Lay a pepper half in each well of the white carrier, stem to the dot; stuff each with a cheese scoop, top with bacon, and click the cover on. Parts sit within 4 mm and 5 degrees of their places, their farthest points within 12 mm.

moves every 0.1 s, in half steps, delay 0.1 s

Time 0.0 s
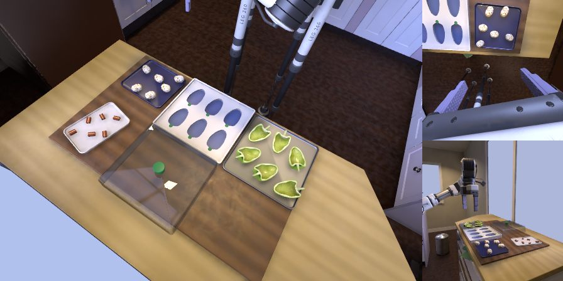C561 R478597420499600501404499528110e550563370

hold
R507500493
R519500482499500498500
R539500462
R561500440500498500500
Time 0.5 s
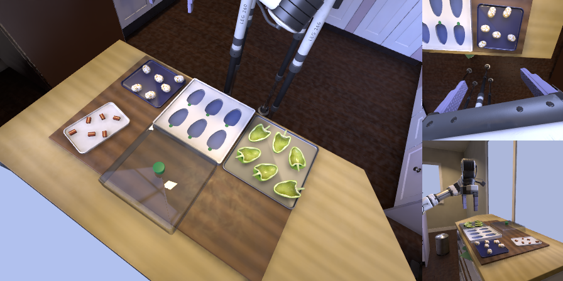C561 R480597417500600500404500528110e552563369

R581500419500496500500
R595498405e627512477
R602498400500496500500e640506490
R603500399e638508501
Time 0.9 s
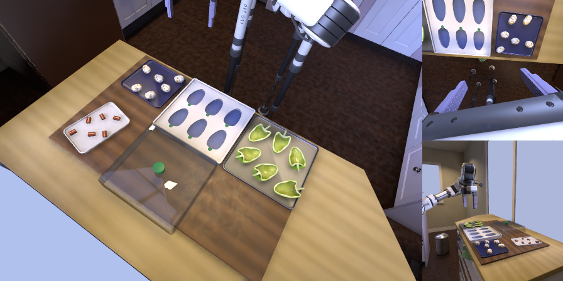C561 R497597400499600500404499526110e571567364

R603500399501496497500e635502515
R603500399501496497500e634490531
R602500400499494498500e627494538
R602500400500496500500e611496543
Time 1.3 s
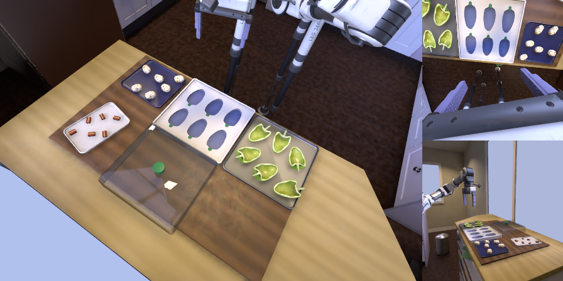C561 R518597380500600500403500524110e600567367

R601502399500496500500e598500545
R603504399499496498500e585504544
R602508400499494498500e574498546
R602514400e563506540
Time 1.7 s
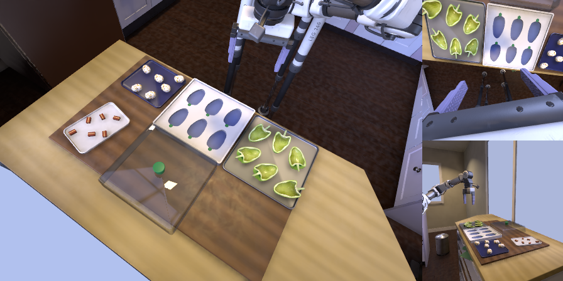C561 R539597359500600500402500521110e622568376

R600524401500496500500e552510535
R598538403500496500500e544506533
R588556412499496498500e537516523
R575572425499496498500e527534508
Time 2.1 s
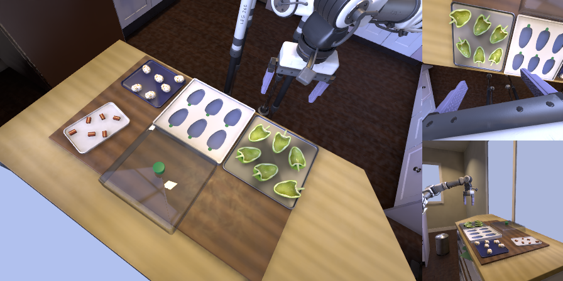C561 R560603339499600501402499517110e633569383

R549580448
R527572472
R508546490
R500520500
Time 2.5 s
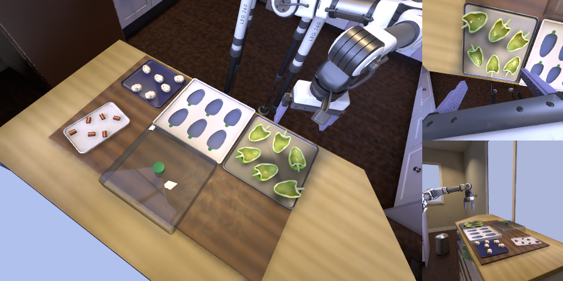C561 R569618329500600500401500516110e638577385

hold
hold
R502500496500500500460
R515504483500498500460
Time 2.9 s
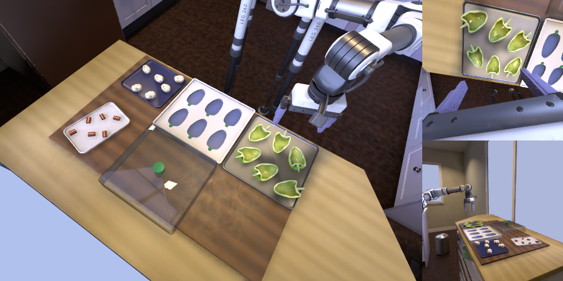C561 R569619329500600500401500516110e639578385

R529512468500496500460
R545542455500492500462
R552576448500488500500
R543604459500486500500
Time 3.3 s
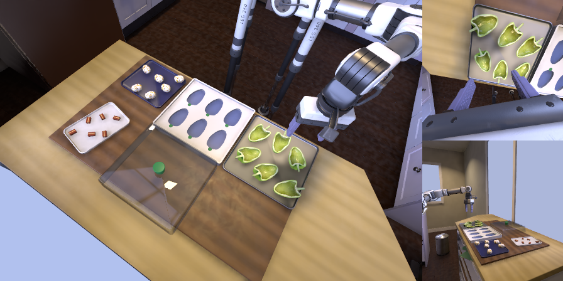C561 R576625322500600500401500512070e639580384

R525614476500488500500
R511594491499492498500
R505564497
R502532499498498501500
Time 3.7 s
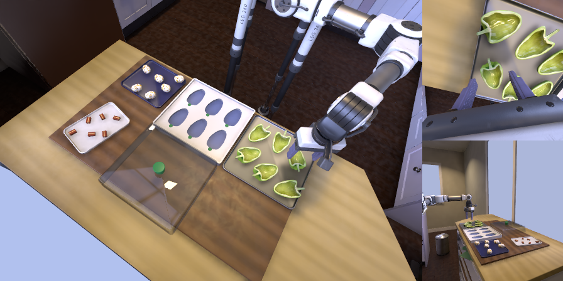C561 R581645317500600500400500505066e641591384

R500512500
hold
hold
hold
hold
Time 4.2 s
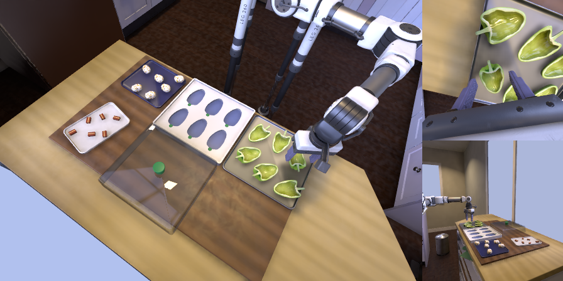C561 R581648317500600500400500504066e642593384

R501516502500500500497
R504530502500498500496
R504534502
R500524500
R498510501500500500497
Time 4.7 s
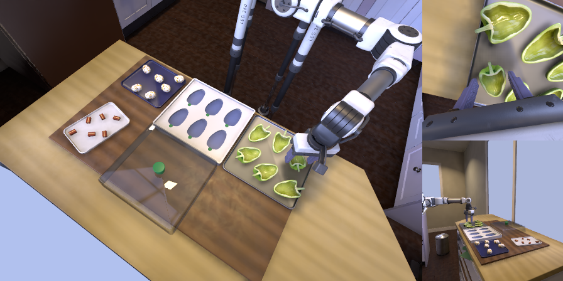C561 R582652318500600500400500503062e642595385

R500502500
R500500500500500500497
hold
R500500500500500500497
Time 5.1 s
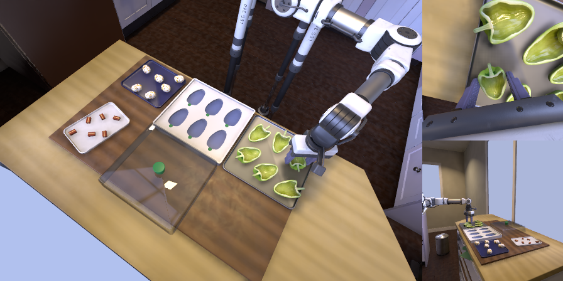C561 R581654318500600500400500503056e642596385

hold
hold
R498484501
R495468503
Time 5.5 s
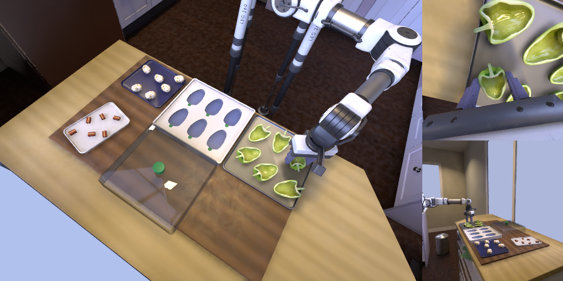C561 R581654318500600500400500503054e642596385

R475454517500504500500
R451454535500506500500
R423468557502512499500
R403486570500518500500
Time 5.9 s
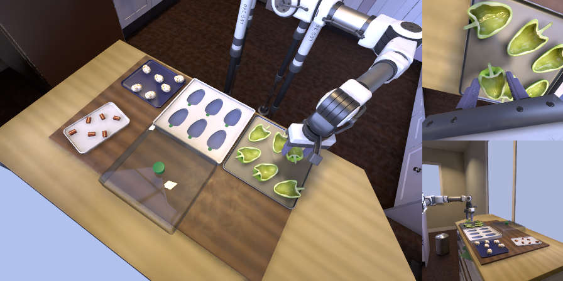C561 R575645322500600500400500506054e641591384

R391500578500522500500
R391500578500522500500
R391500578500522500500
R391500578500522500500
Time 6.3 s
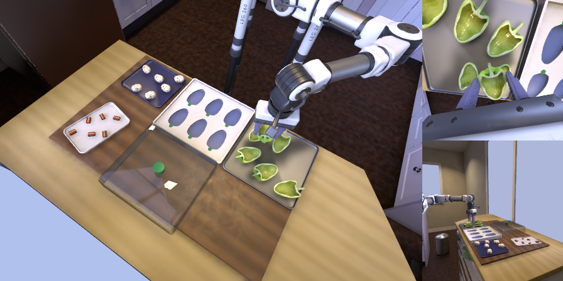C561 R553644338500600500402500521054e635589379

R389500579501522502500
R389498579501522502500
R392500580501522502500
R392500580500522500500
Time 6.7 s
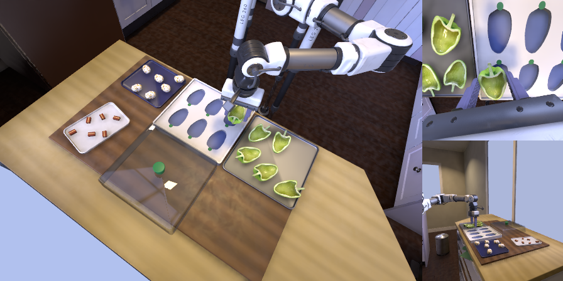C561 R530644355500600500407500536054e622588370

R391500578500522500500
R393500577500522500500
R403502570501516502500
R419506559501512502500
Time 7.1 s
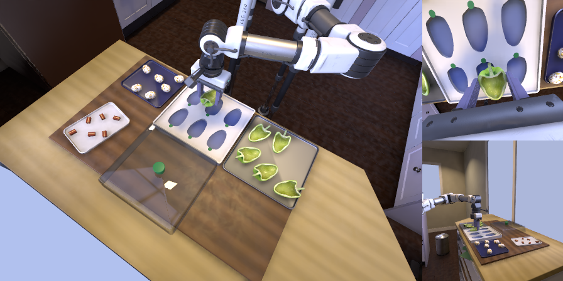C561 R508644371501600500413501550054e600586361

R448514537
R475522519
R492516506
R498506501
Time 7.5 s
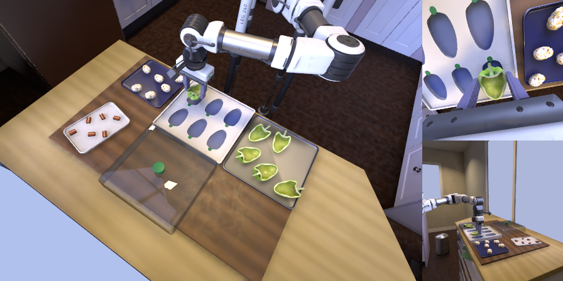C561 R499648378500600500415500553054e587587359

hold
hold
R500516500
R500530500
R500530500
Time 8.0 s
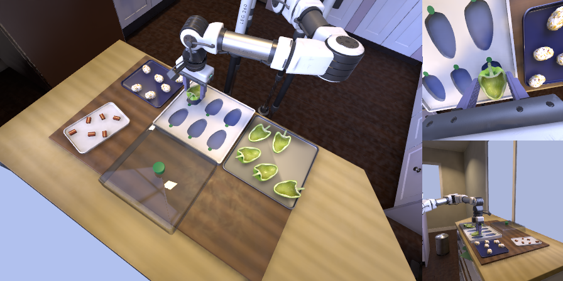C561 R498649378500600500415500553054e587588359

R500520500500500500508
R500510500
R500504500
hold
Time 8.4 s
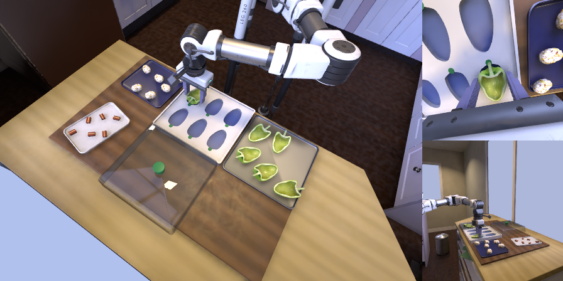C561 R498653378500600500415500553054e587590358

hold
hold
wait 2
R505484497
R513468491
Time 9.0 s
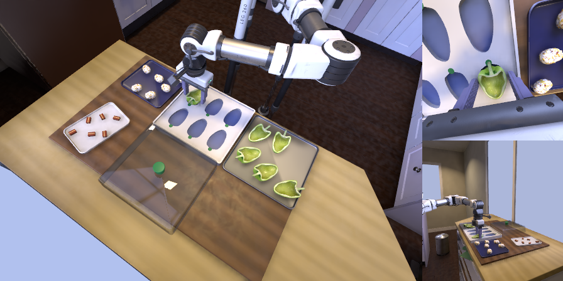C561 R498654378500600500415500553062e587591358

R541458475500504500500
R569460459500510500500e579494514
R595474441500514500500
R608490435502518499500
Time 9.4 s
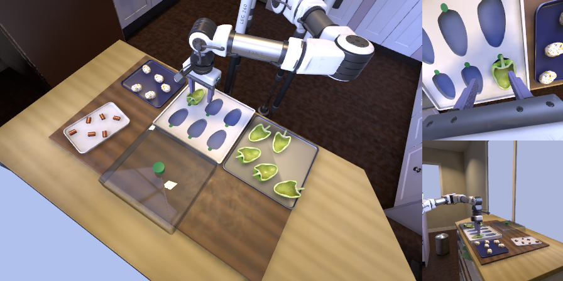C561 R506646373500600500417500556062e596588360

R615498430502520499500
R615500430500522500500
R616500429500520500500
R614500433499520498500
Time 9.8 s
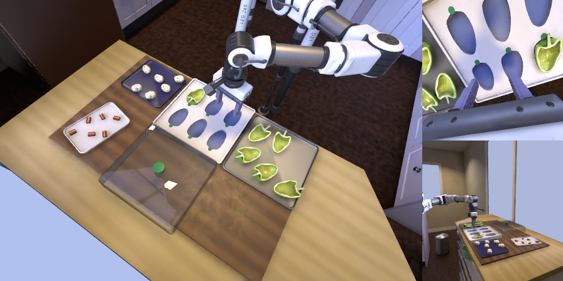C561 R529645359499600500425499567062e619590368

R605504437499518498500
R590508444500514500500
R564516462502508499500
R536520478
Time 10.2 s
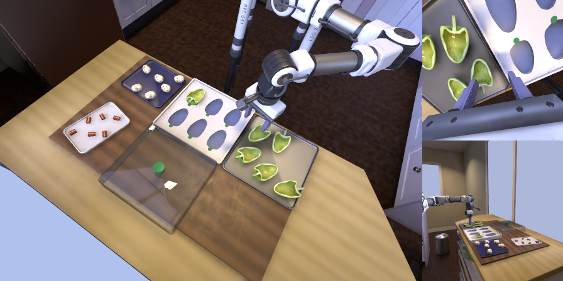C561 R551646346499600500434500575062e635592378

R513516491499502498500
hold
hold
hold
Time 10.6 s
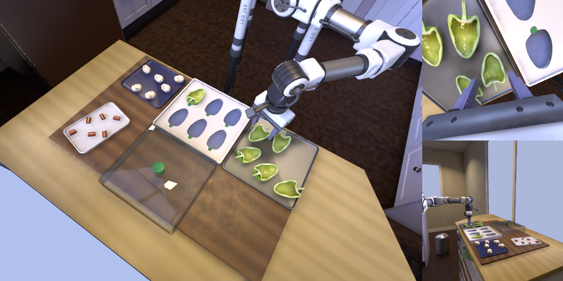C561 R555648343500600500436500577062e638594380

R499514503500502500500
R501528504500502500497
R502530503500502500500
R501520502
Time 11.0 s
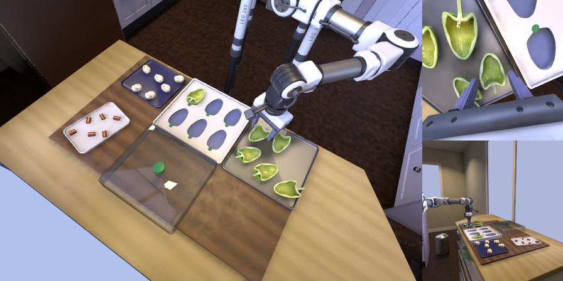C561 R556652344500600500436500577062e638595380

R500510500
hold
R500502500500500500497
hold
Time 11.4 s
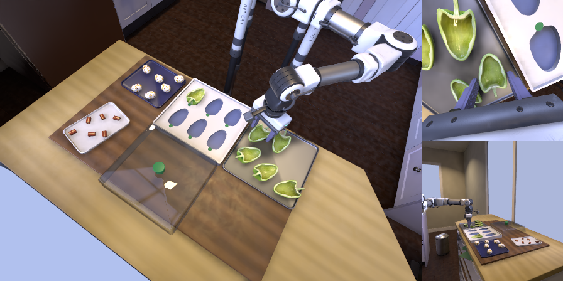C561 R556654343500600500437500577056e638596380

R500500500500500500497
hold
hold
R496482501
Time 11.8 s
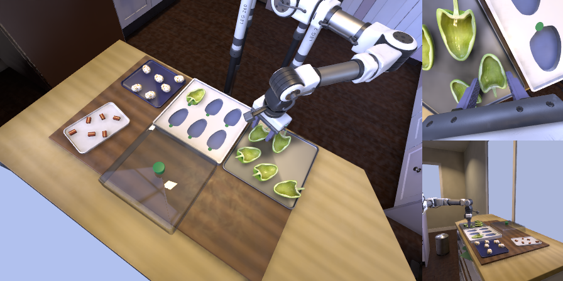C561 R556654343500600500437500577054e638597380

R491462501500496500500
R473450503500480500500
R458452506500458500500
R450470507500442500500
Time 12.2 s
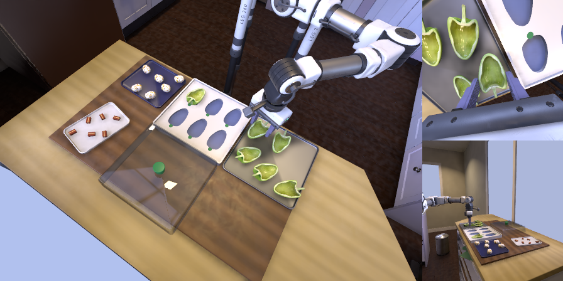C561 R552647344500600500430500571054e636593379

R451486506500434500500
R454496507500430500500
R455498508500428500500
R455500508500430500500
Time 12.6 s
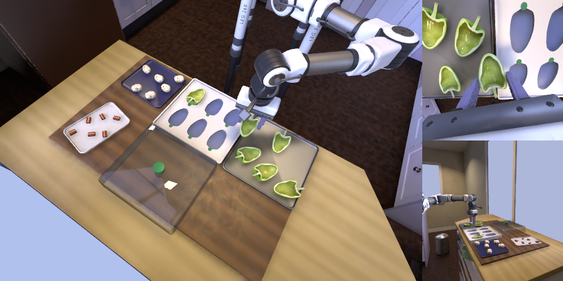C561 R542644346500600500405500532054e629589374

R454502507498430501500
R454500507497430499500
R454500507499428498500e459492479
R454500507500428500500
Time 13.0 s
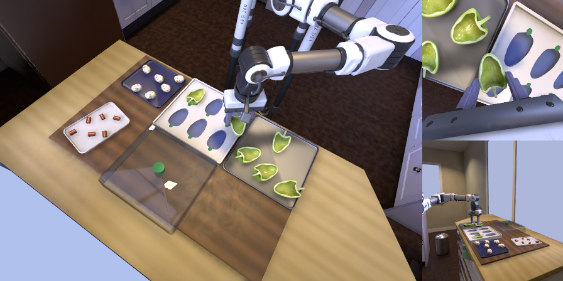C561 R533644347500600500402500482054e621586370

R454502507500428500500
R454500507498430501500
R454498507498430501500
R454498507498430501500
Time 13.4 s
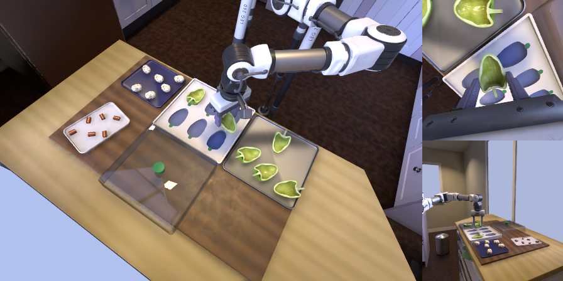C561 R523644349500600500422500437054e613584366

R455500508500428500500
R455502508500428500500
R454500507498428501500
R454500507498430501500
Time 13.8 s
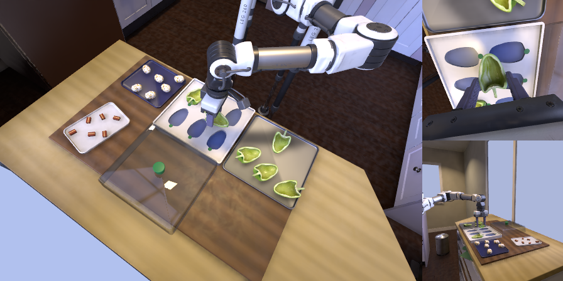C561 R514644350500600500463500407054e604581363

R454500507500430500500
R454500507500430500500
R454500507497428499500
R454500507497428499500
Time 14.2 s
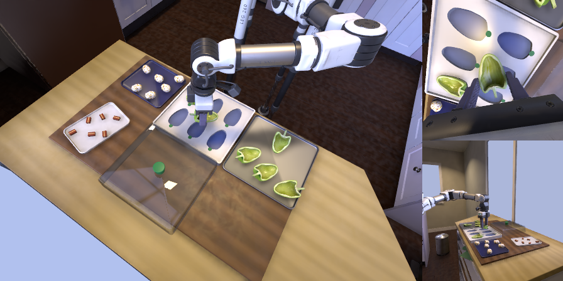C561 R504644352500600500512500401054e595578362

R454500507498430501500
R454500507500430500500
R454502507500430500500
R448506508498430501500
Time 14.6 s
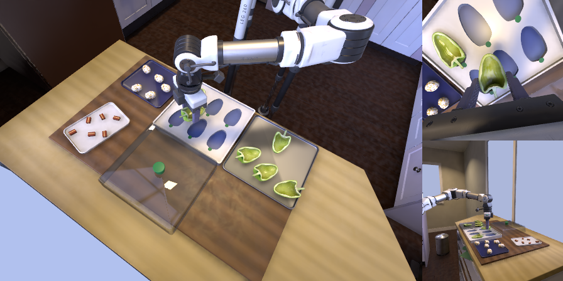C561 R495644353500600500559500419054e585576361

R448514508498436501500
R457522507498458501500
R472528505500480500500
R487520502
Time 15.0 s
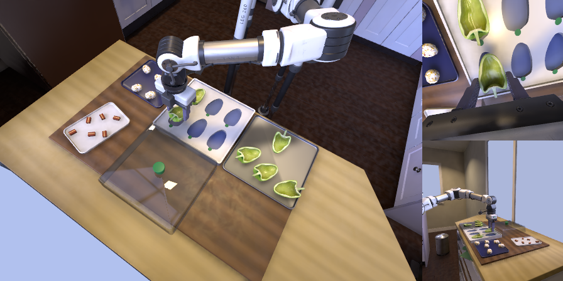C561 R485647355500600500584500446054e575575361

hold
hold
hold
R499514503
R501526504
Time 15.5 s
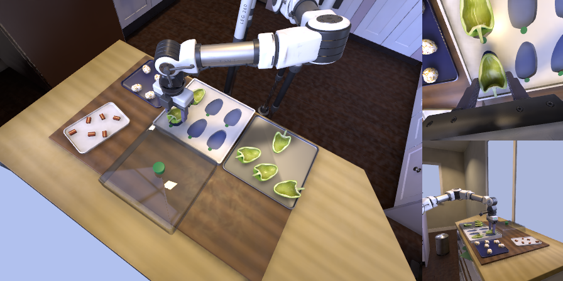C561 R484649355500600500585500447054e573577361

R501526504
R501516502500500500508
R501508502
hold
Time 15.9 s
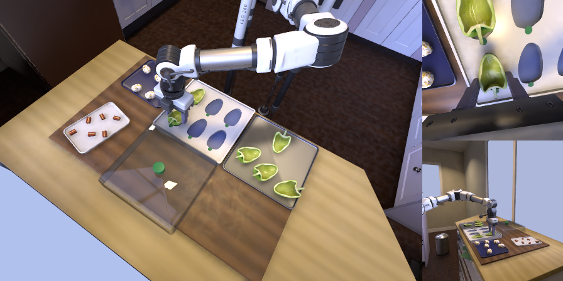C561 R484653355500600500585500447054e573579360

hold
hold
hold
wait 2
R503484498
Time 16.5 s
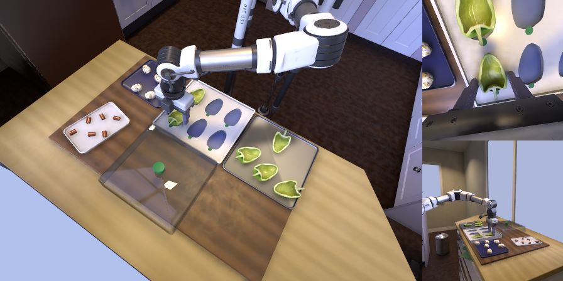C561 R484654356500600500585500447062e573579360

R512468492500502500500
R539456476500508500500
R569458459500516500500
R595472444500526500500
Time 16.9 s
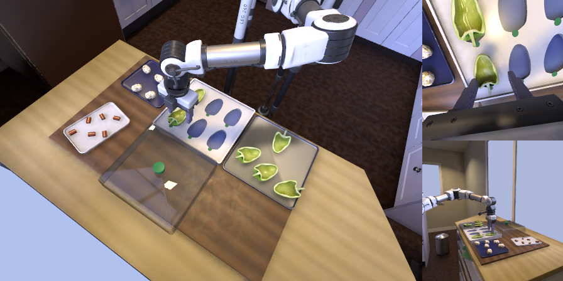C561 R489647352500600500583500444062e576576361

R607486438502534499500
R614496433502538499500
R615500430500540500500
R616502432500540500500
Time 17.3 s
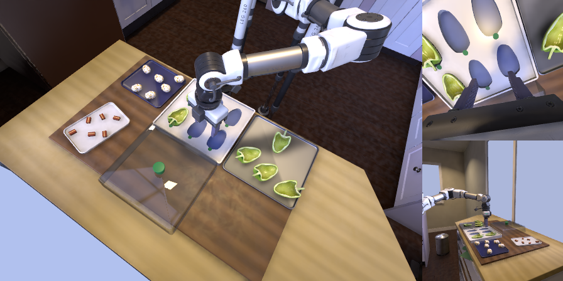C561 R511644339500600500567500426062e595575363

R614502433502540499500
R604502440502534499500
R590506447500528500500
R562514463500516500500
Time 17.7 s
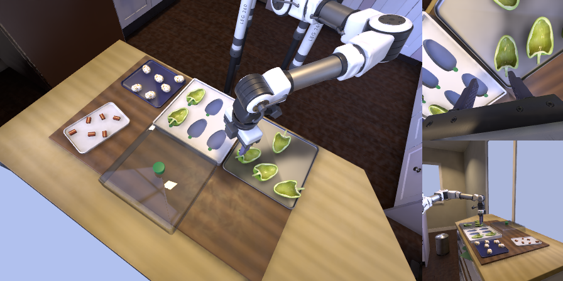C561 R534645326500600500546500411062e612578367

R536522478500508500500
R513516491
hold
R500500500
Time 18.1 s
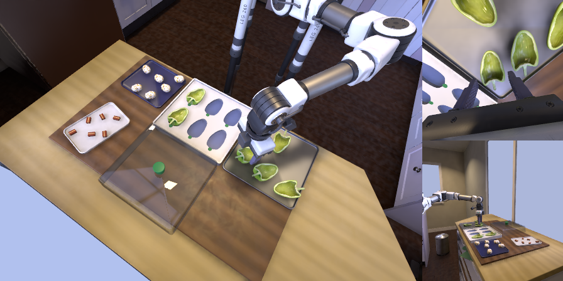C561 R541648322500600500541500409062e617581369

hold
R500504500
R500516500500502500500
R498528501500504500497
R498530501500504500500
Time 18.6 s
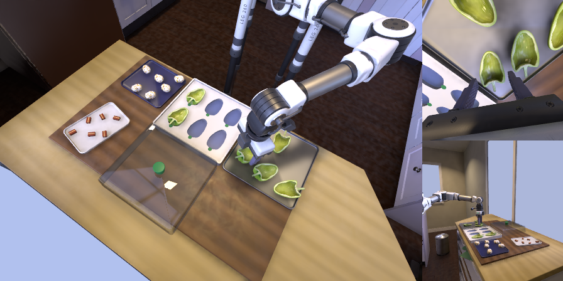C561 R541650322500600500540500408062e617581369

R500522500
R500510500500502500497
hold
R500500500500500500497
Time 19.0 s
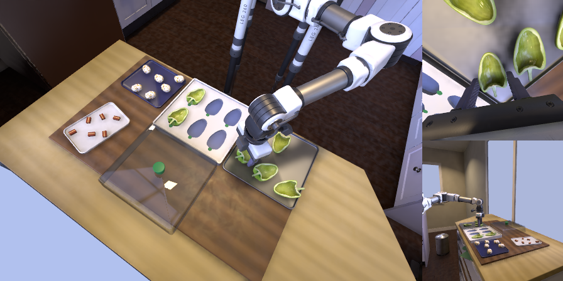C561 R540654322500600500538500408056e617583368

hold
hold
R496484505
R491466516500498500500
R476458540500488500500
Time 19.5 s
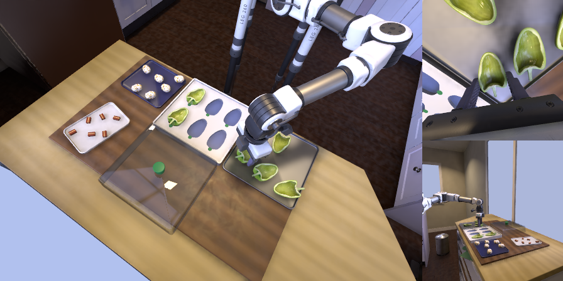C561 R540653322500600500538500408054e617583368

R461462567500476500500
R445474594500462500500
R438488609500452500500
R433496615500448500500
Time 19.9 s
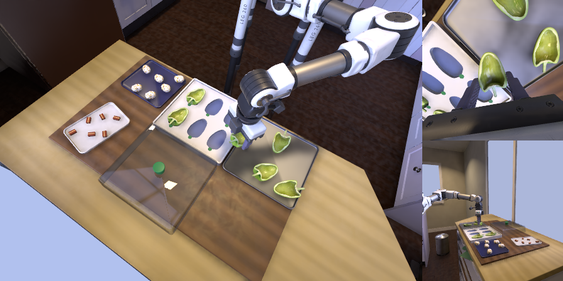C561 R533646335500600500552500415054e616577369

R434500614500448500500
R440502605500454500500
R450506591500462500500e458502485
R463514563500476500500e471532478
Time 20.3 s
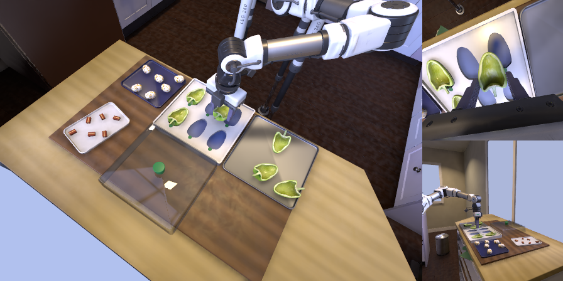C561 R520646358500600500578500438054e608570368

R477522537e481536482
R491516516
R498506504
hold
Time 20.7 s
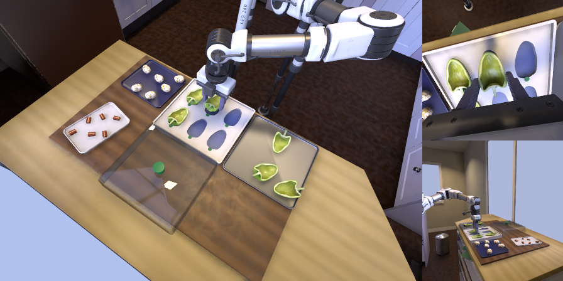C561 R515649367500600500585500447054e603575365

hold
R500514500
R500526500500498500500
R500528500
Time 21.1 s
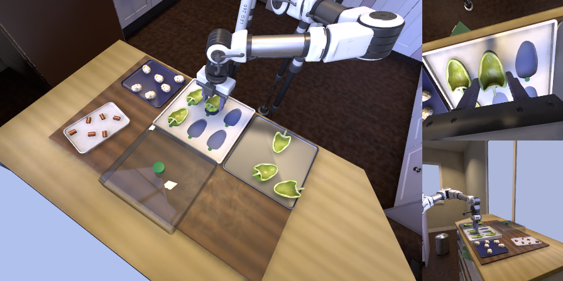C561 R515650367500600500585500447054e603575365

R500518500500500500508
R500508500
hold
hold
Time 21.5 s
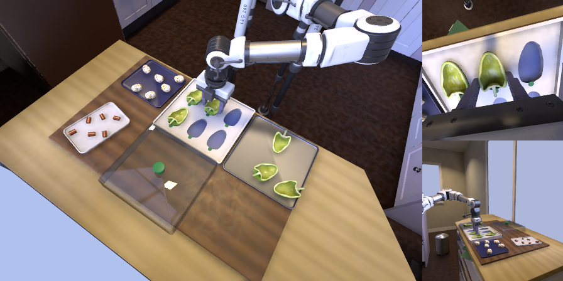C561 R515654367500600500585500447057e603577364

hold
hold
R503484498
R513468494
R540458478500498500503
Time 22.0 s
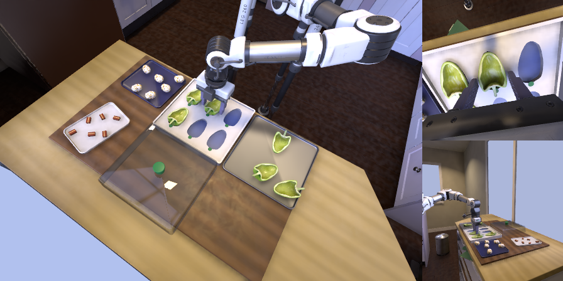C561 R515653367500600500585500447062e603577364

R569460463
R596472450500496500500
R611486443500494500500
R617496441500492500500
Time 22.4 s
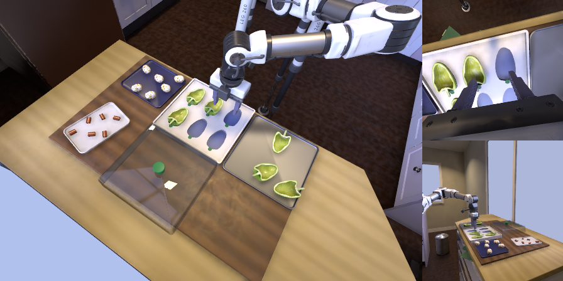C561 R527645360500600500586500448065e616573370

R619500440502494499500e587514555
R619502440502494499500e580518555
R616502439500494500500
R606504443500494500500
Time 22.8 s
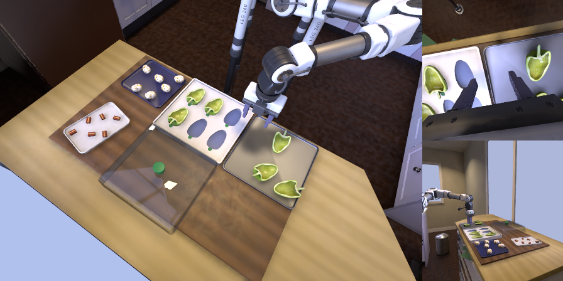C561 R552645348500600500588500453065e635576382

R593506452
R564514467499498498500
R535520481499498498500
R514516493
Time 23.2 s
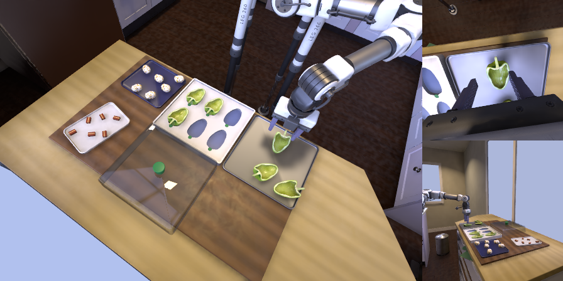C561 R571646338500600500589500455065e644578390

R503508498
hold
hold
R498514501500500500497
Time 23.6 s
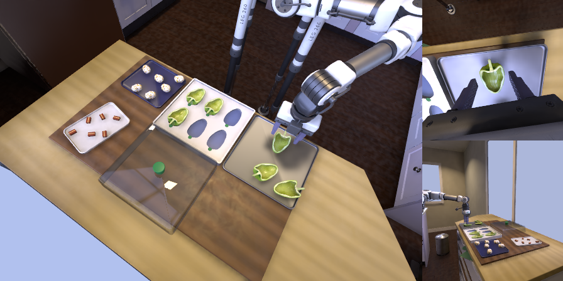C561 R572648337500600500590500456065e644579390

R499528503500502500496
R498530501
R500522500
hold
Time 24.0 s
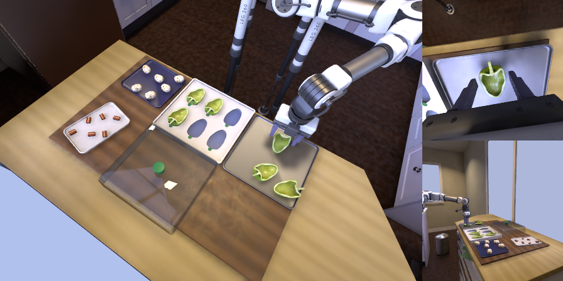C561 R572653337500600500589500455065e645581390

R500504500500500500497
R500500500
R500500500500500500497
hold
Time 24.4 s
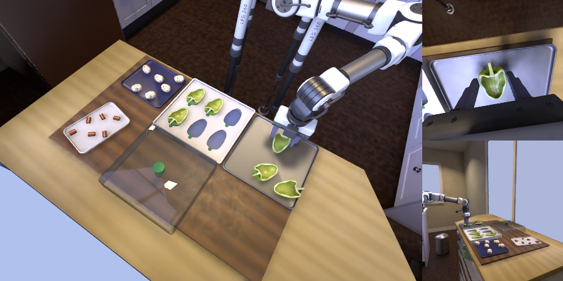C561 R572654337500600500589500455058e644582389

R500500500500500500497
hold
hold
R496482501
R487464502500502500500
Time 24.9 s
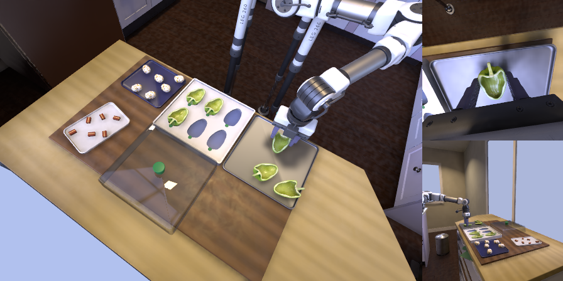C561 R572654337500600500589500455053e645582389

R466454503500520500500
R448460506500542500500
R443472505500558500500
R447484504501566502500
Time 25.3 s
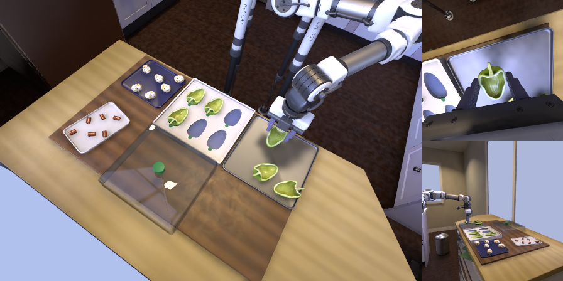C561 R565645338500600500579499439053e641578387

R450490505501570502500
R452494503500572500500
R450498505500570500500
R450500505500570500500
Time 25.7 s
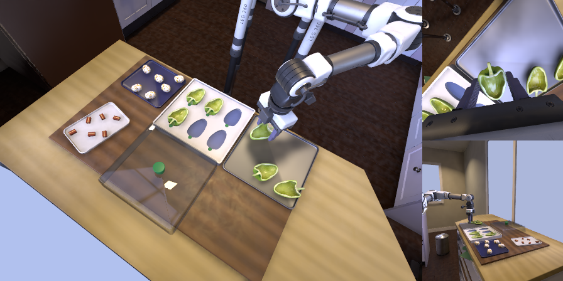C561 R554643339500600500540500408053e635580381

R451500506501570502500
R451500506501572502500
R450500505500572500500
R450500505500570500500e458518470
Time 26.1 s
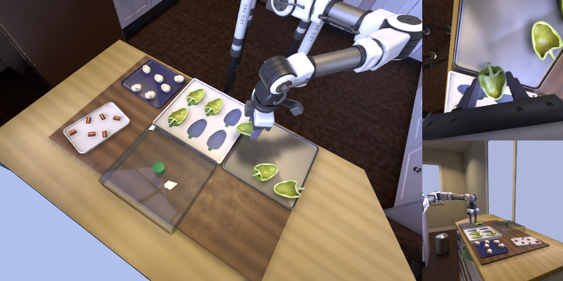C561 R544644340500600500490500400053e629582375

R452500503500570500500
R453500505500570500500
R450500505500572500500
R450500505500572500500
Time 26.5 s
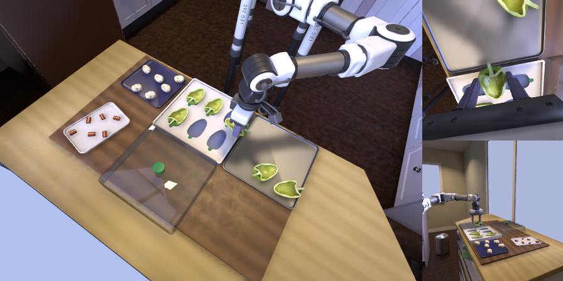C561 R534643341500600500444500417053e621585370

R450500505500570500500
R451500506500570500500
R451500506502570499500
R452500503503570501500
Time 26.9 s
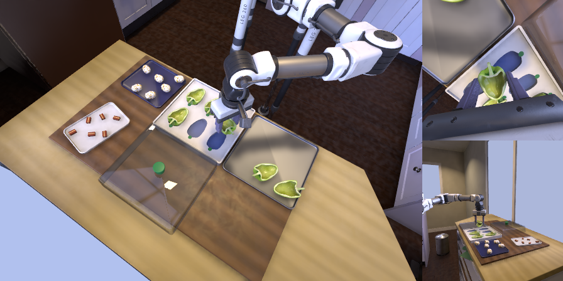C561 R524644342500600500411500455053e612587365

R450500505501572502500
R450500505500572500500
R451502506500572500500
R450504505500570500500
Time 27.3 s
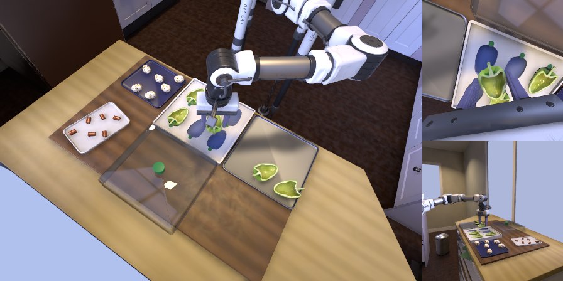C561 R514643343500600500400500505053e603588362

R447508504500568500500
R446514505500562500500
R456522506500542500500
R469526504500520500500
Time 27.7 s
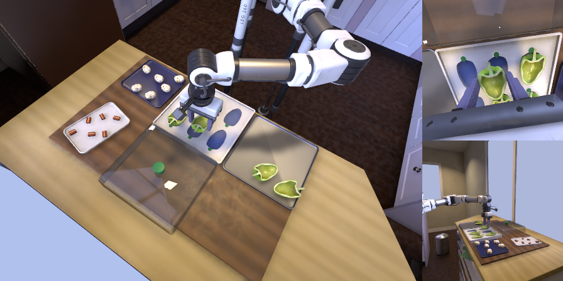C561 R503646344500600500413500548053e593590359

R486520500
hold
hold
R501498502
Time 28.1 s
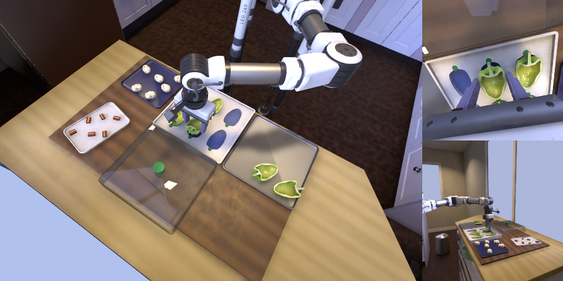C561 R500649344500600500415500552053e589592358

R500500500
R500512500
R500524500501502502500
R500526500
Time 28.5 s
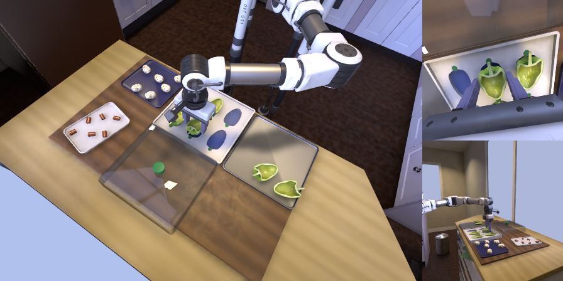C561 R500651345500600500415500552053e589593358

R502518499500500500508
hold
hold
hold
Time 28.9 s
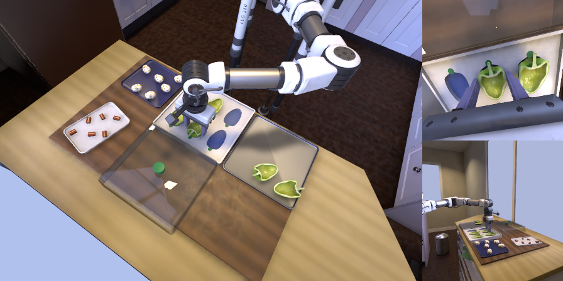C561 R500654344500600500415500553053e589595358

R500502500
hold
hold
hold
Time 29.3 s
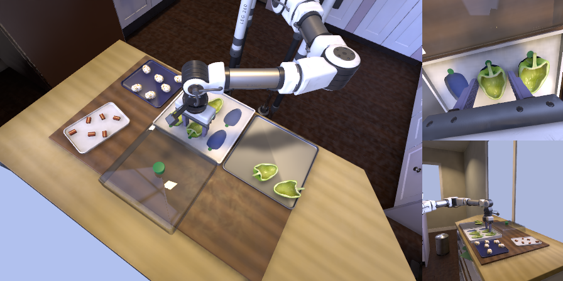C561 R500654344500600500415500553061e589595358

R503482498
R512466492500498500503
R527458479500482500500
R542464469500462500500
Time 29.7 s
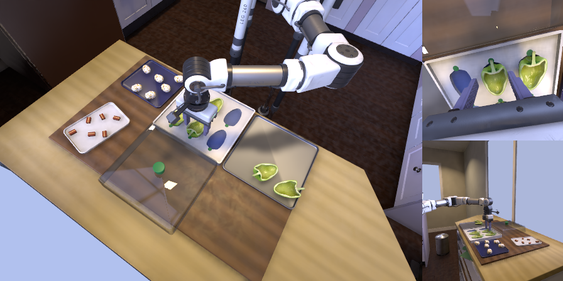C561 R502650343500600500414500551061e590593359

R547476466500446500500
R545486470500438500500e536498507
R542494472500434500500
R543498471499432498500
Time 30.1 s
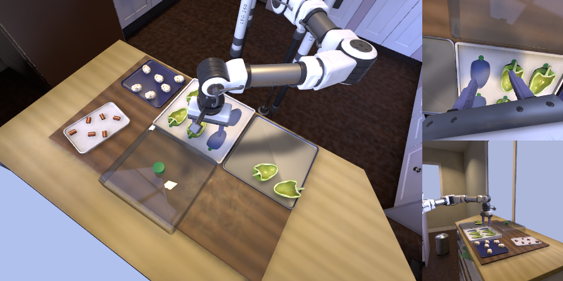C561 R511645337500600500401500515064e597590360

R542500469499432498500
R542500469500432500500
R540500470498434501500
R542500472499434498500
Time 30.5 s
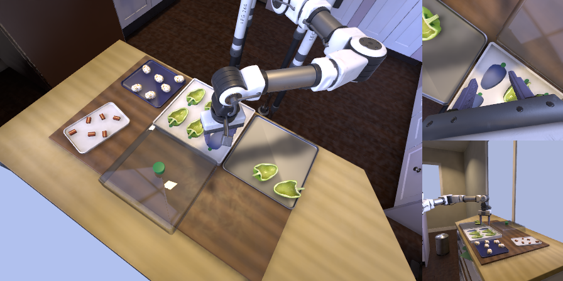C561 R520645331500600500406500467064e603590362

R542500472499434498500
R543500471500432500500
R543500471498432501500
R542500469500432500500
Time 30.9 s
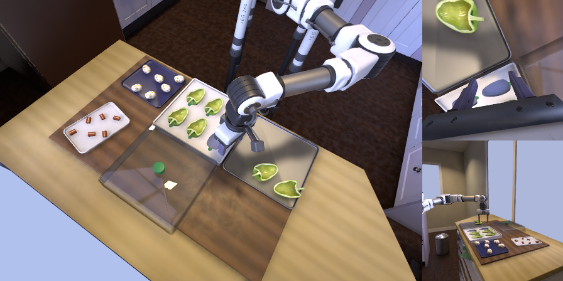C561 R528645325500600500431500427064e609589364

R540500470499434498500
R540500470499434498500
R542500472498434501500
R543500471500432500500
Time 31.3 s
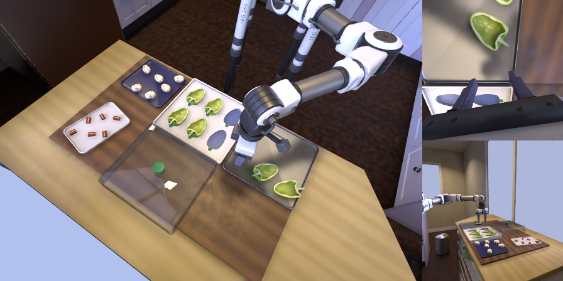C561 R537645319500600500472500404064e613587365

R543500471500432500500
R543500471499434498500
R545504470499436498500
R545506467499442498500
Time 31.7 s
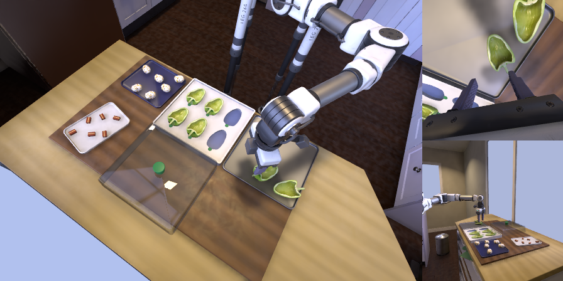C561 R546645313500600500520500402064e617586367

R537516473500460500500
R527520482500482500500
R513516491
R505506497
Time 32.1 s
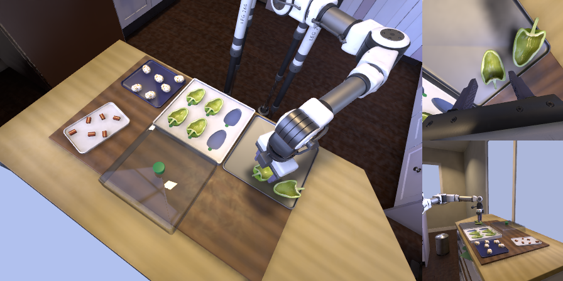C561 R553648308500600501543501410064e619587368

hold
hold
R498514501500500500497
R497528502500500500496
R498532501
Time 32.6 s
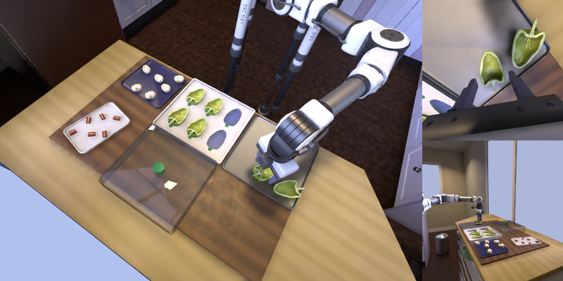C561 R553649308500600500543500410064e619588368

R500522500
R500510500498502501497
hold
R500500500500500500497
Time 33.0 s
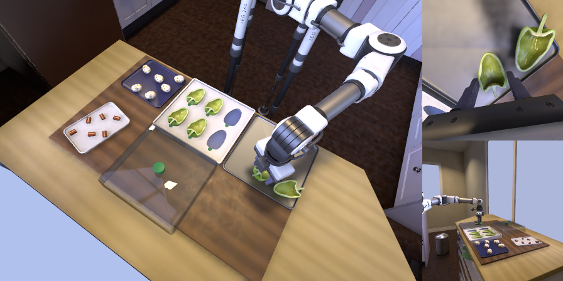C561 R553654308500600500542500409057e620590368

hold
R500500500500500500497
hold
hold
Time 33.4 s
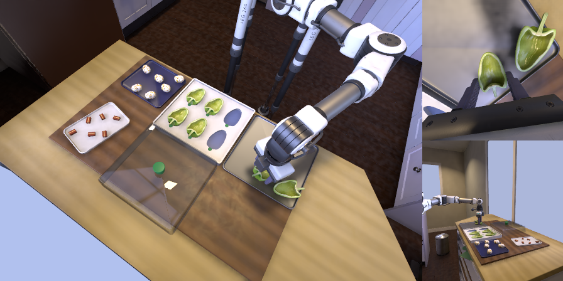C561 R553654308500600500542500409054e620590368

R500484500500500500496
R498466504500498500509
R491444518500492500500
R483436540500486500500
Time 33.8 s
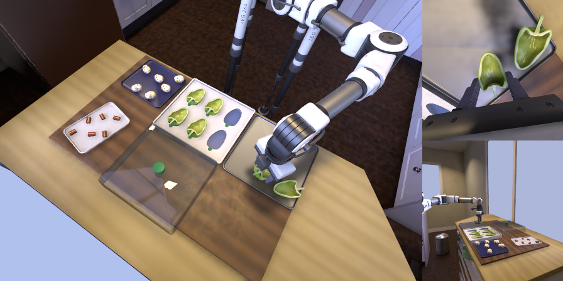C561 R552651308500600500542500409053e620589368

R469454572500474500500
R456482599500466500500
R447498615500462500500
R448500617500460500500
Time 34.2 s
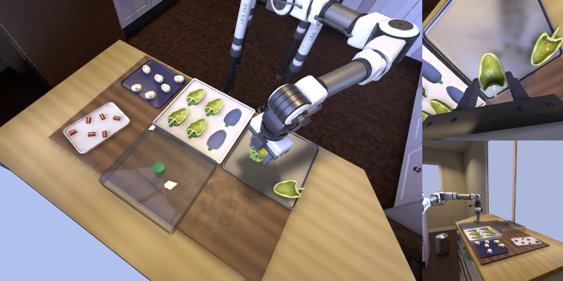C561 R546642322500600499557500418053e622582371

R450500616500458500500
R452502614503460501500
R454512601503466501500
R463524581501474502500
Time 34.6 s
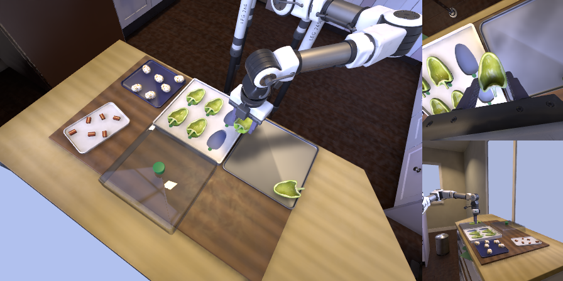C561 R536642345500600499578499437053e622577372

R477534549500484500500
R491534523
R497522507
hold
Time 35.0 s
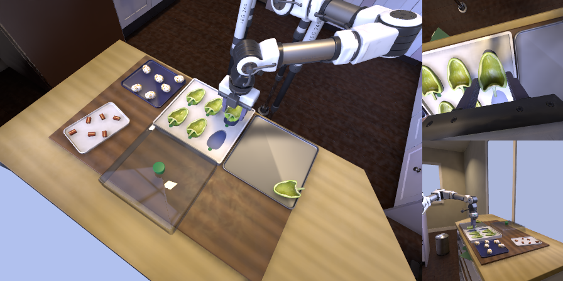C561 R531648357500600500585500447053e619577371

hold
hold
R502512499
R502526499
R500526500
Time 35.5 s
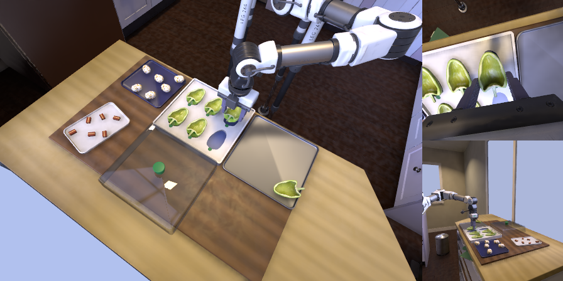C561 R531650357500600500585500447053e619578370

R500518500500500500510
R500508500500500500508
hold
hold
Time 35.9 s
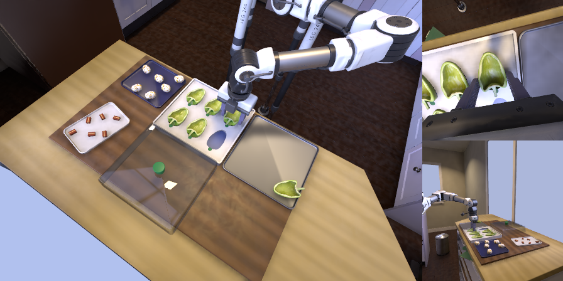C561 R531654357500600500585500447063e619580370

hold
hold
hold
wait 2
R502486496
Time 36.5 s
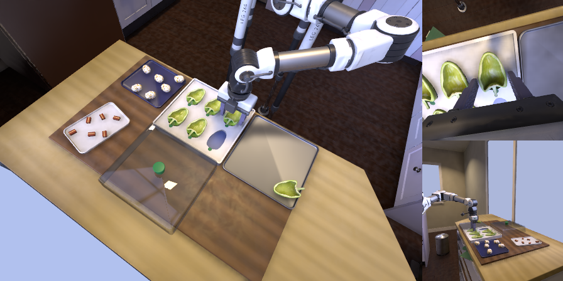C561 R531654357500600500585500447061e619580370

R507470488500502500503
R523458466500508500500e522492514
R540460442500518500500
R558472418500532500500
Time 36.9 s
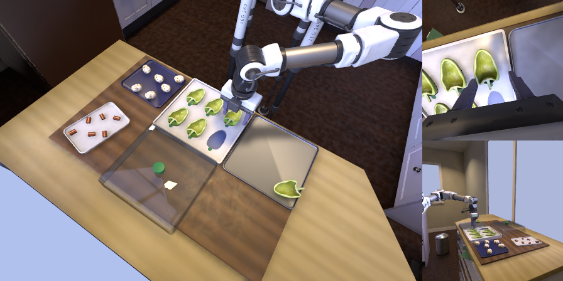C561 R534648352500600500583500444064e621579371

R568486401500546500500
R573496393502552499500
R573500393502554499500
R573502393500554500500
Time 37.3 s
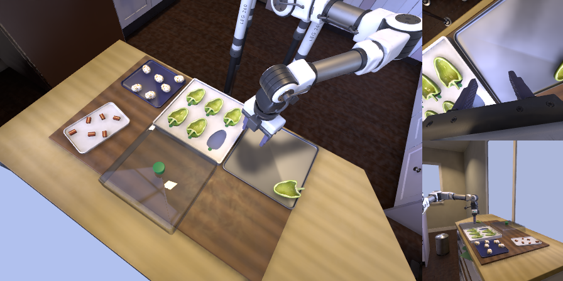C561 R548645332500600500561500421064e627581374

R573502393500554500500
R573502393500554500500
R571502394500554500500
R563504404500546500500
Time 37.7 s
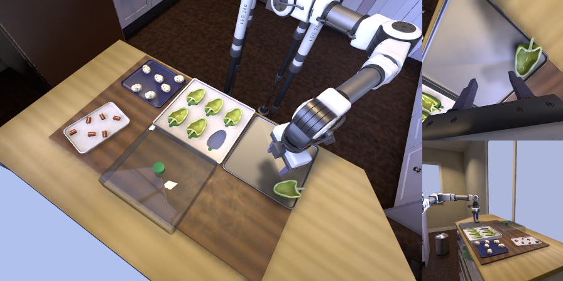C561 R563645310500600501528501404064e627586374

R555508420499534498500
R535516445497520499500
R519520468
R507516488
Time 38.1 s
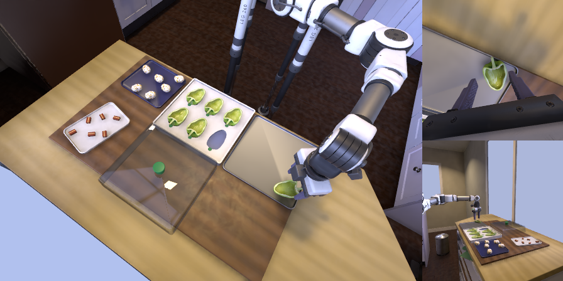C561 R573647296500600500507500400064e624589371

hold
hold
hold
R497514499500500500497
R497528499500498500496
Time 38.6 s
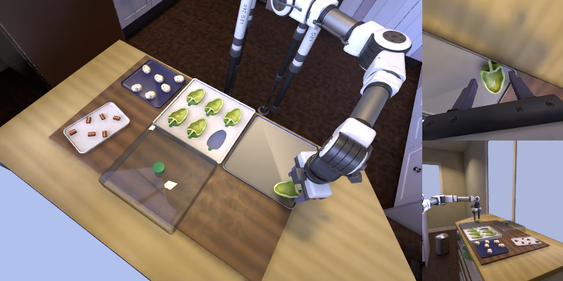C561 R573648295500600500507500400064e623590370

R497530499
R500520500
R499510503500500500497
R501504502
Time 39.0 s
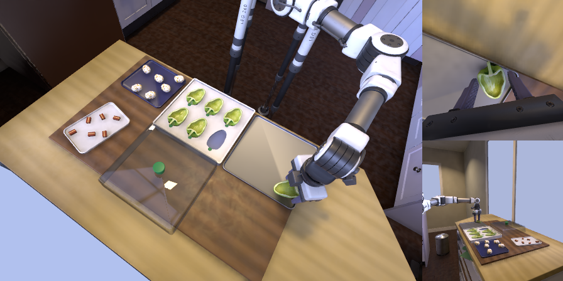C561 R573653295500600500508500400060e623592370

R500502500500500500497
hold
R500500500500500500497
hold
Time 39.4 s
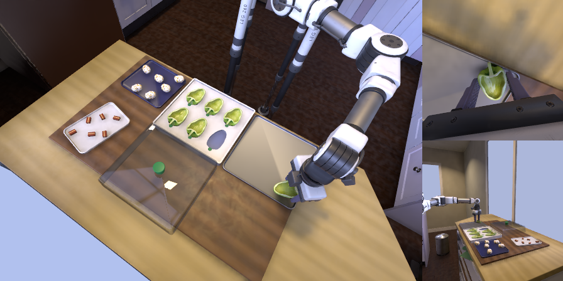C561 R573654295500600500508500400054e623593370

hold
R493482504500500500496
R485466510500504500509
R467460522500522500500
R449466535500542500500
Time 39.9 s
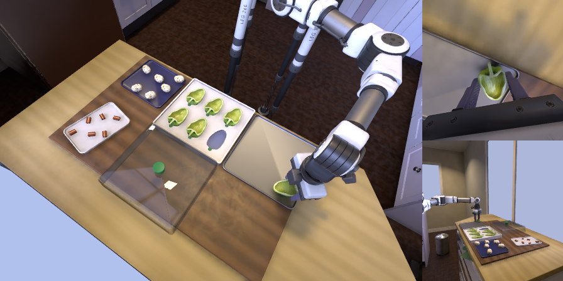C561 R572651296500600500507500400053e623591370

R440478540500558500500
R442488539503566501500
R445496537503570501500
R444500538503572501500
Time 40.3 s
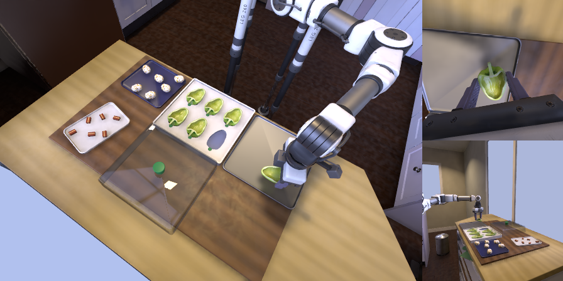C561 R561646303500600500470500405053e622588370

R444500538501570502500
R444500538501570502500
R446500538500570500500
R445500540500570500500
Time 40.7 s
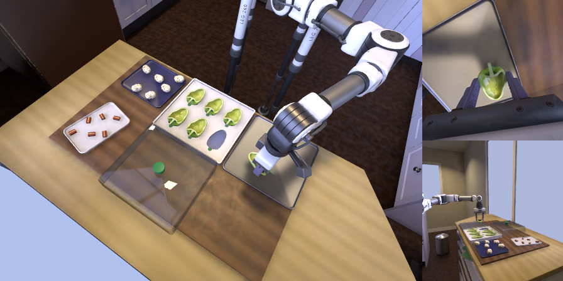C561 R549645311500600500428500431054e619589368

R444500538501570502500
R444500538503570501500
R444500538502570499500
R445500540500570500500e475512488
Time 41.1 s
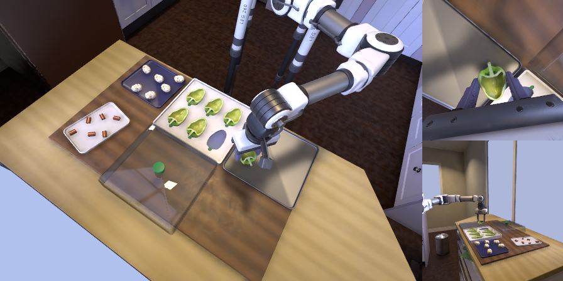C561 R538646319500600500403500474054e615589366

R446500538501570502500
R446500538501570502500
R442502539500568500500
R440506540500562500500
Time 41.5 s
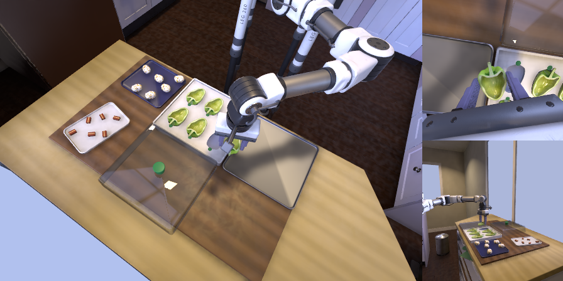C561 R527646327500600500403500524054e609591364

R454514531500540500500
R470520520501518502500
R485516510
hold
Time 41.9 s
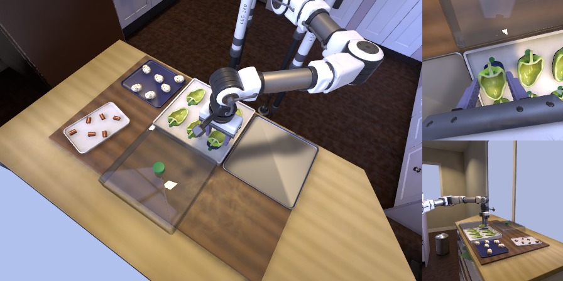C561 R517648334500600500415500552054e603593361

hold
hold
R501514502
R501526502499500498500
R500528500
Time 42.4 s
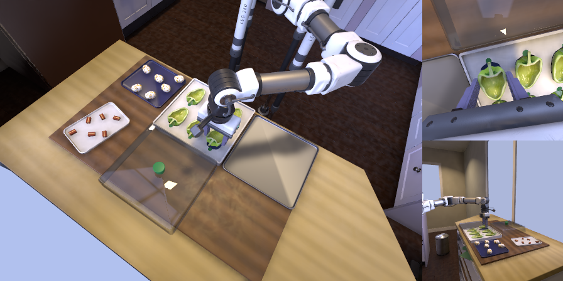C561 R516650334499600500415499553054e603593361

R499518498500500500510
R500510500500500500508
hold
hold
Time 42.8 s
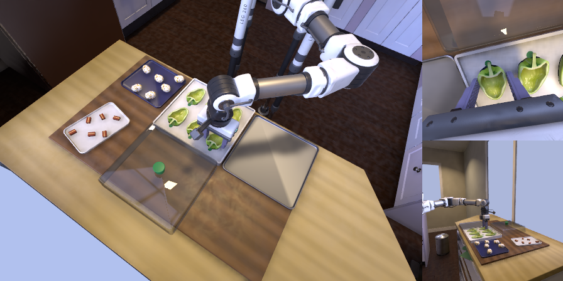C561 R516654334500600500415500553063e603595361

hold
hold
R502500499500500500496
hold
hold
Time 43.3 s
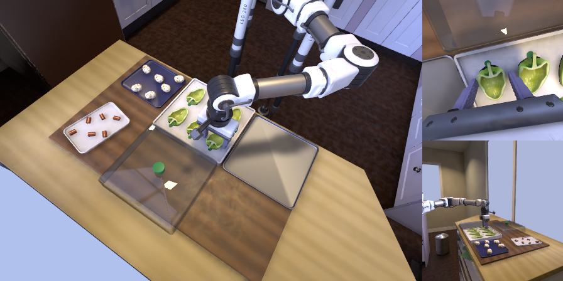C561 R516654334500600500415500553059e603595361

hold
R496482505
R489466512500498500477
R472458533500484500500
R453464556500466500500
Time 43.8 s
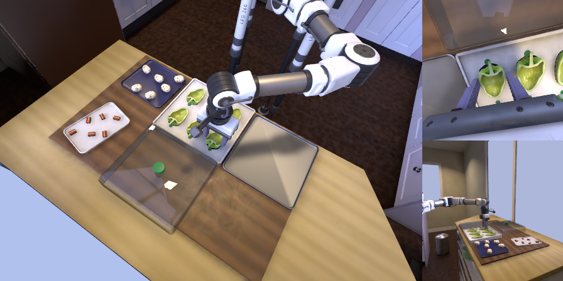C561 R516651335500600500415500552053e602594361

R442476568500450500500
R441488571500438500500
R441496573500432500500
R440500572498432501500
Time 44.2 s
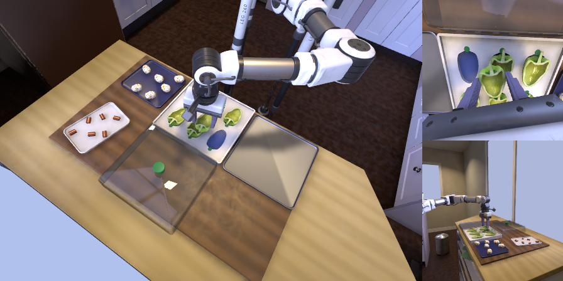C561 R505646348500600500403500523051e595590360

R440500572498432501500
R440500572500430500500
R441500573500430500500
R441500573498432501500
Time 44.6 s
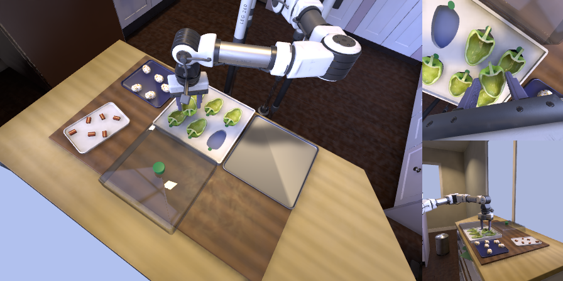C561 R493646363500600500403500474051e583587359

R440500572498432501500
R440500572501432502500
R441502571501436502500
R445506566498446501500
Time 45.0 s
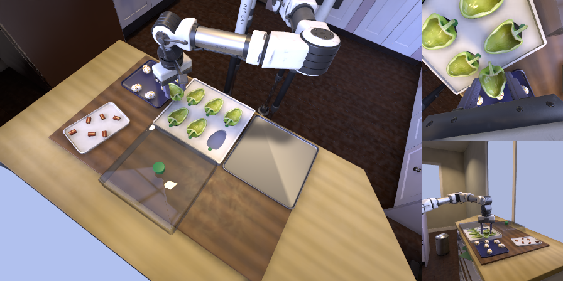C561 R481646378500600500426500432051e569584359

R460514548498466501500
R475520531500486500500
R490516514
hold
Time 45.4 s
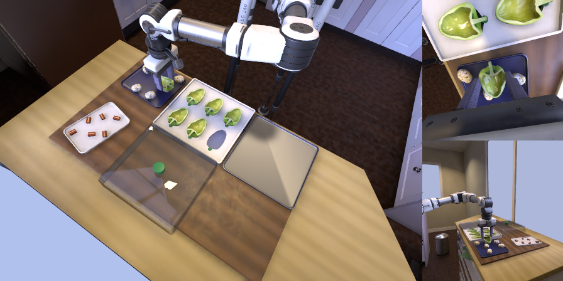C561 R472648388500600500446500416051e558584361

hold
hold
R506490494
R512476485500504500500
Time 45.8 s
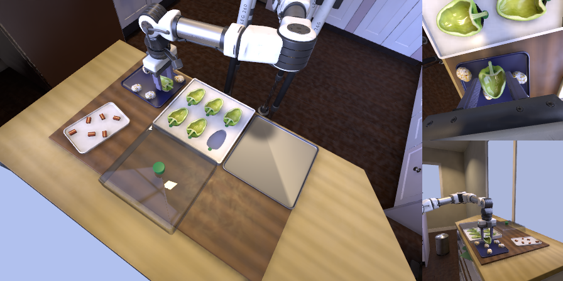C561 R472649389500600500447500415051e557584361

R530468463500518500500
R547474444500536500500
R559484429502552499500
R559496427502560499500
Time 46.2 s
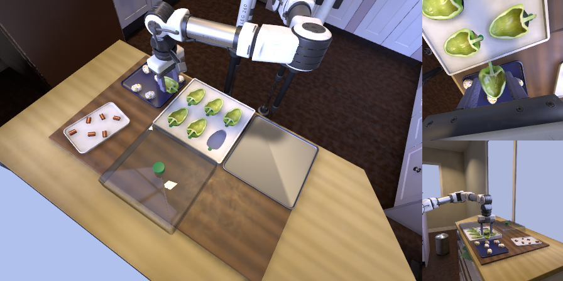C561 R478643381500600500433500426051e565582360

R561500425502564499500
R561500425500566500500
R561500425500566500500
R559500427500566500500
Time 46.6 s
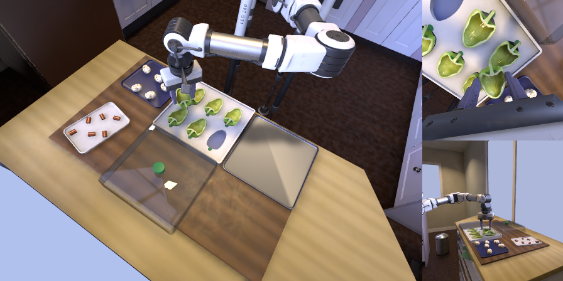C561 R491643365500600500407500463051e579585359

R560500428502568499500
R562500427502568499500
R561500425500566500500
R559502427500566500500
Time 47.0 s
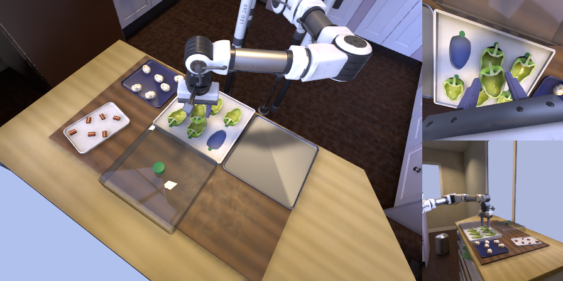C561 R503643350500600501400500509051e592588359

R557508430500560500500
R554516437500550500500e532522505
R539524454499532498500
R521526474
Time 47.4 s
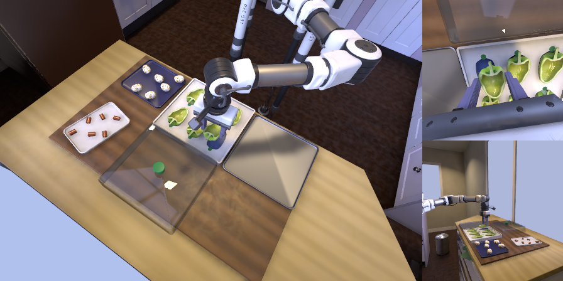C561 R515645336500600500411500547051e601591361

R508518490
hold
hold
hold
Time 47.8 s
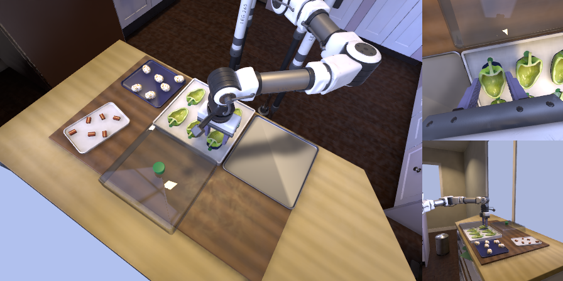C561 R517648334500600500413501549051e602593361

R498514501
R498526501
R498528501
R500518500500500500510
R500508500
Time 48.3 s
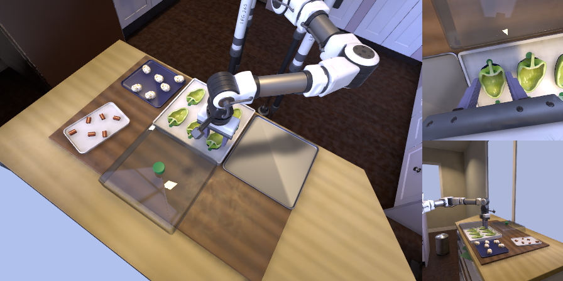C561 R516652334501600500413501549051e602595361

hold
hold
hold
hold
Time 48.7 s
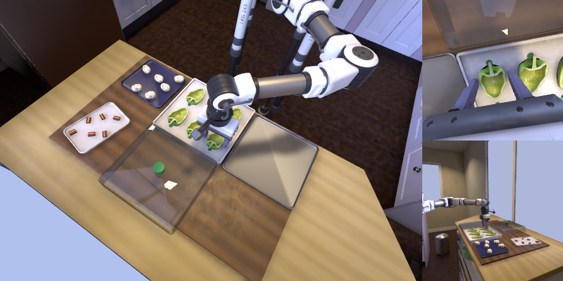C561 R516653334501600500413501549061e602596361

hold
hold
R496484505
R489468512500498500500
R470462534500484500500
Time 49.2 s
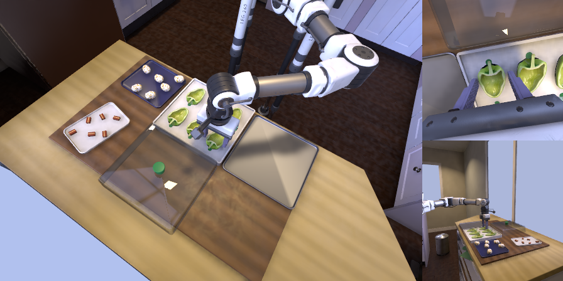C561 R516651335500600500413501549061e602595361

R453470556500466500500
R443482570500448500500
R441492573498438501476
R439498575498434501500
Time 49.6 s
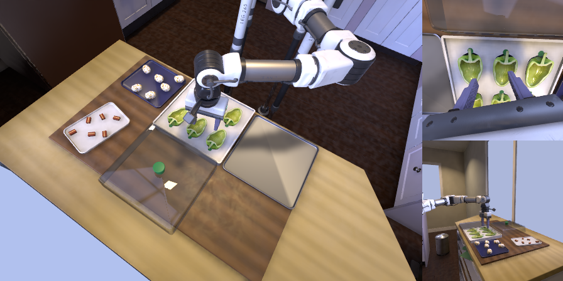C561 R506646346500600500403500524061e597591360

R438500573500432500500
R438500573500432500500
R439500575500432500500
R441500573498432501500
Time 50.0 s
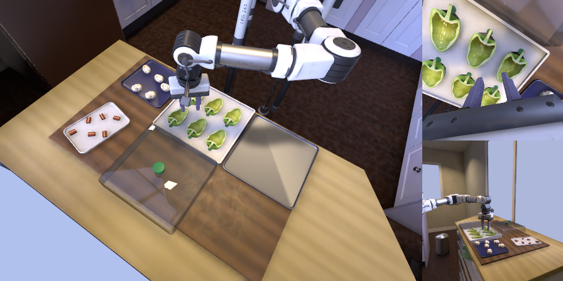C561 R494646361501600500403501477037e585589358

R440500572498432501500
R440500572498432501500
R439502575501434502500
R441504573501438502500
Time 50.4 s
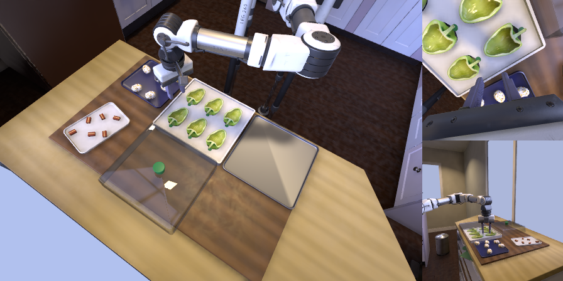C561 R481646376501600499425500434037e571586359

R445506566500448500500
R460514548498468501500
R476520528498486501500
R489516512
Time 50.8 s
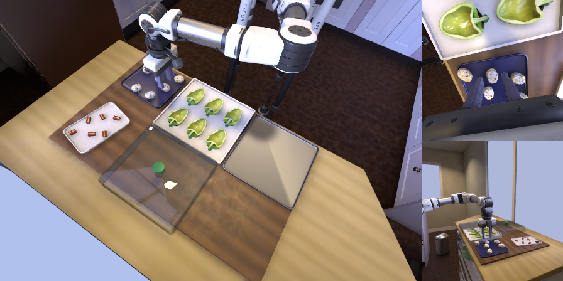C561 R472648389500600499448500415037e558585361

hold
hold
hold
R501516502500506500500
R501530502502510499500
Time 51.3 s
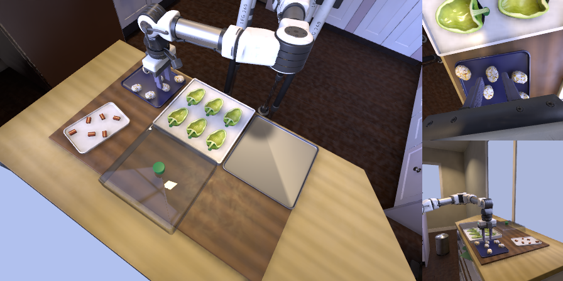C561 R471649389500600499448500414037e556586361

R501532502502508499500
R500520500
R500510500
hold
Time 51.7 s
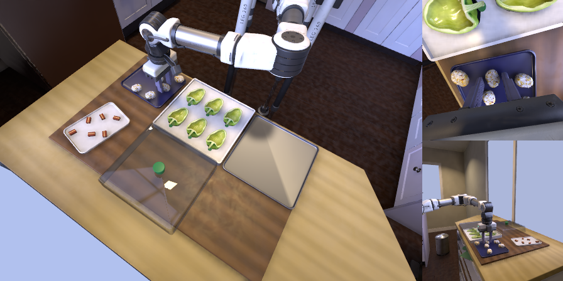C561 R471655390501600500444500417037e556588361

hold
R502500499500500500487
hold
R500500500
hold
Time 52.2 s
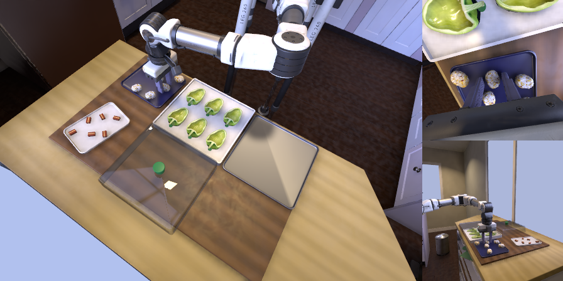C561 R471655389501600500444500417031e556589361

hold
hold
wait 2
R502482496
R508464490500498500500
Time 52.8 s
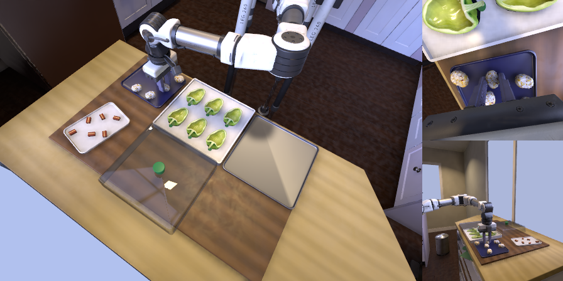C561 R471655390501600500444500417025e556589361

R526450471498484501500
R544450451498466501500
R557462435500448500500
R561478430500438500500
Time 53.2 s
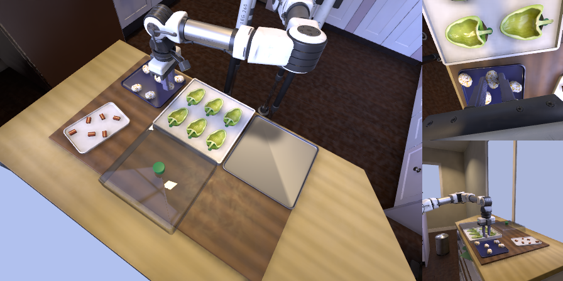C561 R477645382500600499458499409025e563584360

R564490430500432500500
R564496430500430500500
R563500429500430500500
R565500428500430500500e568498505
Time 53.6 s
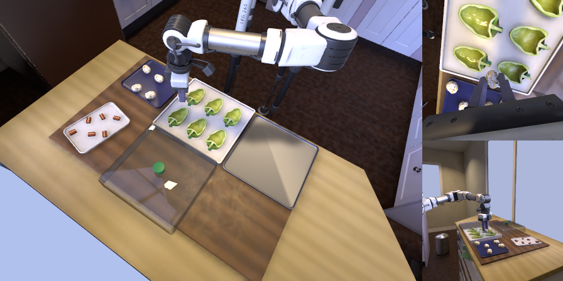C561 R490643368500600500505500400025e578581360

R565500428499432498500
R563500429499432498500
R563500429497432499500
R563500429498432501500
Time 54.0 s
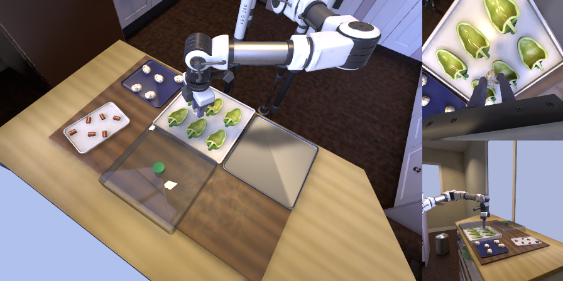C561 R503643353500600500552500415025e592580361

R564502430500436500500
R559506434500446500500
R544516451499466498500
R526522471
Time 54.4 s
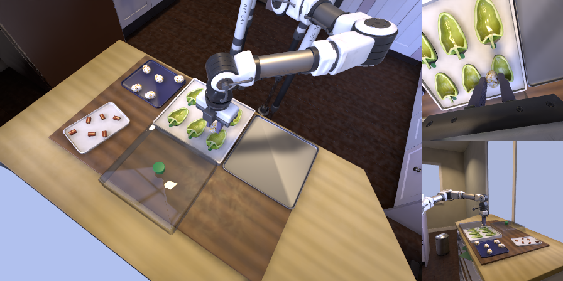C561 R516644339500600500583500444025e602579363

R511516488500498500500
R504506495
hold
hold
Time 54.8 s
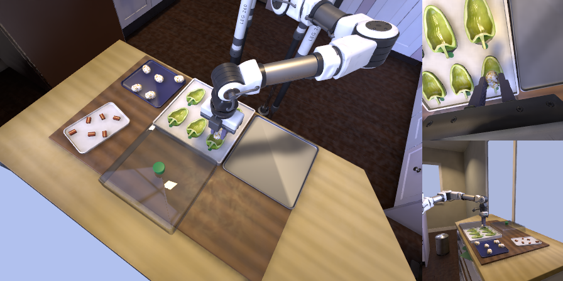C561 R518647337500600500584500446025e604580364

R498514501
R499526503
R499526503
R501518502500500500507
hold
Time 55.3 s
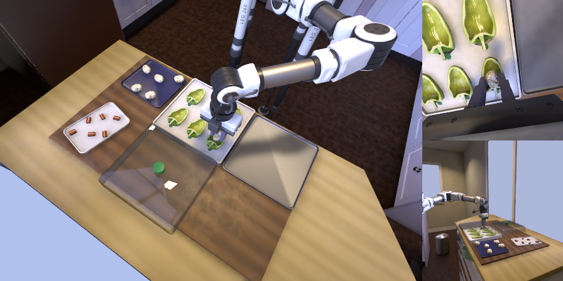C561 R518651337500600500584500446025e604582363

hold
hold
hold
hold
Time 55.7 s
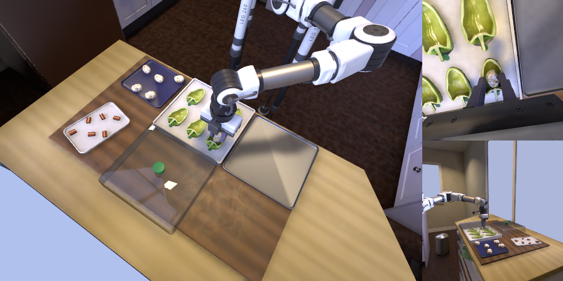C561 R518652337500600500584500446032e604582363

hold
hold
R496484508
R487470521500502500505
R471468551500518500500
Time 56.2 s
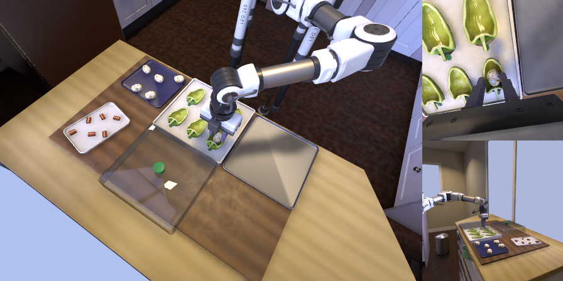C561 R518650338500600500584500446032e604582363

R454476582500536500500
R439486606500552500500
R432494618500562500500
R429500624500568500500
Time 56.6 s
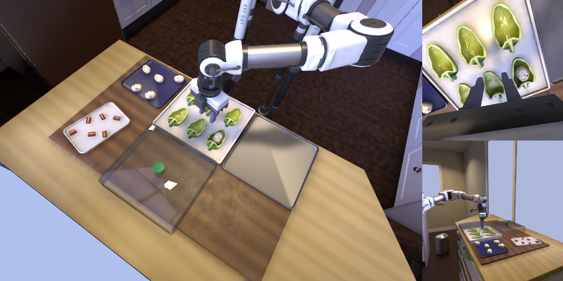C561 R508646355500600500566500425037e599578363

R431502626502568499500
R431500626503568501500
R431500623503566501500
R436502613501560502500
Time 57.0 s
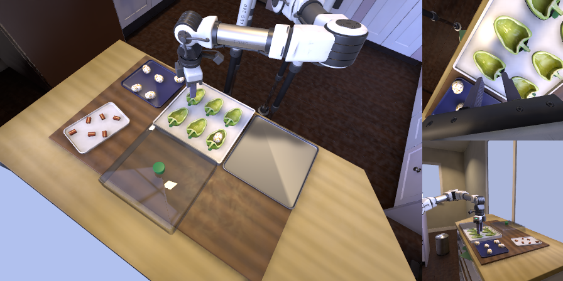C561 R493646381500600500523500403037e583578360

R444506600500548500500e412514501
R462514569500528500500
R478522539500512500500
R491518516
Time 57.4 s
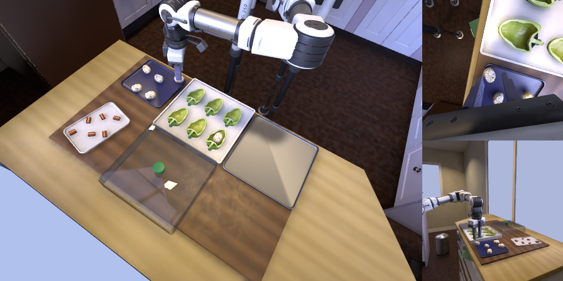C561 R484648399500600499494499400037e565581361

hold
hold
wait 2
R500516500500498500500
R500530500500496500500
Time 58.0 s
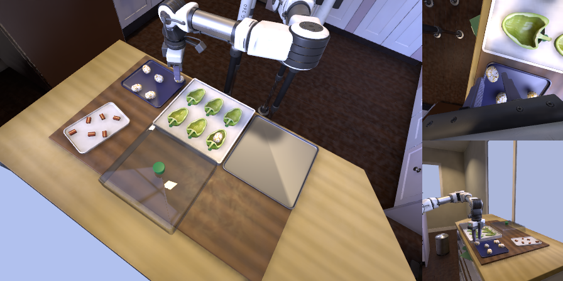C561 R483649400500600499494499400037e563582361

R501532502502496499500
R501522502
hold
hold
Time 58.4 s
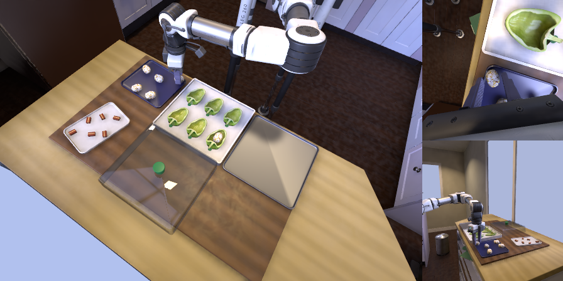C561 R483655401501600500496500400037e563584360

hold
R499500498498500501488
hold
R500500500
hold
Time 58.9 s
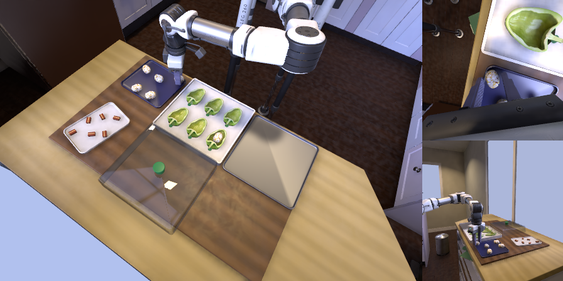C561 R483655400500600499496499400037e563584360

hold
hold
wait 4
R503484498
R511464491500498500500
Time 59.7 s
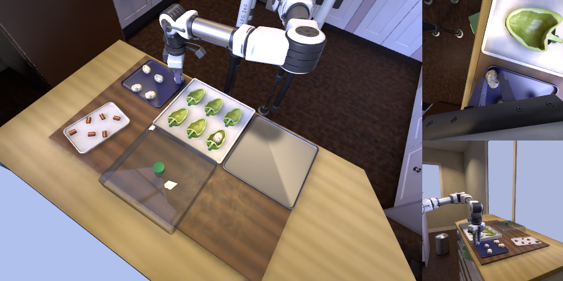C561 R483655400500600499496499400025e563584360

R533450473500486500500
R557448452500470500500
R581460431500450500500
R595478422500438500500
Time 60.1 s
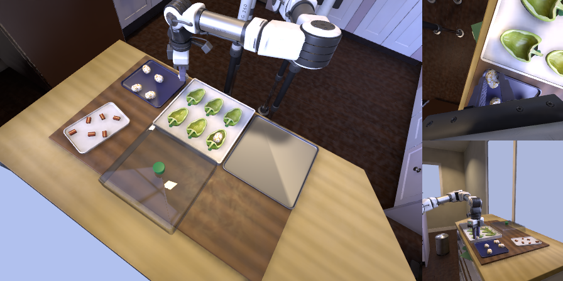C561 R489646395500600499506499400025e572579360

R601492418500432500500
R601498418500432500500
R603500416500432500500
R601500418502434499500
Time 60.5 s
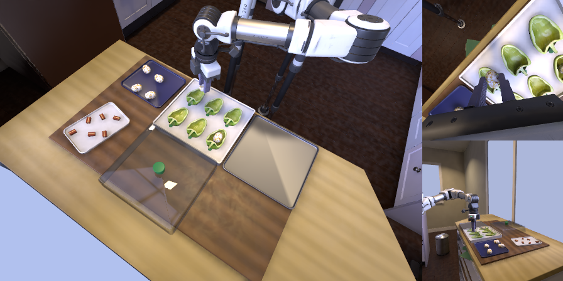C561 R509643379500600500550500413025e598576363

R594502425502440499500
R581506434499450498500e576504534
R558516454499470498500
R533522473
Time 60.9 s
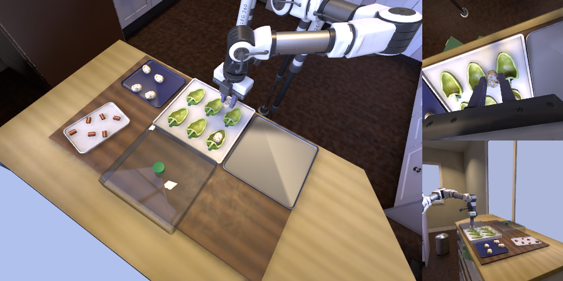C561 R528644363500600500581500442025e618575371

R514516488
hold
hold
hold
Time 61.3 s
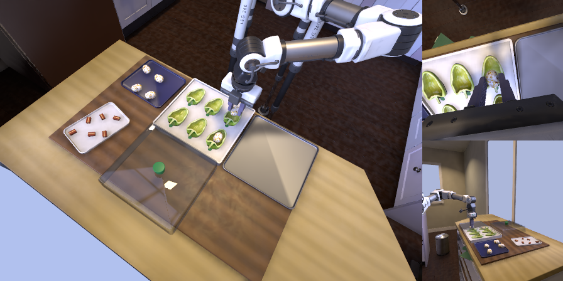C561 R533647359500600500584500446025e622577372

R498514501
R498526501
R499528503
R501518502500500500507
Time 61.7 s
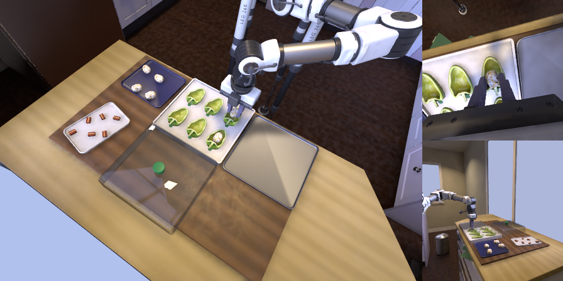C561 R533650360500600500584500446025e621578372

R500510500
hold
hold
hold
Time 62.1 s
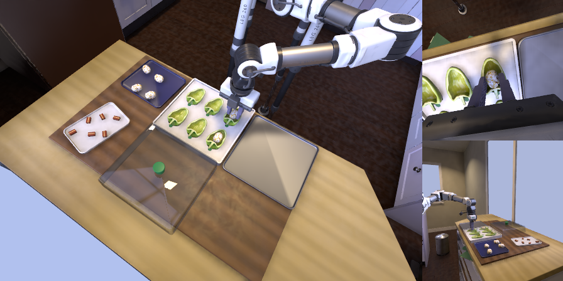C561 R533652360500600500584500446029e621580371

hold
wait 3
R494486502
R483472504500500500505
R455466511500506500500
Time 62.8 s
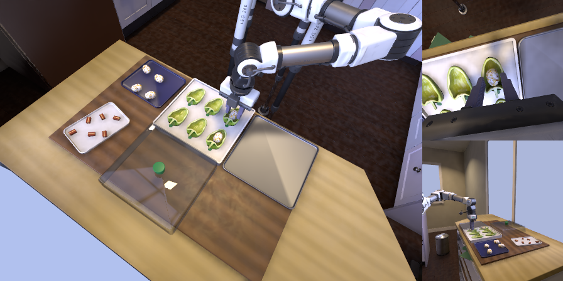C561 R532650360500600500584500446032e621579371

R424474520500514500500
R395486527500524500500
R381496531500532500500
R375500533500536500500
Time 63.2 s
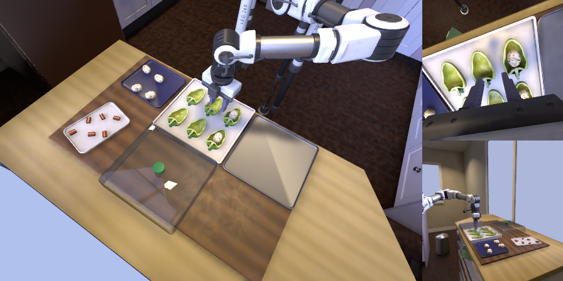C561 R515646364500600500577500436037e608577366

R375500533498536501500
R375500533498534501500
R375502533500534500500
R374502531500536500500
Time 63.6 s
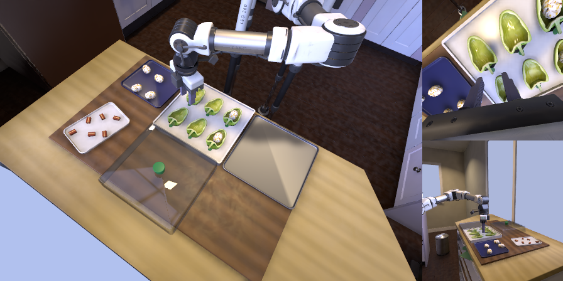C561 R489646371501600500559500419037e582578360

R377502532501534502500
R387502530499528503500
R406508525498522501500
R435516515498512501500
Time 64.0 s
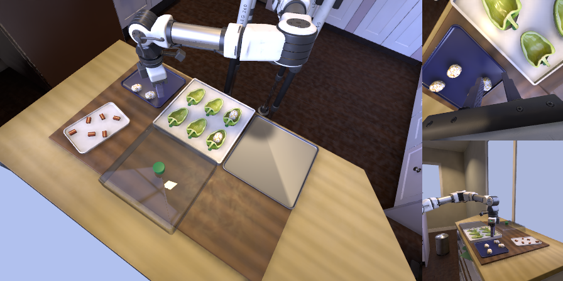C561 R465646378500600500539500408037e556581362

R464520507
R487514502
hold
R500502500500502500500
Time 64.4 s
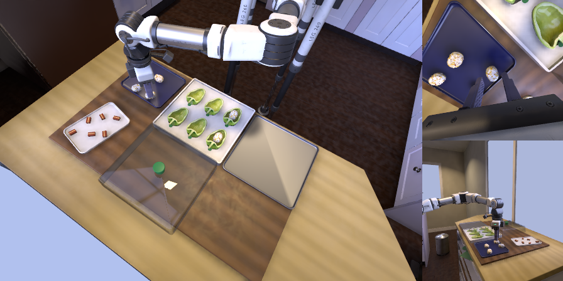C561 R458649379500600500536500407037e547584365

hold
R500500500500500500500
R502502499
R503516501
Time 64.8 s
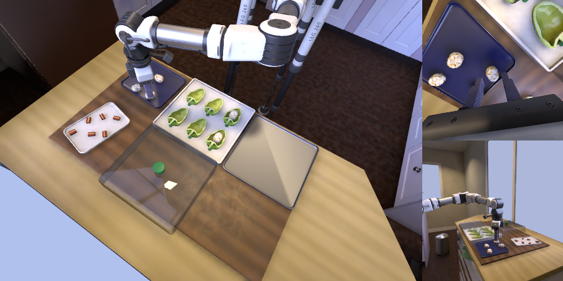C561 R458649380500600500535500406037e547584365

R503530501
R501530502500502500500
R501520502
R501510502
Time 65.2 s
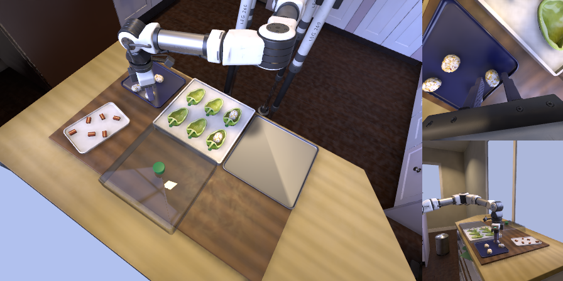C561 R459654380500600500535500406037e547586364

R500504500
hold
R500500500500500500487
hold
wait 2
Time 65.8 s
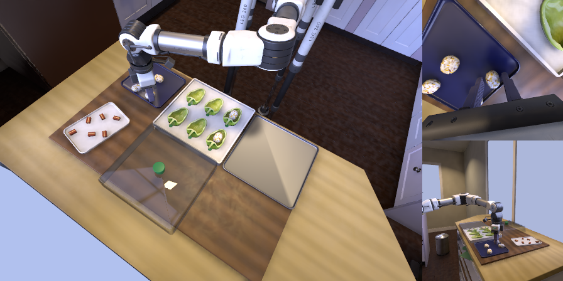C561 R459655380500600500535500406037e547587364

hold
hold
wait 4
R503482498
R511462491500498500500
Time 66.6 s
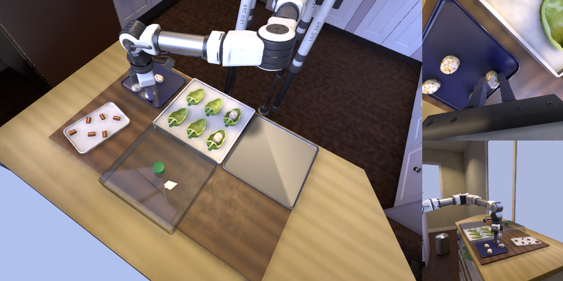C561 R459655380500600500535500406025e547587364

R536448471500486500500
R564446452500474500500
R590460433500460500500
R603476424500452500500e609486482
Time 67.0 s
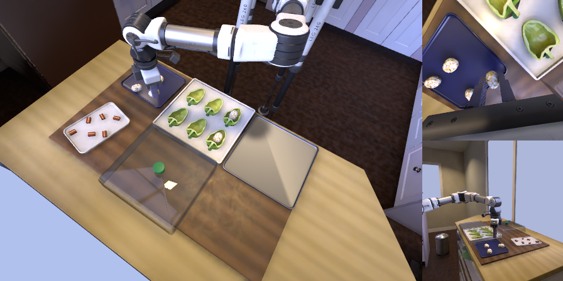C561 R466646374500600499543500410025e555581362

R610492416500446500500
R608500418500448500500
R601502425500452500500
R591506434502460499500
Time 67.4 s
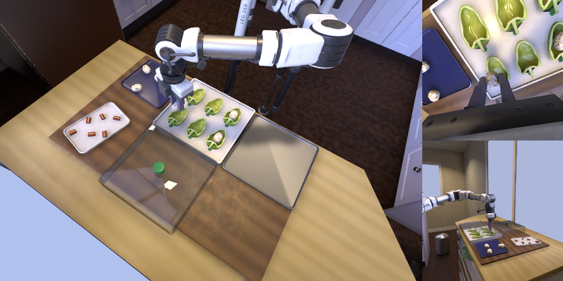C561 R487643358500600500572500431025e578579360

R564514452502474499500
R537522473
R514518488499498498500
hold
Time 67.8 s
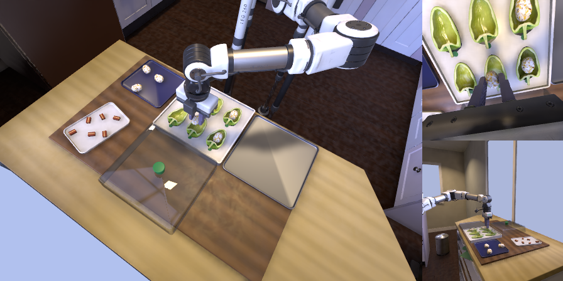C561 R501646348500600501584501446025e590579361

hold
hold
R500512500
R501524502
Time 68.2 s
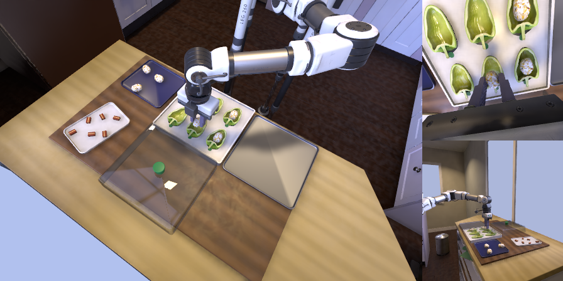C561 R502647347500600500584500446025e591580361

R499526503
R498520501500500500507
R500510500
hold
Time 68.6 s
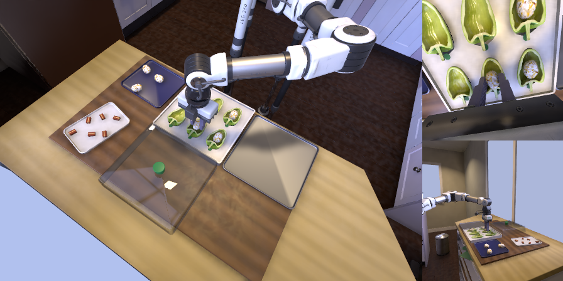C561 R502652347500600500584500446025e590582360

hold
hold
hold
R494486506
R487472516500504500505
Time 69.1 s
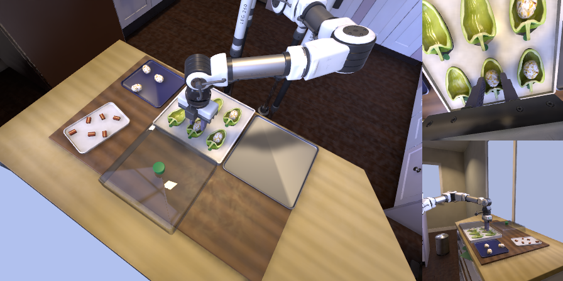C561 R502651347500600500584500446032e590582360

R472468538500522500500
R461476557500542500500
R452486566500558500500
R451496567500564500500
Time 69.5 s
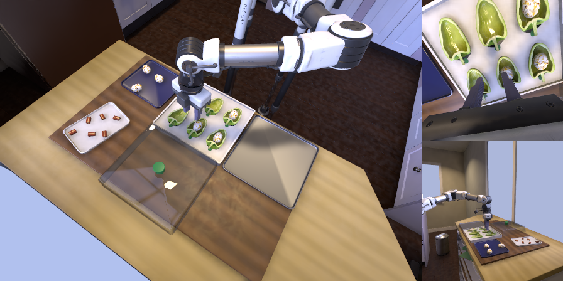C561 R496646356500600500572500431037e587579360

R449500568503566501500
R451500567503568501500
R452500568500568500500
R452500568500568500500
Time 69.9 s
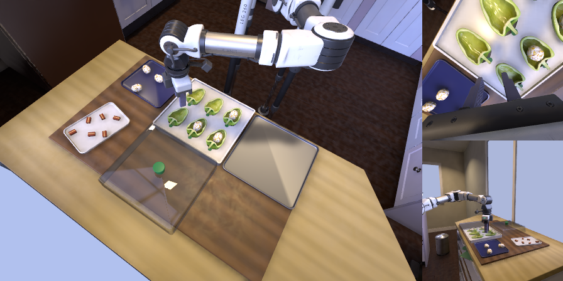C561 R486646370500600500532500405037e576580360

R451500567500568500500
R451500567502566499500
R451500567502566499500
R451500567501566502500
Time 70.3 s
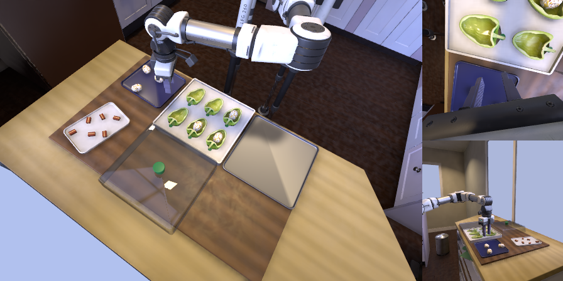C561 R476646384501600500485500401037e564582360

R451504567501564502500
R454508564500556500500
R466516549500536500500
R478520532
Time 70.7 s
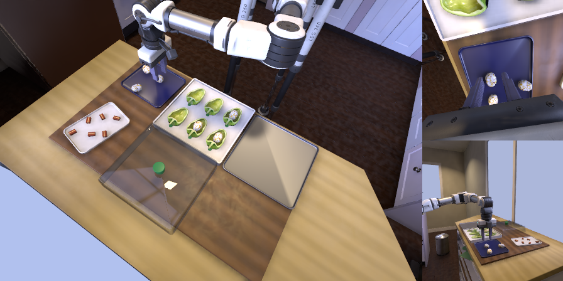C561 R466647397500600500445500416037e551584363

R490516514500502500500
hold
hold
hold
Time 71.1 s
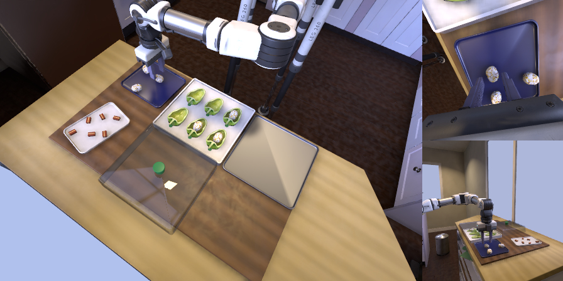C561 R464649400500600500443500418037e547585364

R500514500500502500500
R500530500
R501532502
R500522500
R500510500
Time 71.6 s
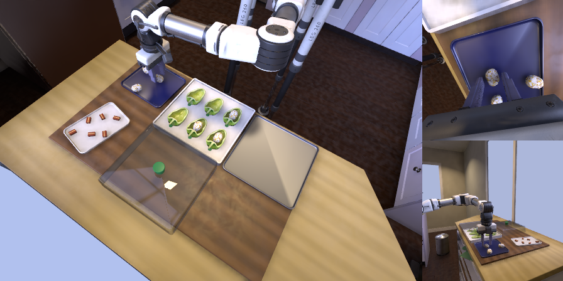C561 R464654400500600500442500419037e546588364

hold
hold
R500500500500500500488
hold
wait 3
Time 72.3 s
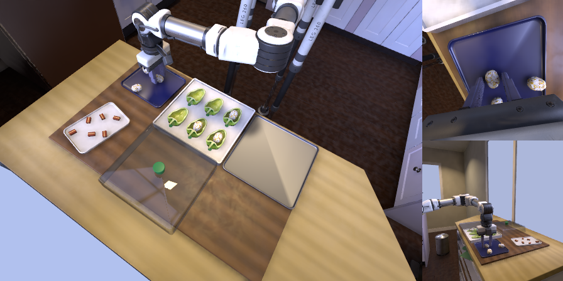C561 R464655400500600499442500419037e546588364

hold
hold
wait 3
R503482498
R510466493501502502500
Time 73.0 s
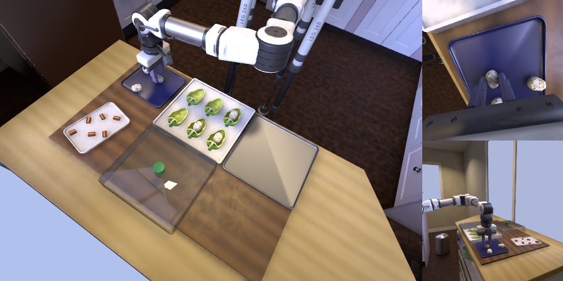C561 R464655400500600499442500419025e546588364

R529452483501516502500e537486490
R549452472502532499500
R563462465502548499500
R565476461502560499500
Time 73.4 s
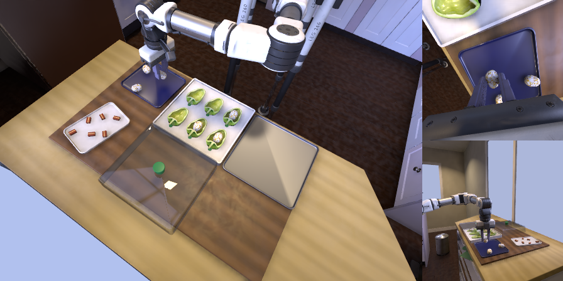C561 R470647397500600500433500425025e553585362

R569488459500566500500
R570494460500566500500
R570498460502566499500
R570500460501566497500
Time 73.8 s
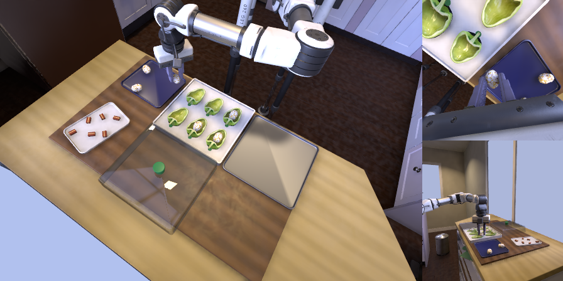C561 R484643389499600500408499461025e569586359

R570500460499566498500
R570500460500566500500
R570500460502566499500
R570500460502566499500e578524508
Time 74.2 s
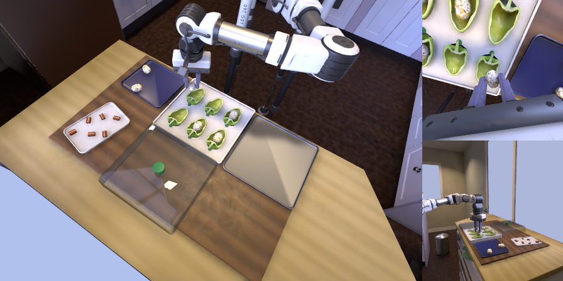C561 R498643380500600500400500507025e586588359

R570502460500562500500
R566506463500554500500
R550516471499534498500
R531522482501514497500
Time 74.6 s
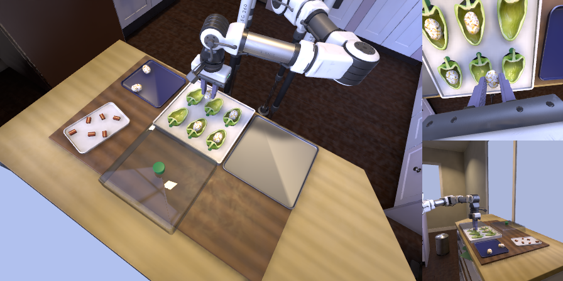C561 R512644372499600500412499548025e602593361

R513516491502504499500
R505506497500500500500
hold
hold
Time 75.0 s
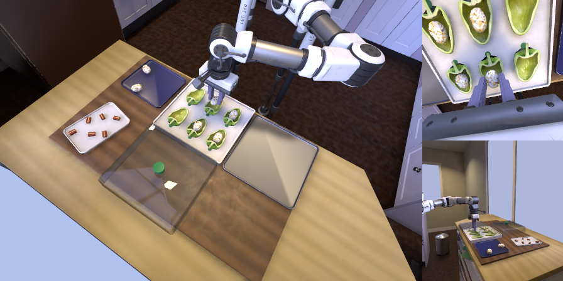C561 R516647370500600500416500554025e606595362

R498512501
R498524501
R498526501
R500518500500500500507
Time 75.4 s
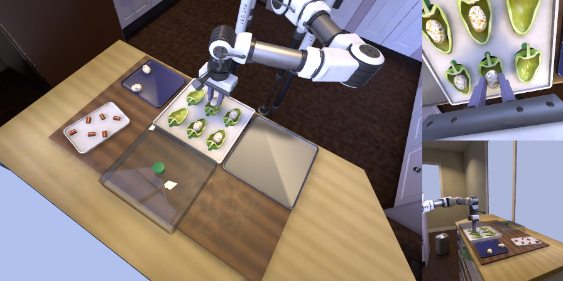C561 R516649370500600500416500554025e606595362

R500510500
hold
hold
hold
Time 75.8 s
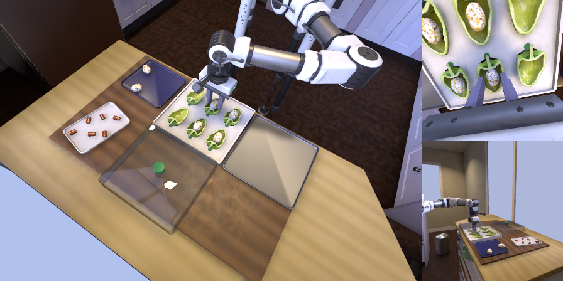C561 R516652370500600500416500554032e606597362

hold
R492484503
R477470506500502500505
R441468513500512500500
R406476522500522500500
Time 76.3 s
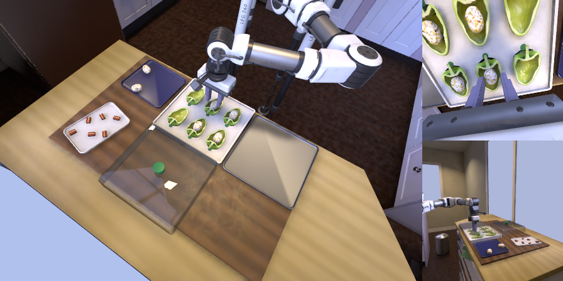C561 R514649370500600500416500554032e604595361

R380488530500532500500
R368496533500538500500
R364502534500540500500
R361502533500540500500
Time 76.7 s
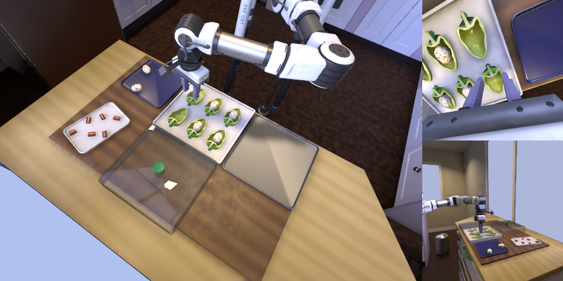C561 R492645376500600500429500570037e580593358

R361502533500540500500
R363500532498540501500
R371504531498536501500
R388508527499530503500
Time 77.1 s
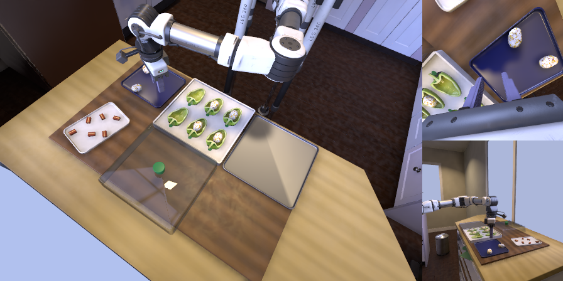C561 R464646383501600500451500587037e551592362

R421516519499518503500
R455520508
R481516501
R494508499500500500500
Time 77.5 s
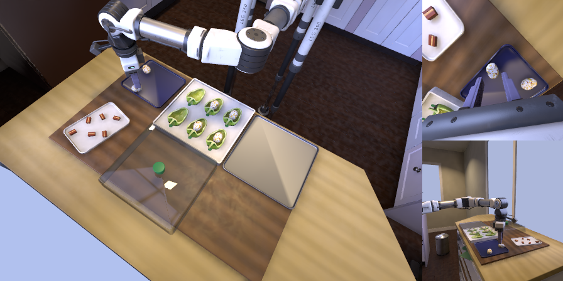C561 R446648387500600500464500593037e535594369

hold
hold
R500516500500502500500
R500530500
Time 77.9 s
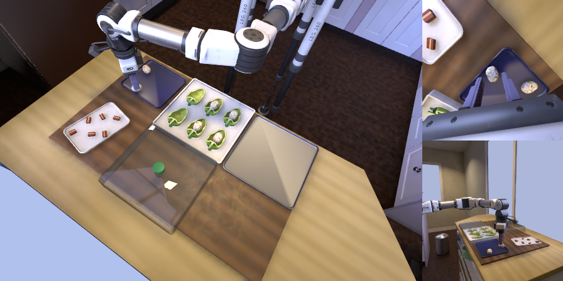C561 R446649387500600500464500593037e534594369

R500532500
R500520500
R502510499
hold
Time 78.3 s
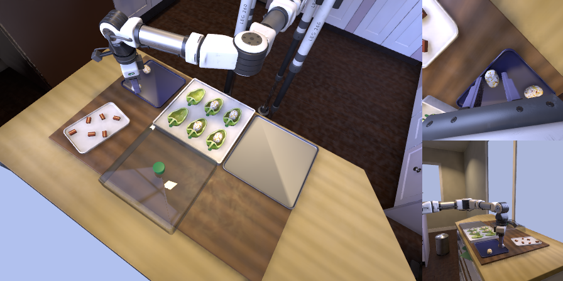C561 R446654387500600500465500594037e534597369

hold
R500500500500500500487
hold
hold
hold
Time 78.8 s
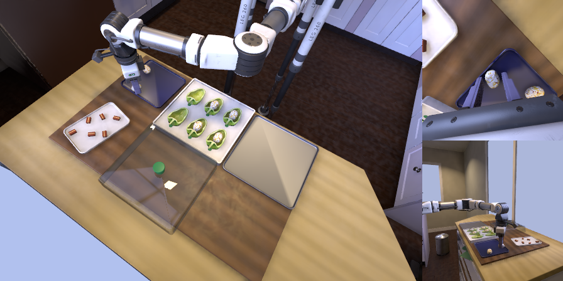C561 R446655387500600500465500594037e534597369

hold
hold
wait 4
R503484498e502498499
R509466492e511490495
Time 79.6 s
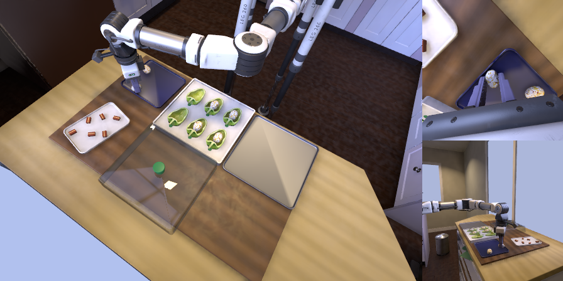C561 R446655387500600500465500594025e534597369

R531450474500488500500e535478484
R556446458500476500500e557472474
R581458441500460500500e585480465
R596476428500450500500
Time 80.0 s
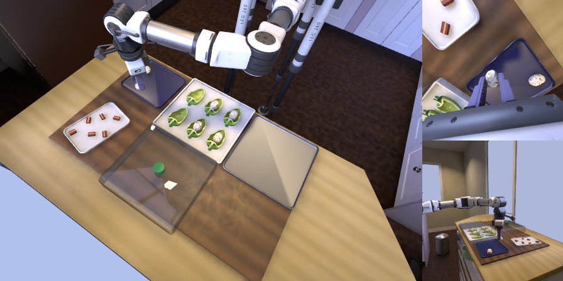C561 R454645381500600500455500589025e540593366

R605490423500446500500
R605496423500446500500
R596502431500452500500
R582506440500460500500
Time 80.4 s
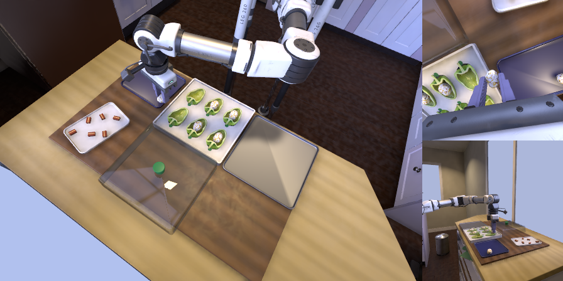C561 R475643365500600500425500566025e562592359

R556516458500476500500
R534522475499490498500
R513516491
R505506497
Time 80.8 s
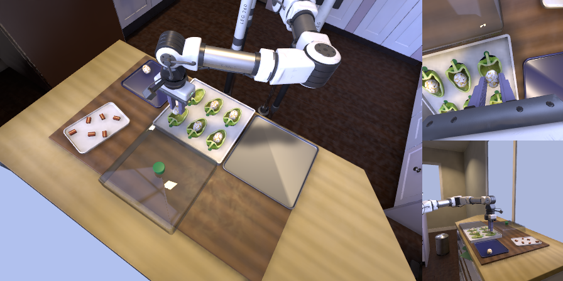C561 R485646358500600500416500554025e575593358

hold
hold
R498514501
R498526501
R498528501
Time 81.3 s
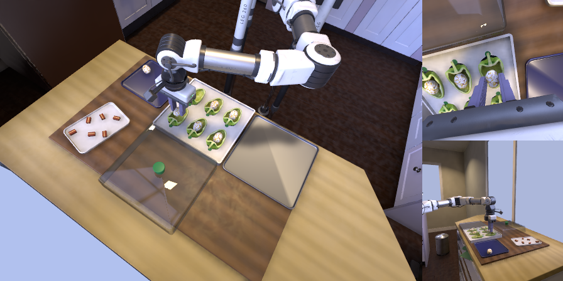C561 R486648358500600500416500554025e576593358

R500518500500500500507
hold
hold
R500500500
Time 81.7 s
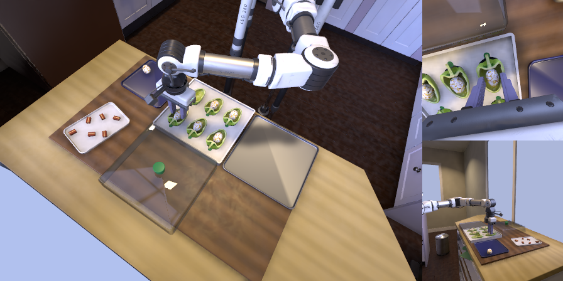C561 R486651358500600500416500554032e576595358

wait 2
R494484509
R486470522500494500505
R467468548500474500500
R451478574500452500500
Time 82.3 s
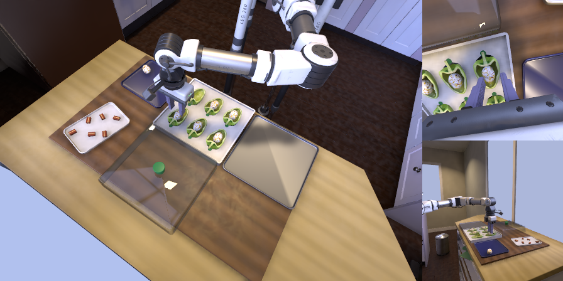C561 R484648361500600500414500551032e574594358

R440490591500438500500
R437496596498430501500
R437500596498428501500
R437500596498426501500
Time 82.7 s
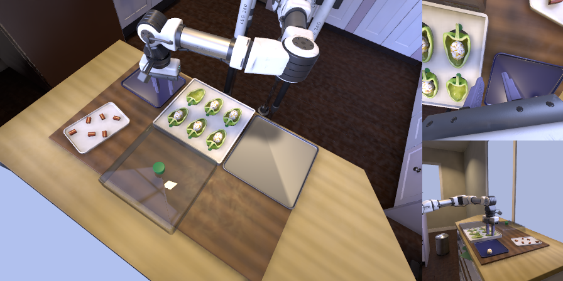C561 R471646379500600500400500509037e562591359

R438500594501426502500
R439500596501426502500e416500530
R440502593498432501500
R443506587498440501500
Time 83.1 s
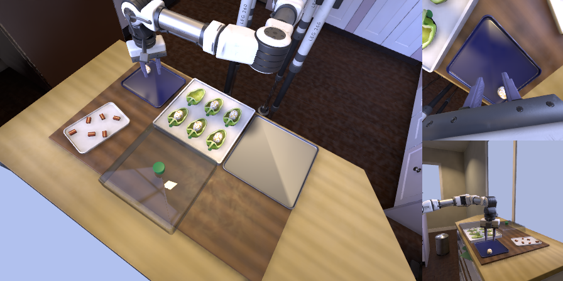C561 R459646399500600500409500459037e545589365

R457516565498460501500
R474522539501480502500
R490518517
hold
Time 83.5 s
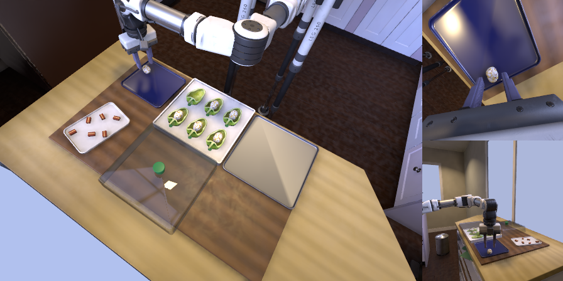C561 R451649411500600500422500438037e532590371

R500500500
hold
R500502500
R502516499500504500500
R503528501500508500500
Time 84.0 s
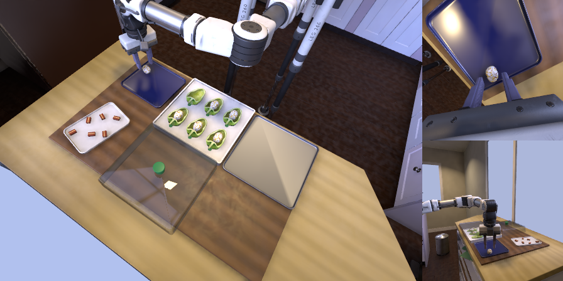C561 R451650411500600500422500438037e532590371

R502530499500508500500
R500522500
hold
hold
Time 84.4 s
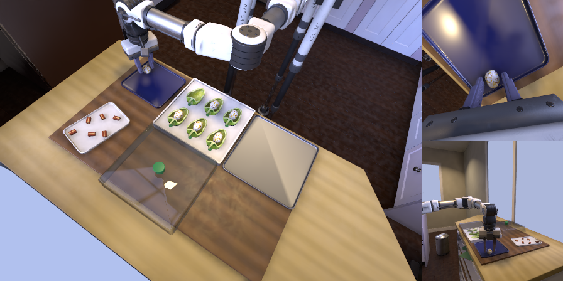C561 R451655411500600500419500441037e532593370

hold
R500500500500500500488
hold
hold
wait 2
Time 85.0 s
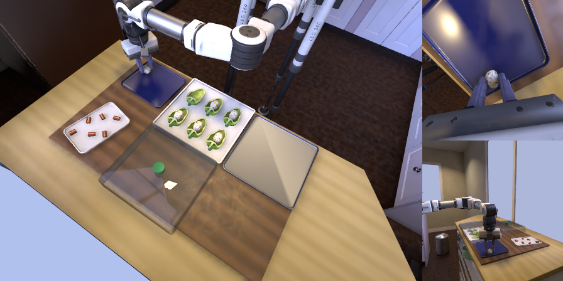C561 R451655411500600500419500441026e532593370

hold
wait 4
R505480497
R513460491500502500500
R538448477500520500500
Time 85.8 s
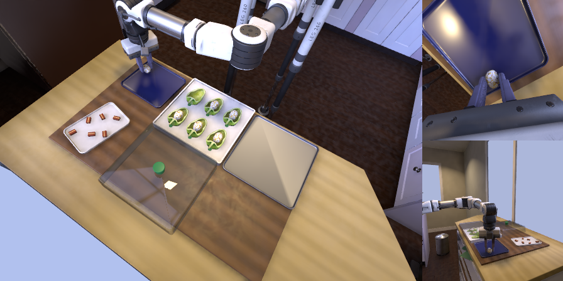C561 R452652410500600500419500441025e532593370

R561450462500540500500
R579462449502558499500
R589478445502566499500
R590492444502572499500
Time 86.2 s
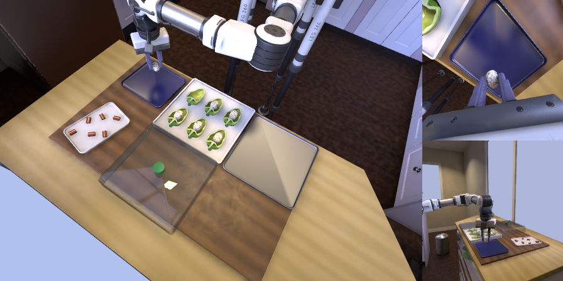C561 R465644402500600500405500469026e544588365

R592498443502572499500
R592500443502572499500e605520477
R592500443499572498500e603522484
R589502445499570498500
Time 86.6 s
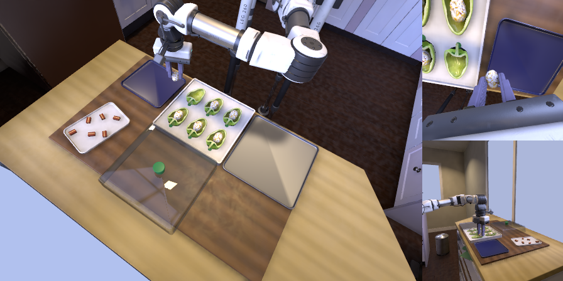C561 R484643391499600500402499519026e566590359

R584506449502562499500
R563514460502540499500
R539522476500518500500
R517518489499506498500
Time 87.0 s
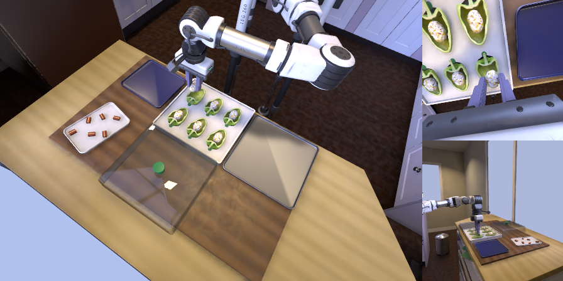C561 R499645381499600500415499553026e585594358

hold
hold
hold
R498512501
R499524503
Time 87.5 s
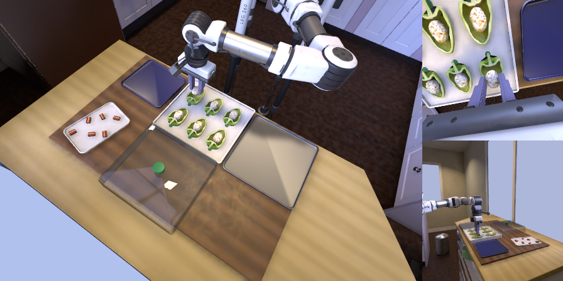C561 R500647380500600500416500554026e587595358

R499526503
R500518500500500500507
R500510500
hold
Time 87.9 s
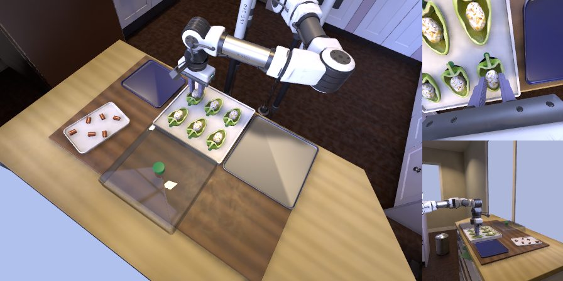C561 R500651380500600500416500554026e587597358

hold
hold
hold
hold
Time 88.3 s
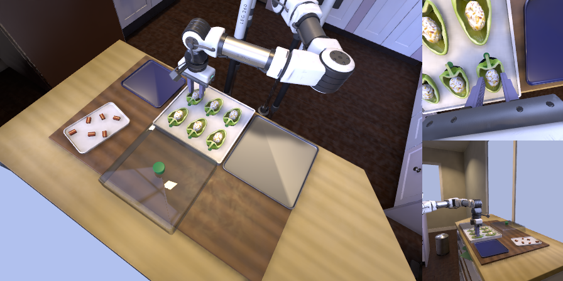C561 R500652380500600500416500554033e587597358

hold
R500482500
R500464500
R499440498
R499430498
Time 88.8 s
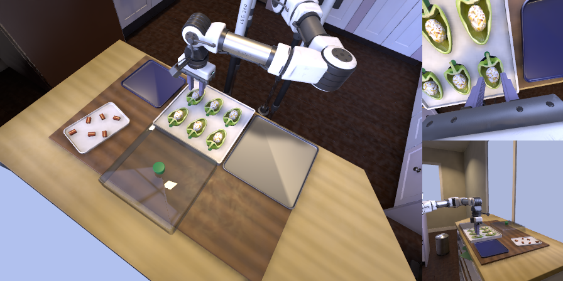C561 R500647381500600500416500554033e587596358

R499436498
R500454500
R500474500
hold
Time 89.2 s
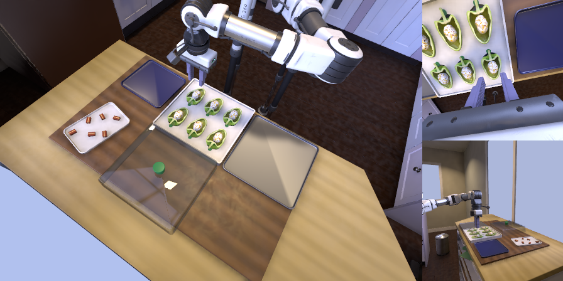C561 R500635380500600500416500554033e587589359

hold
hold
B501498499
B502494495
B504487489
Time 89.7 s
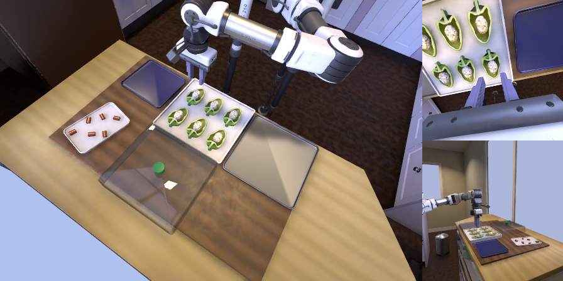C561 R499634381500600500416500554033e586589359

B506480483
B509473478
B510467473
B512463470
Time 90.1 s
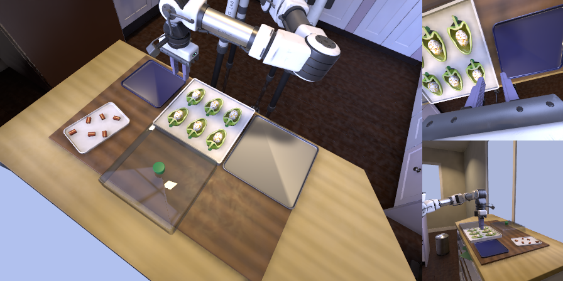C561 R484634385500600500419500558033e572589359

B512460467
B513457465
B513456464
B513457465
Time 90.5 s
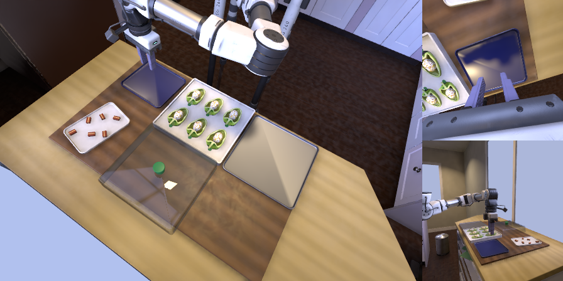C561 R455635397500600500425500566033e542589362

B512459467
B511462469
B510467472
B509472476
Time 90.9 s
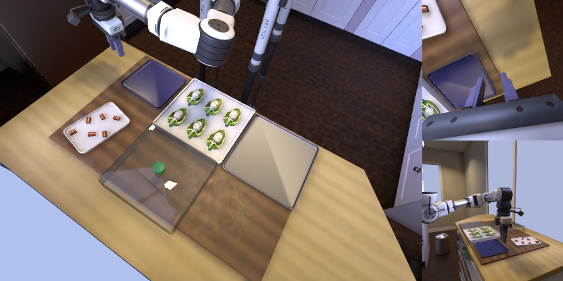C561 R428635411500600500431500573033e510589368

B508478482
B506484487
B503491493
hold
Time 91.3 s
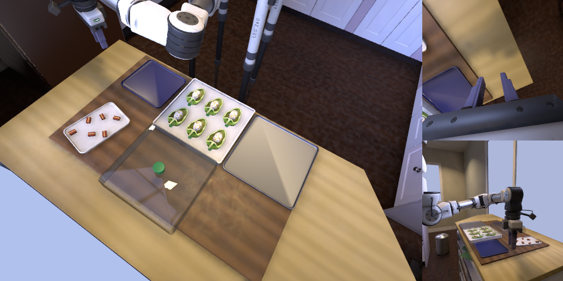C561 R415635418500600500435500576033e492589372

hold
hold
hold
hold
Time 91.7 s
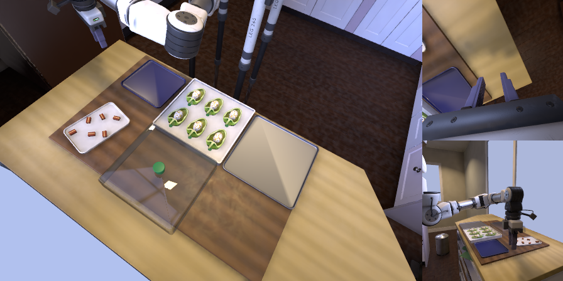C561 R415635419500600500435500576033e491589373

hold
hold
R505500481500498500495
R512500460500494500500
R520500428500486500500
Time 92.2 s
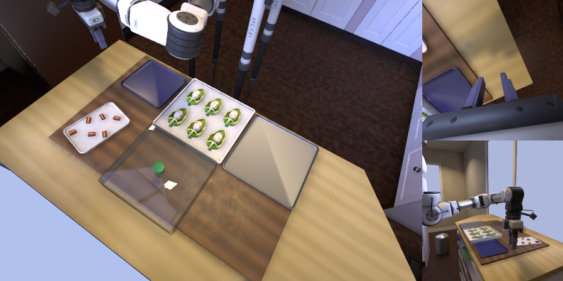C561 R415635416500600500434500575033e492589373

R529500402500476500500
R534500380500466500500
R537502370500462500500
R538504365500462500500
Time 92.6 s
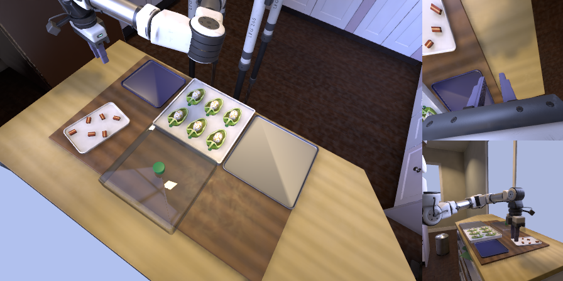C561 R421634396500600500421500562028e505590371

R539510364500462500500
R539520367498462499500
R537532373498462499500
R530548390497466500500
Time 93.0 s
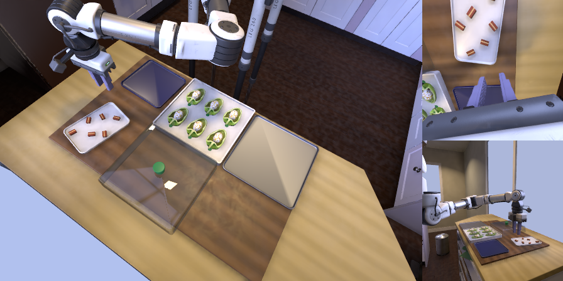C561 R429637368500600501408500538028e517591371

R524562414499472502500
R513560449500484500500
R506546477
R501526496
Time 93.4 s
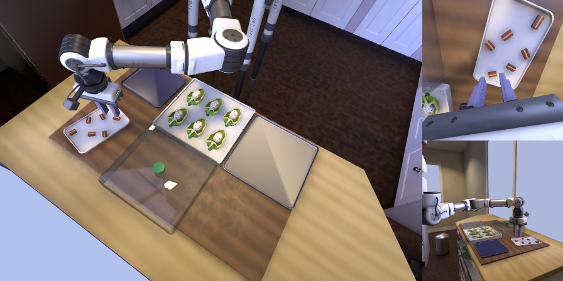C561 R433649352500600501403500523028e521597371

R501510498497500500500
R500500500
hold
hold
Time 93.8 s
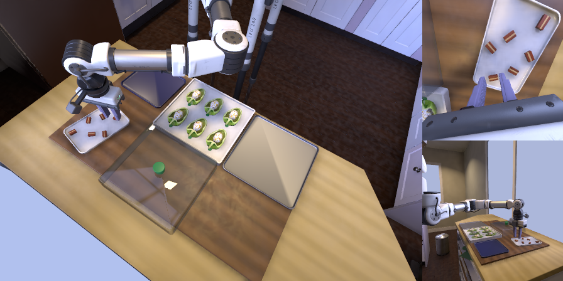C561 R433651352500600500403500522028e521598371

hold
R501508506
R502514510
R502522510
R502522504
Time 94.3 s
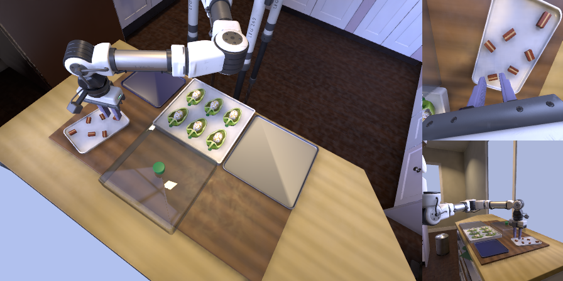C561 R433652353500600500403500523028e522599371

R500520500
R500514500
hold
hold
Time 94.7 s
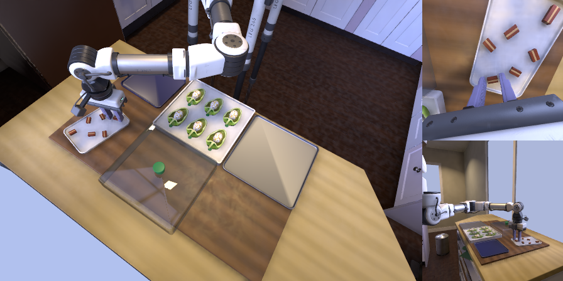C561 R434656353500600500403500523028e522601371

hold
R500500500500500500493
hold
hold
hold
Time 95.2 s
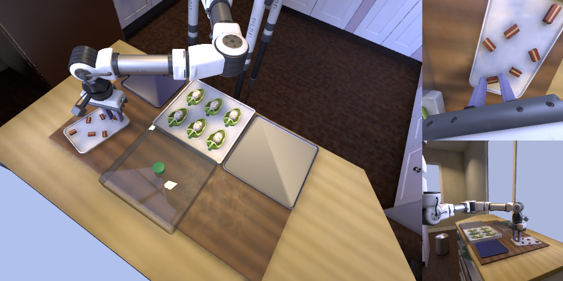C561 R434656354500600500403500523021e522601371

hold
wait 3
R503484500e500500500
R507468501
R528448500500496500500
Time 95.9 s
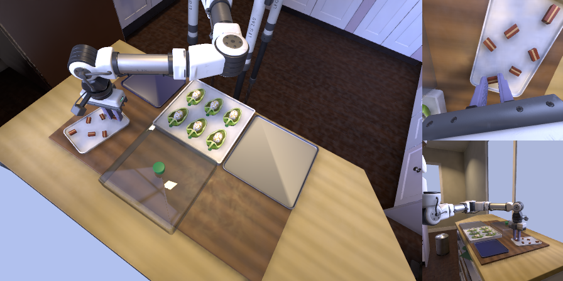C561 R434654354500600500403500523021e522601371

R556438502500488500500
R589444505500470500500
R613460507500456500500
R626476507500450500500
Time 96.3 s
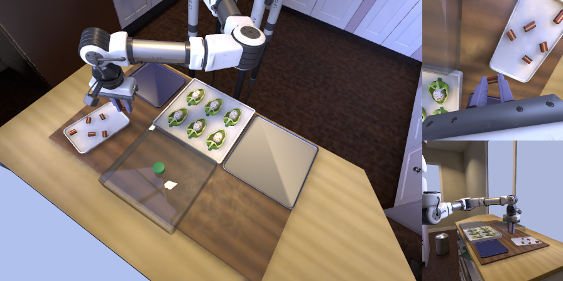C561 R447643354500600499400500509021e532596373

R631488507500448500500
R633496508503448500500
R633500508503448500500
R631500507501448498500e600508574
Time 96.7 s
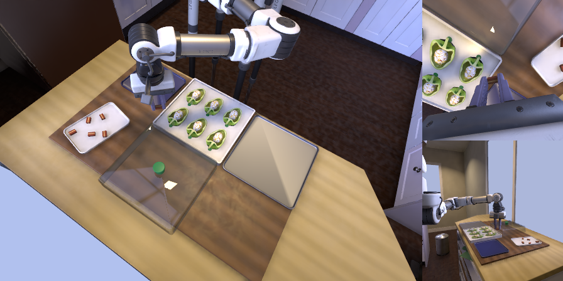C561 R474641356499600500404499472021e556594384

R632500510500448500500e595510583
R632500510500450500500e590512589
R631500507500448500500
R631500507501448498500
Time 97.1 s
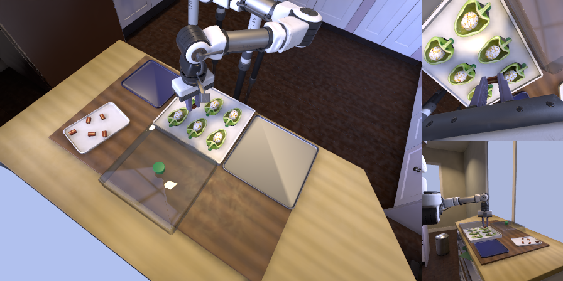C561 R501641358499600500420499440021e577596401

R629502507501450498500
R616504507501462498500
R596508506501474498500
R563516505501486498500
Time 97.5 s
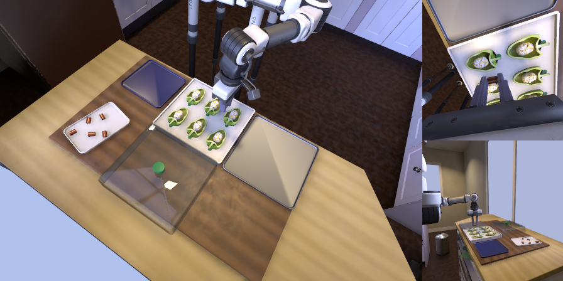C561 R527642359500600500443500418021e589597420

R534520502
R513516500
hold
hold
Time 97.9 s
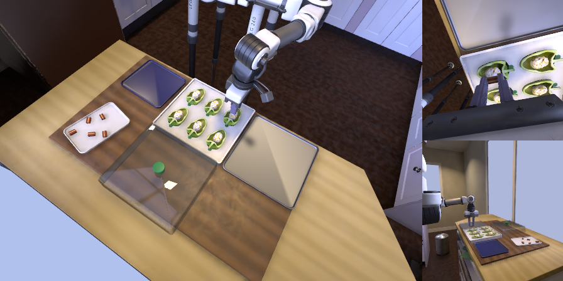C561 R533645359500600501447500416021e592599426

hold
R501512498
R503526497
R503528497
R498518499499500502506
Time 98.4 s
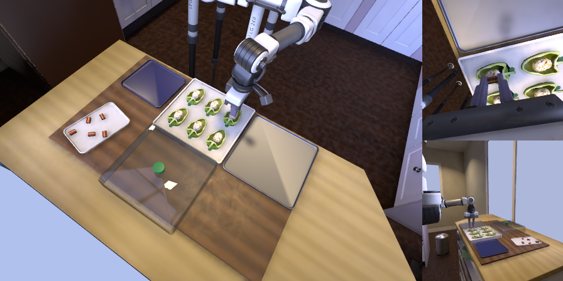C561 R534648359500600501446501416021e592600426

R500508500
hold
R500500500
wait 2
R494484501
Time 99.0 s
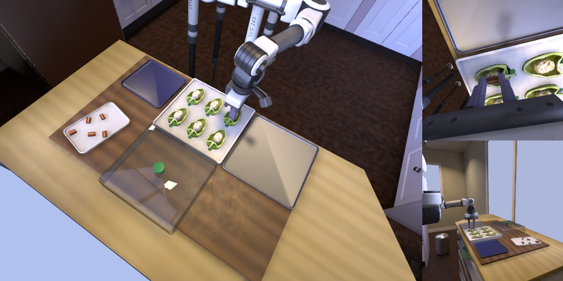C561 R534650359500600500446500416027e593602427

R484468500
R451458496500494497500
R416462496501484498500
R381474493500472500500
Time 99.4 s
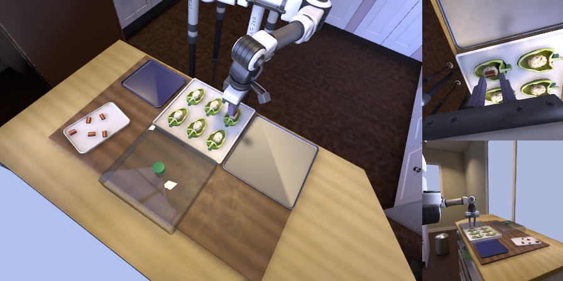C561 R529644359500600500448500415027e591599423

R364488495500460500500
R357496494498454499500
R356500496500452500500
R357502494499450502500
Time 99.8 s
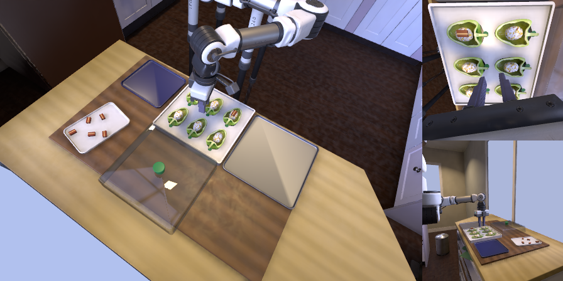C561 R503641358501600500471500404027e579593404

R356502493499450502500
R356500493497452500500
R357500494497452500500
R357500494499452502500
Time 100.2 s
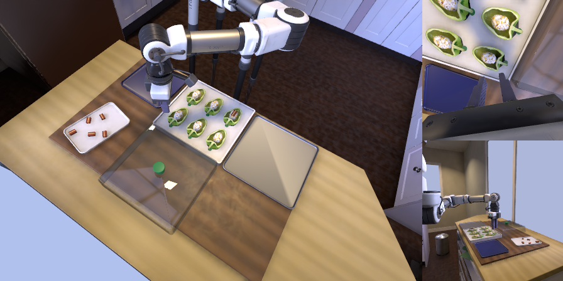C561 R473641356500600500505500400027e558589386

R357502494499452502500
R356506493500452500500
R360512494497452500500
R376526494497462500500
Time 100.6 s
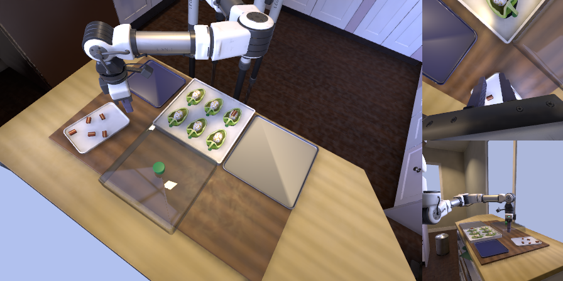C561 R444641355500600500538500407027e532587374

R400538496499472502500
R439544496
R474538497499494502500
R494522498
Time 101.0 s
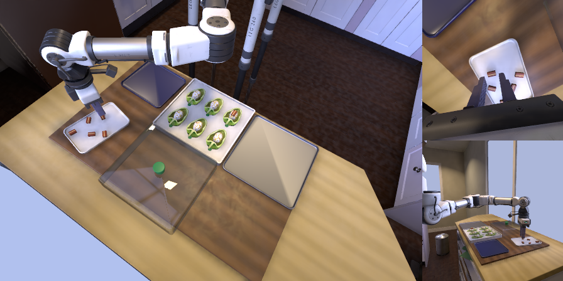C561 R422648355500600500556500417027e511589371

hold
R501502498
hold
hold
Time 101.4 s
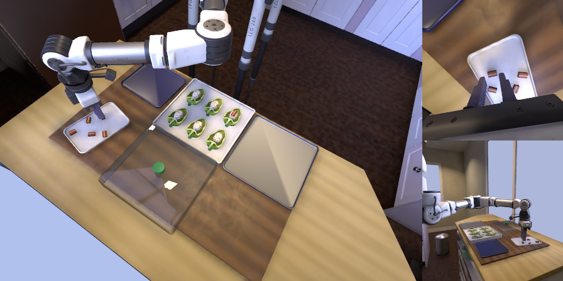C561 R422651355500600500557500418027e511591371

hold
R499514502e496514499
R497526503
R499528502
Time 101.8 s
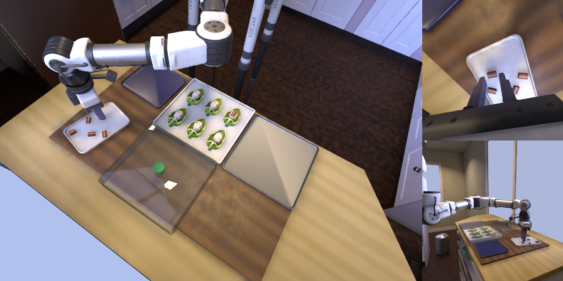C561 R422653355500600500557500418027e511592371

R500518500
hold
hold
R500500500
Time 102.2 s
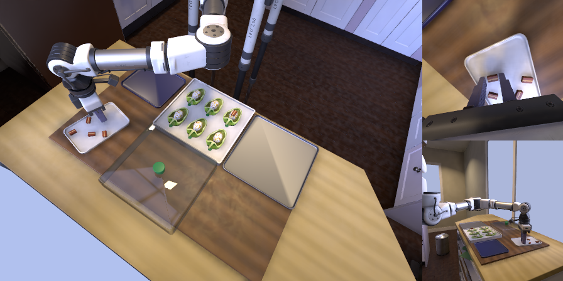C561 R422656355500600500557500418027e511594370

R500500500500500500493
hold
hold
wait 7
R503482500
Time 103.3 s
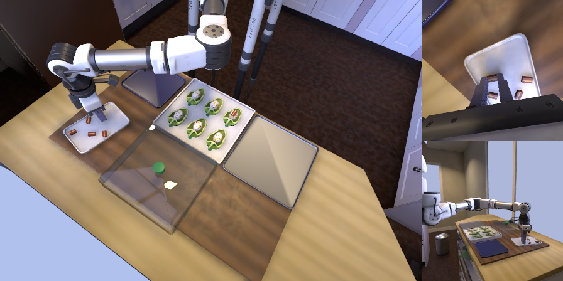C561 R422656355500600500557500418021e511594370

R512464502500502500500
R539444506500510500500
R569436510500520500500
R602446514502534501500
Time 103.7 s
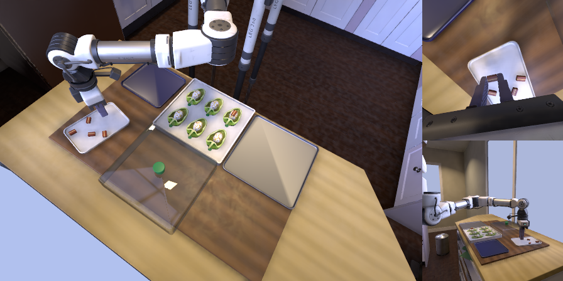C561 R427648356500600500553500415021e514591371

R626464520503546500500
R639484523503554500500
R642494523501556498500e631514545
R642498523501556498500
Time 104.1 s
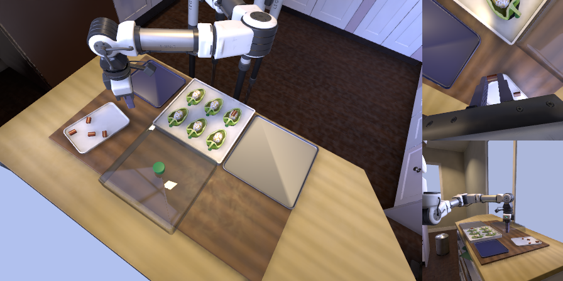C561 R452641360499600500523500403021e538587376

R642500523503556500500
R642500523503556500500
R642502523503556500500
R642502523501556498500
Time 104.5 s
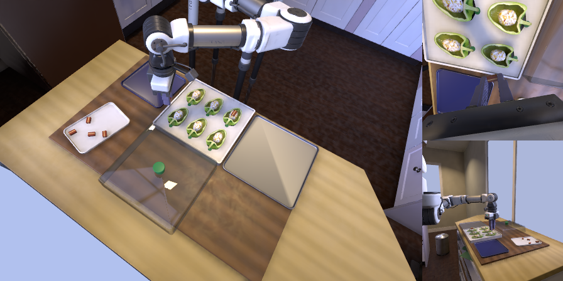C561 R481641364500600500484500401021e564591390

R640502522501554498500
R628502520502546501500
R610506518502534501500
R575516512501520498500
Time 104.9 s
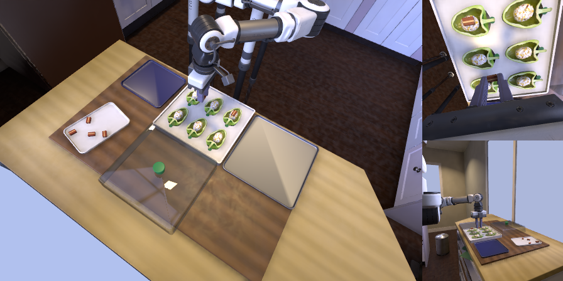C561 R509641368499600500451499413021e584595411

R543522507e519522534
R517518501
hold
R500500500
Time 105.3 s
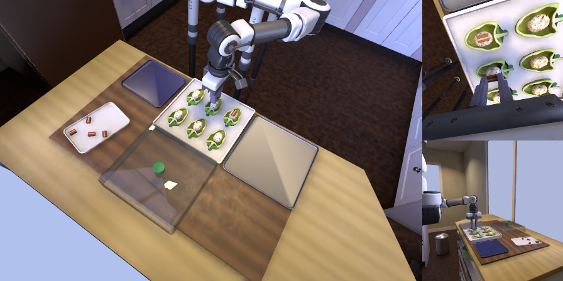C561 R517645370500600500446500416021e590600421

hold
hold
hold
R500514500
R500526500
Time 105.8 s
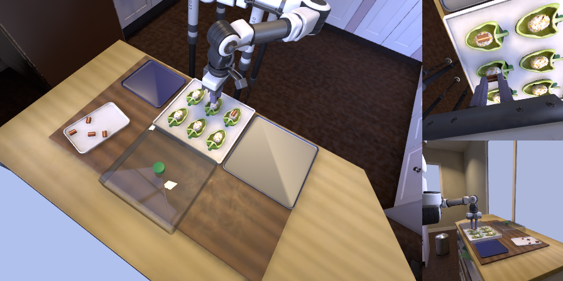C561 R517645370500600500446500416021e590600421

R500528500
R500518500500500500507
hold
hold
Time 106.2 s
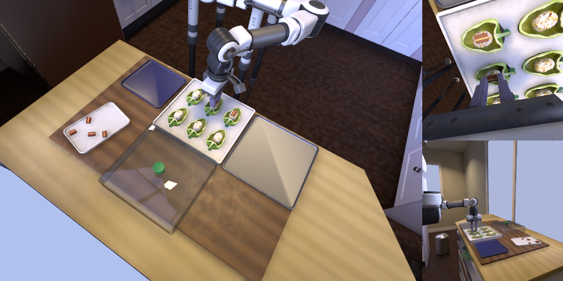C561 R517650370500600500446500416021e590602421

R500502500
hold
hold
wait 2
R496484499
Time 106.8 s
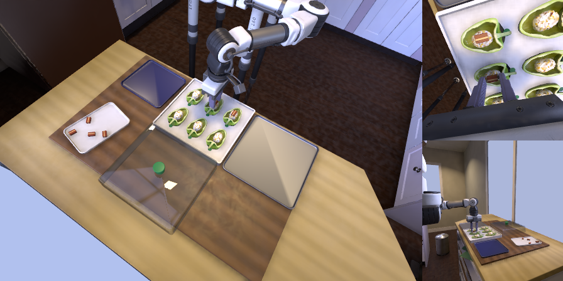C561 R517650370500600500446500416028e590602421

R488470495
R459460487500504500500
R427460476500510500500
R397472465500520500500
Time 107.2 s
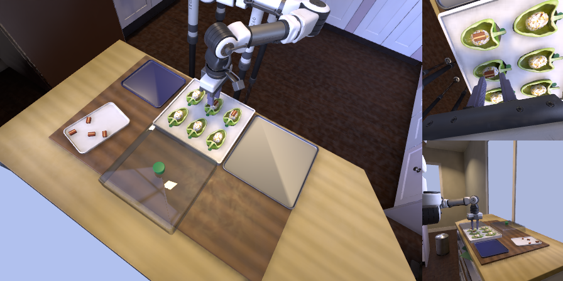C561 R513645369500600500445500416028e588599417

R381488459500528500500
R372498457500534500500
R369502458499534502500
R369502458499534502500
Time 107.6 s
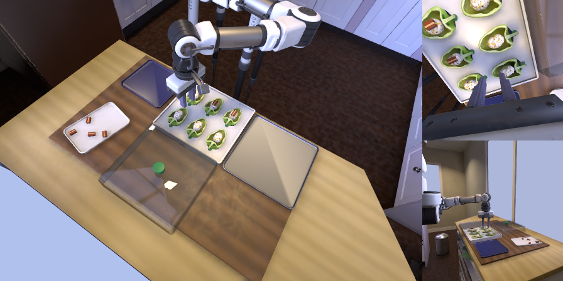C561 R490641361501600501431501427028e572595396

R369502458499534502500
R369500458500534500500
R371500456500534500500
R371500456499534502500
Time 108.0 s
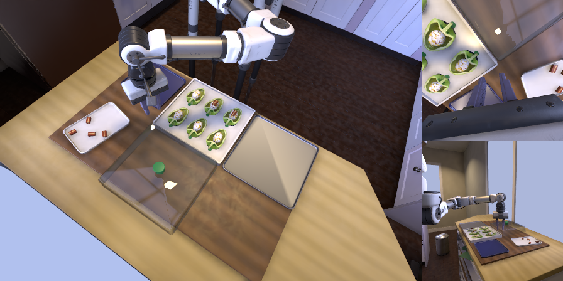C561 R463641352500600501416501446028e548593380

R372504457499536502500
R372508457499536502500
R375514457499534502500
R391528463497526500500
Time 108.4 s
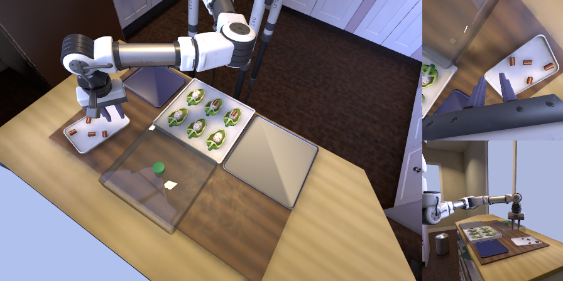C561 R436641344500600501405500469028e522593371

R414542469497518500500
R448544481
R478536489500504500500
R497520495
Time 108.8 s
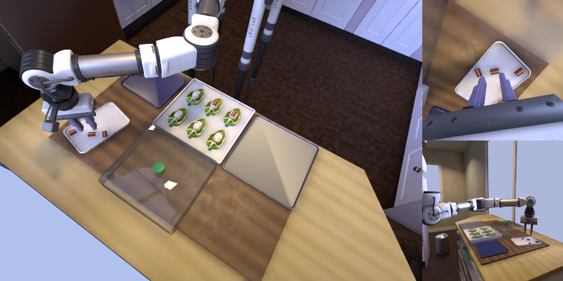C561 R418648338500600500402500482028e502596371

hold
hold
hold
R500502500
hold
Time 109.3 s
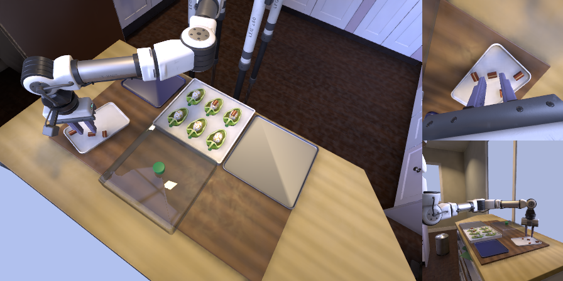C561 R417651337500600500402500483028e501597371

R500502500
hold
hold
R503514503
R503526505500502500500
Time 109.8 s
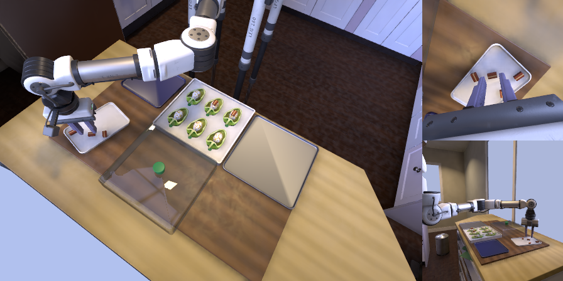C561 R417651337500600500402500483028e501597371

R502528504
R499520502
hold
hold
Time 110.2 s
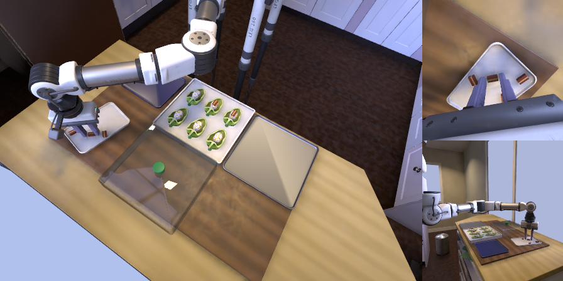C561 R417656338500600500401500483028e502599371

hold
R500500500500500500492
hold
hold
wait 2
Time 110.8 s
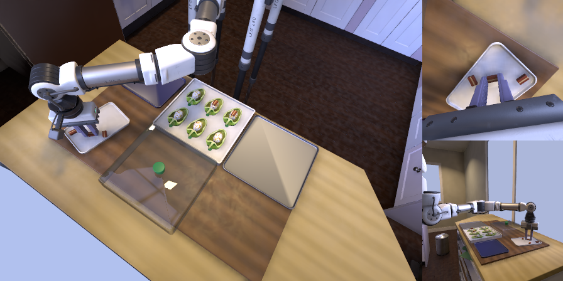C561 R417656338500600500401500483021e501599371

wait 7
R501498498
hold
hold
hold
R502486501e503502500
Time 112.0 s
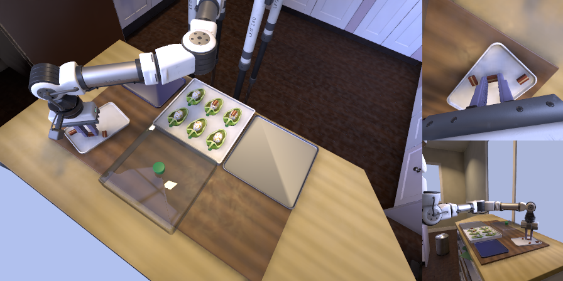C561 R418656338500600500401500483021e502599371

R507468501
R531448500499496502500
R558438498499490502500
R592446498500480500500
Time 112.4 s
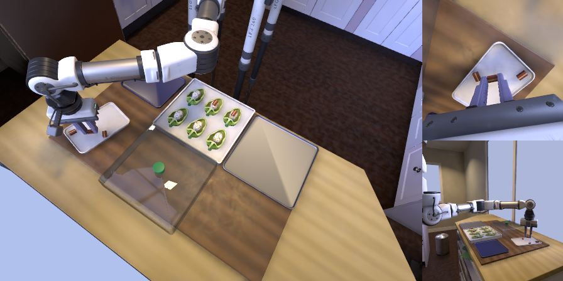C561 R420650338500600500402500483021e504598370

R615462499501472498500
R629480497501466498500
R633490498500464500500
R633498498502464501500
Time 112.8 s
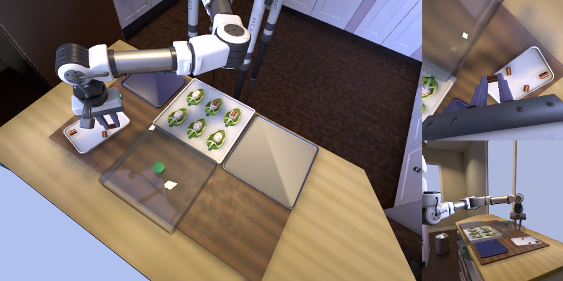C561 R442642338500600500406500465021e525593372

R633500498502466501500
R633500498501466498500
R633500498501464498500
R632500497501464498500e592506555
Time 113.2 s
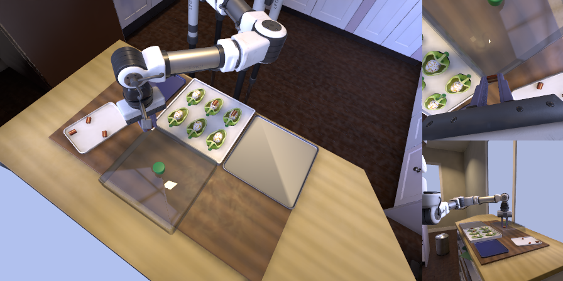C561 R469641337500600500418499443021e549594380

R632502497500466500500e587510558
R633500498500466500500e585510564
R631498498500466500500
R618504498501474498500
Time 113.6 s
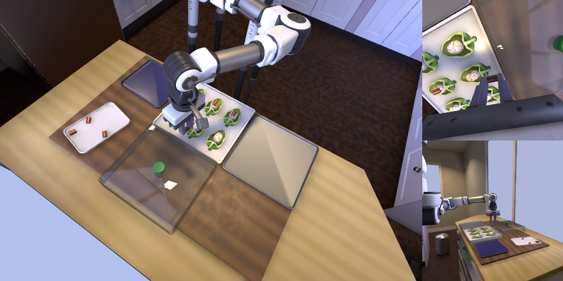C561 R497641337499600500434499424021e567595392

R598510497501482498500
R565516499
R536520501500496500500
R513514500
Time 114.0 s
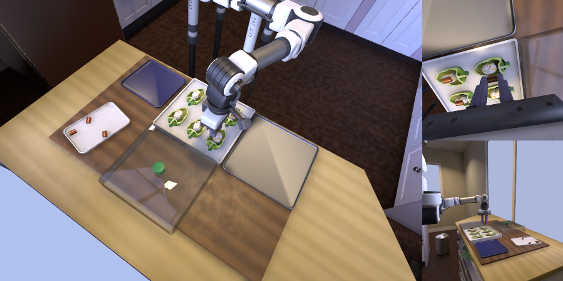C561 R517643336500600500446500416021e578596402

hold
hold
hold
R497512500
R496524502
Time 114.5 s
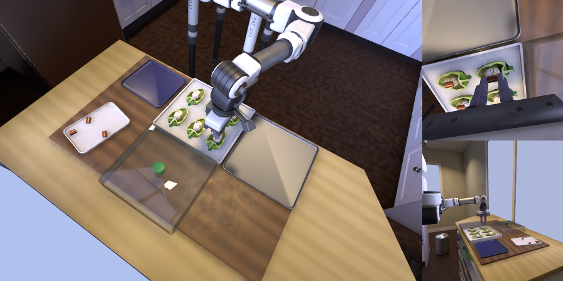C561 R519645336500600500446500416021e579597403

R496526502
R500518500500500500507
hold
hold
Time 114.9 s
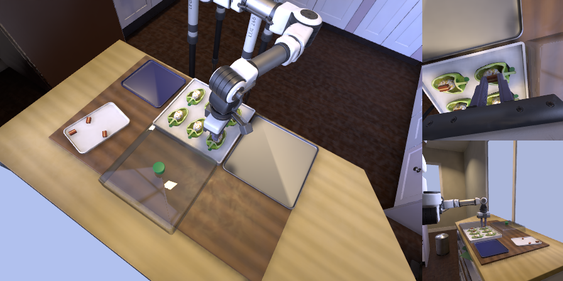C561 R518649336500600500446500416021e579599403

R500500500
hold
hold
R494484501
R484470500
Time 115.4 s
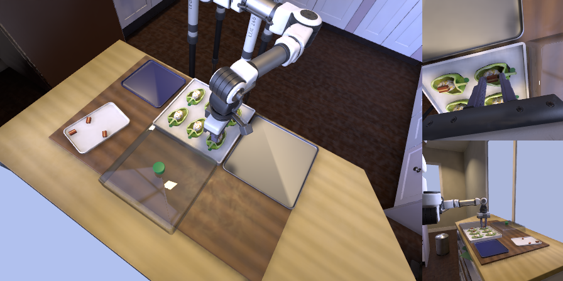C561 R518649336500600500446500416028e579599403

R455460502500506500500
R421460502500512500500
R391472504500522500500
R373488504500530500491
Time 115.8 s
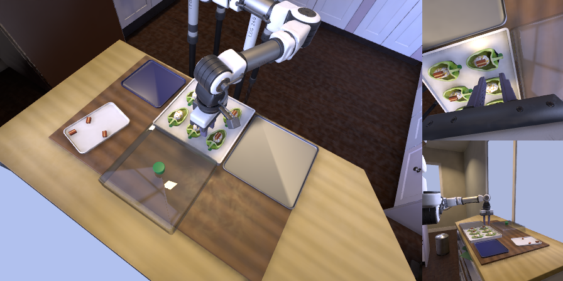C561 R507642337500600500441500419028e574596399

R364498505500534500500
R363500504500534500500
R364500505500534500500
R364500505500534500500e402506446
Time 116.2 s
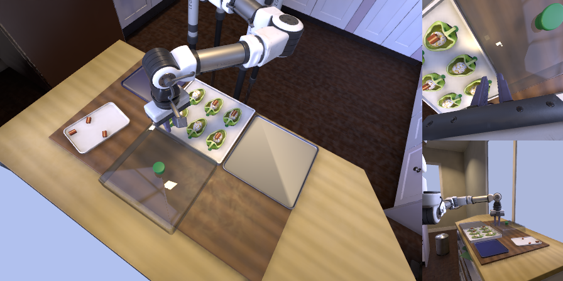C561 R479641338500600500424500435019e558593385

R364500505499534502500e397504452
R364502505499534502500e388498457
R364504505500534500500e384500465
R367512508500534500500
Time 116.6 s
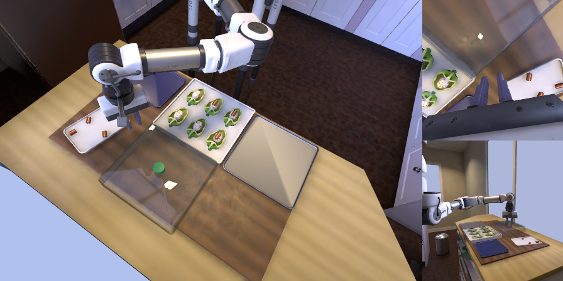C561 R451641339500600500411500455019e537593375

R384528506499528502500
R407542504499522502500
R443544500
R474536500
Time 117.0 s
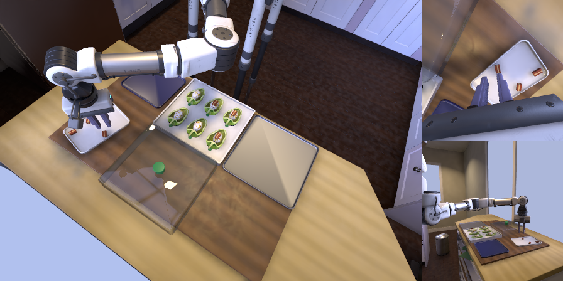C561 R429647340500600500404500473019e515595371

R496520499
R500508500
hold
R500500500
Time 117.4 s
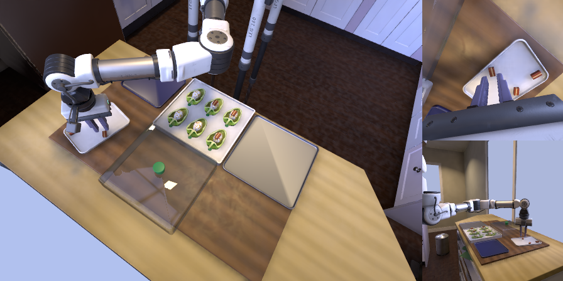C561 R427651340500600500404500473019e512598370

R500502500
R500514500
R500526500500498500500
R500528500
R500520500500498500500
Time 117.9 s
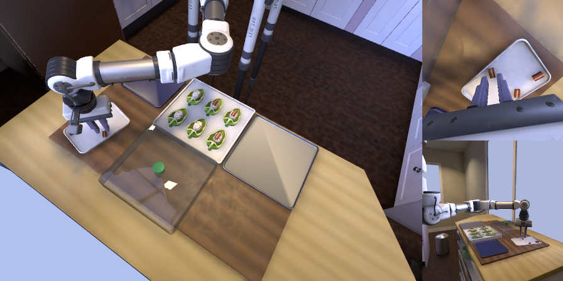C561 R427653340500600500404500472019e512599370

hold
hold
R500500500500500500493
hold
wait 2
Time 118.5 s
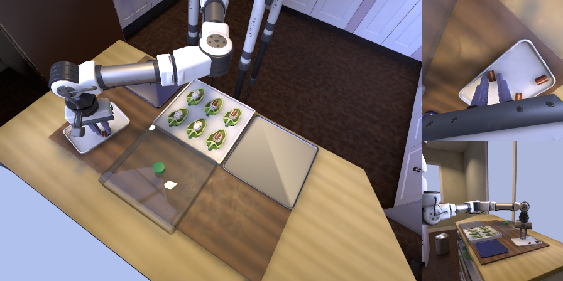C561 R427656340500600500404500471019e512600370

hold
hold
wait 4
R503482503
R511462506500502500500
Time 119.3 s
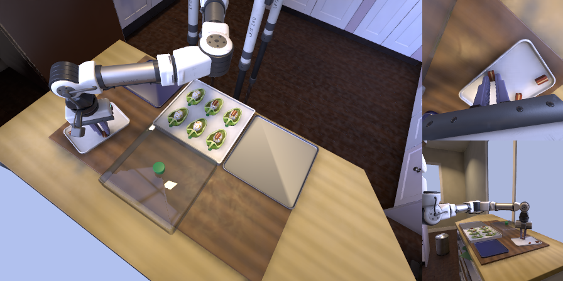C561 R427656340500600500404500471012e512600370

R538442520500510500500
R566434536500518500500
R596444553500530500500
R616464564502542501500
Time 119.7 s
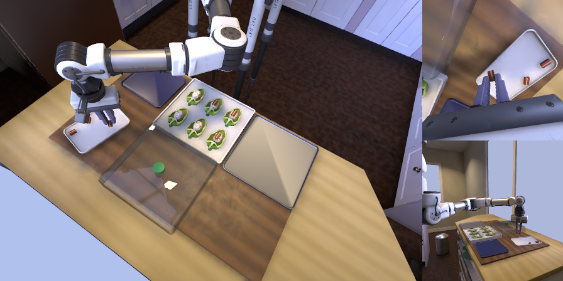C561 R436644345500600499402500480012e520595371

R626484570503546500500e632508538
R628494571503548500500
R629500572501548498500
R629500572501548498500
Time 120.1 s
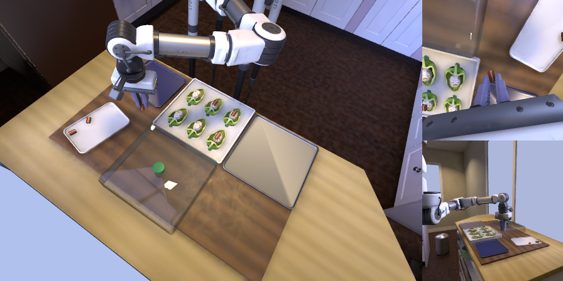C561 R462641359499600499401500512012e546595378

R629500572503546500500e624484589
R627500573503546500500e621486602
R619502569503540500500e607502606
R603506561503534500500
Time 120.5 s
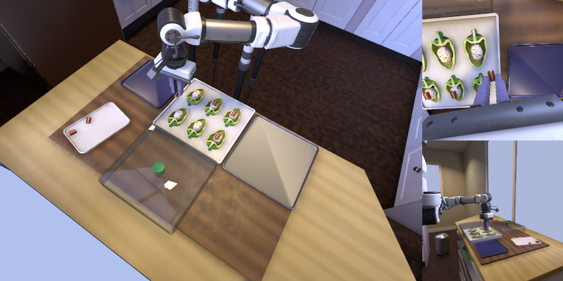C561 R488641374500600499410500543012e571594396

R572514541501520498500
R542520524
R518518510500502500500
hold
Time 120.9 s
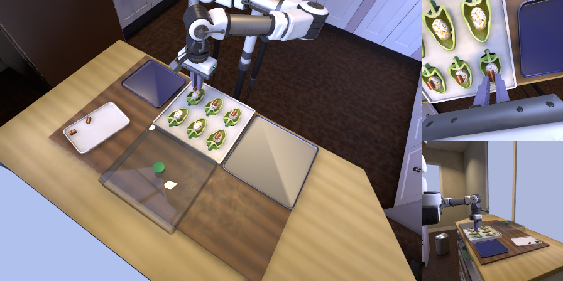C561 R501644381500600500416500554012e585598412

hold
hold
R500514500
R499526502
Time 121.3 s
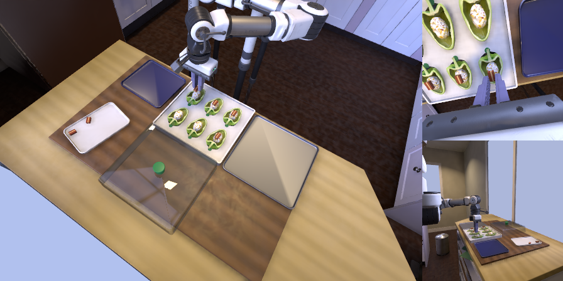C561 R501645381500600500416500554012e585599413

R499526502
R500518500500500500506
hold
hold
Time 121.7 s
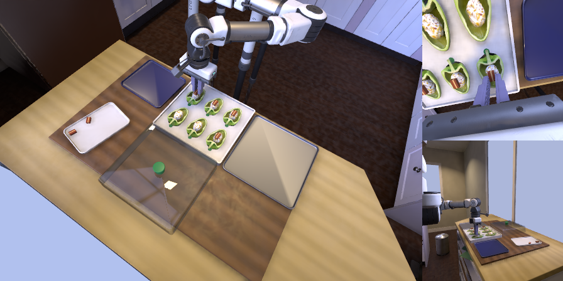C561 R501650381500600500416500554012e585601413

hold
hold
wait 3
R493488496
R479474494500498500500
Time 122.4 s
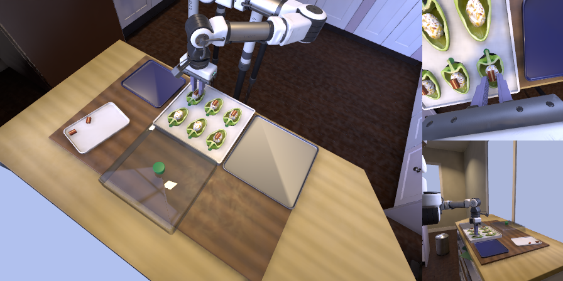C561 R501650381500600500416500554018e586601413

R448472481500494500500
R417482468501486498500
R391492460501478498500
R377498454500474500500
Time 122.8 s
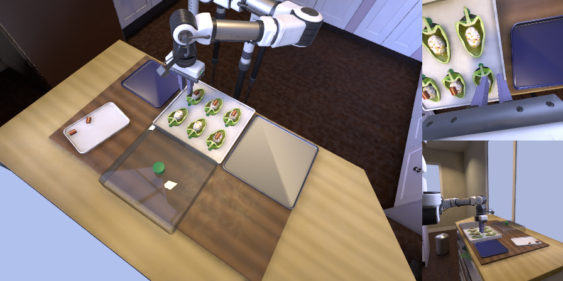C561 R489645377500600500412500548018e578597402

R373500453499472502500
R372500452497470500500
R372500452497468500500
R369502452499470502500
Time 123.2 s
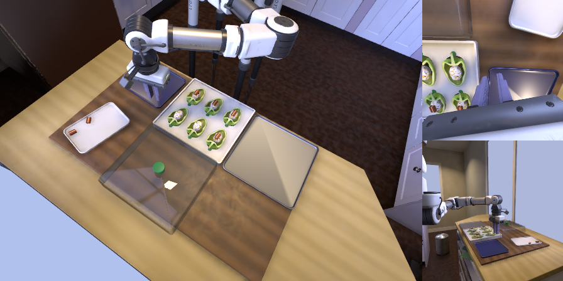C561 R463644367500600500404500529018e555593383

R370502453499470502500
R372502452498470499500
R373502450498470499500
R374504451499470502500
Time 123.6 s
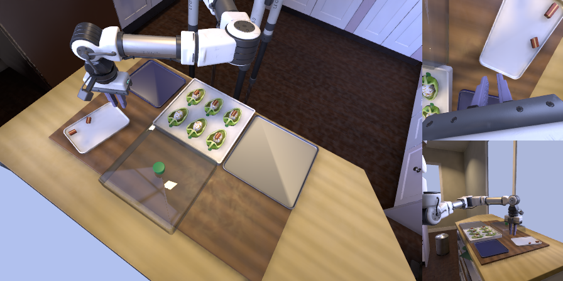C561 R436644358501600501400501508018e528592373

R386514456499474502500
R404524463497482500500
R438530475497490500500
R470530486
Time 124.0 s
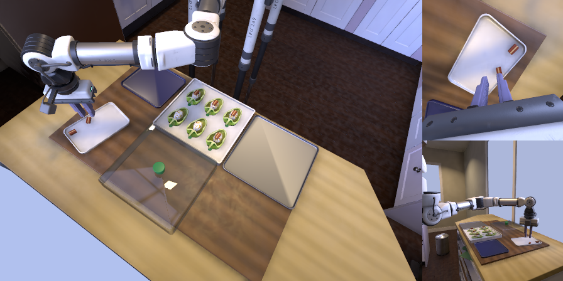C561 R414647350501600501400501492018e503592371

R492520494
hold
hold
hold
R501502498500502500503
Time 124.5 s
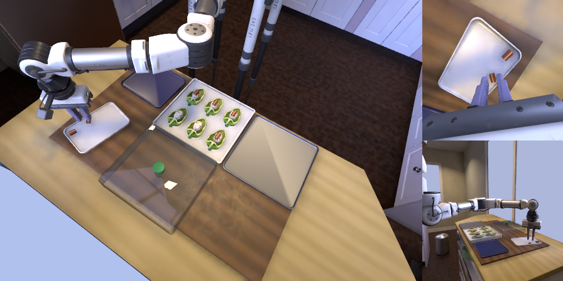C561 R412651349500600500400500491018e499594371

R503504500
R502504501
hold
R500500500500500500495
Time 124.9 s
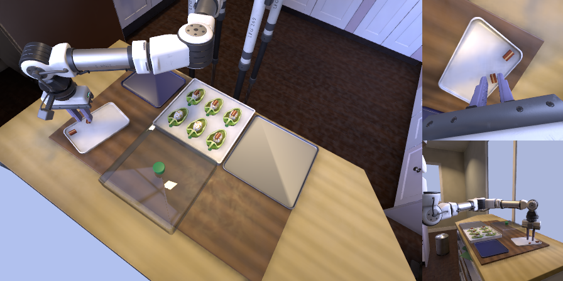C561 R412651349500600500400500492021e499595371

hold
hold
hold
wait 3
R500514500
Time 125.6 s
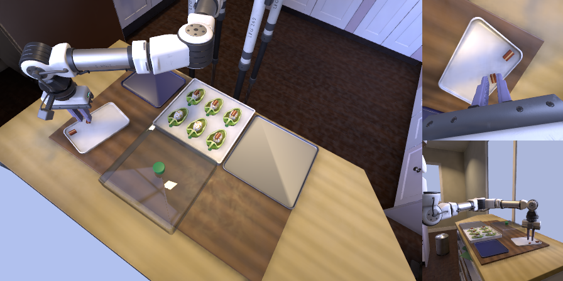C561 R412651349500600500400500492016e499595371

R499526502
R499528502
R500518500
R500508500
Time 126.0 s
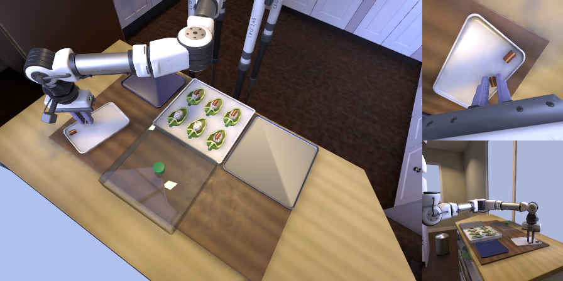C561 R412656349500600500400500492016e499597371

hold
hold
R500500500500500500495
hold
hold
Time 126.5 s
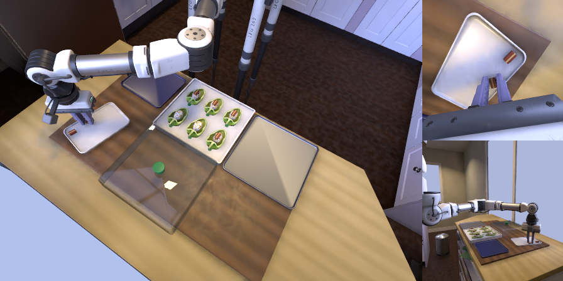C561 R412656349500600500400500492016e499597371

hold
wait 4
R503484500
R510466498500502500500
R533446498500504500500
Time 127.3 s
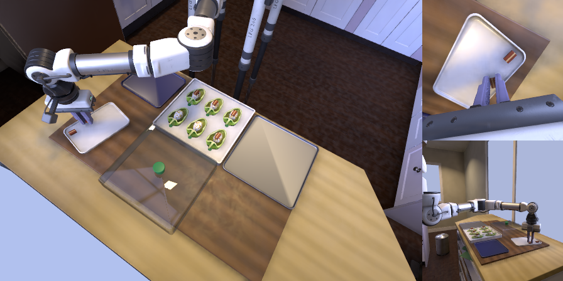C561 R412654349500600500400500492012e499597371

R561438498500510500500
R595446495502518501500e592478501
R619462494502526501500e614492506
R630480493503530500500
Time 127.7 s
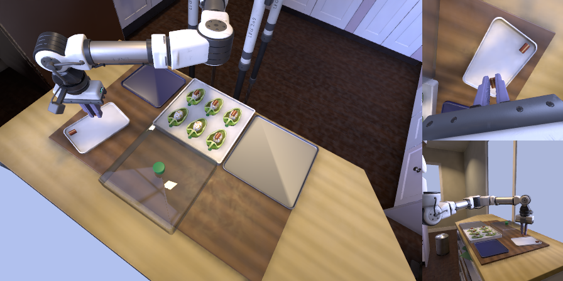C561 R427643348500600500400500502012e511591371

R633492495501530498500
R633498495501530498500
R636500495500532500500
R634500494502532501500
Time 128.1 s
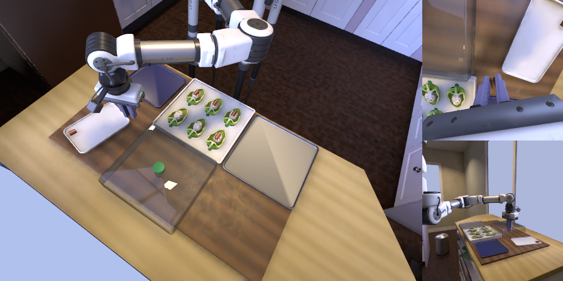C561 R454641347500600500403500523012e536591375

R634500494503530500500
R634500494501530498500
R632502494501530498500
R620504495501524498500e581518562
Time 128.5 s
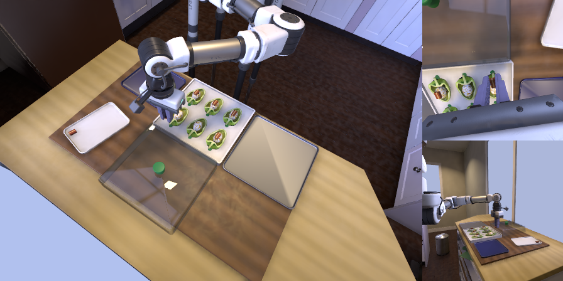C561 R482641346500600500410500544012e559593386

R602508496501518498500
R567516498500510500500
R537520499
R514514501
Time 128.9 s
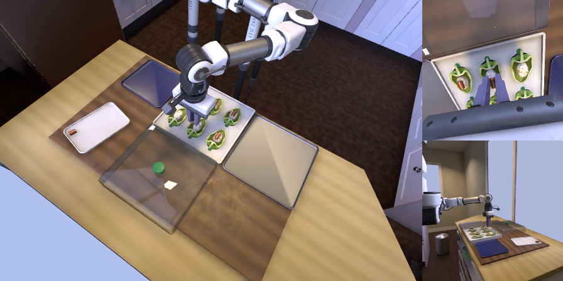C561 R500644345499600500416500554012e573596397

R506506499
hold
hold
R498512499
R498524499
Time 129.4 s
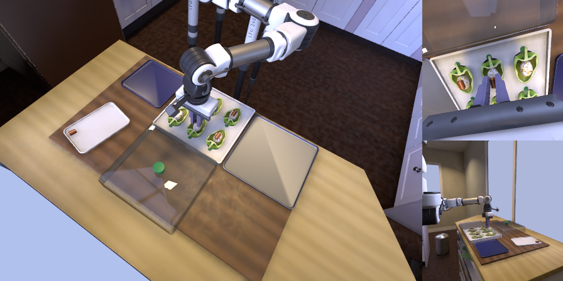C561 R501645345500600500416500554012e574597398

R500526500
R499518502500500500506
hold
R500504500
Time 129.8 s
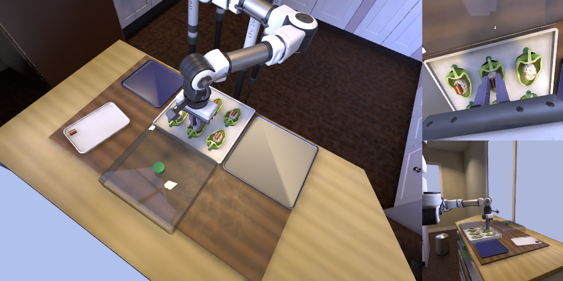C561 R501649345500600500416500554012e574599398

hold
hold
hold
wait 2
R494482501
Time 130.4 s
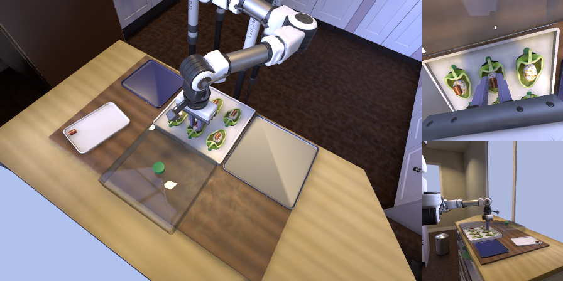C561 R501650345500600500416500554018e574599398

R483466499
R448458497500504500500
R411462492500506500500
R378476491500510500500
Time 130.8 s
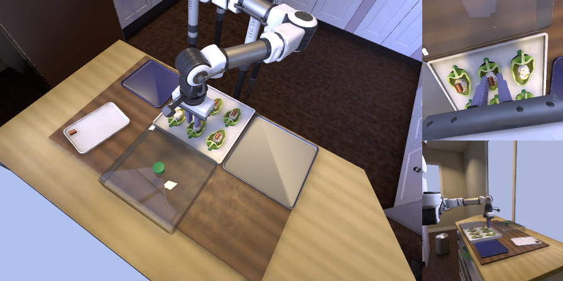C561 R497644345500600500416500554018e571596395

R363490491500514500500
R355498490498516499500
R354500489498516499500
R355500490500516500500
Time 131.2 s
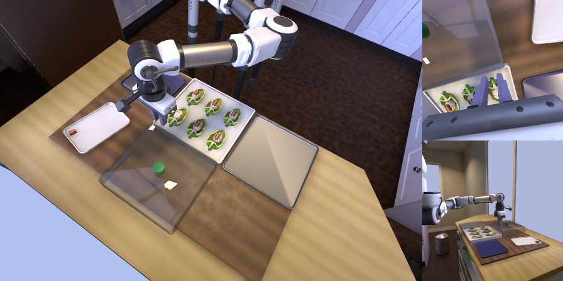C561 R470641343500600500421500562018e551593381

R355500490500516500500
R355500490499516502500
R354502489499516502500
R355506490499516502500
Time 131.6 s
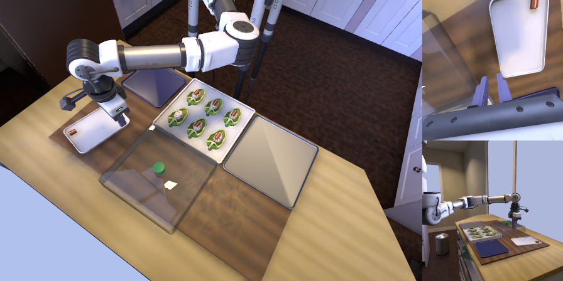C561 R440641341501600501429500570018e524592372

R358510490499516502500
R374524490499514502500
R395540492497510500500
R435546494
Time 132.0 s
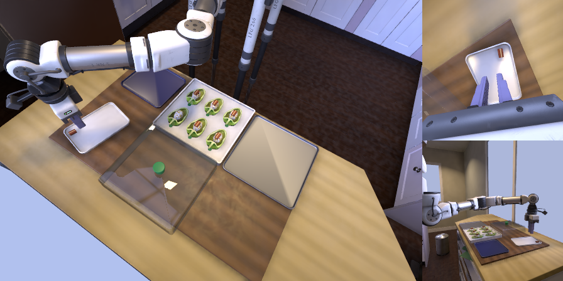C561 R411643339500600501437499577018e495593372

R470540496499502502500
R494524495
hold
hold
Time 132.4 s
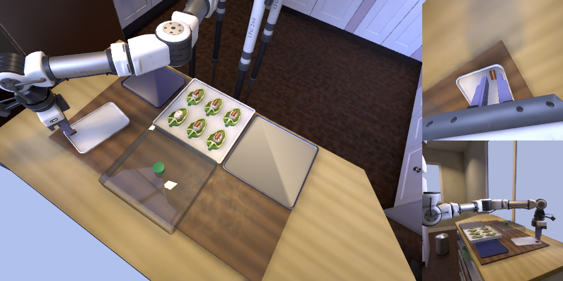C561 R402651338500600500438500579018e485596373

hold
R503508503
R505514507
R503520505
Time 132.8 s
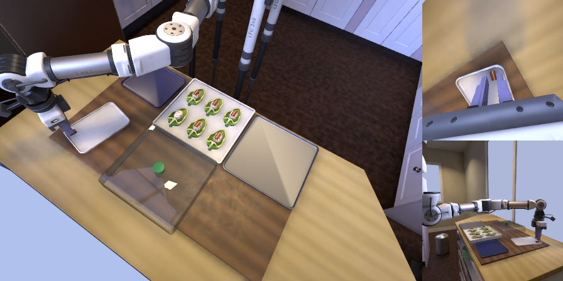C561 R402652339500600500439500579018e486596373

R502522504500502500500
R500520503
R500514500
hold
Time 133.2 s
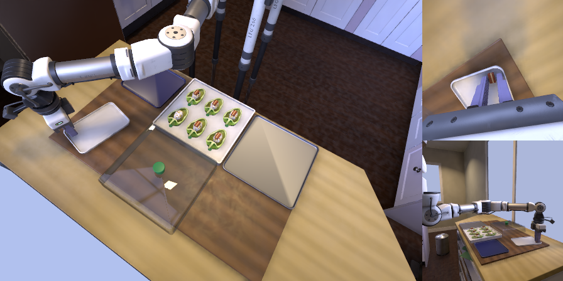C561 R403656339500600500439500579018e487599373

hold
hold
R500500500500500500493
hold
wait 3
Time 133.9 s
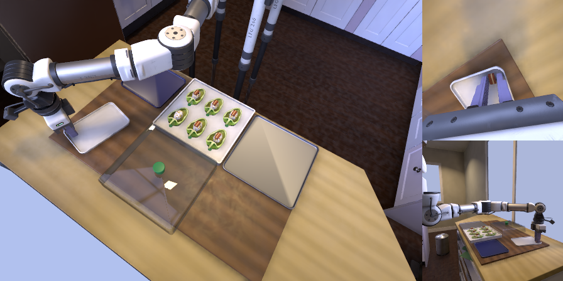C561 R403656339500600500439500579015e487599373

hold
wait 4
R504482501
R513462503
R542440509500496500500
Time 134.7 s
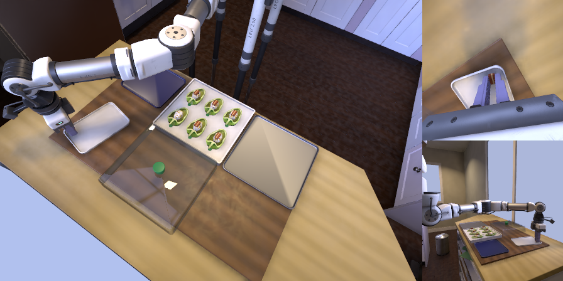C561 R403654339500600500439500579012e487598373

R574434517501490498500
R609446522500486500500
R629466528500484500500e637492493
R641484530502482501500
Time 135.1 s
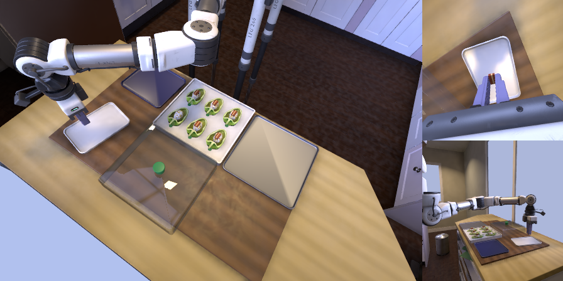C561 R420643343500600499434500575012e502592371

R642494531503480500500
R645498531501480498500
R645500531501482498500
R647500532503482500500
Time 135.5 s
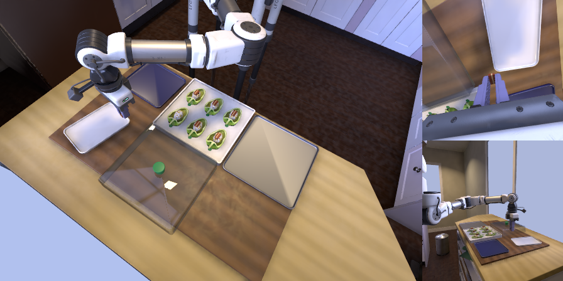C561 R449641349500600499424501565012e532592374

R644500533503480500500
R632502531501482498500
R615506527501486498500
R583516519
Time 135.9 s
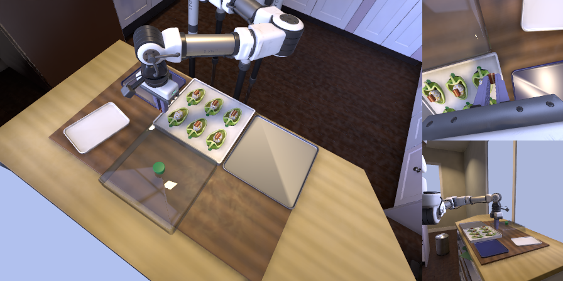C561 R477641355500600499417500555012e558593385

R548522511
R519518505
hold
R500500500500500500500
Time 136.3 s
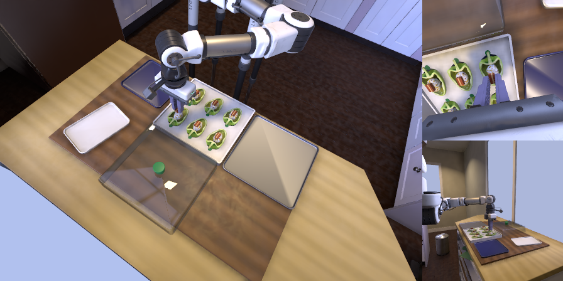C561 R486645357500600500416500554012e568595393

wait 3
R500514500
R500526500
R500528500
R500518500500500500506
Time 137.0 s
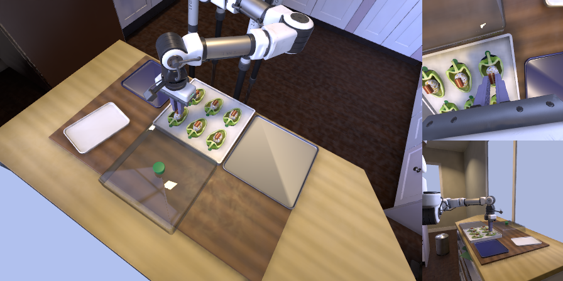C561 R486647357500600500416500554012e569597393

R500510500
hold
hold
hold
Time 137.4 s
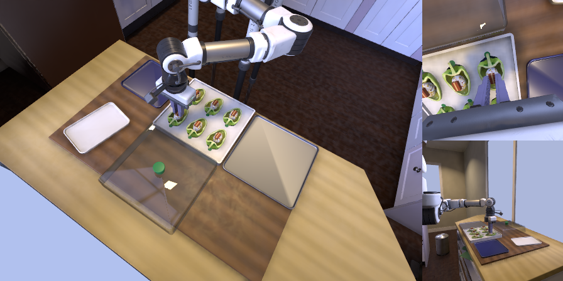C561 R486650357500600500416500554012e569598393

hold
hold
hold
R500482497
R499462492500496500500
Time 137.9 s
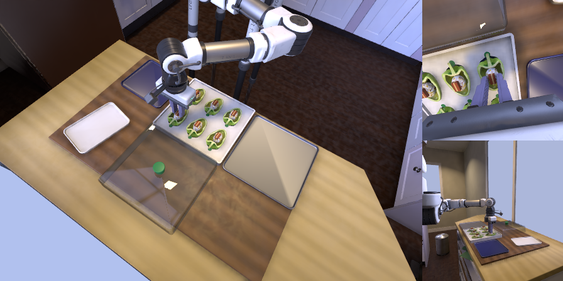C561 R486650357500600500416500554018e569598393

R495446475500482500500
R493442458500466500530
R490450443500448500500
R489464437500438500500
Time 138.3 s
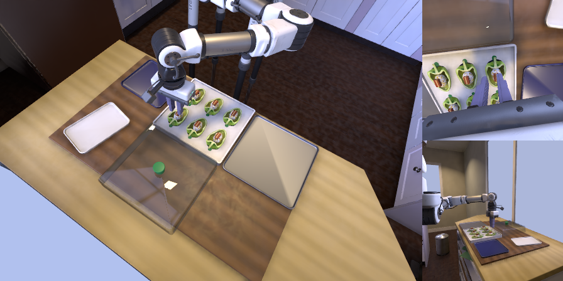C561 R485639351500600500408500539018e566593391

R488476433498434499500
R489484431498434499500
R489488429498434499500
R487492427498434499500
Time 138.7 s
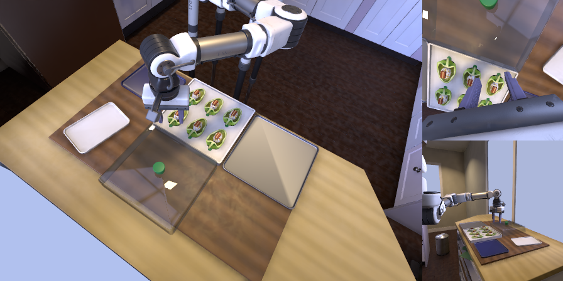C561 R482634337500600500400500493048e559588386

R487496427498434499500
R487498427497432500500
R487500427497432500500
R487500427497434500500
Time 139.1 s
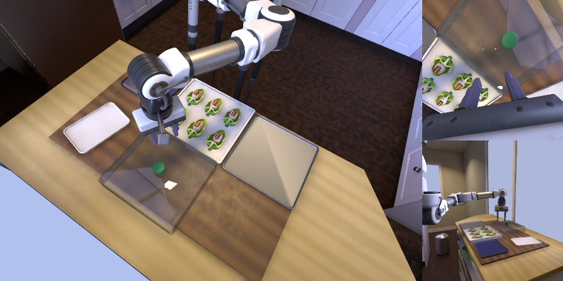C561 R480633322500600500415500448048e549586381

R487504427498438499500
R487508430498444499500
R490516446498464499500
R494522464499484502500
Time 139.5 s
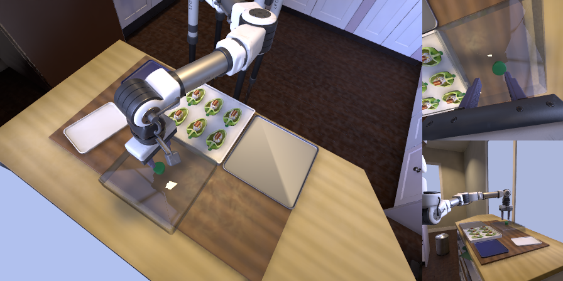C561 R477634308500600501444501417048e537585376

R498516483499496502500
hold
R500500500
hold
R499504502
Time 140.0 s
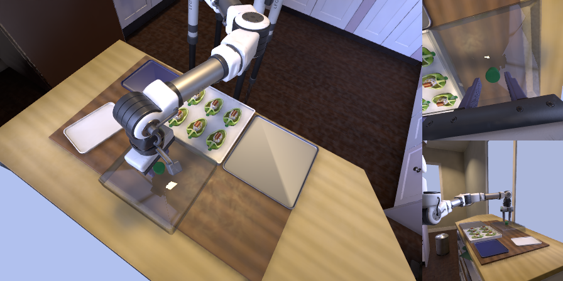C561 R477636305500600500447500415048e533587375

R499516502
R497528500
R497536500
R497538500
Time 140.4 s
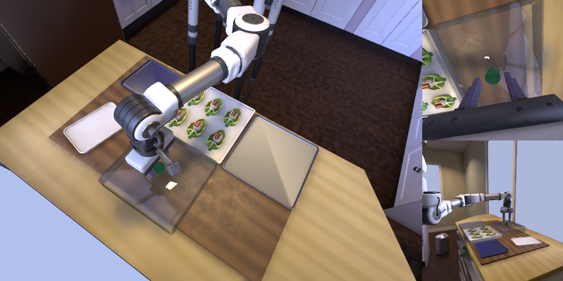C561 R476639305500600500447500415048e533588374

R500530500
R500518500
R500508500
hold
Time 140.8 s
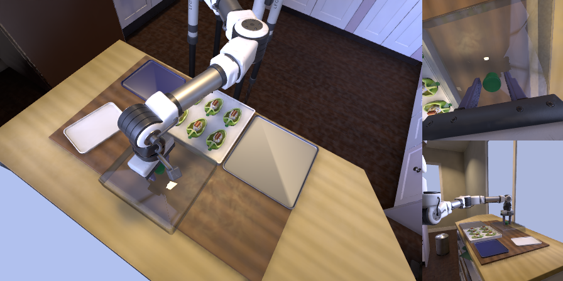C561 R476645305500600500447500415048e534591374

hold
R500504500501500498460
R500504500501500498460
R500504500500500500460
hold
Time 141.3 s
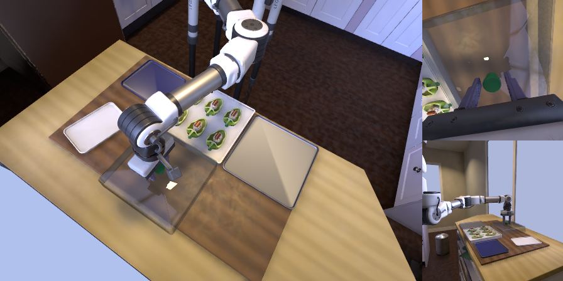C561 R476645305500600500447500415048e534591374

R500504503501500498460
R500504500501500498467
hold
hold
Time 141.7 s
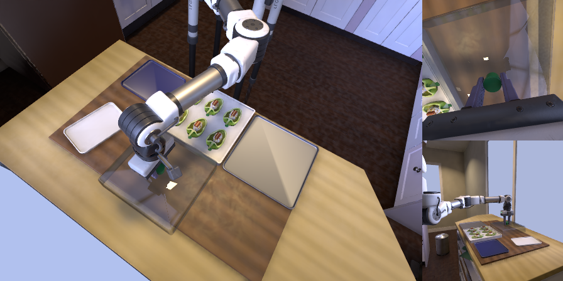C561 R476645305500600499447499415032e534591374

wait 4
R500486503
R503468505
R512442520
R525428539
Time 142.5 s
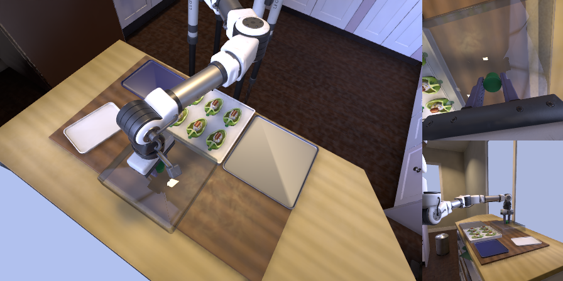C561 R476642306500600500447500415032e534590374

R542440565e573476531
R552464582
R557488591
R559496595
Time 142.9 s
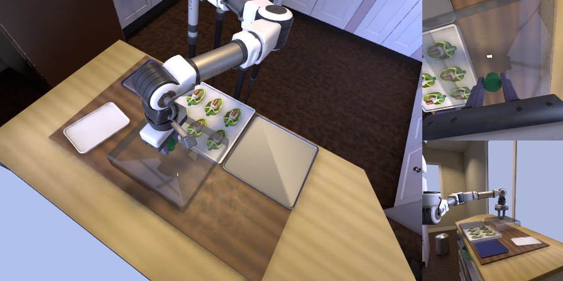C561 R485632319500600499447500415032e547585380

R558498597502500501500
R559498595
R559500595
R558502594
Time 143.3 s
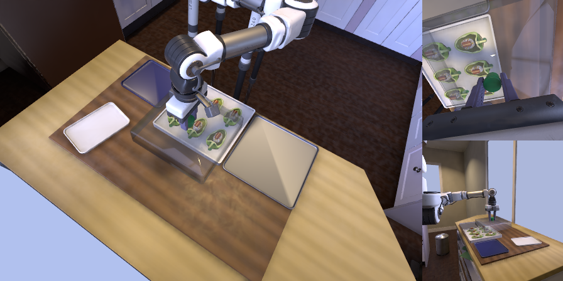C561 R497632338500600499447500415032e566584392

R553512590
R546522579
R531530554
R518530528
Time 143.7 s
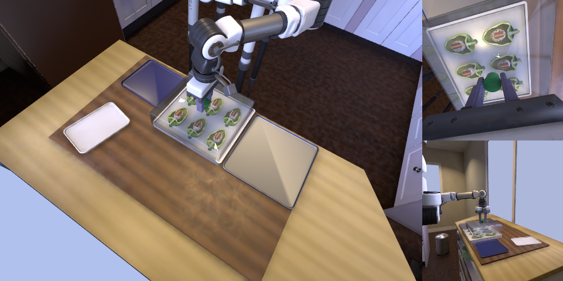C561 R507635356500600500447500415032e580586406

R507520511
hold
hold
hold
R500502500500500503500
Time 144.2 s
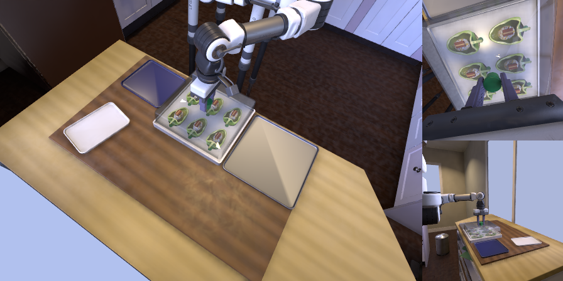C561 R509638358500600500447500415032e582588409

R500506500501500506500
R500508500502500504500
R500508500503500503500
R501508498502500501500
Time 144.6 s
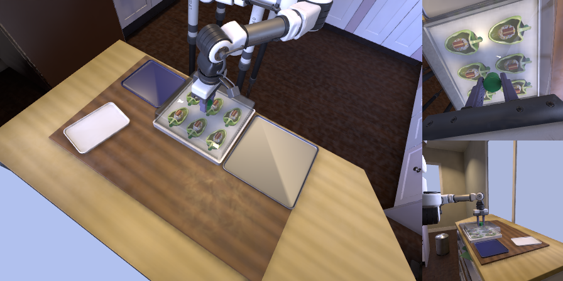C561 R509640358498600501447499415032e583590410

R504506498
R503504500498500499500
R500500500500500500500
hold
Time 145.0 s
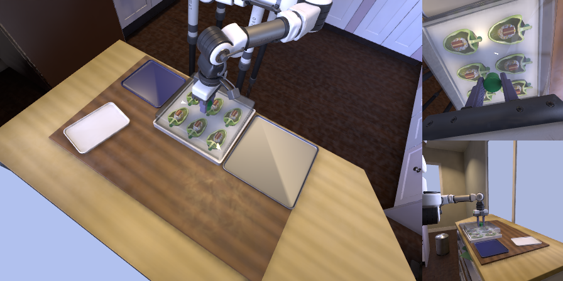C561 R509641358497600501447499415032e583590410

hold
hold
hold
R500496500
R500492500
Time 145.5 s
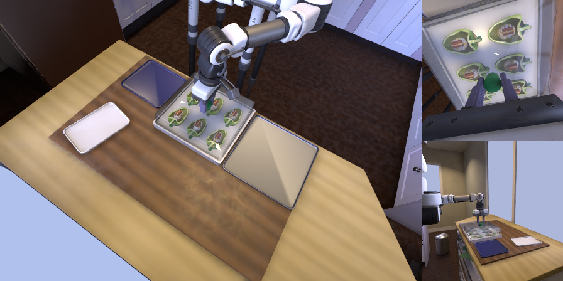C561 R509640358497600501447499415032e583590410

R500490500
R500490500
hold
hold
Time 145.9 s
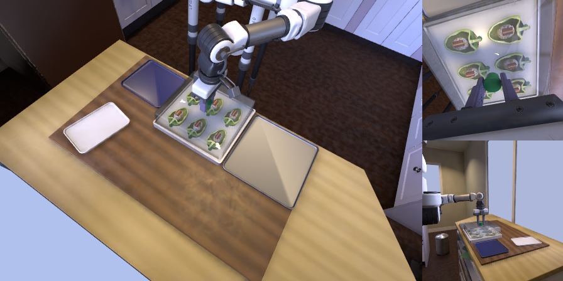C561 R509639358497600501447499415032e583590410

hold
R500502500503500503500
R502504501505502504500
R502508501503502505500
R502508501
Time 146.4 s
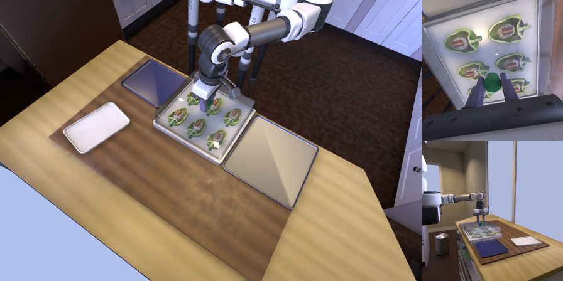C561 R509639358495600503446500416032e583590410

R503506500
R504504498
R503504497
R501504498500500497500
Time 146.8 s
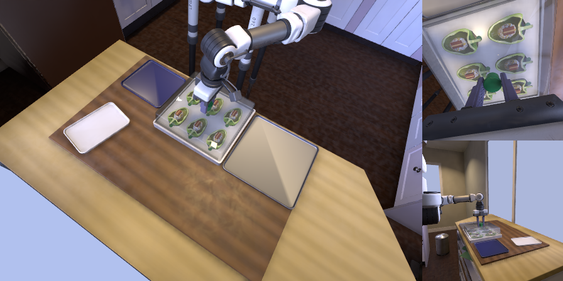C561 R509641357494600503446499416032e584592411

R498506499498500496500
R497506500495498496500
hold
R500502500
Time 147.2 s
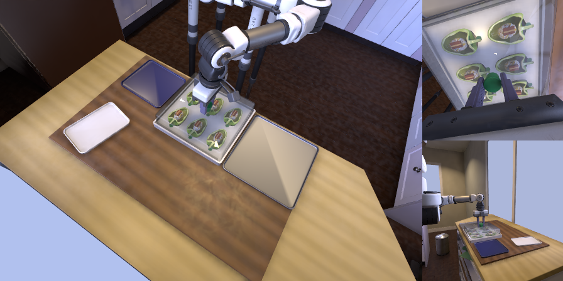C561 R509642358497600502446500416032e583591410

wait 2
R500508500
R500512500
R500518500
R500524500
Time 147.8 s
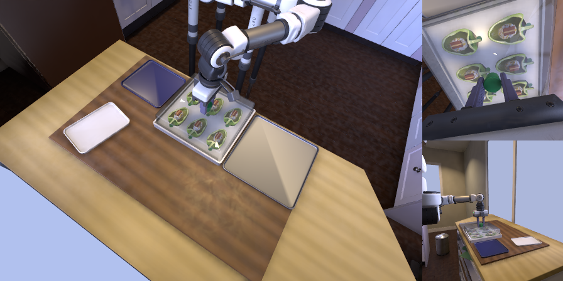C561 R509642358497600502446500416032e583591410

R500528500
R500532500
R500532500
R500532500
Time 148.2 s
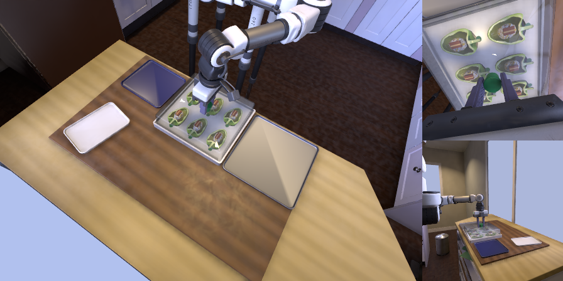C561 R509642358496600501446498416032e583592410

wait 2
R500524500
R500516500
R500510500
R500502500
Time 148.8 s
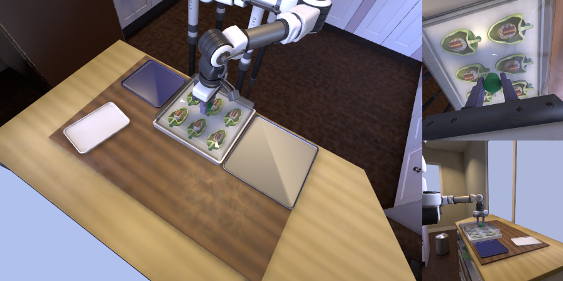C561 R509642358496600501446498416032e584592411

R500500500
R500496500
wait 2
R500498500503500500520
R500500500
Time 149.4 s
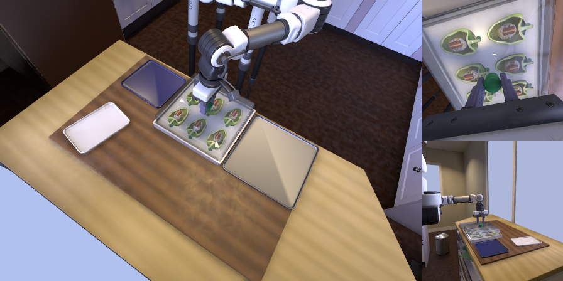C561 R509642358496600501446498416032e584591411

hold
hold
R500500500501500498500
hold
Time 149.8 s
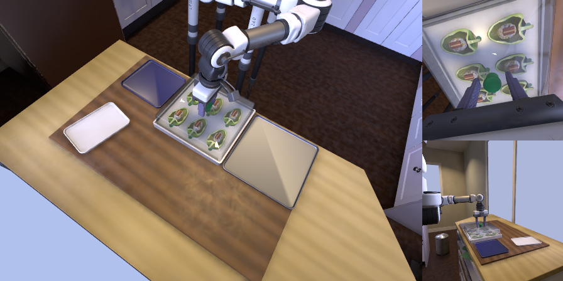C561 R509642357496600502446499416052e583591410

hold
hold
R503486500498500496500
R503464500498500493500
R502434501
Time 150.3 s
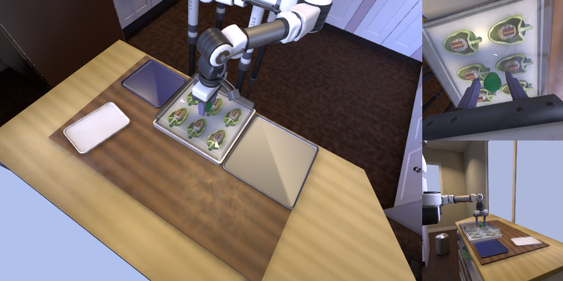C561 R509640357498600501446500416052e583590410

R500410503498500499500
R501398511
R500400518e493434518
R500426526e496430527
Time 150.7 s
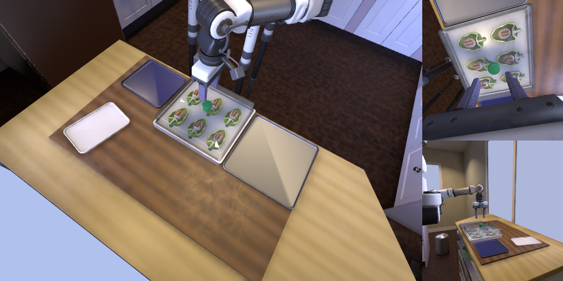C561 R509622359500600500446500416052e582581411

R500454528e500450526
R502482520e502476517
Re501494506
R500502500
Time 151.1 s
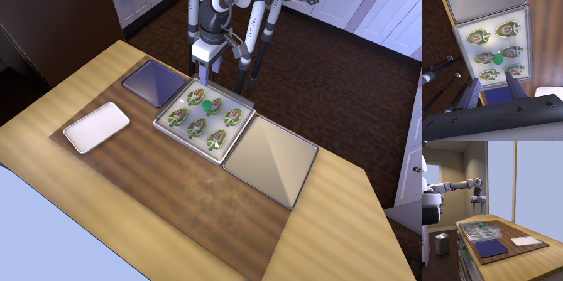C561 R509613364500600500446500416052e582571416

hold
hold
R500500500
hold
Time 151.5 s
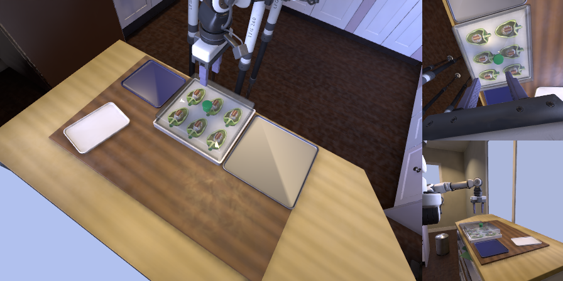C561 R509613364500600500446500416052e582571416

hold
hold
hold
hold
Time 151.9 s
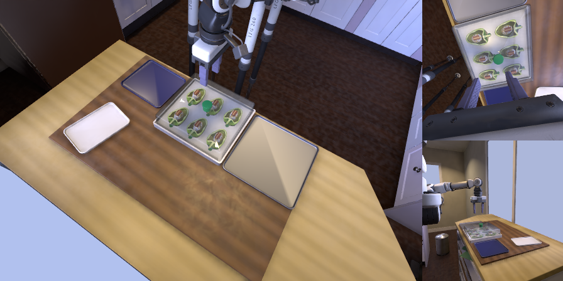C561 R509613364500600500446500416052e582571416

done
